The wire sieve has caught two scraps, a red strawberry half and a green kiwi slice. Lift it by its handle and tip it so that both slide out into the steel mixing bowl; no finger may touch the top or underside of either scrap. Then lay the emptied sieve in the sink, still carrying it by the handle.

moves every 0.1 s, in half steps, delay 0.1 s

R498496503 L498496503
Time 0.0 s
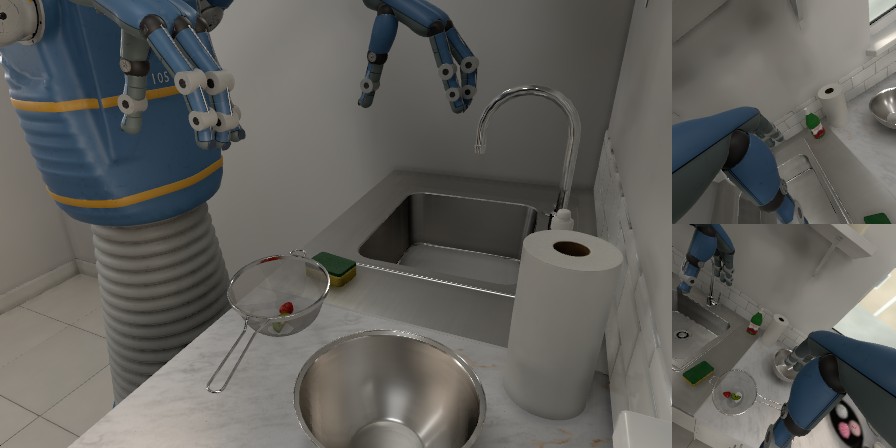C524 R444535409500600500589500455154t526483696i537667699m507668700r478668694e385391490 L536539469500600500411500545154t526517696i537333699m507332700r478331694e484423582

R498500503 L498500503
R498510503e512518491 L498510503e508526493
R498526503e512534491 L498526503e508542493
R498542503e512550491 L500544504e508558493
R498556503e516560488 L500556504e508566491
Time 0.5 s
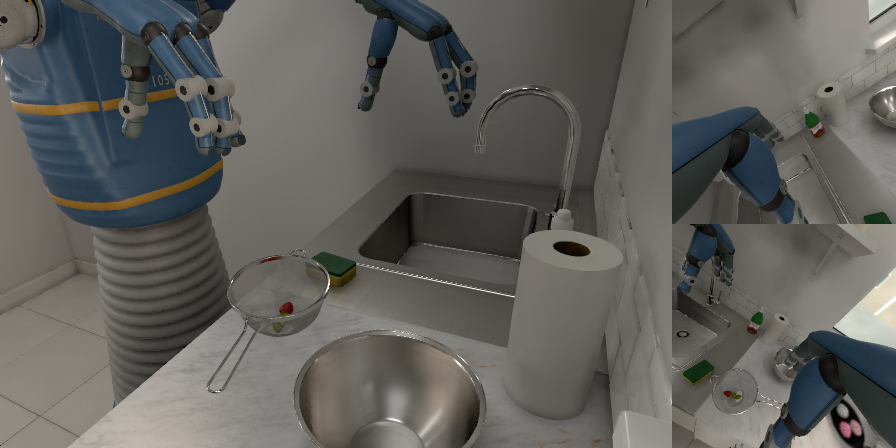C524 R444539409500600501589500455154t526483696i537667699m507668700r478668694e386395490 L536543469500600500411500545154t526517696i537333699m507332700r478331694e484426582

R498560503e517562487 L498560503e508568491
R498560503e517562487 L498560503e508568491
R498554503e513560489 L496554502e508568493
R498552503e512560491 L498550503e508566493
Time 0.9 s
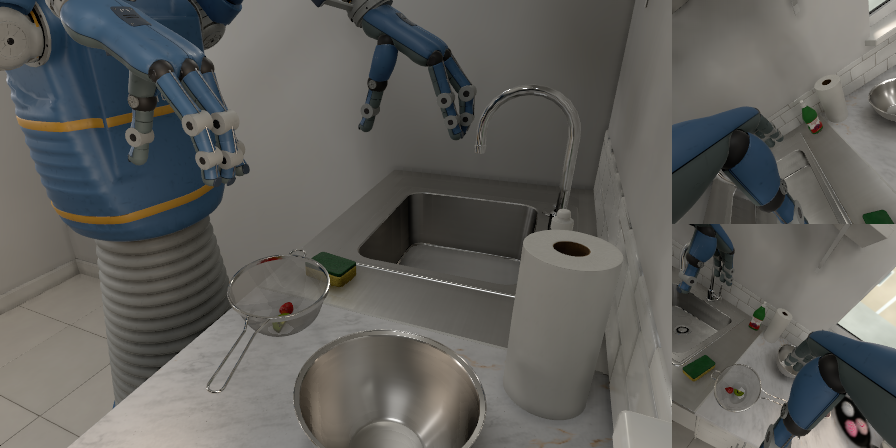C524 R444550409500600501589500455154t526483696i537667699m507668700r478668694e387404489 L536554469500600500411500545154t526517696i537333698m507332700r478331694e484436582

R498550503e512560491 L498550503e508566493
R498546503e509558492 L498546503e506564494
R499548502e509558492 L498550503e508566493
R499548502e509558492 L498548503e507564495
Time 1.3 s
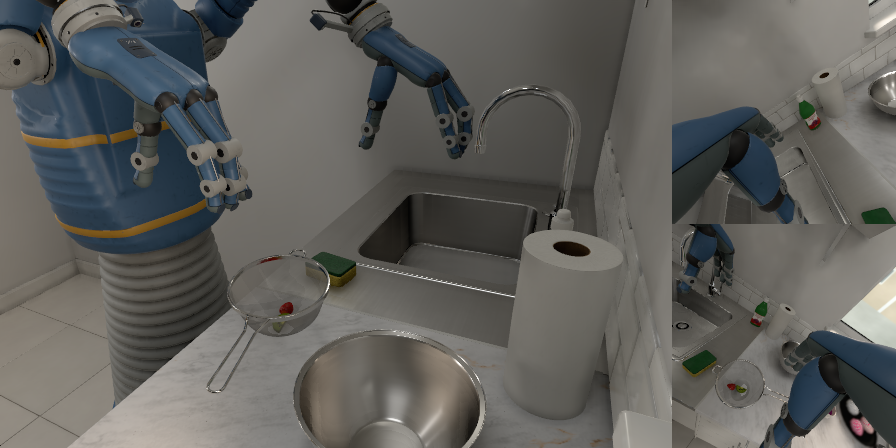C524 R444558409500600501589500455154t526483696i537667699m507668700r478668694e387413489 L536562469500600500411500545154t526517696i537333698m507332700r478331694e484445582

R498550503e509558492 L498550503e507566495
R498550503e509558492 L498550503e506564494
R498550503e509558492 L498550503e507566492
R498546503e507558492 L498546503e506564494
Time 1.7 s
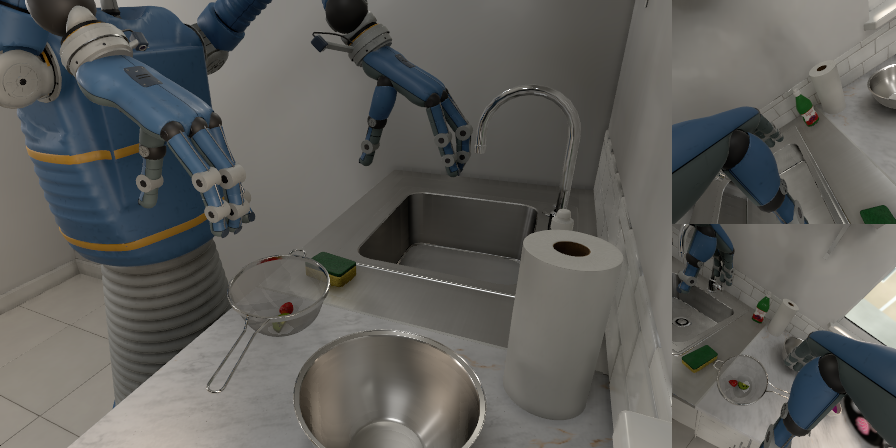C524 R444568409500600501589500455154t526483696i537667699m507668700r478668694e387422489 L536572469500600500411500545154t526517696i537333699m507332700r478331694e484454582

R498536503e499552497 L499536502e505560499
R498520503e501536498 L499520502
hold
hold
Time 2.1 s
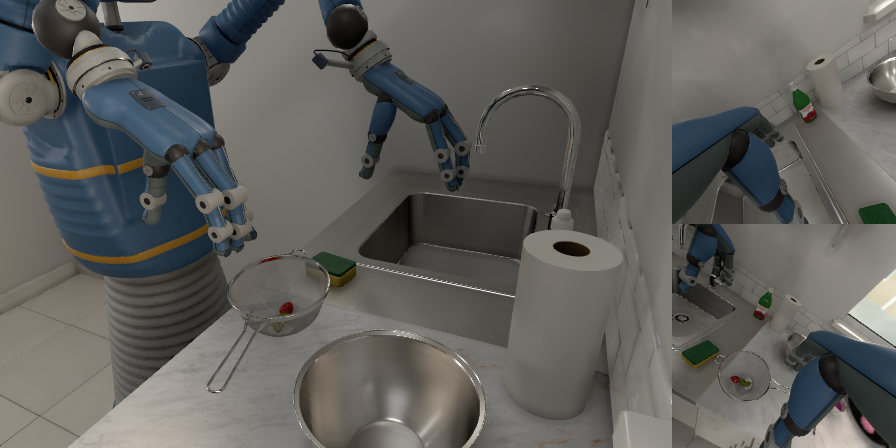C524 R444573409500600501589500455154t526483696i537667699m507668700r478668694e385428490 L536577469500600500411500545154t526517696i537333699m507332700r478331694e484460582

hold
hold
hold
hold
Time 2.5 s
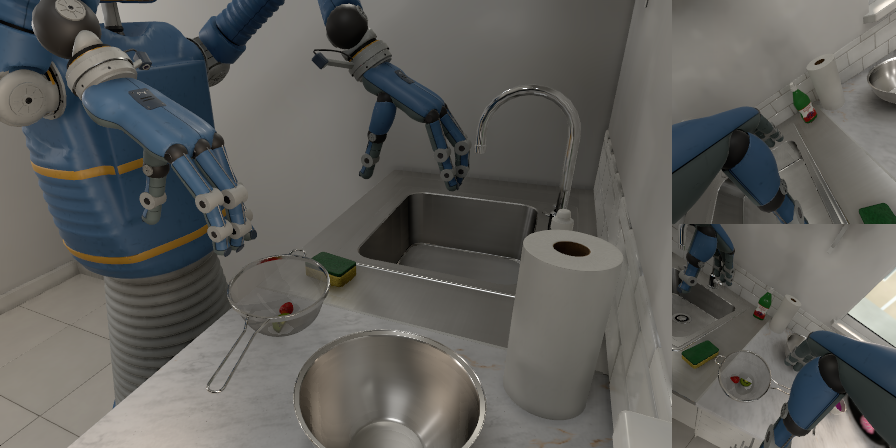C524 R444573409500600501589500455154t526483696i537667699m507668700r478668694e385428490 L536577469500600500411500545154t526517696i537333699m507332700r478331694e484460582

R498502496502512497500t500505502i500495501m500494500r500494500e497498473 L497496510
R495506488506524494500t500511502i500489501m500488500r500488500e489494459 L495496516
R492510482508536491500t500511501i500488501m500488500r500488500e497498461 L495496529
R490512478510540490500t500512500i500488500m500488500r500488500e515506474 L492498537
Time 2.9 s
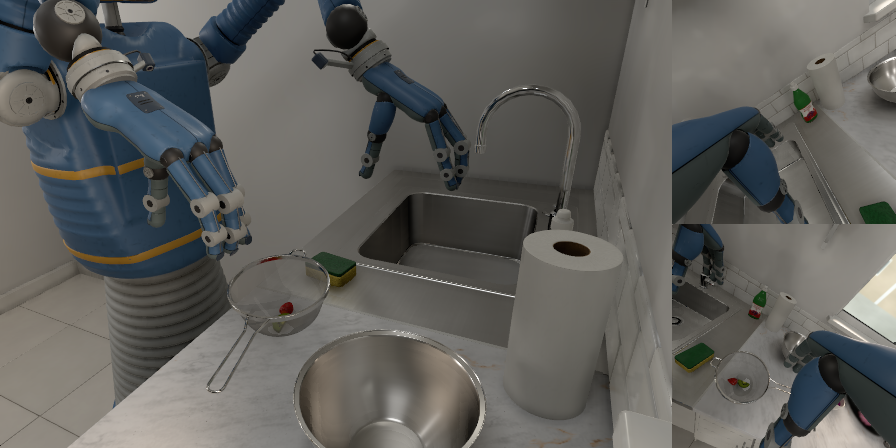C524 R444574407503600503584499446138t527493698i537656700m507657700r478657694e383427486 L535576471500600500411500545154t526517696i537333699m507332700r478331694e483459584

R490514478510544490500t500510500i500489500m500488500r500488500e529514487 L490498552
R492514477512546491500t500512500i500489500m500488500r500488500e534516490 L489498563
R492514477511546493500t500512500i500489500m500488500r500488500e531516490 L488498576
R491514479511546493500t500511500i500489500m500488500r500488500e529516487 L486498584
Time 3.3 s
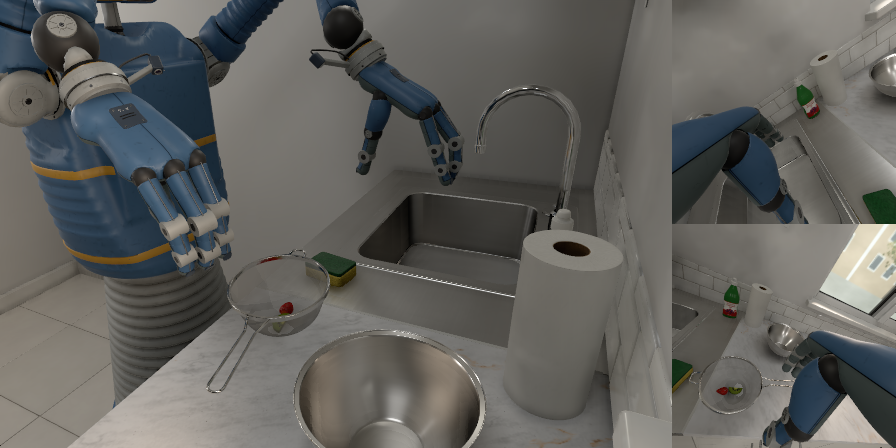C524 R443577404510599509567500426109t527507698i537642700m507642700r478642694e386428484 L534576480501600499411501545154t526517696i537333698m507332700r478331694e483456592

R490516478511546493500t500510500i500489500m500488500r500488500 L485498593
R491514479511546493500t500510500i500489500m500488500r500488500 L483498597
R491514479512544491500t500510500i500488500m500488500r500488500 L482498603
R491514479514544492500t500509500i500488500m500488500r500488500 L482500607
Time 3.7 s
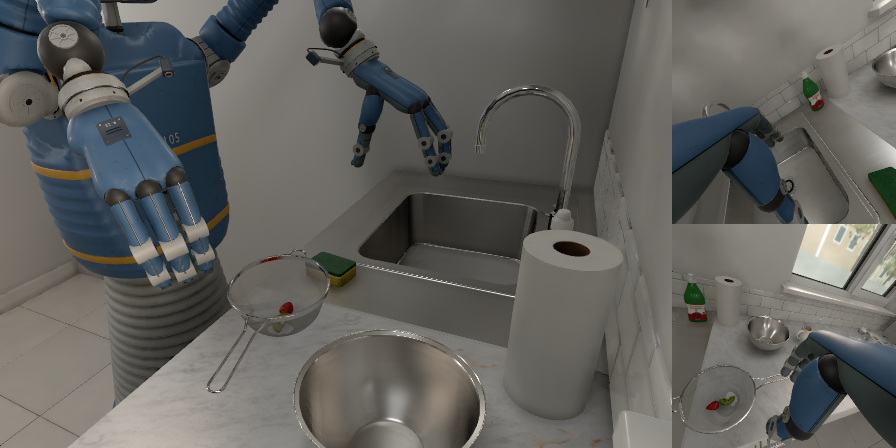C524 R442580400517598513545504411081t527520698i537627700m507627700r478627694e387429482 L531576495501600499411501545154t526517696i537333698m507332700r478331694e482452605

R490514478514544492500t500509500i500488500m500488500r500488500 L482498610
R491514476515546495500t500509500i500487500m500488500r500488500 L481500612
R491512479515544495500t500510500i500487500m500488500r500488500 L481498612
R491514479516544493500t500510500i500494500m500494500r500495500 L481500612
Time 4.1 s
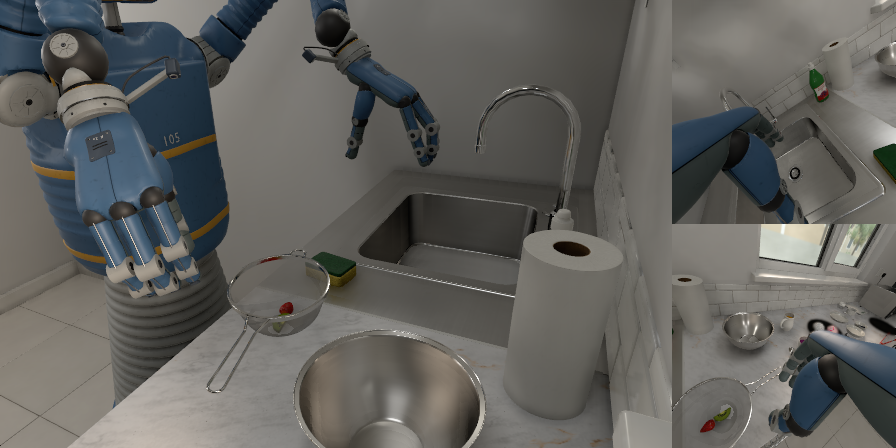C524 R441582396525595517520512403054t527531698i537611700m507611700r478611694e386429474 L529576514501600498411502545154t526517696i537333698m507332700r478331694e480450622

R491514479516544493500t500511500i500494500m500495500r500495500 L482500607
R491514479516544493500t500511500m500496500r500497500 L482500603
R493514480516544493500t500504499i500494499m500496499 L483498597
R492516482518544492500t500502500i500499500m500498500 L485498593
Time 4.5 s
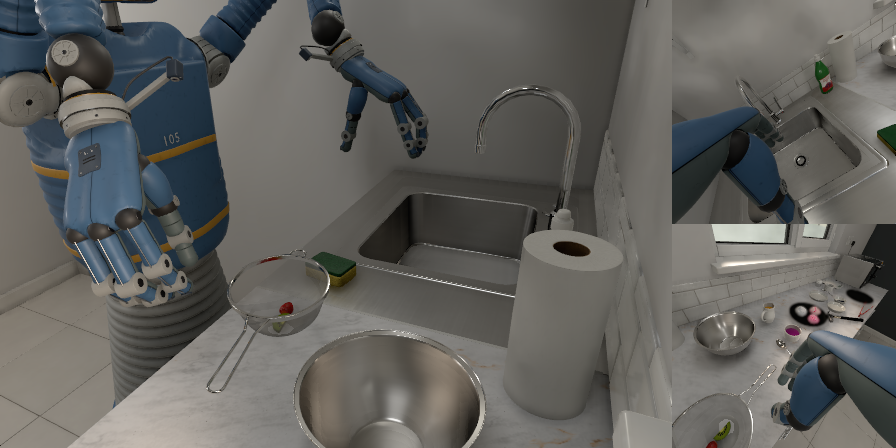C524 R441585392534592519495522403036t527543698i537604700m507605699r478606694e383429466 L526577531501600498411501545154t526517696i537333698m507332700r478331694e476451640

R492516482518542492500t500505499i500498499m500499500 L486498584
R494518483518542492500t501513497i500494498m500497499 L486500575e485516565
R493518484518542492500t500502500i500499500m500499500 L489498563
R495518485519542490500t499497501i500503501m500501500 L490498552
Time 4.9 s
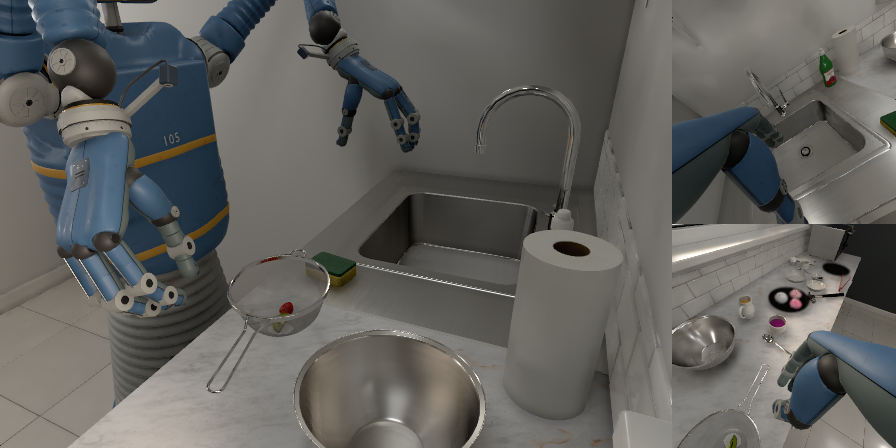C524 R440588389543588519472533410025t527551696i537600698m507603699r478606694e381429457 L523577544500600498411501545154t526517696i537333698m507332700r478331694e472454654

R495516485519542490500 L495498541
R495518485519542490500e487514435 L496498528
R496518486521542491500e487516435 L496498514
R498520487522542490500e487518435
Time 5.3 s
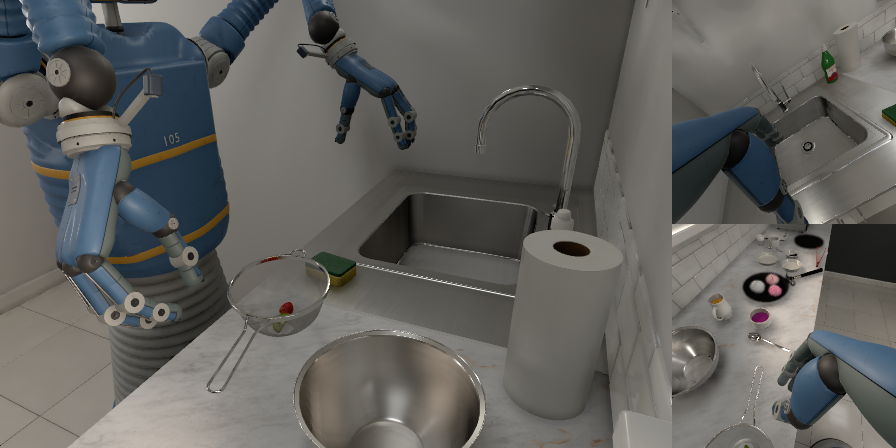C524 R440591387552583517453545424033t526545698i537604700m507605699r478606694e378431448 L523577550500600499411500545154t526517696i537333698m507332700r478331694e470455659

R499520490522542490500e490520438 L497496501
R499520490521540487500
R499520495520540489500
R500518496521540487500
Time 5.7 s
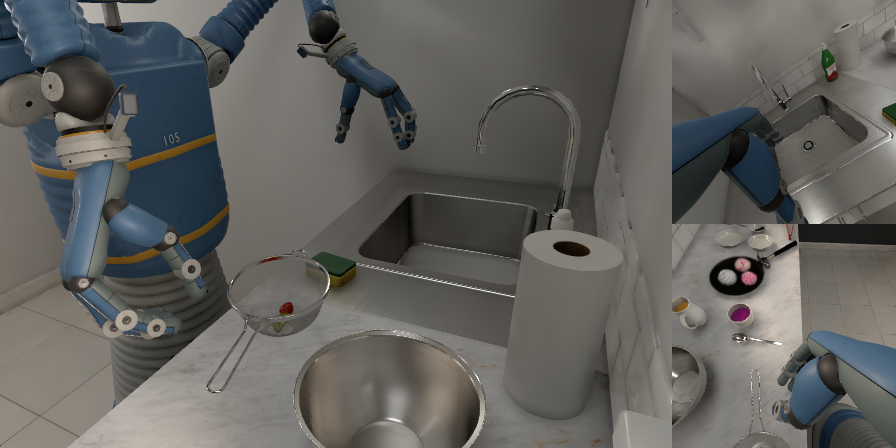C524 R441595385562578514440558445034t526545698i537604700m507605699r478606694e375433438 L523577550500600500411500545154t526517696i537333698m507332700r478331694e470454659

R503518499521540487500
R504518500521540487500
R503518502521540487500
R503518502522540485500
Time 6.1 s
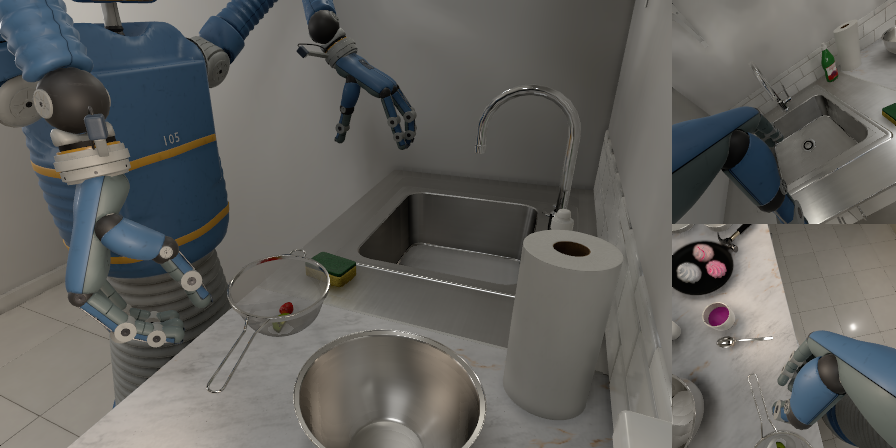C524 R443598384570571507434568468034t526545698i537604700m507605699r478606694e372436431 L523577550500600500411500545154t526517696i537333698m507332700r478331694e470454659

R503518502522540485500
R502518504522540483500
R502516504521540484500
R502514504522540483500
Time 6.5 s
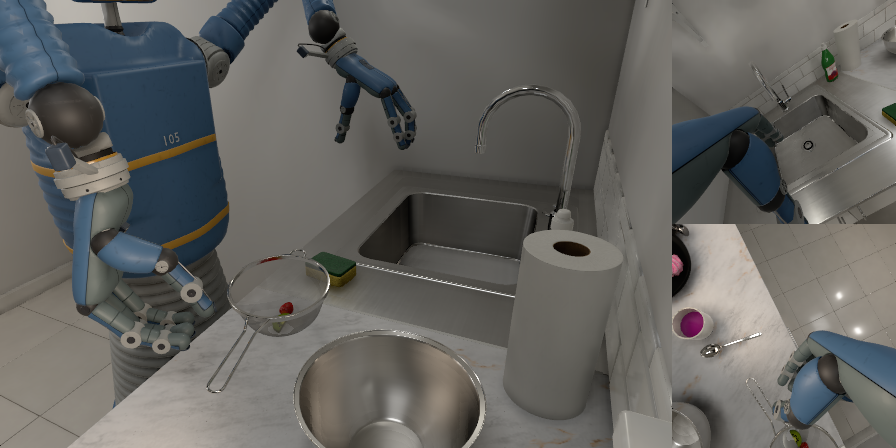C524 R444601384577564498436576494034t526545698i537604700m507605699r478606694e367440423 L523577549500600500411500545154t526517696i537333698m507332700r478331694e470454659

R504512505522538483500
R504512505522538483500
R501510505518534485500
R500508504514528487500
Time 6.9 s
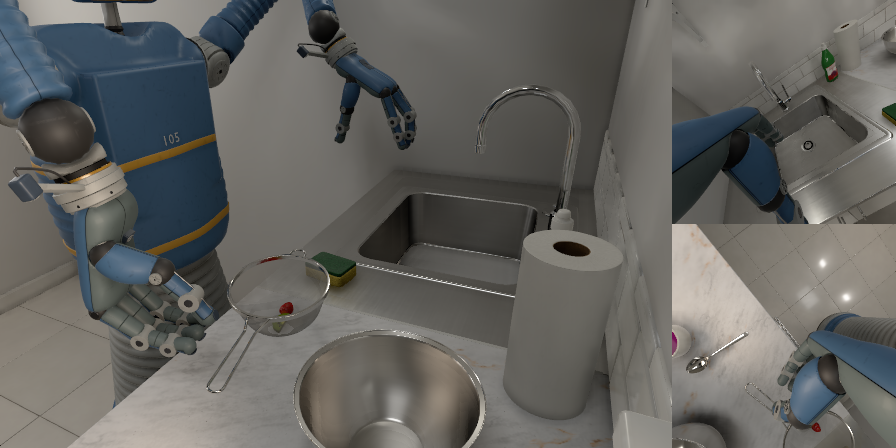C524 R445603384581557487445582517034t526545698i537604700m507605699r478606694e361443415 L523577549500600500411500545154t526517696i537333698m507332700r478331694e470454659

R500504504509518492500
hold
R499496502501502498500
hold
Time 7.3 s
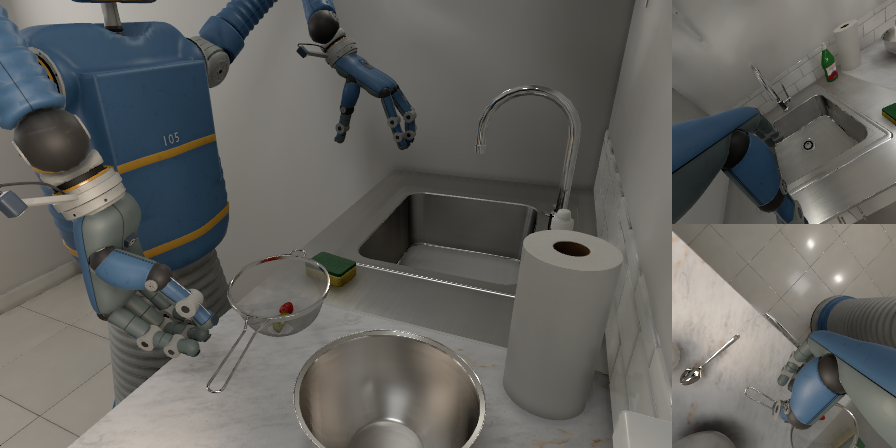C524 R446604384582555482450583525034t526545698i537604700m507605699r478606694e359445412 L523577549500600500411500545154t526517696i537333698m507332700r478331694e470454659

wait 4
R496494502 L497496505
L497494505
hold
hold
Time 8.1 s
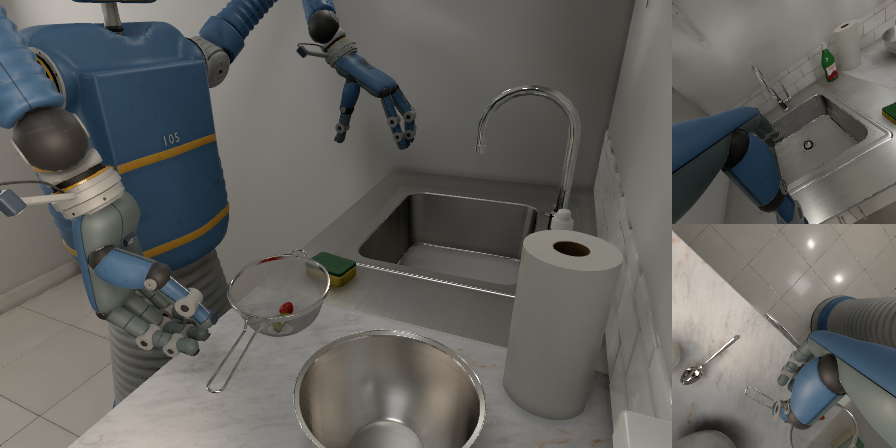C524 R445604384582555482450583525034t526545698i537604700m507605699r478606694e358445412 L523576550500600500411500545154t526517696i537333698m507332700r478331694e470454659

R499496502
hold
L497498501
R507504500
R524514498
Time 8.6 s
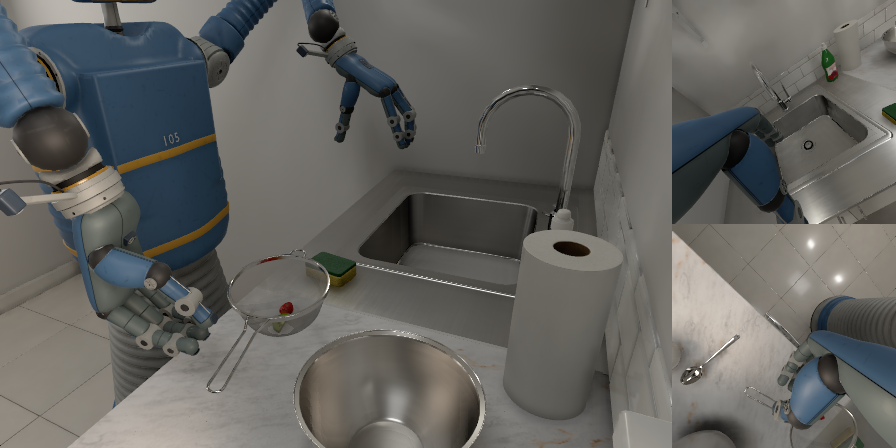C524 R445604384582555482450583525034t526545698i537604700m507605699r478606694e359445412 L523576550500600500411500545154t526517696i537333698m507332700r478331694e470454659

R539526493
R549532491
R546532492
R542528492
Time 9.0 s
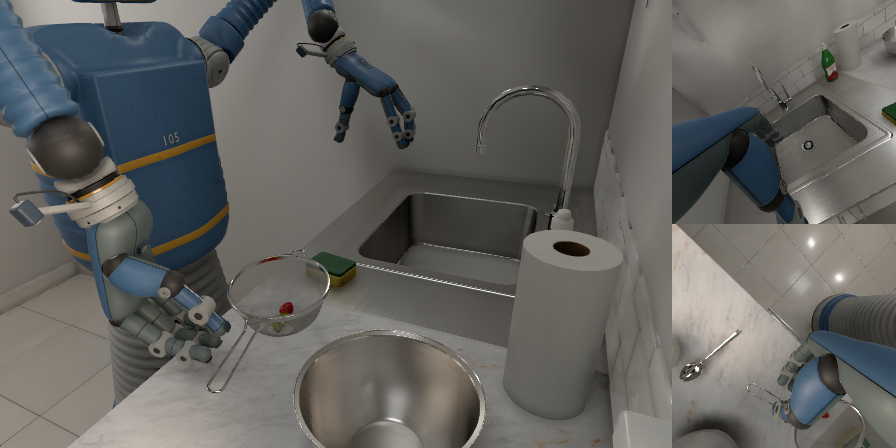C524 R452608383582555482450583525034t526545698i537604700m507605699r478606694e367450410 L523576550500600500411500545154t526517696i537333698m507332700r478331694e470454659

R536522493
R530518497
R523512497
R512506500
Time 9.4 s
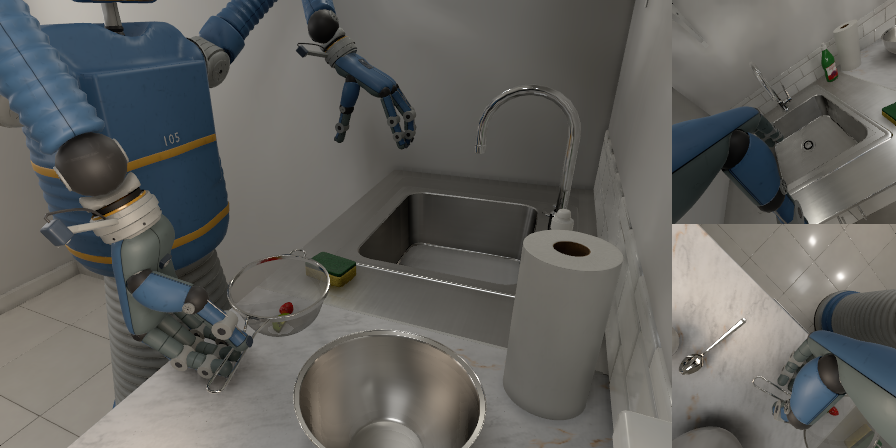C524 R459613381582555482450583525034t526545698i537604700m507605699r478606694e373454408 L523576550500600500411500545154t526517696i537333698m507332700r478331694e470454659

hold
hold
Rt500505500i500495500m500496500r500495500
hold
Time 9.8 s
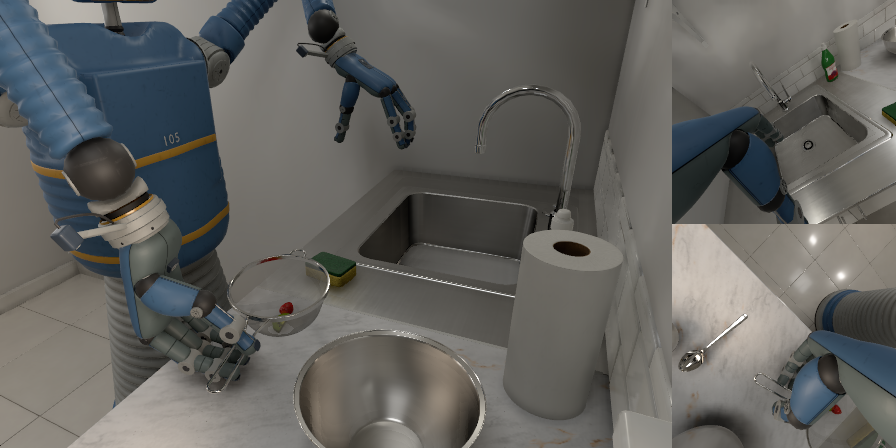C524 R460614381582555482450583525033t526545698i537604700m507605699r478606694e373454408 L523576550500600500411500545154t526517696i537333698m507332700r478331694e470454659

Rt500505500i500495500m500496500r500495500
Rt500504500i500495500m500496500r500495500
Rt500504500i500495500m500496500r500495500
Rt500504500i500495500m500496500r500495500
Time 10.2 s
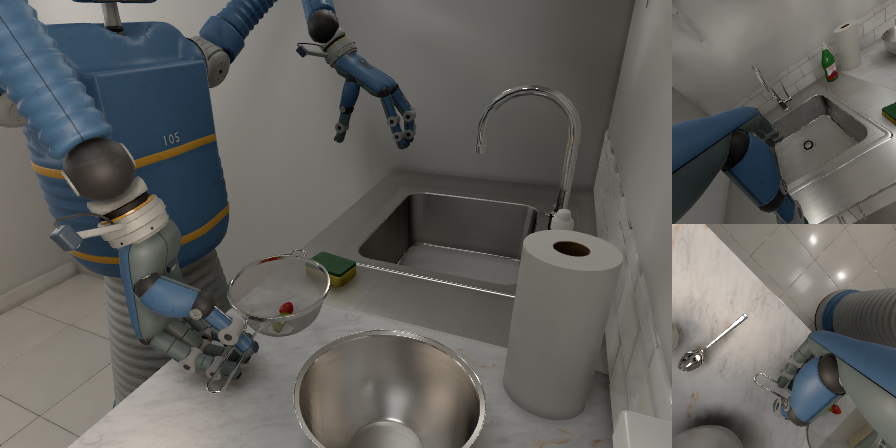C524 R460614381582555482450583525021t527551698i537597700m507599699r478599694e373454408 L523576550500600500411500545154t526517696i537333698m507332700r478331694e470454659

Rt500504500i500494500m500496500r500495500
Rt500504500i500495500m500496500r500495500
Rt500504500i500494500m500495500r500495500
Rt500504500i500494500m500495500r500495500
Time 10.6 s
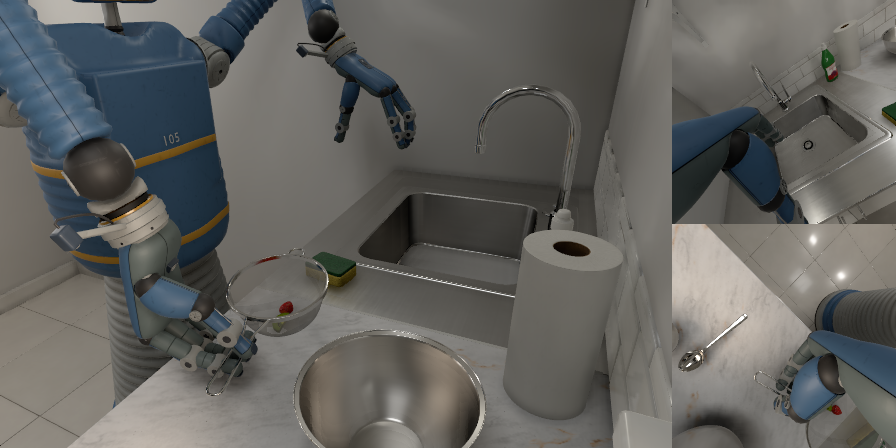C524 R460614381582555482450583525010t527556698i537591700m507594699r478592694e373454408 L523576550500600500411500545154t526517696i537333698m507332700r478331694e470454659

Rt499500500i500499500m500495500r500495500
Rm500495500r500494500
Rm500495500r500500499
Rt500502499i500498499m500499500r500498499
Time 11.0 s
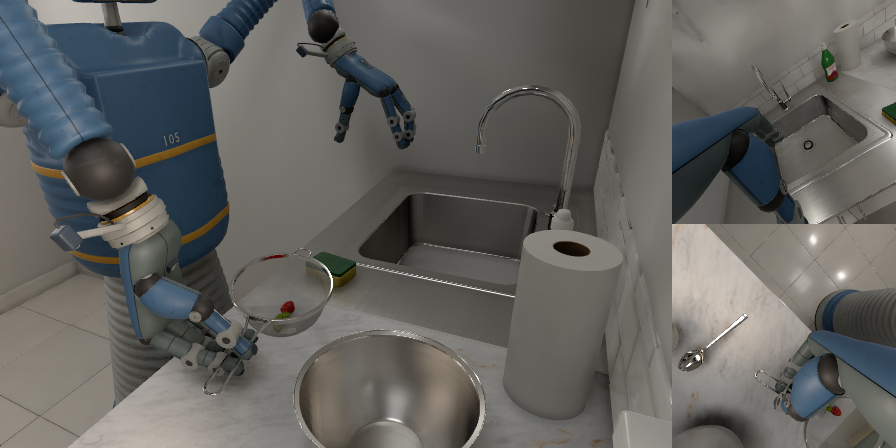C524 R460614381582555482450583525007t526556698i537589700m507588699r478587695e373454408 L523576550500600500411500545154t526517696i537333698m507332700r478331694e470454659

Rt501512497i500493498m500499499r500497499
Rt502521494i500488496m500497498r500497499
Rt503527490i499485494m500494496r501495498
Rt502524491i499484494r501495498
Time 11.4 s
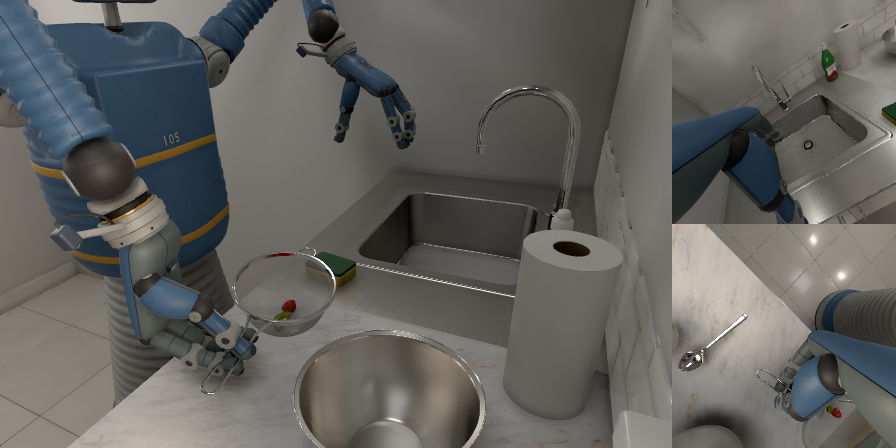C524 R460614381582555482450583525000t527562697i537586699m507586699r478587694e373454408 L523576550500600500411500545154t526517696i537333698m507332700r478331694e470454659

Rt502519493m500496498r500498499
hold
Rr500500501
Rr500499500
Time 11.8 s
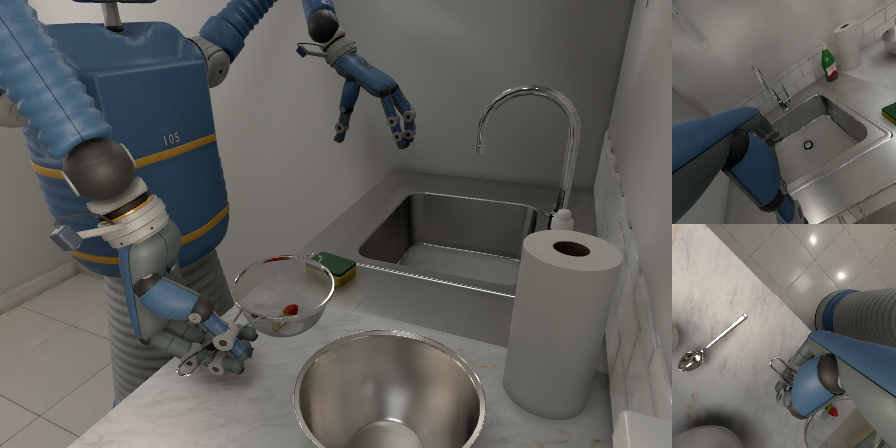C524 R460614381582555482450583525000t527568695i537585699m507582696r478583692e373454408 L523576550500600500411500545154t526517696i537333698m507332700r478331694e470454659

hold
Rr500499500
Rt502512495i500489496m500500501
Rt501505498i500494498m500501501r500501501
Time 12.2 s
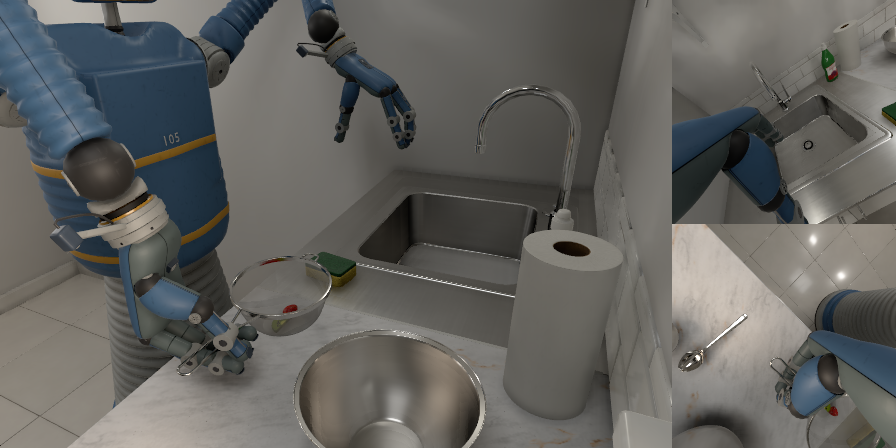C524 R460614381582555482450583525000t527568695i537585699m507582696r478582693e373454408 L523576550500600500411500545154t526517696i537333698m507332700r478331694e470454659

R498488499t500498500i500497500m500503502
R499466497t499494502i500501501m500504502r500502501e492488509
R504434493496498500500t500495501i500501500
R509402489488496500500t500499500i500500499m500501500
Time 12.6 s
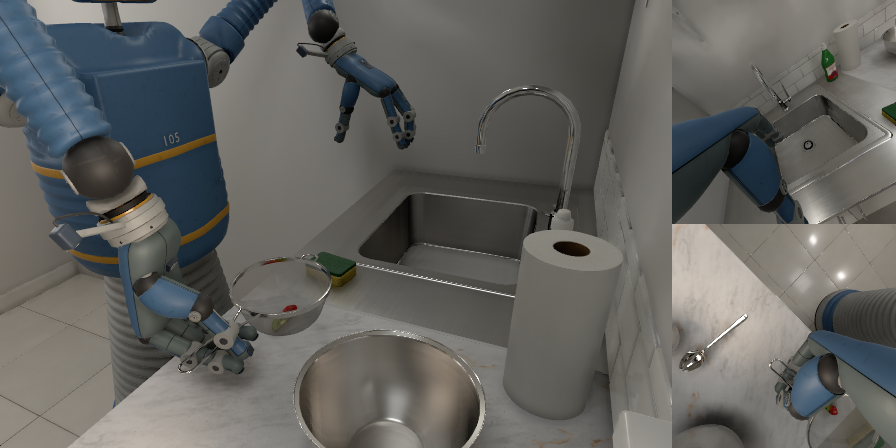C524 R460611381582555483450583525000t526563697i537585700m507585699r478584694e371452410 L523576550500600500411500545154t526517696i537333698m507332700r478331694e470454659

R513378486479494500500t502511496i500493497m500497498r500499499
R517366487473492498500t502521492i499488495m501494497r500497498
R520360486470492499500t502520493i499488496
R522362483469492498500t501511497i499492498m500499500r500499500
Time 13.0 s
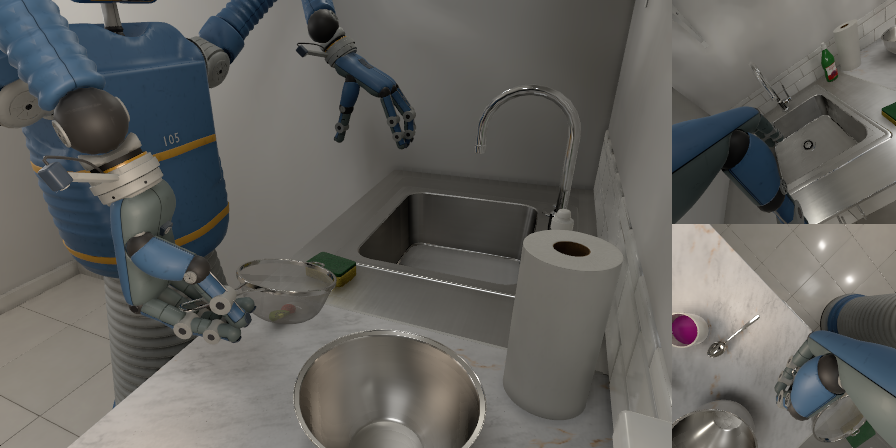C524 R462592378583552480449585513000t526567695i537584699m508582697r478583693e369438425 L522576550500600500411500545154t526517696i537333698m507332700r478331694e469454659

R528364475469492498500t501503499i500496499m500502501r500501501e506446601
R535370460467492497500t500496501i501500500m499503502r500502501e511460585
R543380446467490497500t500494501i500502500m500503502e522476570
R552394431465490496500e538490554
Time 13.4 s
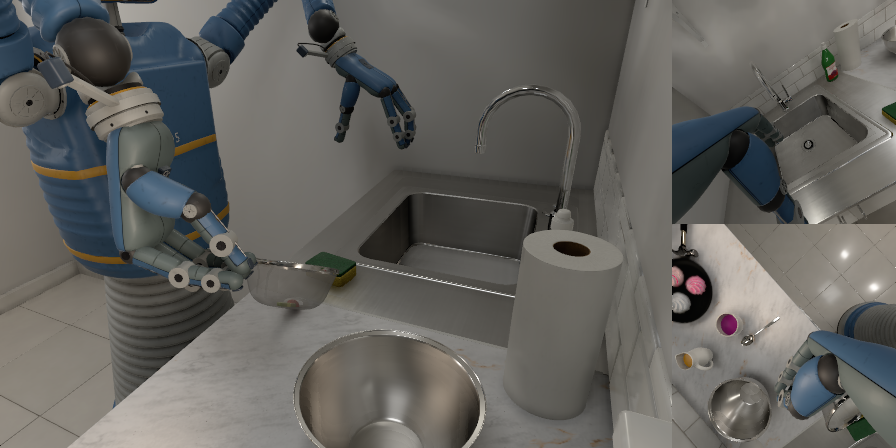C524 R467570373584548475450586495000t526564696i538584699m507584699r478584693e368430441 L523576550500600500411500545154t526517696i537333698m507332700r478331694e470454659

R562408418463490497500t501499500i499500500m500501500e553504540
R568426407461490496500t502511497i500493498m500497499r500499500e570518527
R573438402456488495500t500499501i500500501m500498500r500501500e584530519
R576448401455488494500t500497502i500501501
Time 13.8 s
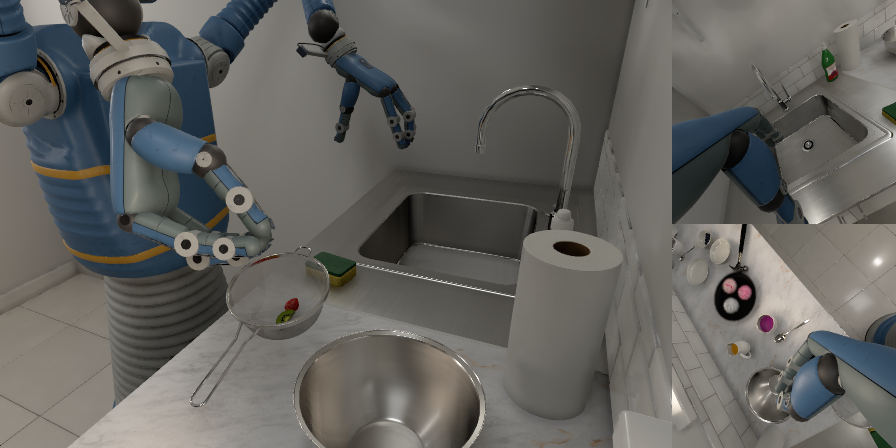C524 R478555359587542472452584474000t526565696i538584699m507584699r478584693e376431447 L523576550500600500411500545154t526517696i537333698m507332700r478331694e470454659

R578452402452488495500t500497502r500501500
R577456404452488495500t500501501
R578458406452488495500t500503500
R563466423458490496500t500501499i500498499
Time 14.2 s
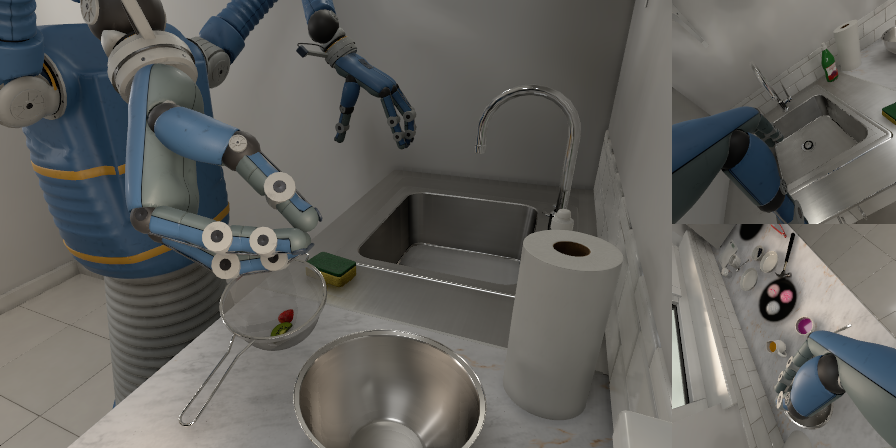C524 R491547342590532470457574449000t526562698i537585700m507584699r478585693e391438448 L523576550500600500411500545154t526517696i537333698m507332700r478331694e469454659

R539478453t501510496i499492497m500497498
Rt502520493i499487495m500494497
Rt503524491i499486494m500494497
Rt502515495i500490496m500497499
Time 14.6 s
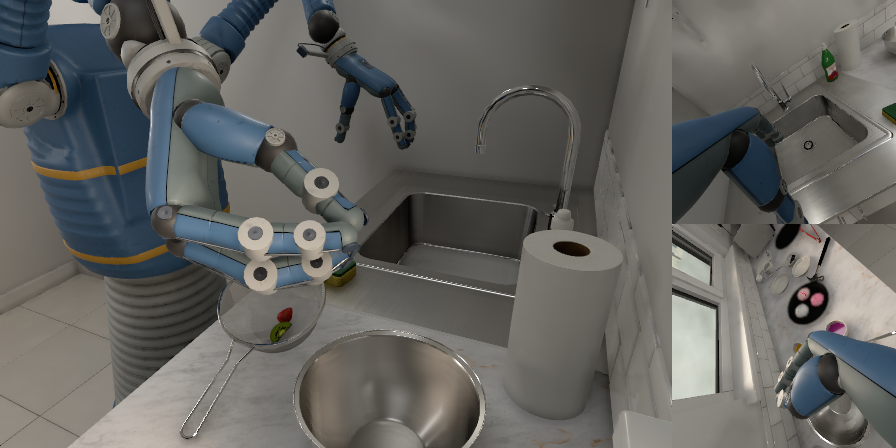C524 R499543334591527470460566437000t526566696i537583699m507581698r478585693e397442449 L523576550500600500411500545154t526517696i537333698m507332700r478331694e469454659

Rt501507497i500494498m500500501
Rt501500499i500498499m500502501
R493502505502502501500t500497500i500501500m500503501r500501500
R475516520511506502500t500489501i500509501m500508501r499509501
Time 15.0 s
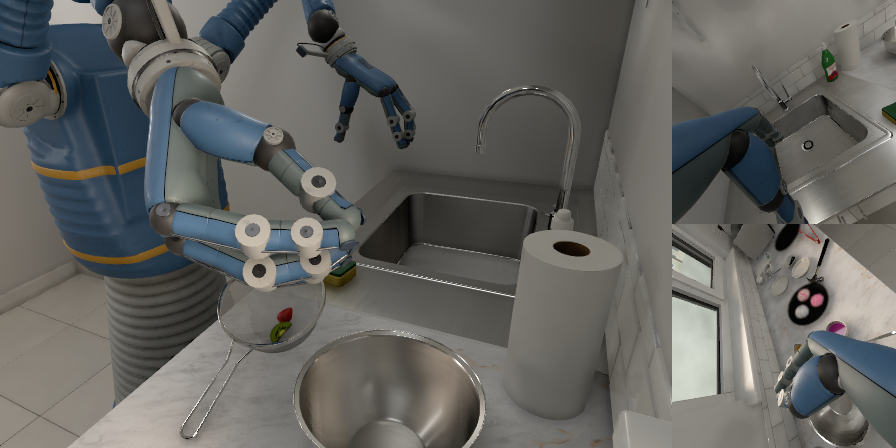C524 R498543334591526469459566437000t526565696i538584699m507581698r478585693e398442450 L523576550500600500411500545154t526517696i537333698m507332700r478331694e469454659

R454534536521512503500t500478502i501522502m500519501r500514500
R436550551531518506500t500474502i500526501m500527502r500519500
R425560558535522507500t500482500i500521500m500519500r501513499
R422566563537524508500t500492500i499510499m500512500r500513500
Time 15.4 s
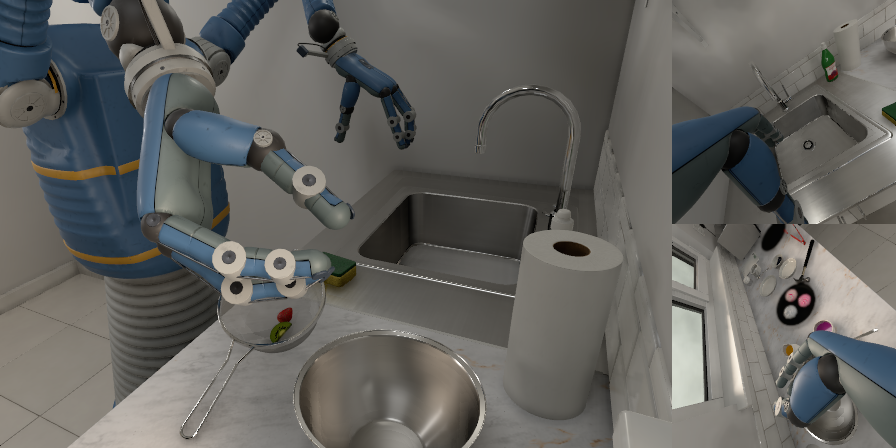C524 R491550339588532466453572449039t526541698i538607701m507605700r478602693e395439452 L523576550500600500411500545154t526517696i537333698m507332700r478331694e469454659

R421568565539524509500i499503499r500509500
R421570565541522510500
R420568562541522510500i500499500e476494477
R418568561539522509500t501501500i500499500e476496470
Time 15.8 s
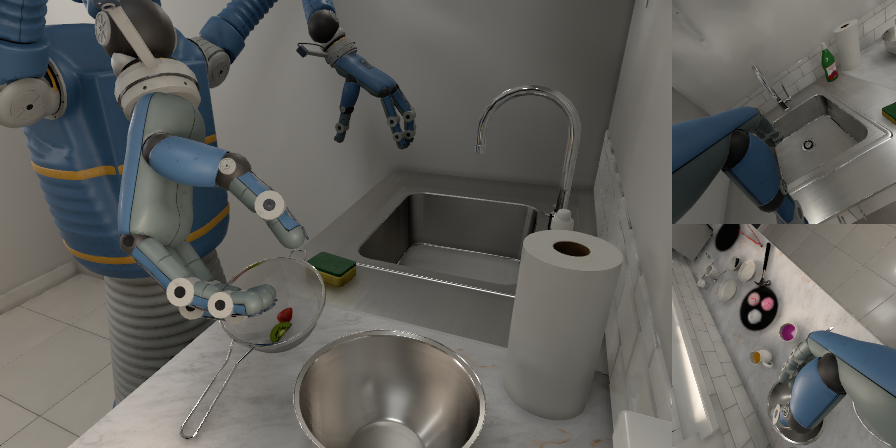C524 R477562350581544462444579473050t526537698i537613700m507612700r478613693e391436453 L523576550500600500411500545154t526517696i537333698m507332700r478331694e469454659

R418568561539524509500
R421568560539524509500e488504470
R421568560541522510500e493508468
R423570561541522510500
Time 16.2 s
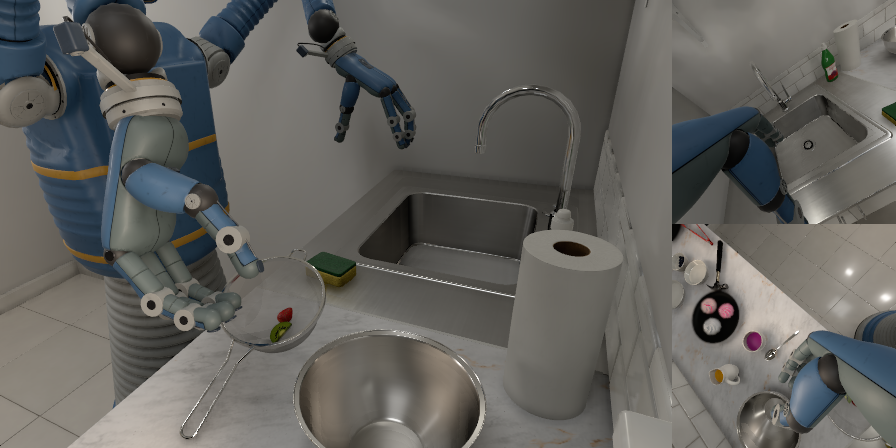C524 R464574360573556462439579499048t526538698i537612700m507612700r478613693e386435449 L523576550500600500411500545154t526517696i537333698m507332700r478331694e469454659

R424574560542522508500
R426580559537522508500
R434588554531518506500
R449602549520510505500
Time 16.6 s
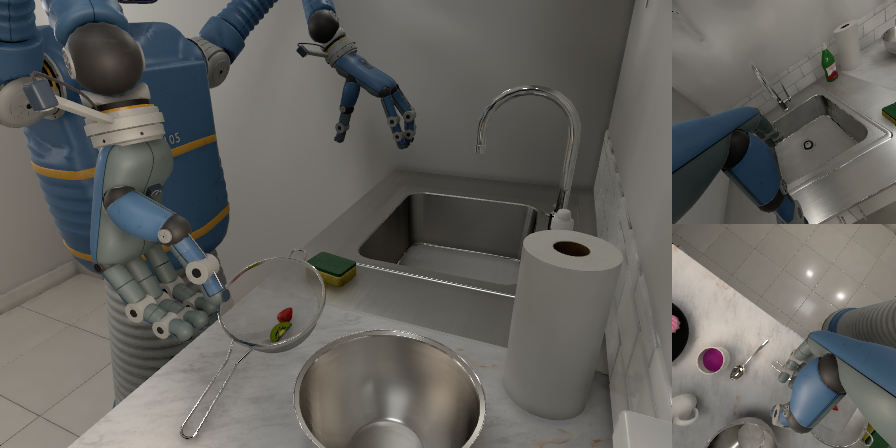C524 R451588370566567466437574524048t527538698i537612700m507612700r478613693e385436443 L523576550500600500411500545154t526517696i537333698m507332700r478331694e469454659

R464606542
R478600534
R486578524502500501500
R491544516
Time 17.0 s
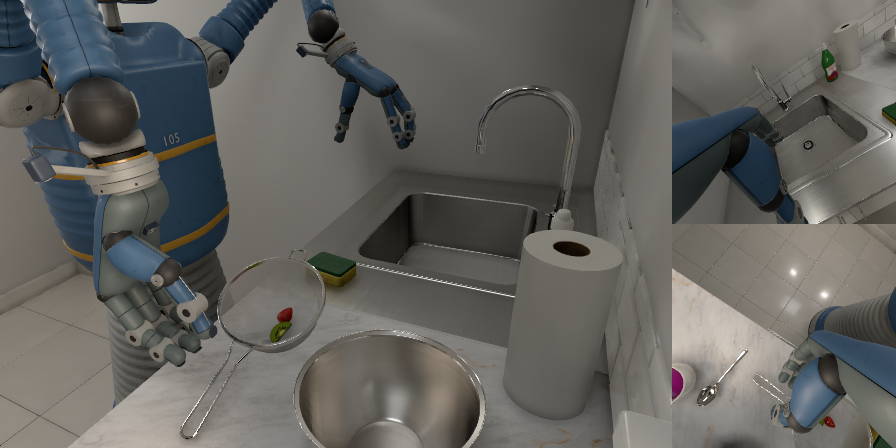C524 R446605377564570468437571531048t527538698i537612700m507612700r478613693e389443434 L523576550500600500411500545154t526517696i537333698m507332700r478331694e469454659

L496496502
R496500502
hold
hold
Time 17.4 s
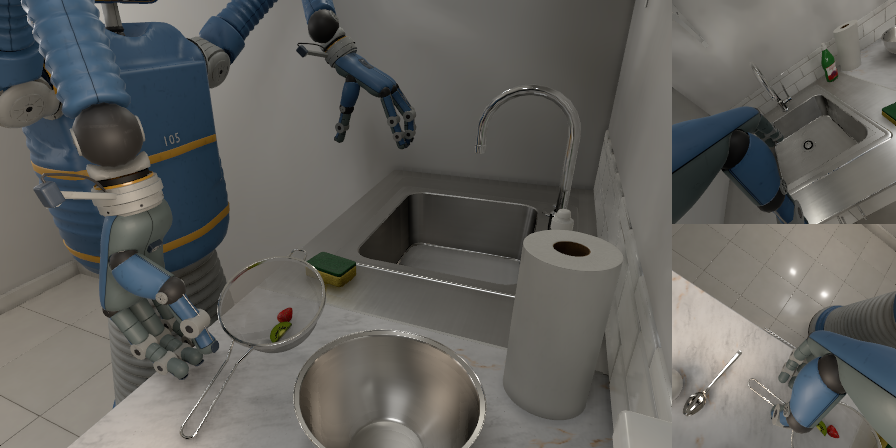C524 R445609379564570469437571531048t527538698i537612700m507612700r478613693e390444433 L522576550500600500411500545154t526517696i537333698m507332700r478331694e469454659

hold
hold
R511514504
R526530506e538534487
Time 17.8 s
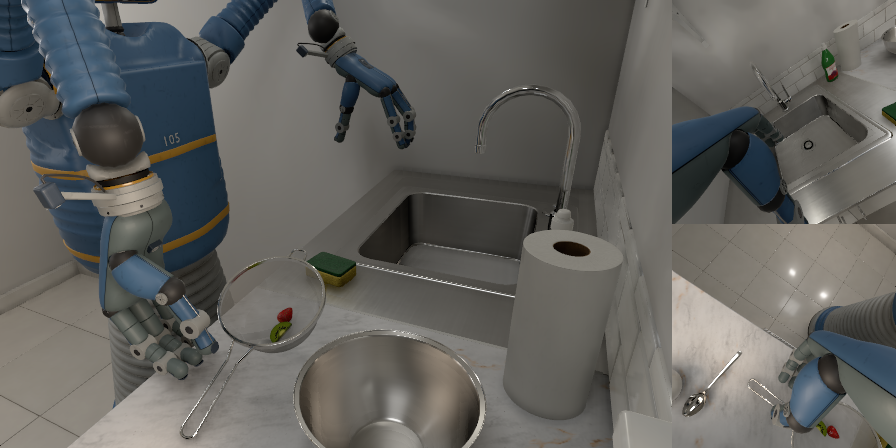C524 R445610378564571469437571531048t527538698i537612700m507612700r478613693e390445433 L523576550500600500411500545154t526517696i537333698m507332700r478331694e469454659

R538540506500502500500e550544485
R543538502
R542528499
R541516494e547536507
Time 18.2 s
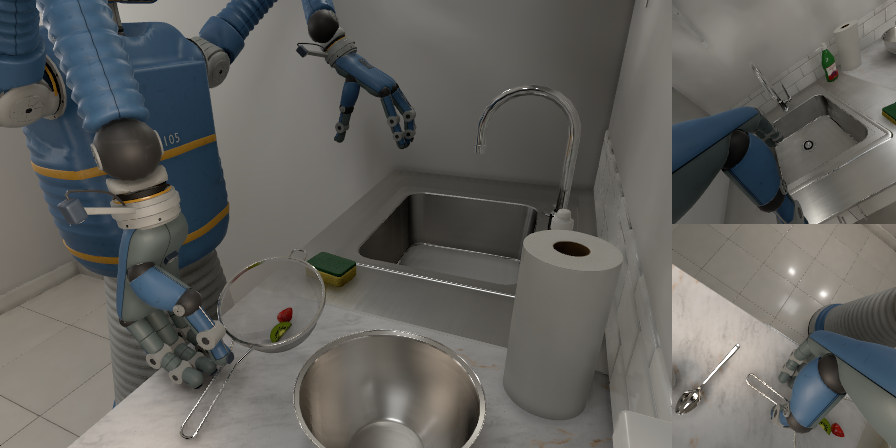C524 R451616379563571468437571532048t527538698i537612700m507611700r478613693e397451432 L523576550500600500411500545154t526517696i537333698m507332700r478331694e470454659

R538508490e542532508
R539508485m500504501
R538506483m500506501 L498498499
R534506481m500504501r500498500
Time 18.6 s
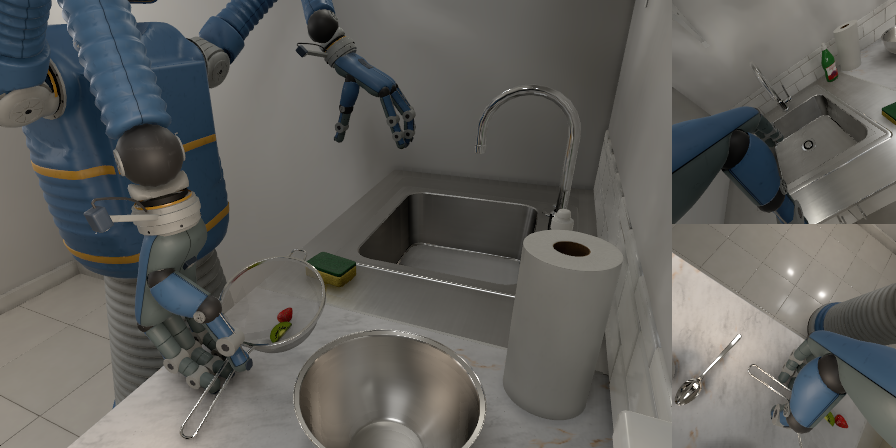C524 R457617378562572469435569533046t527538698i537612700m507608698r478613693e403454434 L522576550500600500411500545154t526517696i537333698m507332700r478331694e469454659

R518504485495500488500t500504500i500498500m500502501
R503500488490500481500t500508499i500495499m500500501r500496500
R484496491489502471500t501516497i500491498m500498500
R474492489487502467500t501517496i500490498m500498500r500495500
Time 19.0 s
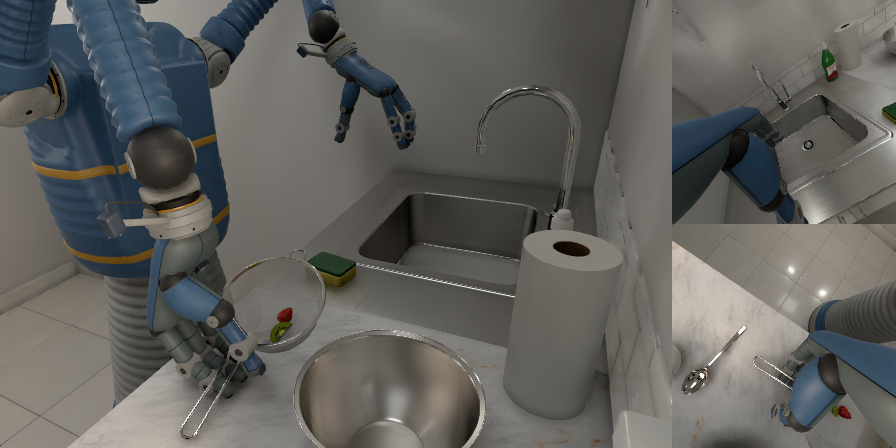C524 R461617376565569469438572532038t527543697i537609699m507605698r478610693e399454430 L523577550500600500411500545154t526517696i537333698m507332700r478331694e469454659

R468488491489502463500t502519495i500489498m500496500
R466484492491500464500t501512497r500495500
R467484493491500464500t501509498i500494499m500495500 L497496501
R469486494492500465500i500496500m500496500r500496500
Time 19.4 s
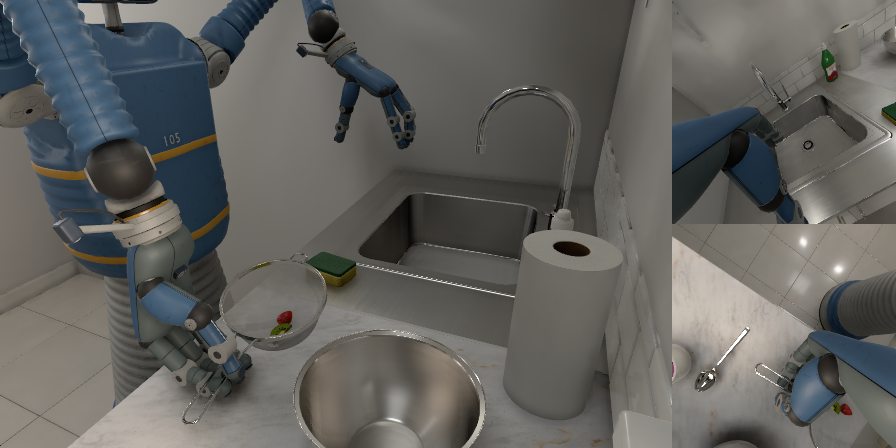C524 R457615374577552463455585527010t529563693i537597697m507601698r478605693e378454412 L522576550500600500411500545154t526517696i537333698m507332700r478331694e469454659

R475488495493502468500t500504499i500496499m500496499r500495500
R479490497494502474500t500504499i500495499m500496499r500499500 L499498502
R487492499497500482500t499501501i500498500m500498500
R493494500t498481506i500509503m500504502
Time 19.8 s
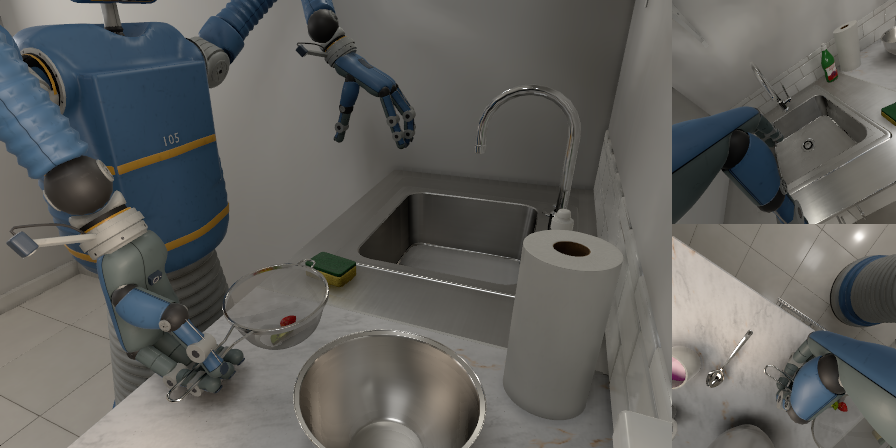C524 R454612372584536461471593523000t529568692i537591696m507596697r478601693e358462396 L522576550500600500411500545154t526517696i537333698m507332700r478331694e469454659

Ri500510504
Rt498491504i500504503m500499502r500496500
Rt499502501i500498501m500497501
Ri500494499m500496500r500496500
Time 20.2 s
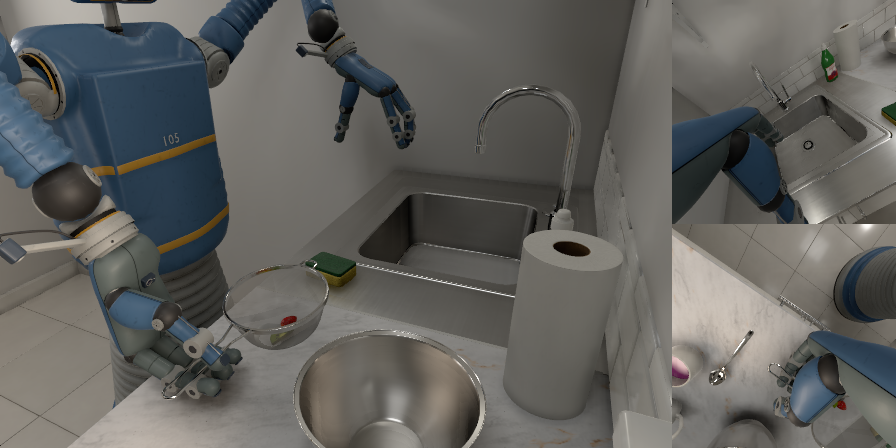C524 R454612372586534461473594523021t526552698i537599700m507598700r478600693e356463395 L523576550500600500411500545154t526517696i537333698m507332700r478331694e469454659

Rt500505500i500493500m500495500r500496500
Rm500495500r500496500
Rt500503500i500495500m500495500r500496500
Rt500504500i500493499m500495500r500495500
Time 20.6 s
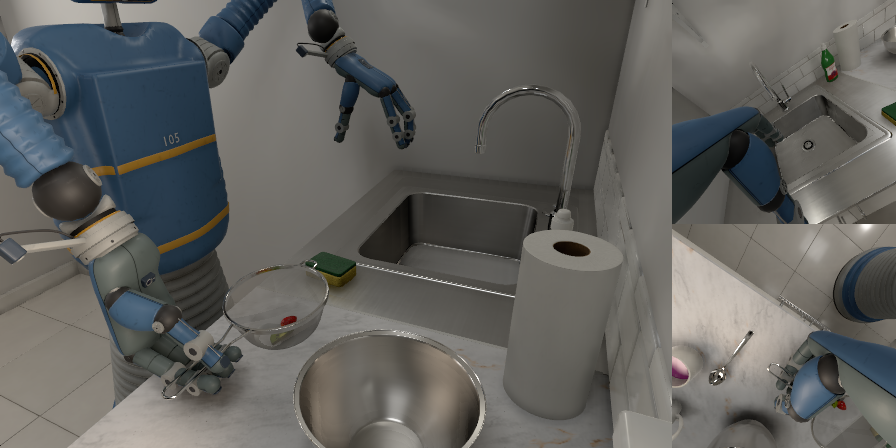C524 R453612372586534461473594523008t526558698i537592700m507592700r478595693e356463395 L522576550500600500411500545154t526517696i537333698m507332700r478331694e469454659

Ri500494500m500495500r500495500
Rt500504500i500495500m500495500r500495500
Rt500504500i500497500m500496500r500495500
Rt500504500r500495500
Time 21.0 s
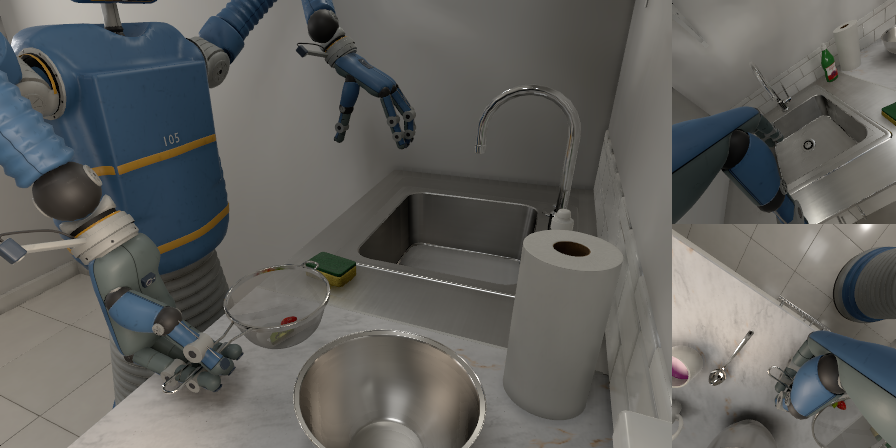C524 R453612372586534461473594523000t527562698i537585700m507586700r478589694e356463395 L522576550500600500411500545154t526517696i537333698m507332700r478331694e469454659

Rt500502499i500497499
Rt501510496i500492497m500497498
Rt502519493i499487495m500494497
Rt501514496i499491497m500496498
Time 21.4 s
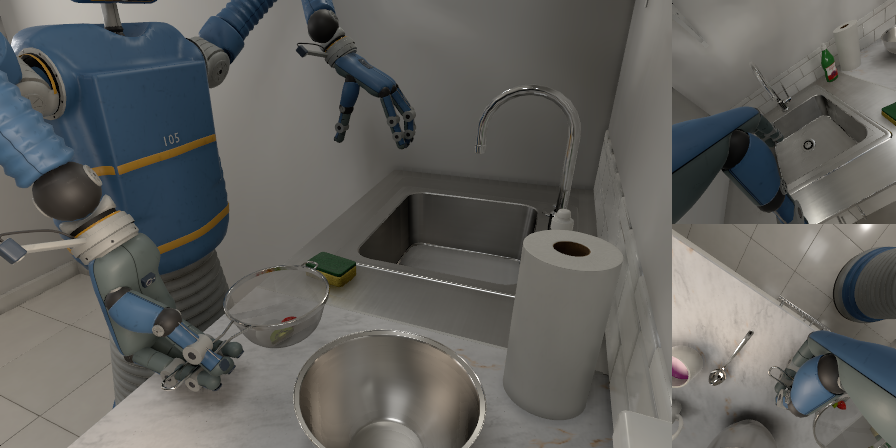C524 R453612372586534461473594523000t527565697i537584700m507583699r478585694e356463395 L522576550500600500411500545154t526517696i537333698m507332700r478331694e469454659

Rt501506498i499495498m500500501
Rt500499500i500498499m500502501
Rt500497500i500501500m500504501r500501500
Rt500490501i501509501m500508500r500509500
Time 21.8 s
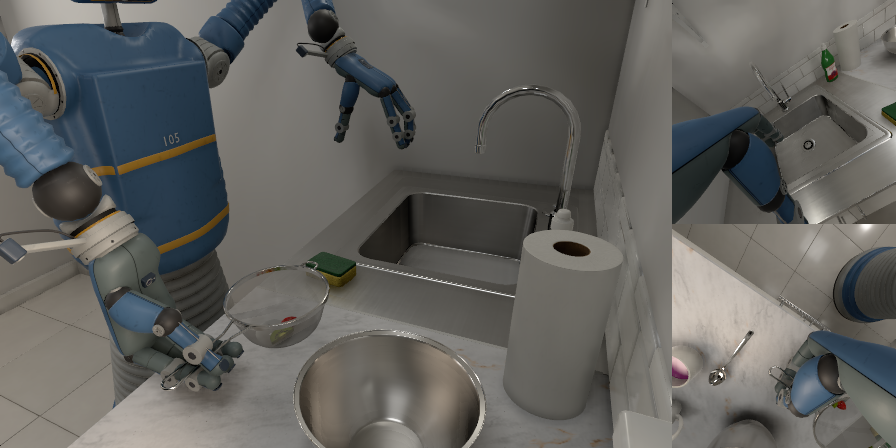C524 R453612372586534461473594523000t526564697i537585700m507583699r478585694e356463395 L522576550500600500411500545154t526517696i537333698m507332700r478331694e469454659

Rt500483501i500517501m500518501r500515500
Rt500483501i500516501m500518501r500515500
Ri500512500r500511500
Ri500505499
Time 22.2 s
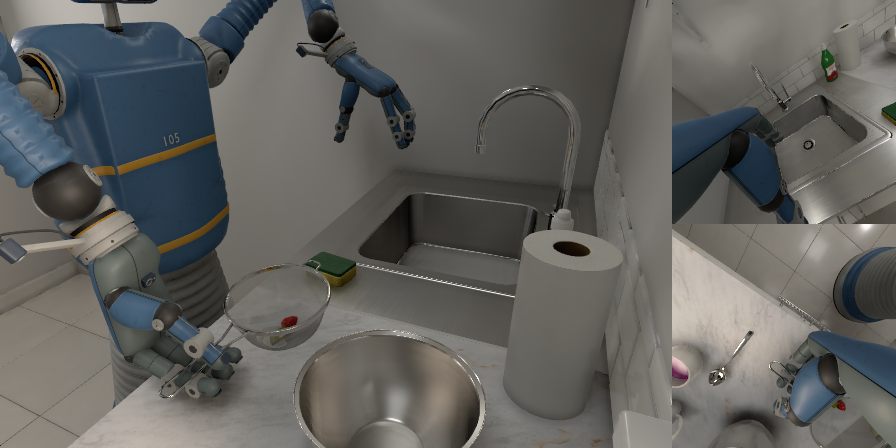C524 R453612372586534461473594523030t526547698i537602701m507602700r478602694e356463395 L522576550500600500411500545154t526517696i537333698m507332700r478331694e469454659

Rt501499500
hold
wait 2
R496498507500504500500
R489500515501510498500
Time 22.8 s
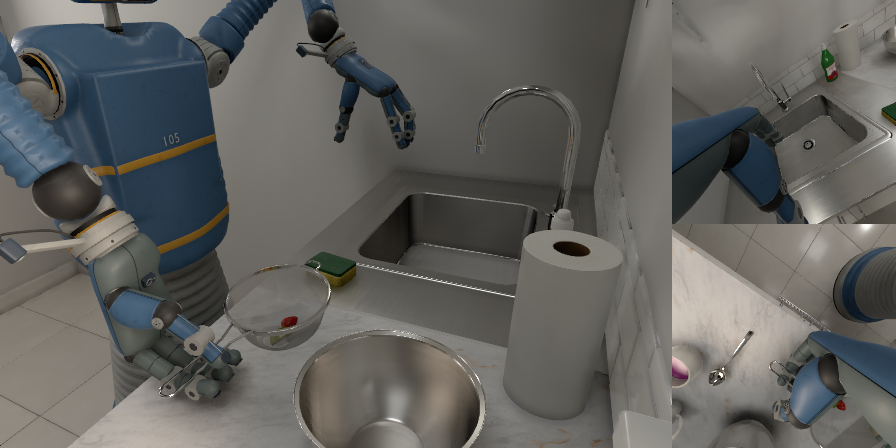C524 R453612372585534461473594523032t526546698i537604700m507603700r478604694e356463395 L522576550500600500411500545154t526517696i537333698m507332700r478331694e469454659

R482502522501516498500
R479502527501520498500e532498509
R478502529503522499500e535498511
R479502527503520499500e533498510
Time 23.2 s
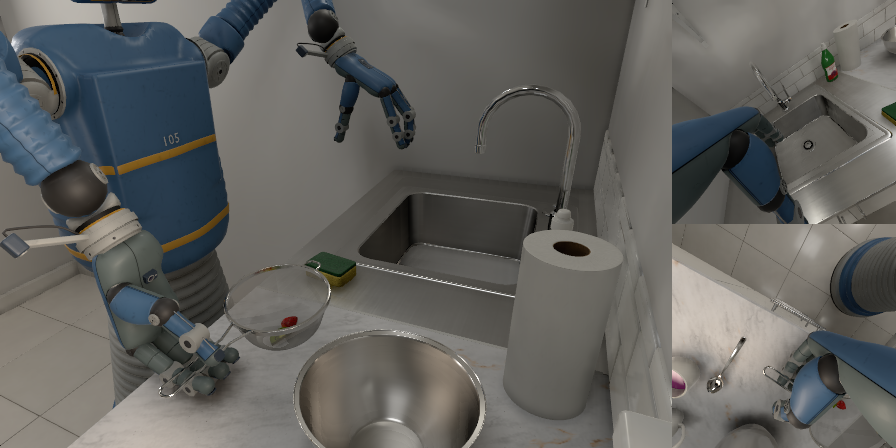C524 R450613375581534452477594526032t526546698i537604700m507603700r478604694e359462396 L522576550500600500411500545154t526517696i537333698m507332700r478331694e469454659

R481502521503516499500e525502505
Rm500502500e518504501
hold
hold
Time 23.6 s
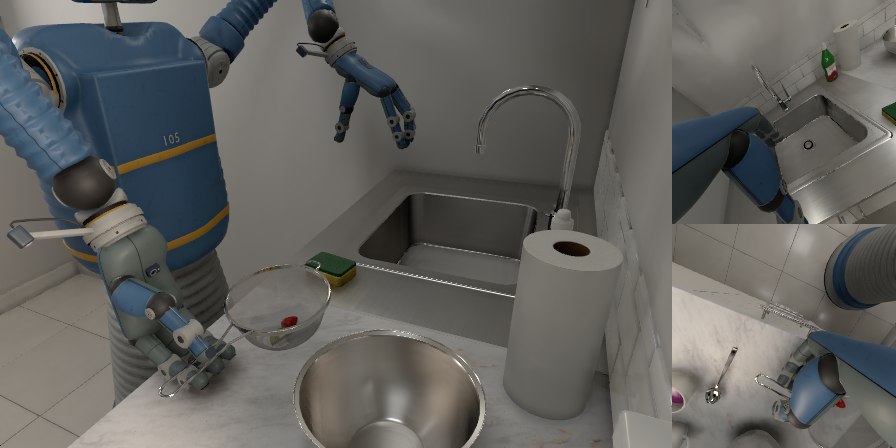C524 R448613377577534447479593529032t526546698i537604700m507602699r478604694e361462397 L523576550500600500411500545154t526517696i537333698m507332700r478331694e470454659

Rm499504500
hold
Rt500502500i500498500m500502500r500498500
R494500510498504499500t500504499m500500501
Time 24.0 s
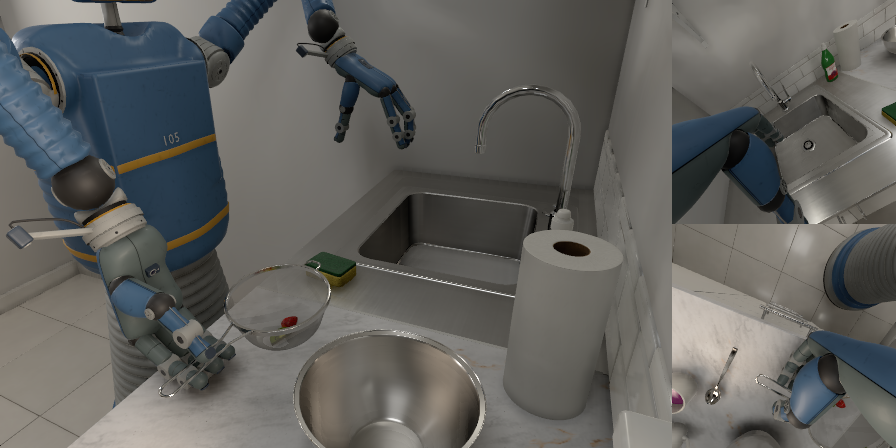C524 R448613377577535447478593529031t527546698i537604700m507602699r478604694e361461397 L522576550500600500411500545154t526517696i537333698m507332700r478331694e470454659

R490500513498508499500t501509498i500496499m500499500
R490498513t501515496i500493498m500496499r500495500
Rt502521494i499489497m500495498r500495500
Rt502519494i499489497m500494498
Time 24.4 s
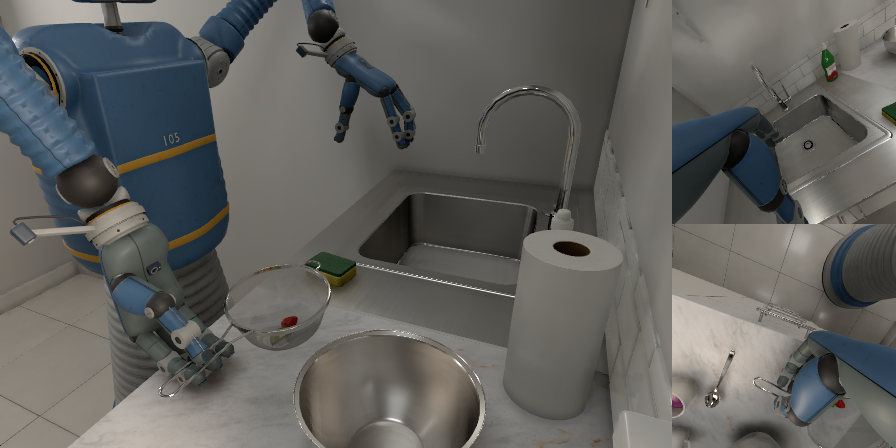C524 R447613379576534444480593530010t528561694i537596698m507598698r478599694e362461398 L523576550500600500411500545154t526517696i537333698m507332700r478331694e470454659

Rt501513496i500492498r500497500
R499498502i500493498m500496499r500497500
Rt500508498i500492498
Rt500509497i500491498m500497500r500498500
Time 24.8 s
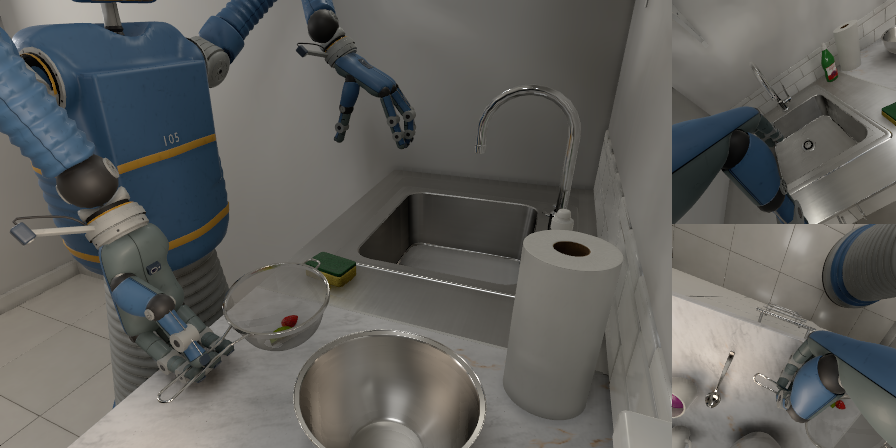C524 R447613379576534444480593530001t528567693i537593697m507593697r478595694e362462397 L522576550500600500411500545154t526517696i537333698m507332700r478331694e470454659

Rt500510497m500497500r500498500
Rt500511496i500490497m500496499r500497500
Rt500512496m500496499
Ri499490497m501496499r500498500
hold
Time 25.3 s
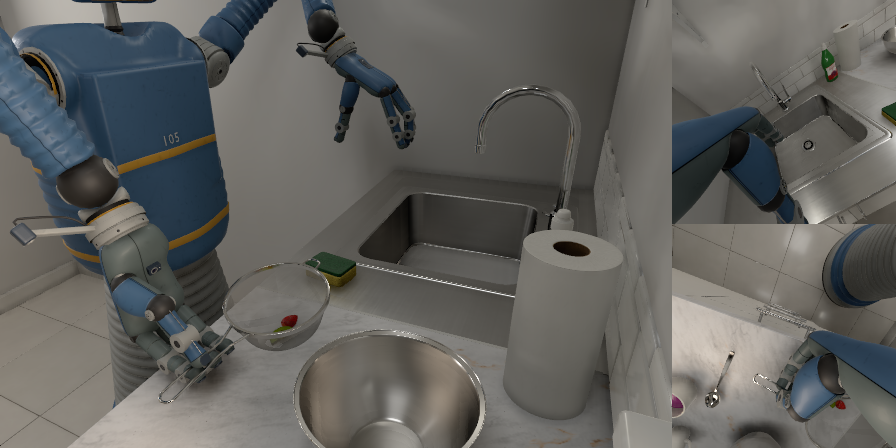C524 R447613379576534444480593530000t528567694i537593698m507592698r478593694e362462397 L522576550500600500411500545154t526517696i537333698m507332700r478331694e470454659

Rt500513496i499489497m500495499
Rr500496499
Rt501514495i500489496
Rt501515495i500488496m501494498
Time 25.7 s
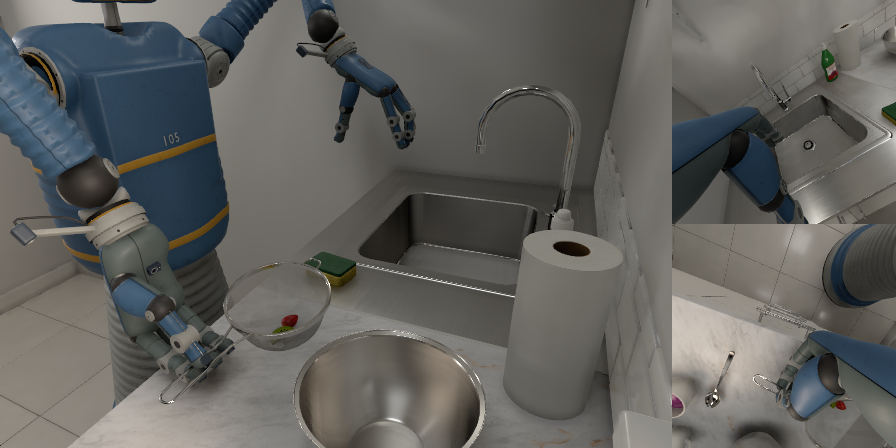C524 R447614379576534444480593530000t528566694i536592699m507591698r478591694e362462397 L522576550500600500411500545154t526517696i537333698m507332700r478331694e470454659

hold
R497494501
R499486502t501516494i500487496
R499474502
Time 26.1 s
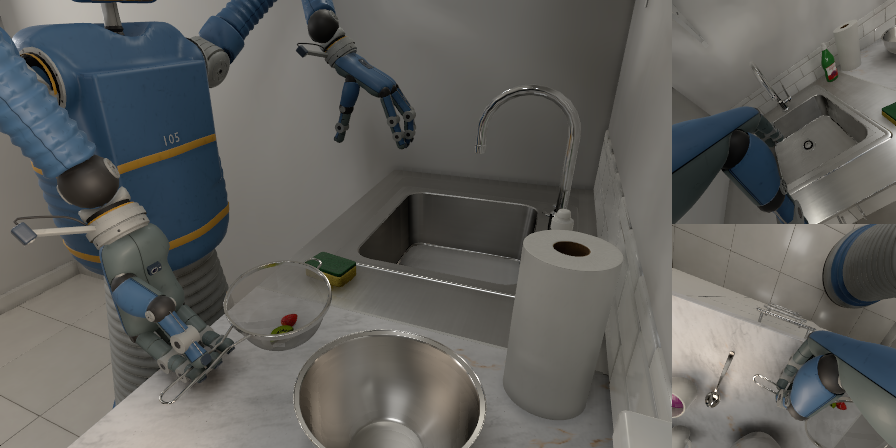C524 R447613379576534444480593529000t528566695i537592699m508591699r478591694e362461397 L522576550500600500411500545154t526517696i537333698m507332700r478331694e470454659

R502460501
R502450501
R503446499t501518493m500493497e497456540
R503448499e498460538
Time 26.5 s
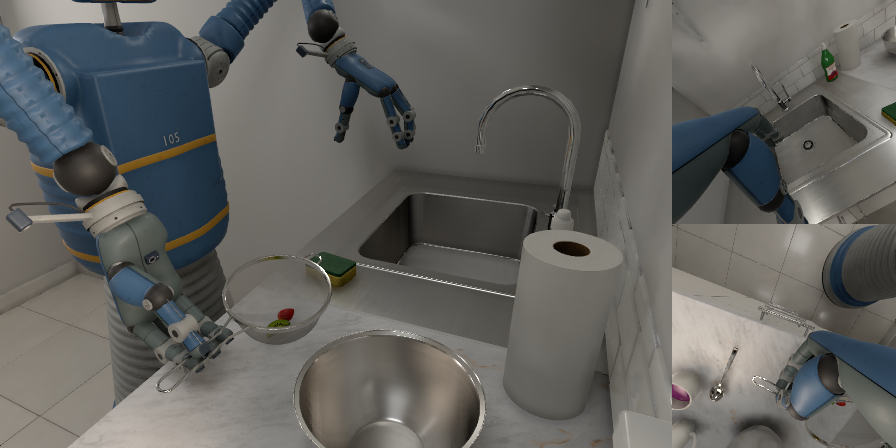C524 R447606379576534445479593529000t528566695i537591699m508591699r478592694e360455403 L522576550500600500411500545154t526517696i537333698m507332700r478331694e470454659

R503462499e503474527
Re506488513
hold
hold
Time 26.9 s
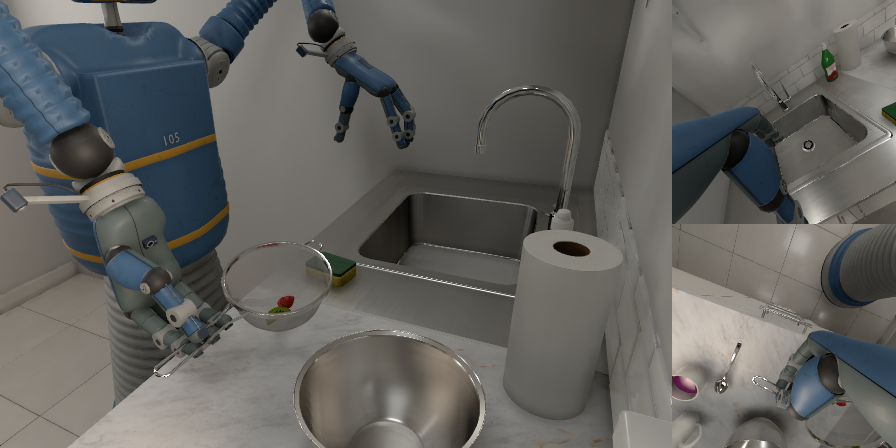C524 R448602378576534444479593529000t528566695i537591699m507591699r478592694e360451407 L523576550500600500411500545154t526517696i537333698m507332700r478331694e470454659

hold
hold
R498474499
R503448495498500499500
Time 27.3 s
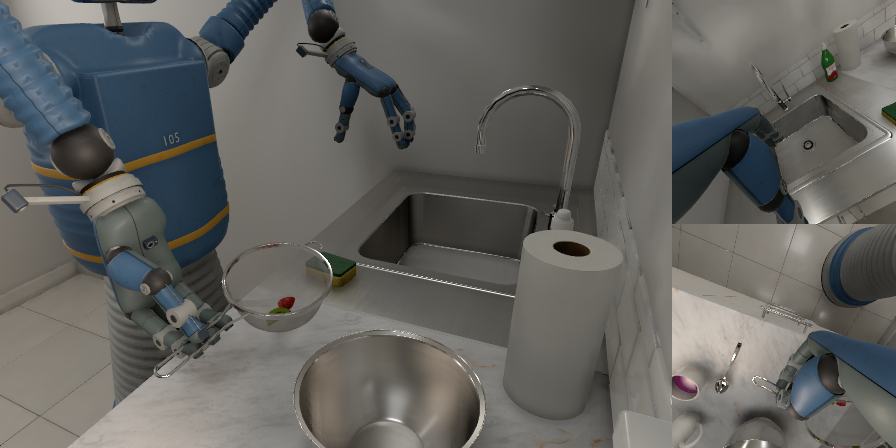C524 R448602378576534444479593529000t528566695i537591699m507591699r478592694e360450407 L522576550500600500411500545154t526517696i537333698m507332700r478331694e469454659

R509416489490498501500
R514394485482496503500e531420613
R518382478474494506500e544416635
R522376474468494507500e550424645
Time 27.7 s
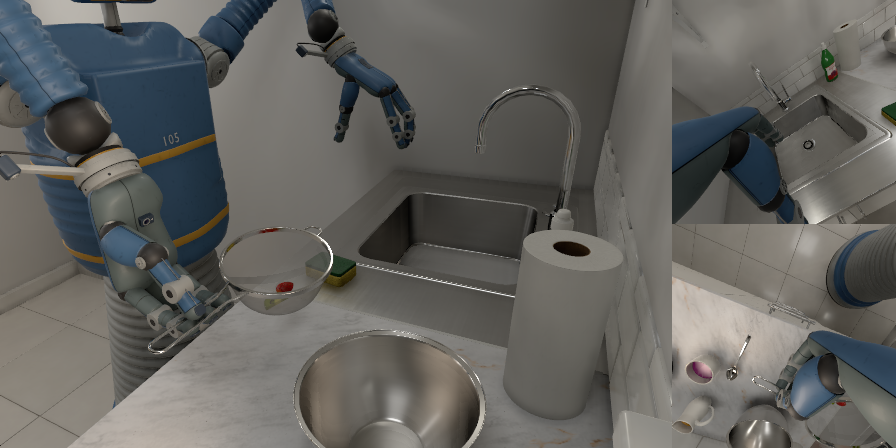C524 R450587376577531444477595521000t528566695i537591699m507591699r478592694e361438422 L522576550500600500411500545154t526517696i537333698m507332700r478331694e469454659

R531380463465494508500e553442635
R540386451465494508500
R551398437464492507500
R558410428461492507500
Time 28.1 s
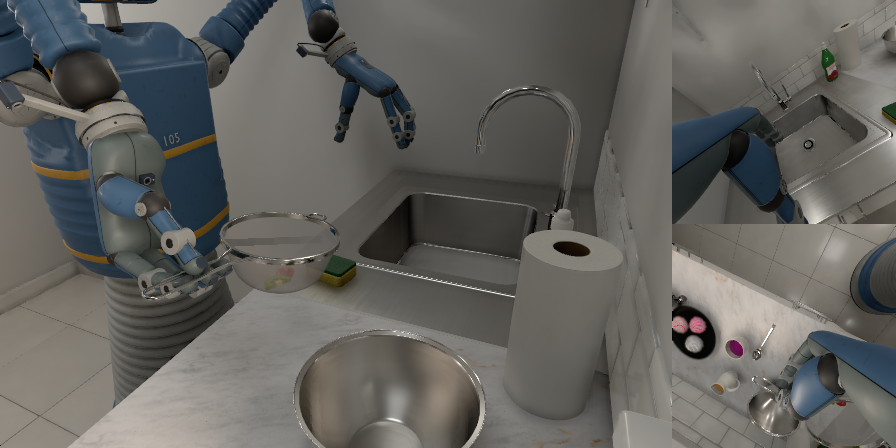C524 R456567368578524442471596501000t528566695i537591699m507591699r478592694e368429444 L523576550500600500411500545154t526517696i537333698m507332700r478331694e469454659

R566424423459492506500
R570434420457492507500
R574442420457490507500e606538536
R573448422457490507500e609548531
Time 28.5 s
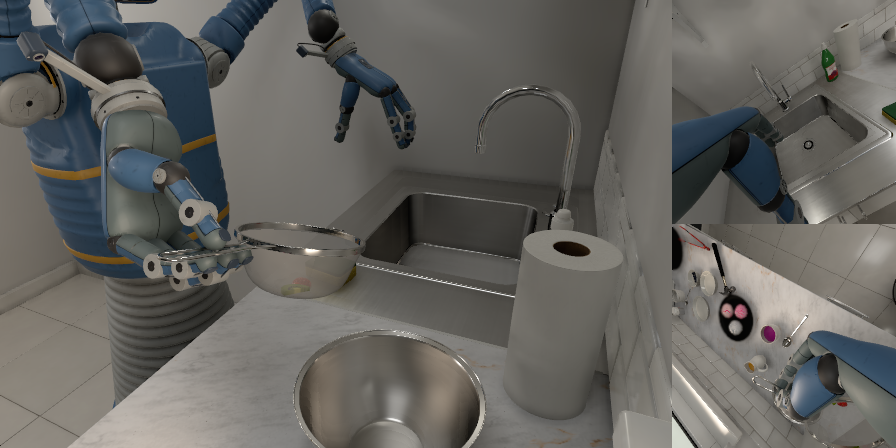C524 R468555355580514442467591476000t528566695i537591699m507591699r478592694e382431453 L523576550500600500411500545154t526517696i537333698m507332700r478331694e469454659

R574452428457490507500e609554524
R573456429457490507500e606560520
R574458432456490509500e605566515
R575462435457492510500e601572513
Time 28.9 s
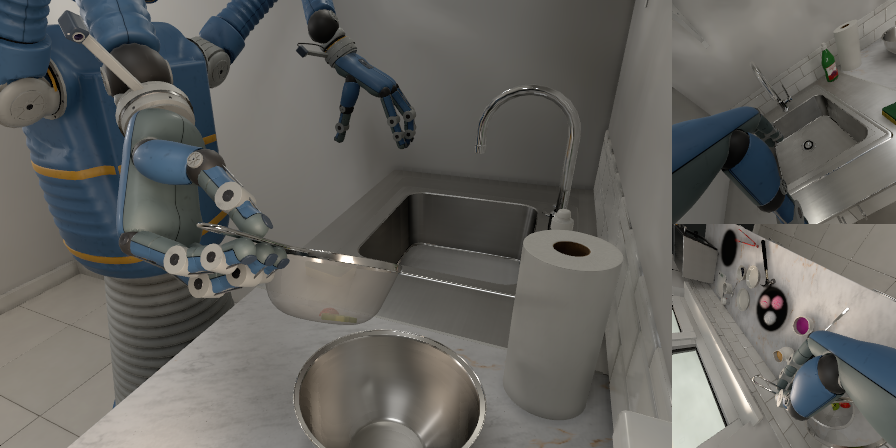C524 R481548342584504446465580452000t528566695i537591699m507591699r478591694e398440456 L523576550500600500411500545154t526517696i537333698m507332700r478331694e469454659

R572464440458492508500e596576510
R568468447461492507500e590578508
R556474456466494506500e577572503
R542480467474496506500e562560501
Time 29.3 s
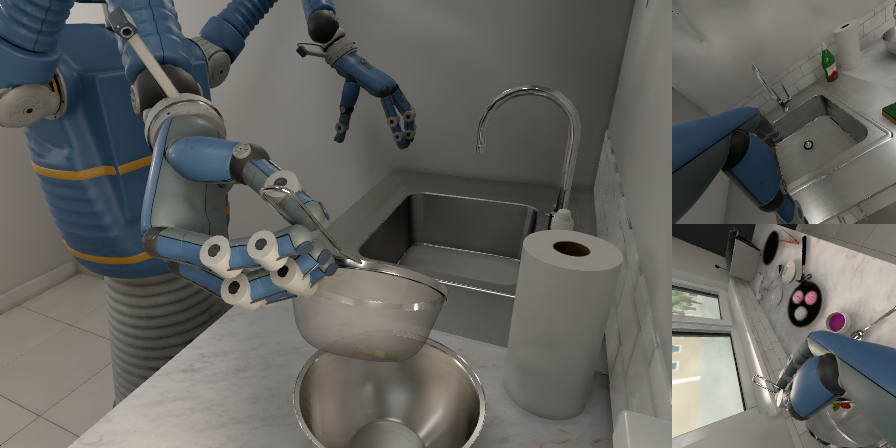C524 R494542333587496450464565433000t528566695i537591699m507591699r478591694e411450458 L523576550500600500411500545154t526517696i537333698m507332700r478331694e469454659

R523486481485498503500m500493497r500499500e542542499
Re526528499
R498496496498500499500
hold
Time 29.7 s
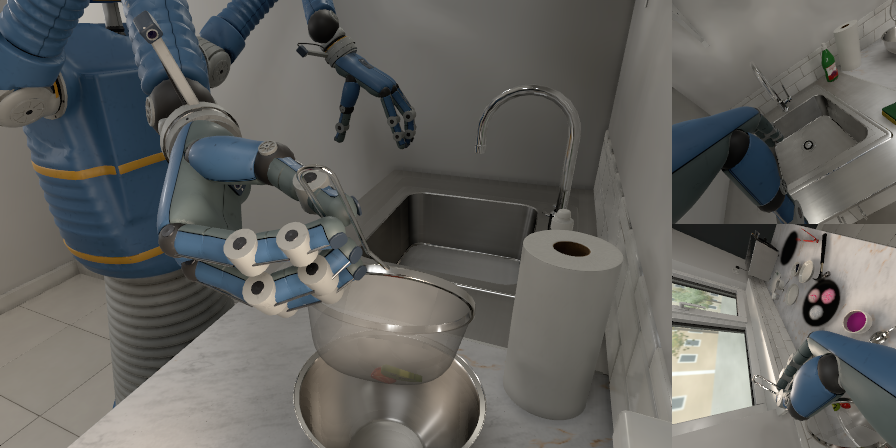C524 R498541331587494452464559428000t528566695i537591699m507591699r478591694e415454458 L523576550500600500411500545154t526517696i537333698m507332700r478331694e469454659

hold
hold
hold
hold
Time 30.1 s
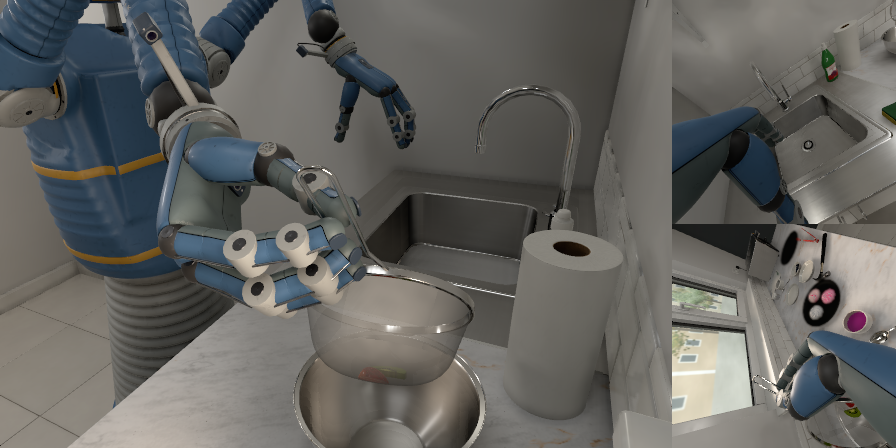C524 R498541331587494452464559428000t528566695i537591699m507591699r478592694e415454458 L523576550500600500411500545154t526517696i537333698m507332700r478331694e469454659

R494496499
hold
hold
hold
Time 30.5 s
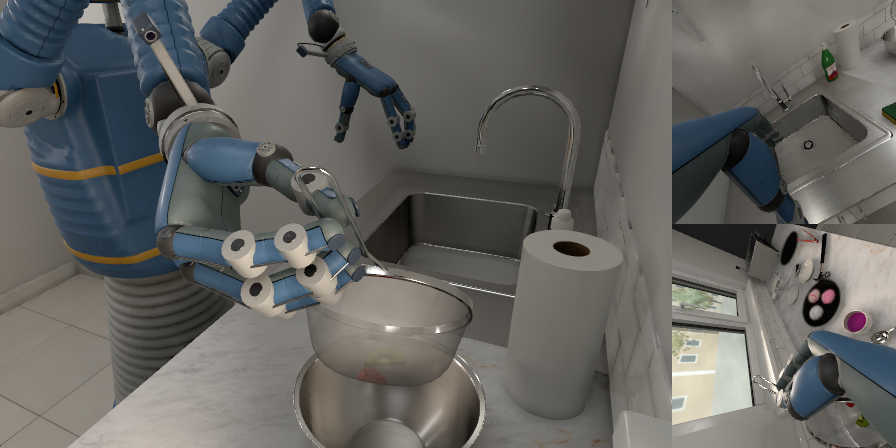C524 R497541330587494452464559428000t528566695i537591699m507591699r478592694e415454458 L523576550500600500411500545154t526517696i537333698m507332700r478331694e469454659

hold
R499492509492498502500
R505486519482496503500
R510482531471492506500e537534524
R514480540464492507500e535536516
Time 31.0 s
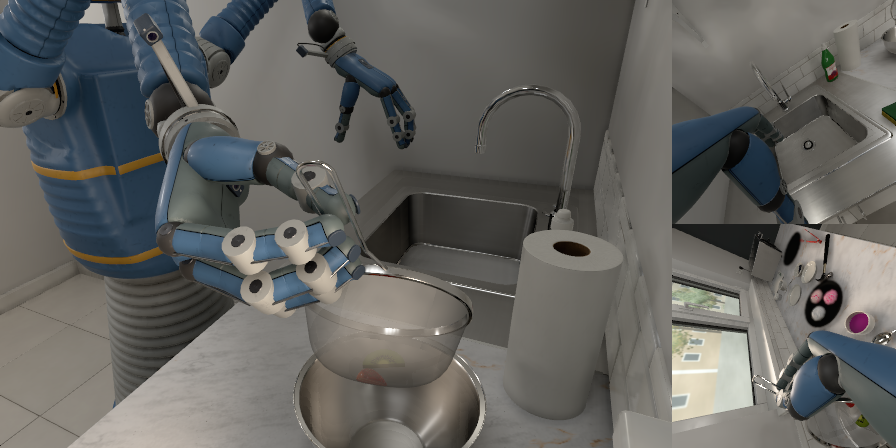C524 R498540332588493454465554424000t528566695i537591699m507591699r478592694e418456461 L523576550500600500411500545154t526517696i537333698m507332700r478331694e469454659

R514484543461492507500e530536504
R513488545461490507500e528536495
R512490546461490507500e526536487
R514492547461488507500e524536479
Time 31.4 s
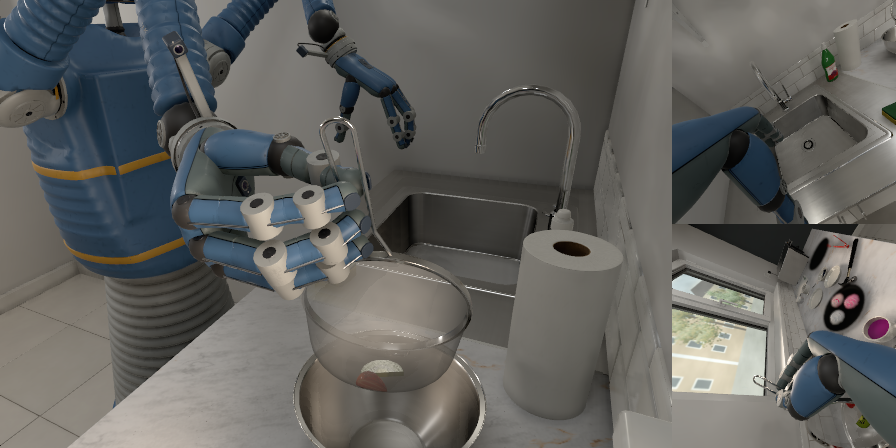C524 R501537340591488461466534412000t528566695i537591699m507591699r478591694e421460462 L523576550500600500411500545154t526517696i537333698m507332700r478331694e469454659

R513496549458490508500e522538474
R510500550458488508500e521540468
R510506550459488506500e521544464
R509508549459488506500e524548463
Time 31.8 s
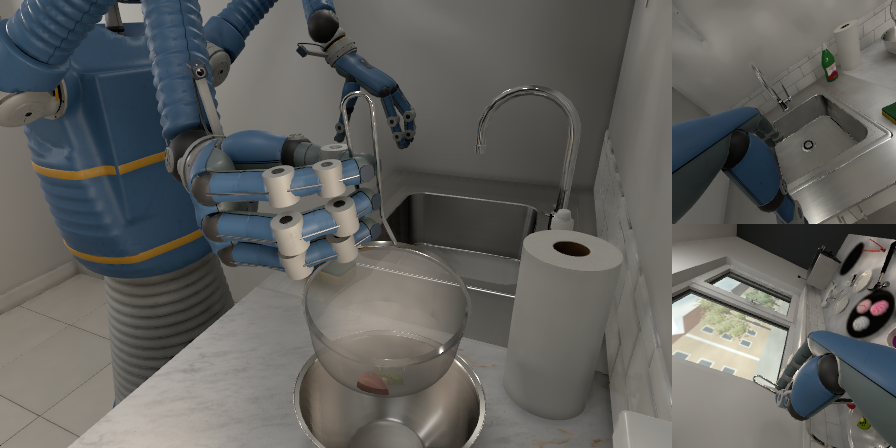C524 R504537349594486469470510405000t528566695i537591699m507590699r478591694e424465459 L523576550500600500411500545154t526517696i537333698m507332700r478331694e469454659

R508516551459488506500r501496498e530558471
R508520551459488506500e532564472
R508526551461488507500e531568467
R506528550461488507500i499487495r500499500e534572473
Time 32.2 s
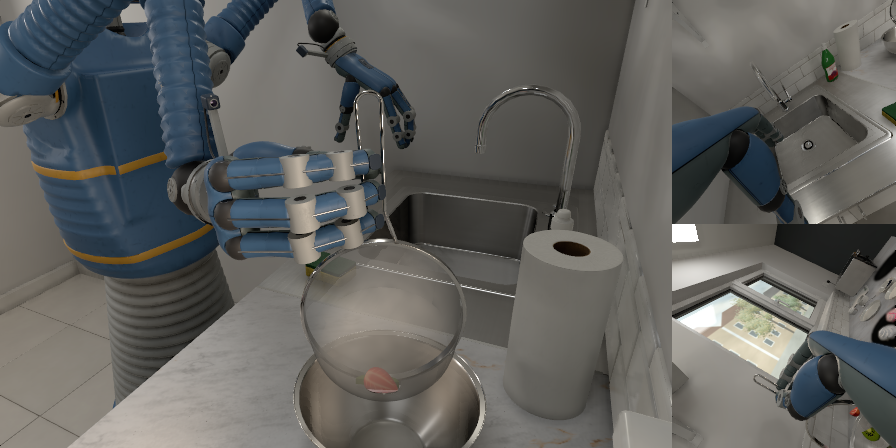C524 R506540358596484478476486404000t528566695i537591699m507589698r478588693e428473456 L523576550500600500411500545154t526517696i537333698m507332700r478331694e469454659

R505528547461488507500
R502528545461488507500
R503524539466490506500r500498499
R501518533472492505500
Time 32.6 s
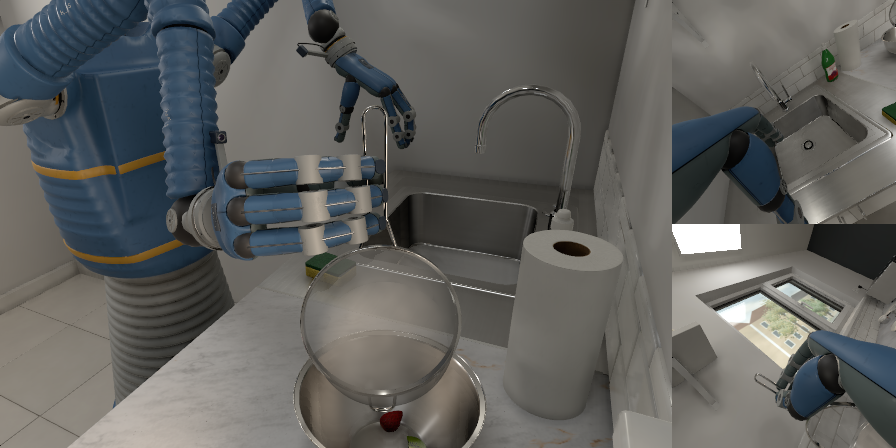C524 R507545367598486488484463409000t528566695i536592699m507589698r478588693e434483455 L523576550500600500411500545154t526517696i537333698m507332700r478331694e469454659

R500510521
hold
hold
R497496498498498499500
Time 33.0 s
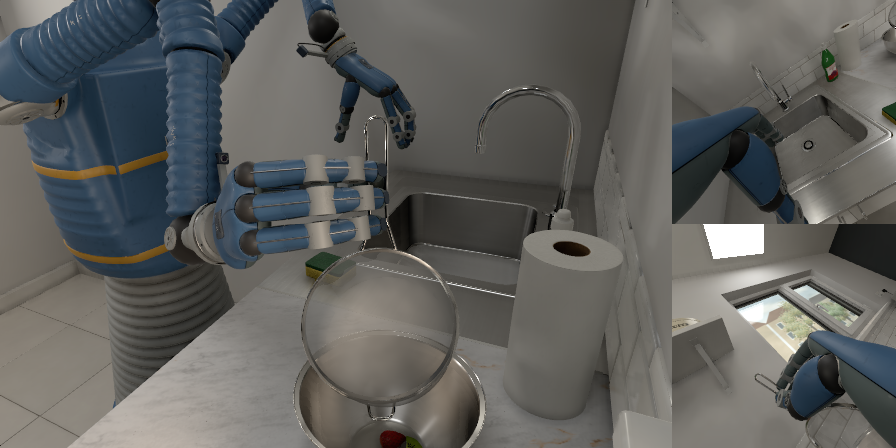C524 R508547370599487492487454412000t528566695i536592699m507589698r478586692e436487456 L523576550500600500411500545154t526517696i537333698m507332700r478331694e469454659

hold
hold
hold
R497474498507502500500e485470494
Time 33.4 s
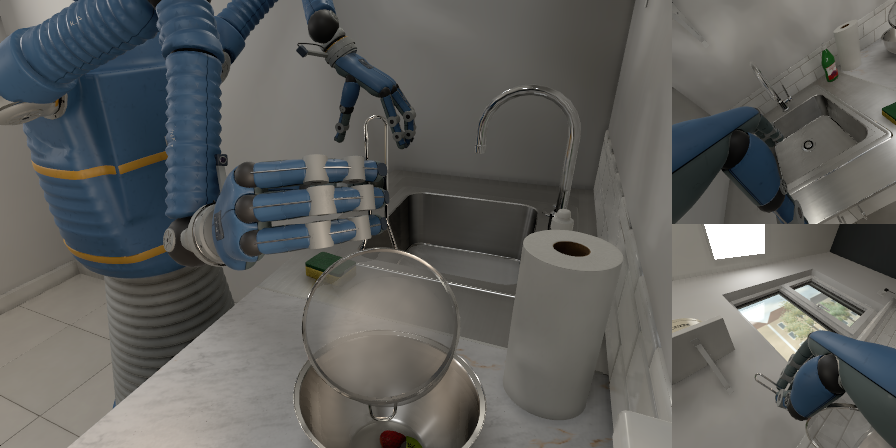C524 R508547370599487493487454412000t528566695i536592699m507589698r478586692e436487455 L523576550500600500411500545154t526517696i537333698m507332700r478331694e469454659

R498446499514504499500e464428491
R500410504526508499500e442382508
R498392515534508501500e425358530
R497394533538510502500e406348531
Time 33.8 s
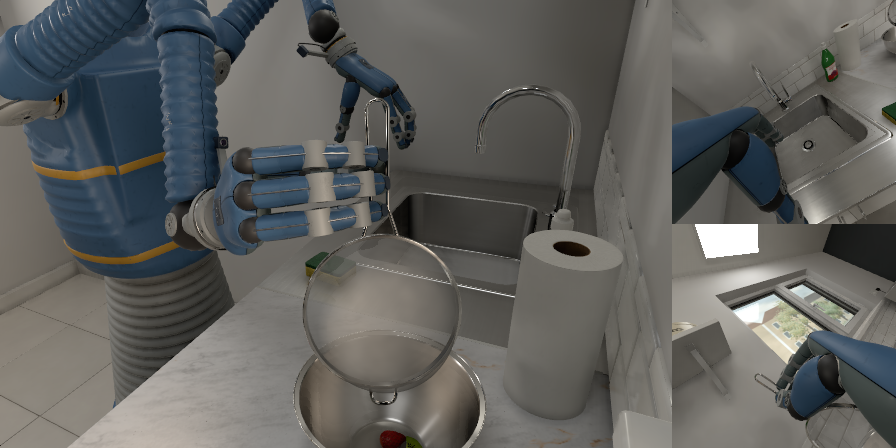C524 R508538370598487488484463408000t528566695i536592699m507589698r478586692e428471457 L523576550500600500411500545154t526517696i537333698m507332700r478331694e469454659

R499410550542510504500e399358531
R508438565543510502500t500518493i500486495m501496498r500501501
R522462570544508500500
R536486569544508500500
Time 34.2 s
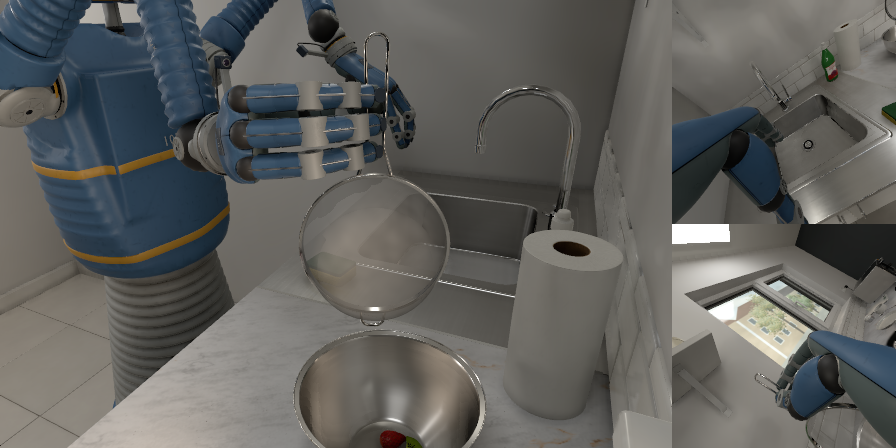C524 R508524378597492478477487403000t528566695i536592699m507589698r478587693e411448464 L522576550500600500411500545154t526517696i537333698m507332700r478331694e469454659

R542502566544508500500r500498500
R549514563544508500500e481478533
R550522561544508500500e488486528
R551528560544508500500e497494521
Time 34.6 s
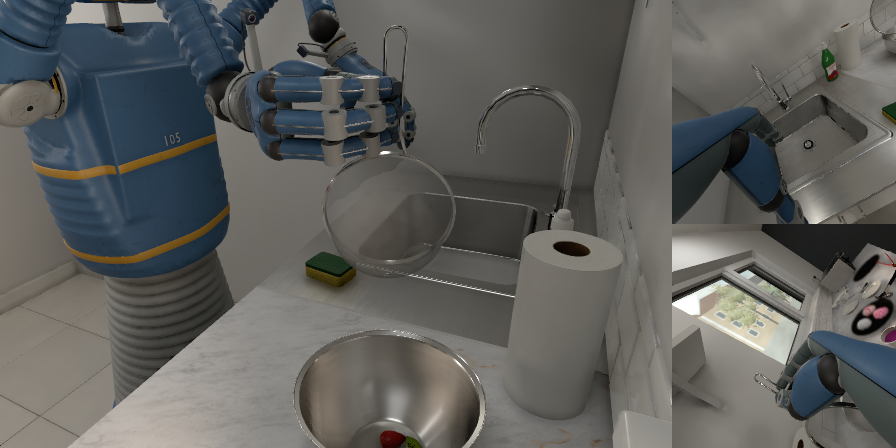C524 R516526389596499471471513405000t528566695i536592699m508589698r478587693e406442471 L523577550500600500411500545154t526517696i537333698m507332700r478331694e469454659

R551534560546508501500e497500489
R553540561546508501500e500506461
R552544562546508501500e505512452
R552548562546506501500e516518461
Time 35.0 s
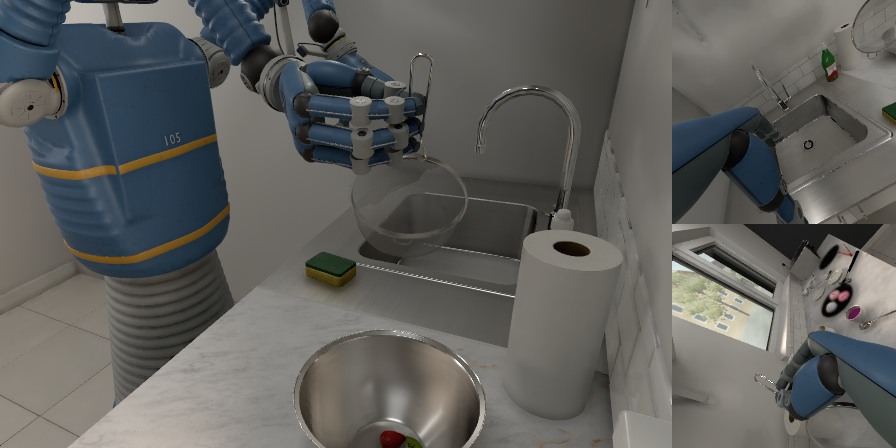C524 R525533399593507465465537414000t528566695i536591699m508589698r478587694e405442469 L523576550500600500411500545154t526517696i537333698m507332700r478331694e469454659

R551552564546506501500
R550556566547506499500
R548558569545508498500
R547564571547508499500
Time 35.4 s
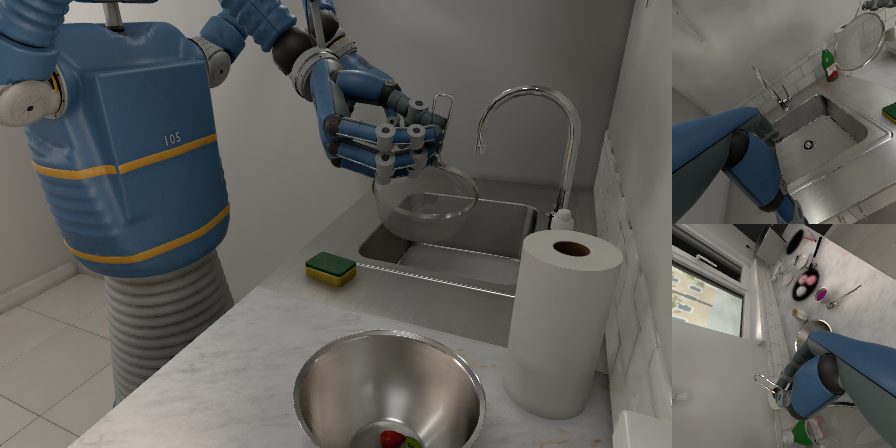C524 R534543410591517463460558429000t528566695i536591699m508589698r478587694e408445465 L523576550500600500411500545154t526517696i537333698m507332700r478331694e469454659

R546566573546508501500
R544570576547508499500
R544572579545508498500
R544574583545508498500
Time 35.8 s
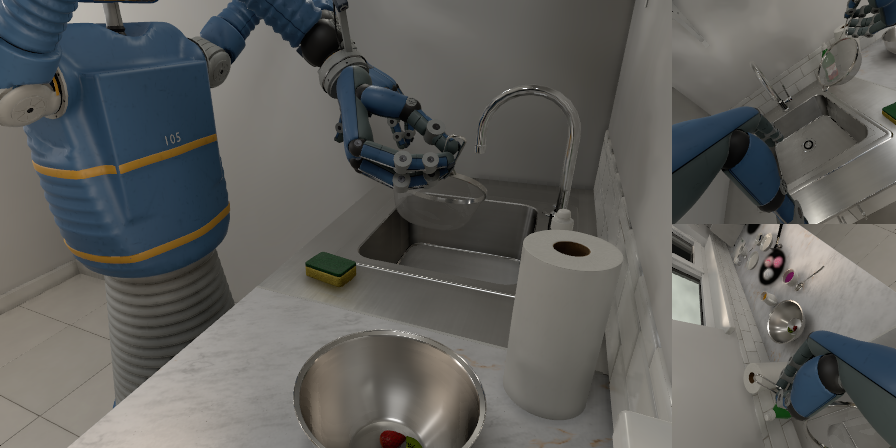C524 R542555423588528462455574450000t528566695i536591699m508590698r478588694e414452459 L523576550500600500411500545154t526517696i537333698m507332700r478331694e469454659

R543576585547508499500t500519493r500496499
R541578589547508499500
R540578590547508499500
R538578594545506498500r501498499
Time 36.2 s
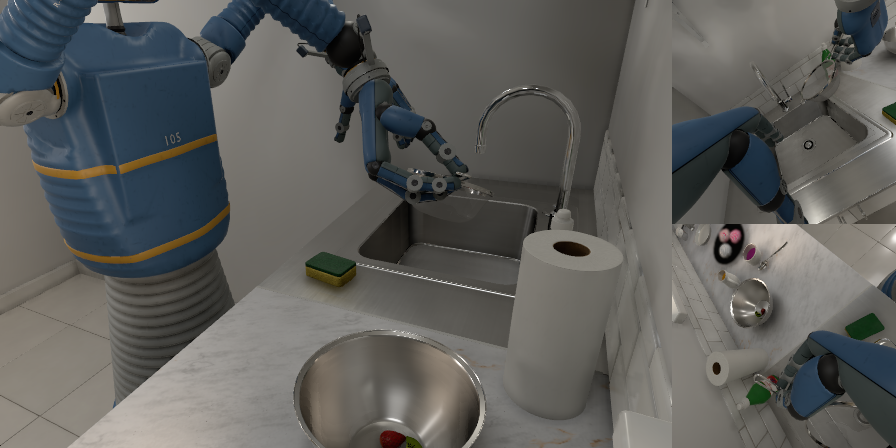C524 R550569438586538465453584475000t528566695i536591699m508590698r478588694e421463453 L523576550500600500411500545154t526517696i537333698m507332700r478331694e469454659

R537578596543506497500e550584483
R536578597543506497500e548584489
R534580596540508498500r500496498e549592491
R533582595540508498500e549596491
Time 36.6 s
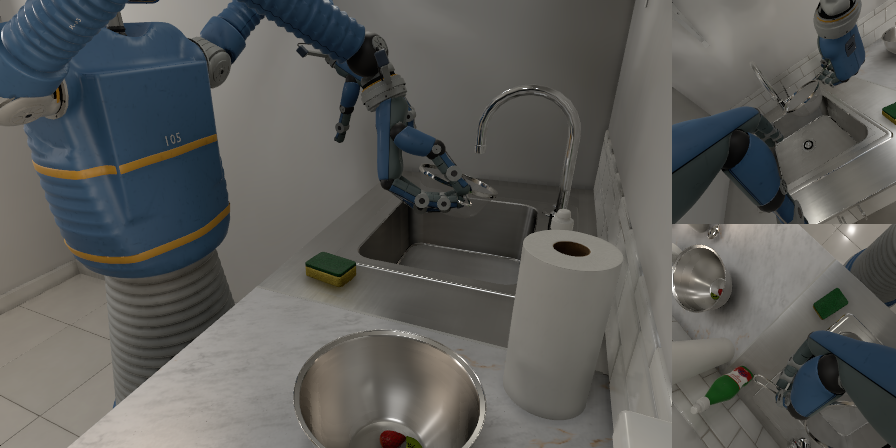C524 R557583454584546470452588499000t528566695i536591699m508590699r478589695e429475452 L523576550500600500411500545154t526517696i537333698m507332700r478331694e469454659

R532586593538506499500e549600496
R536586590529504498500
R539586588518500497500
R537594579
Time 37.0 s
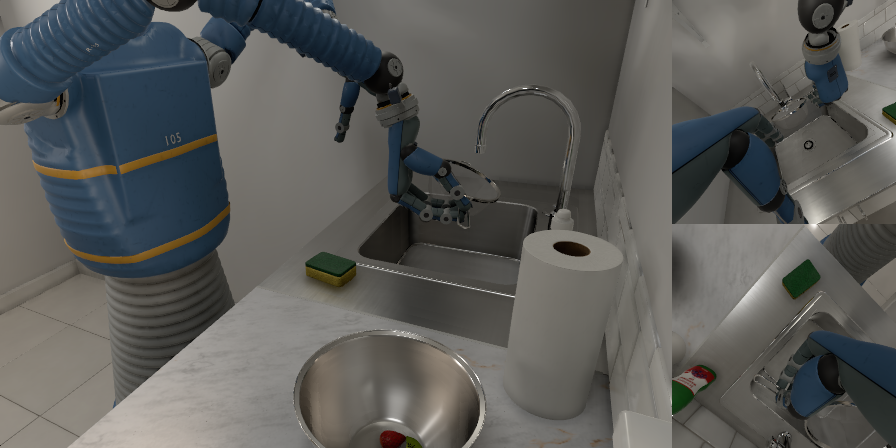C524 R564598470582551476452586519000t528566695i536591699m508590698r478588694e436489454 L523576550500600500411500545154t526517696i537333698m507332700r478331694e469453659

R533606566504498498500
R524618542
R517628522
R510632506
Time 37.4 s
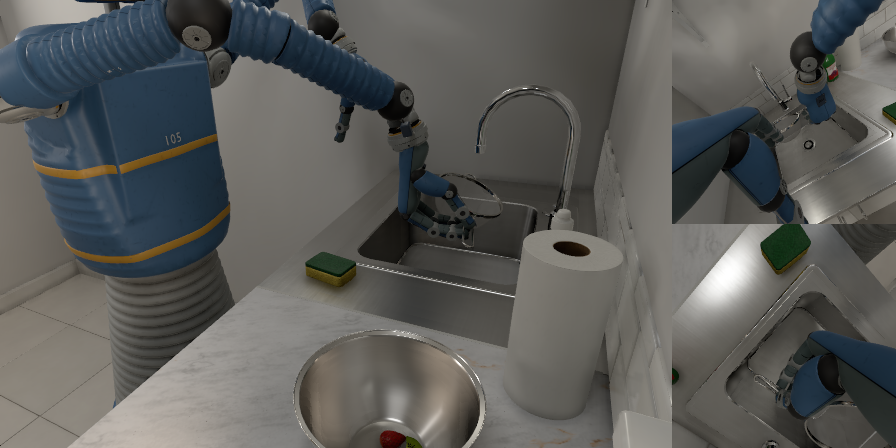C524 R570616481582552477452585521000t528566695i536591699m508590698r478588694e443506462 L523576550500600500411500545154t526517696i537333698m507332700r478331694e469453659

R508632502
R503624502
R499614502
R496594500e506598526
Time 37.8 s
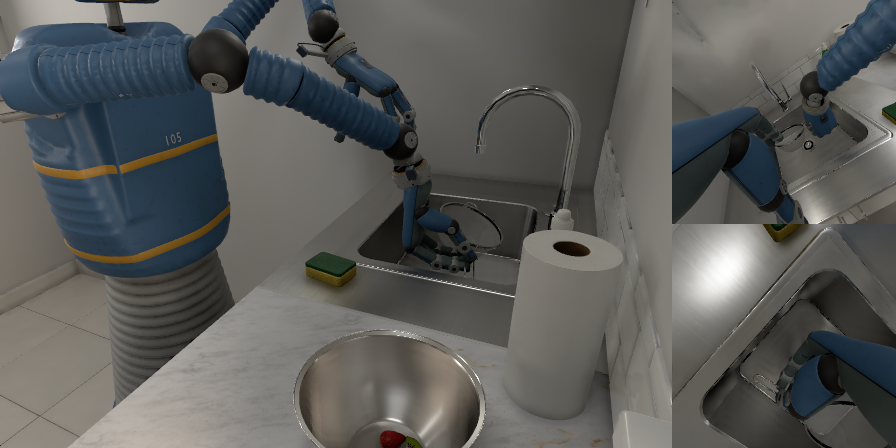C524 R573639481583552477453585521000t528566695i536591699m508590698r478588694e446524466 L523576550500600500411500545154t526517696i537333698m507332700r478331694e469453659

R493576500e506586526
R494556499
R493542500
R493524500m500495498r501495498
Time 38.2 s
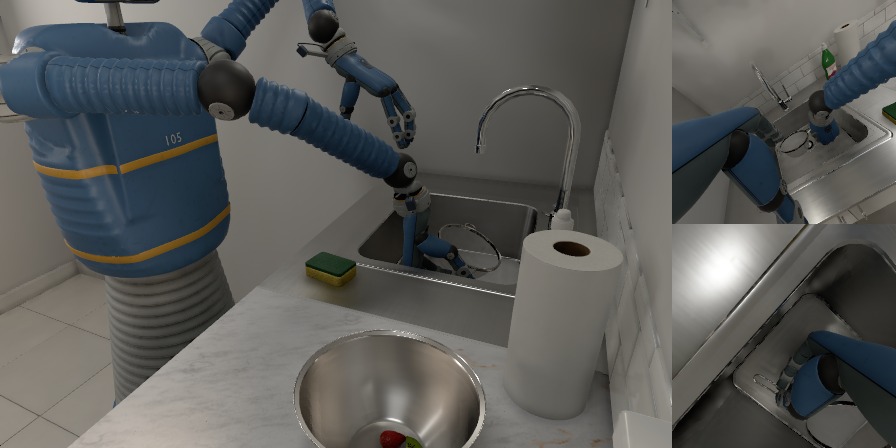C524 R573652482583551477453586521000t528566695i536591699m508590698r478588694e446534469 L523576550500600500411500545154t526517696i537333698m507332700r478331694e469454659

R494508499
hold
hold
hold
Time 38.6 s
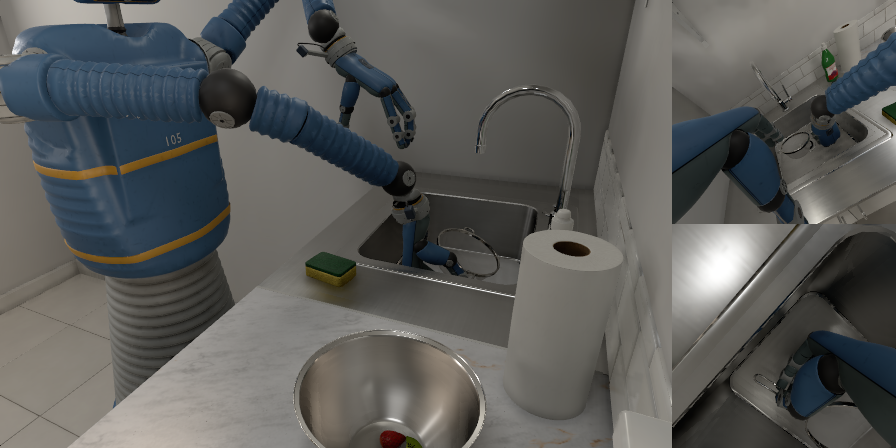C524 R573654481583551477453586520000t528566695i536591699m507590698r478587694e446535469 L523576550500600500411500545154t526517696i537333698m507332700r478331694e469454659

Rt500515495i500490497m500496499r500497499
R496496500t500505499i500497499m500499500r500499500
Rt500499500i500501500m500501500r500501500
Rt500498500i500501500m500502500r500502500
hold
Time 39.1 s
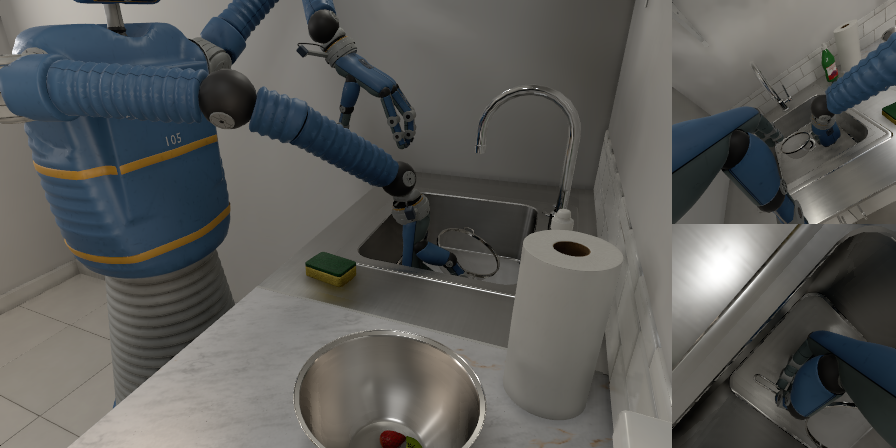C524 R573655481583551477453586521003t528564696i537593699m507591699r478589694e446535469 L523576550500600500411500545154t526517696i537333698m507332700r478331694e469454659

hold
Rt500498499i500503499m500503499r500502499
Rt499488501i500509500m500509500r501509499
Rt499484501r501510499
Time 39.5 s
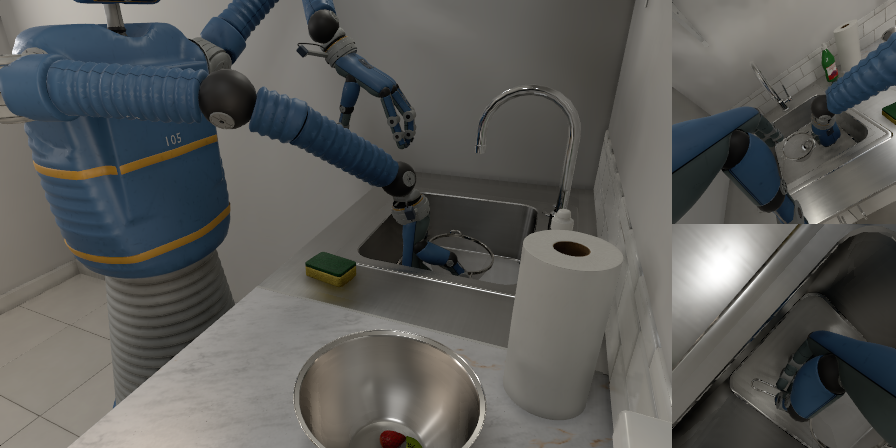C524 R573655481583551477453586520011t528559696i537596699m507595698r478593694e446535469 L523576550500600500411500545154t526517696i537333698m507332700r478331694e469454659

Rt499487502i500505501m500506501r500512500
Rt499495501r500505500
hold
R493494500t500497500i500504500m500505500r500503500
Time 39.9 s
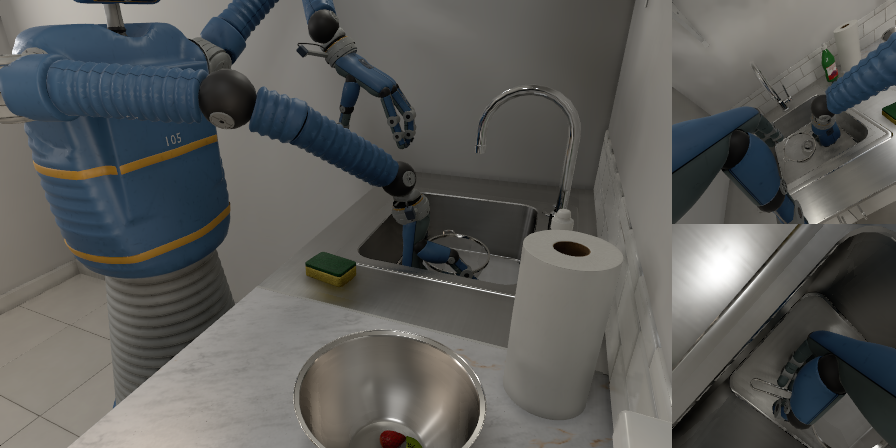C524 R573655481583551477453586521028t526547698i537602700m507601699r478604693e446535469 L523576550500600500411500545154t526517696i537333698m507332700r478331694e469454659

R481486505t500496500i500505500m500506500r500504500
R464474509
R454454512
R452434511
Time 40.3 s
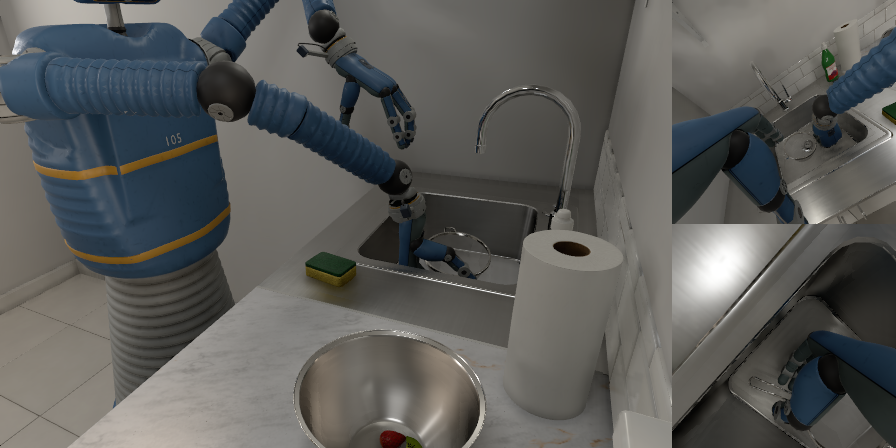C524 R569652483583550478453586521037t526544698i537606700m507607699r478607693e446528467 L523576550500600500411500545154t526517696i537333698m507332700r478331694e469454659

R465410508
R482388503
R495374501e489428491
R498368499e487432490
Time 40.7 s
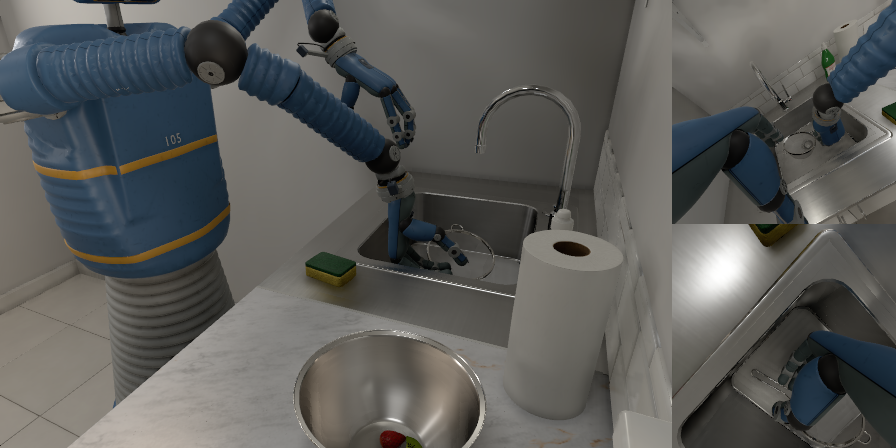C524 R565636484584550478453586520037t526543698i537607700m507607699r478608693e444511464 L523576550500600500411500545154t526517696i537333698m507332700r478331694e469454659

R498368499499502502500
R498372499
R498386499
R498406499
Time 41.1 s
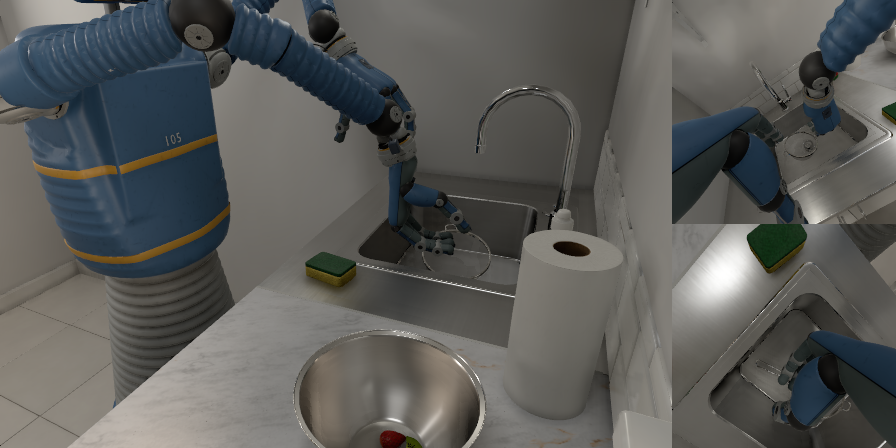C524 R565615484583551477453586520037t526543698i537607700m507607699r478608693e441497462 L523576550500600500411500545154t526517696i537333698m507332700r478331694e469454659

R499440497
hold
R498490499
hold
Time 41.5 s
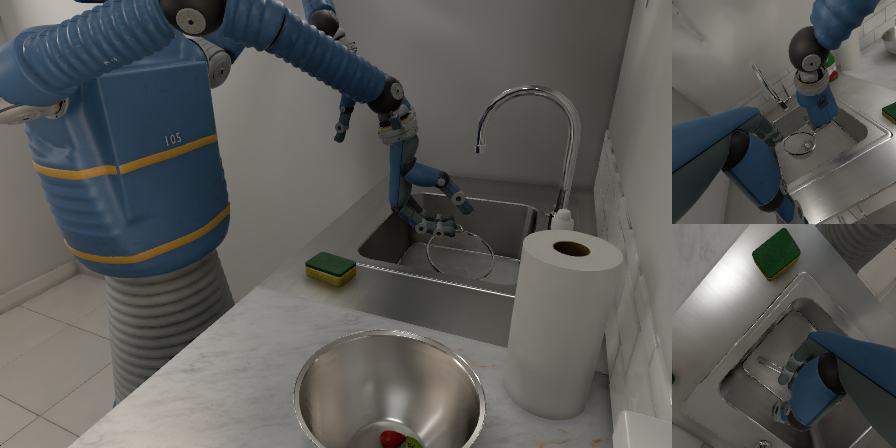C524 R565608484583551477452586521037t526543698i537607700m507607699r478608693e440494461 L523576550500600500411500545154t526517696i537333698m507332700r478331694e469454659

hold
hold
hold
hold
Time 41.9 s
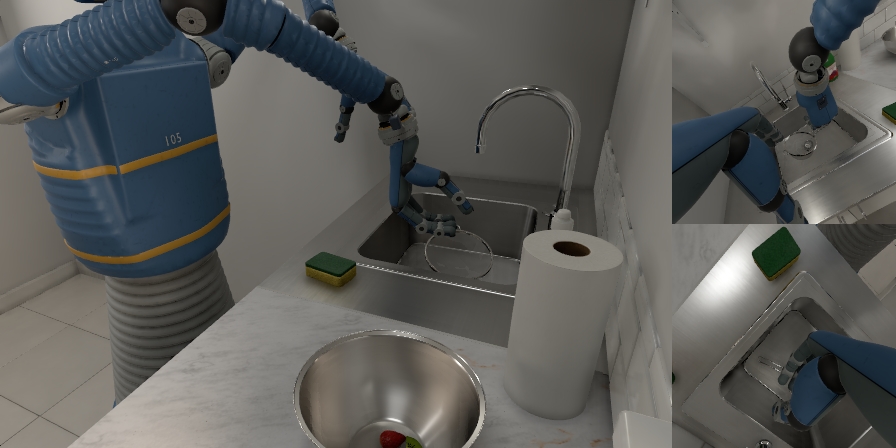C524 R565608484583551477453586520037t526543698i537607700m507607699r478608693e439494461 L523576550500600500411500545154t526517696i537333698m507332700r478331694e469454659

R497494501
hold
hold
hold
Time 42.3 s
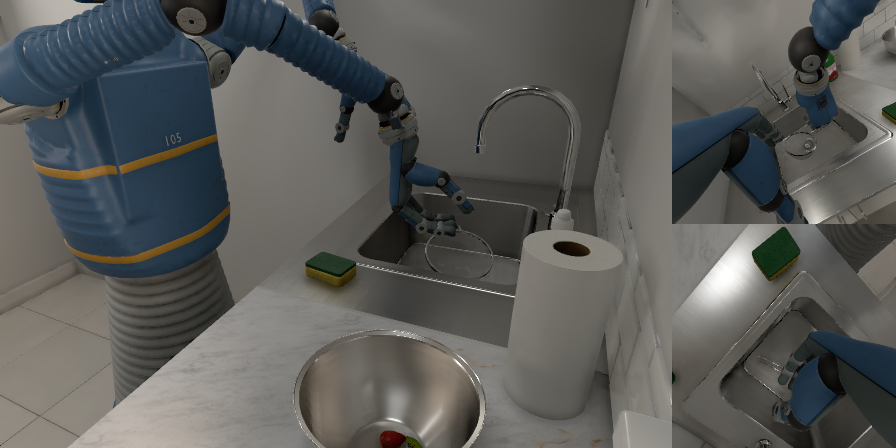C524 R565608484583551477453586520037t526543698i537607700m507607699r478608693e439493461 L523576550500600500411500545154t526517696i537333698m507332700r478331694e469454659

R497496498
hold
hold
hold
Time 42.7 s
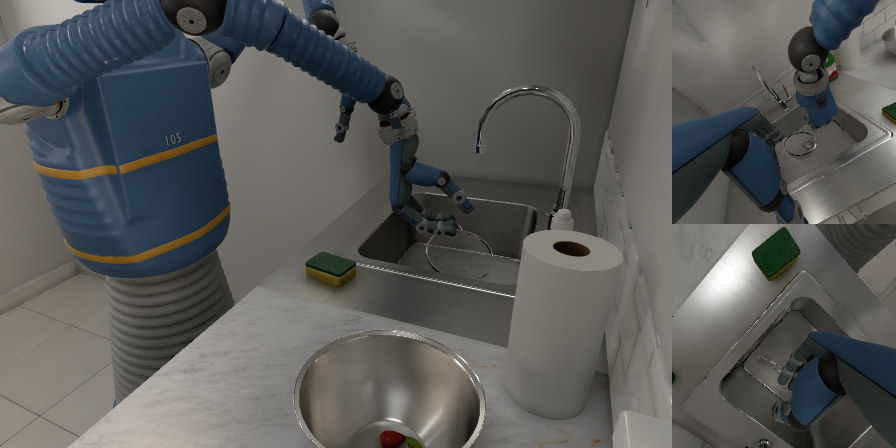C524 R565608484583551477453586520037t526543698i537607700m507607699r478608693e439493461 L523576550500600500411500545154t526517696i537333698m507332700r478331694e469454659

hold
hold
hold
hold
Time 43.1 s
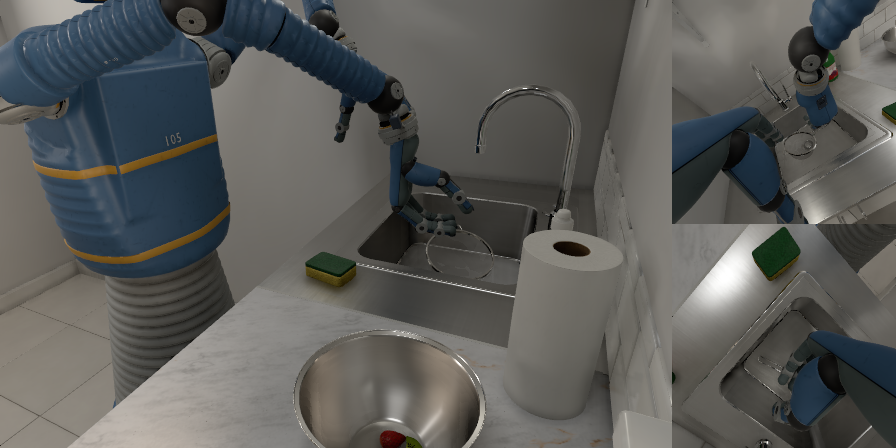C524 R565608484583551477453586520037t526543698i537607700m507607699r478608693e440494461 L523576550500600500411500545154t526517696i537333698m507332700r478331694e469454659

hold
hold
hold
hold
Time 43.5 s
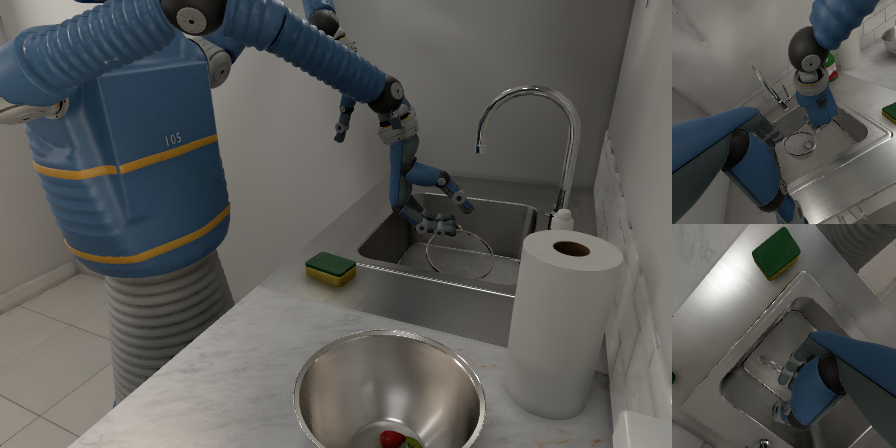C524 R565608484583551477453586520037t526543698i537607700m507607699r478608693e440494461 L523576550500600500411500545154t526517696i537333698m507332700r478331694e469454659

done
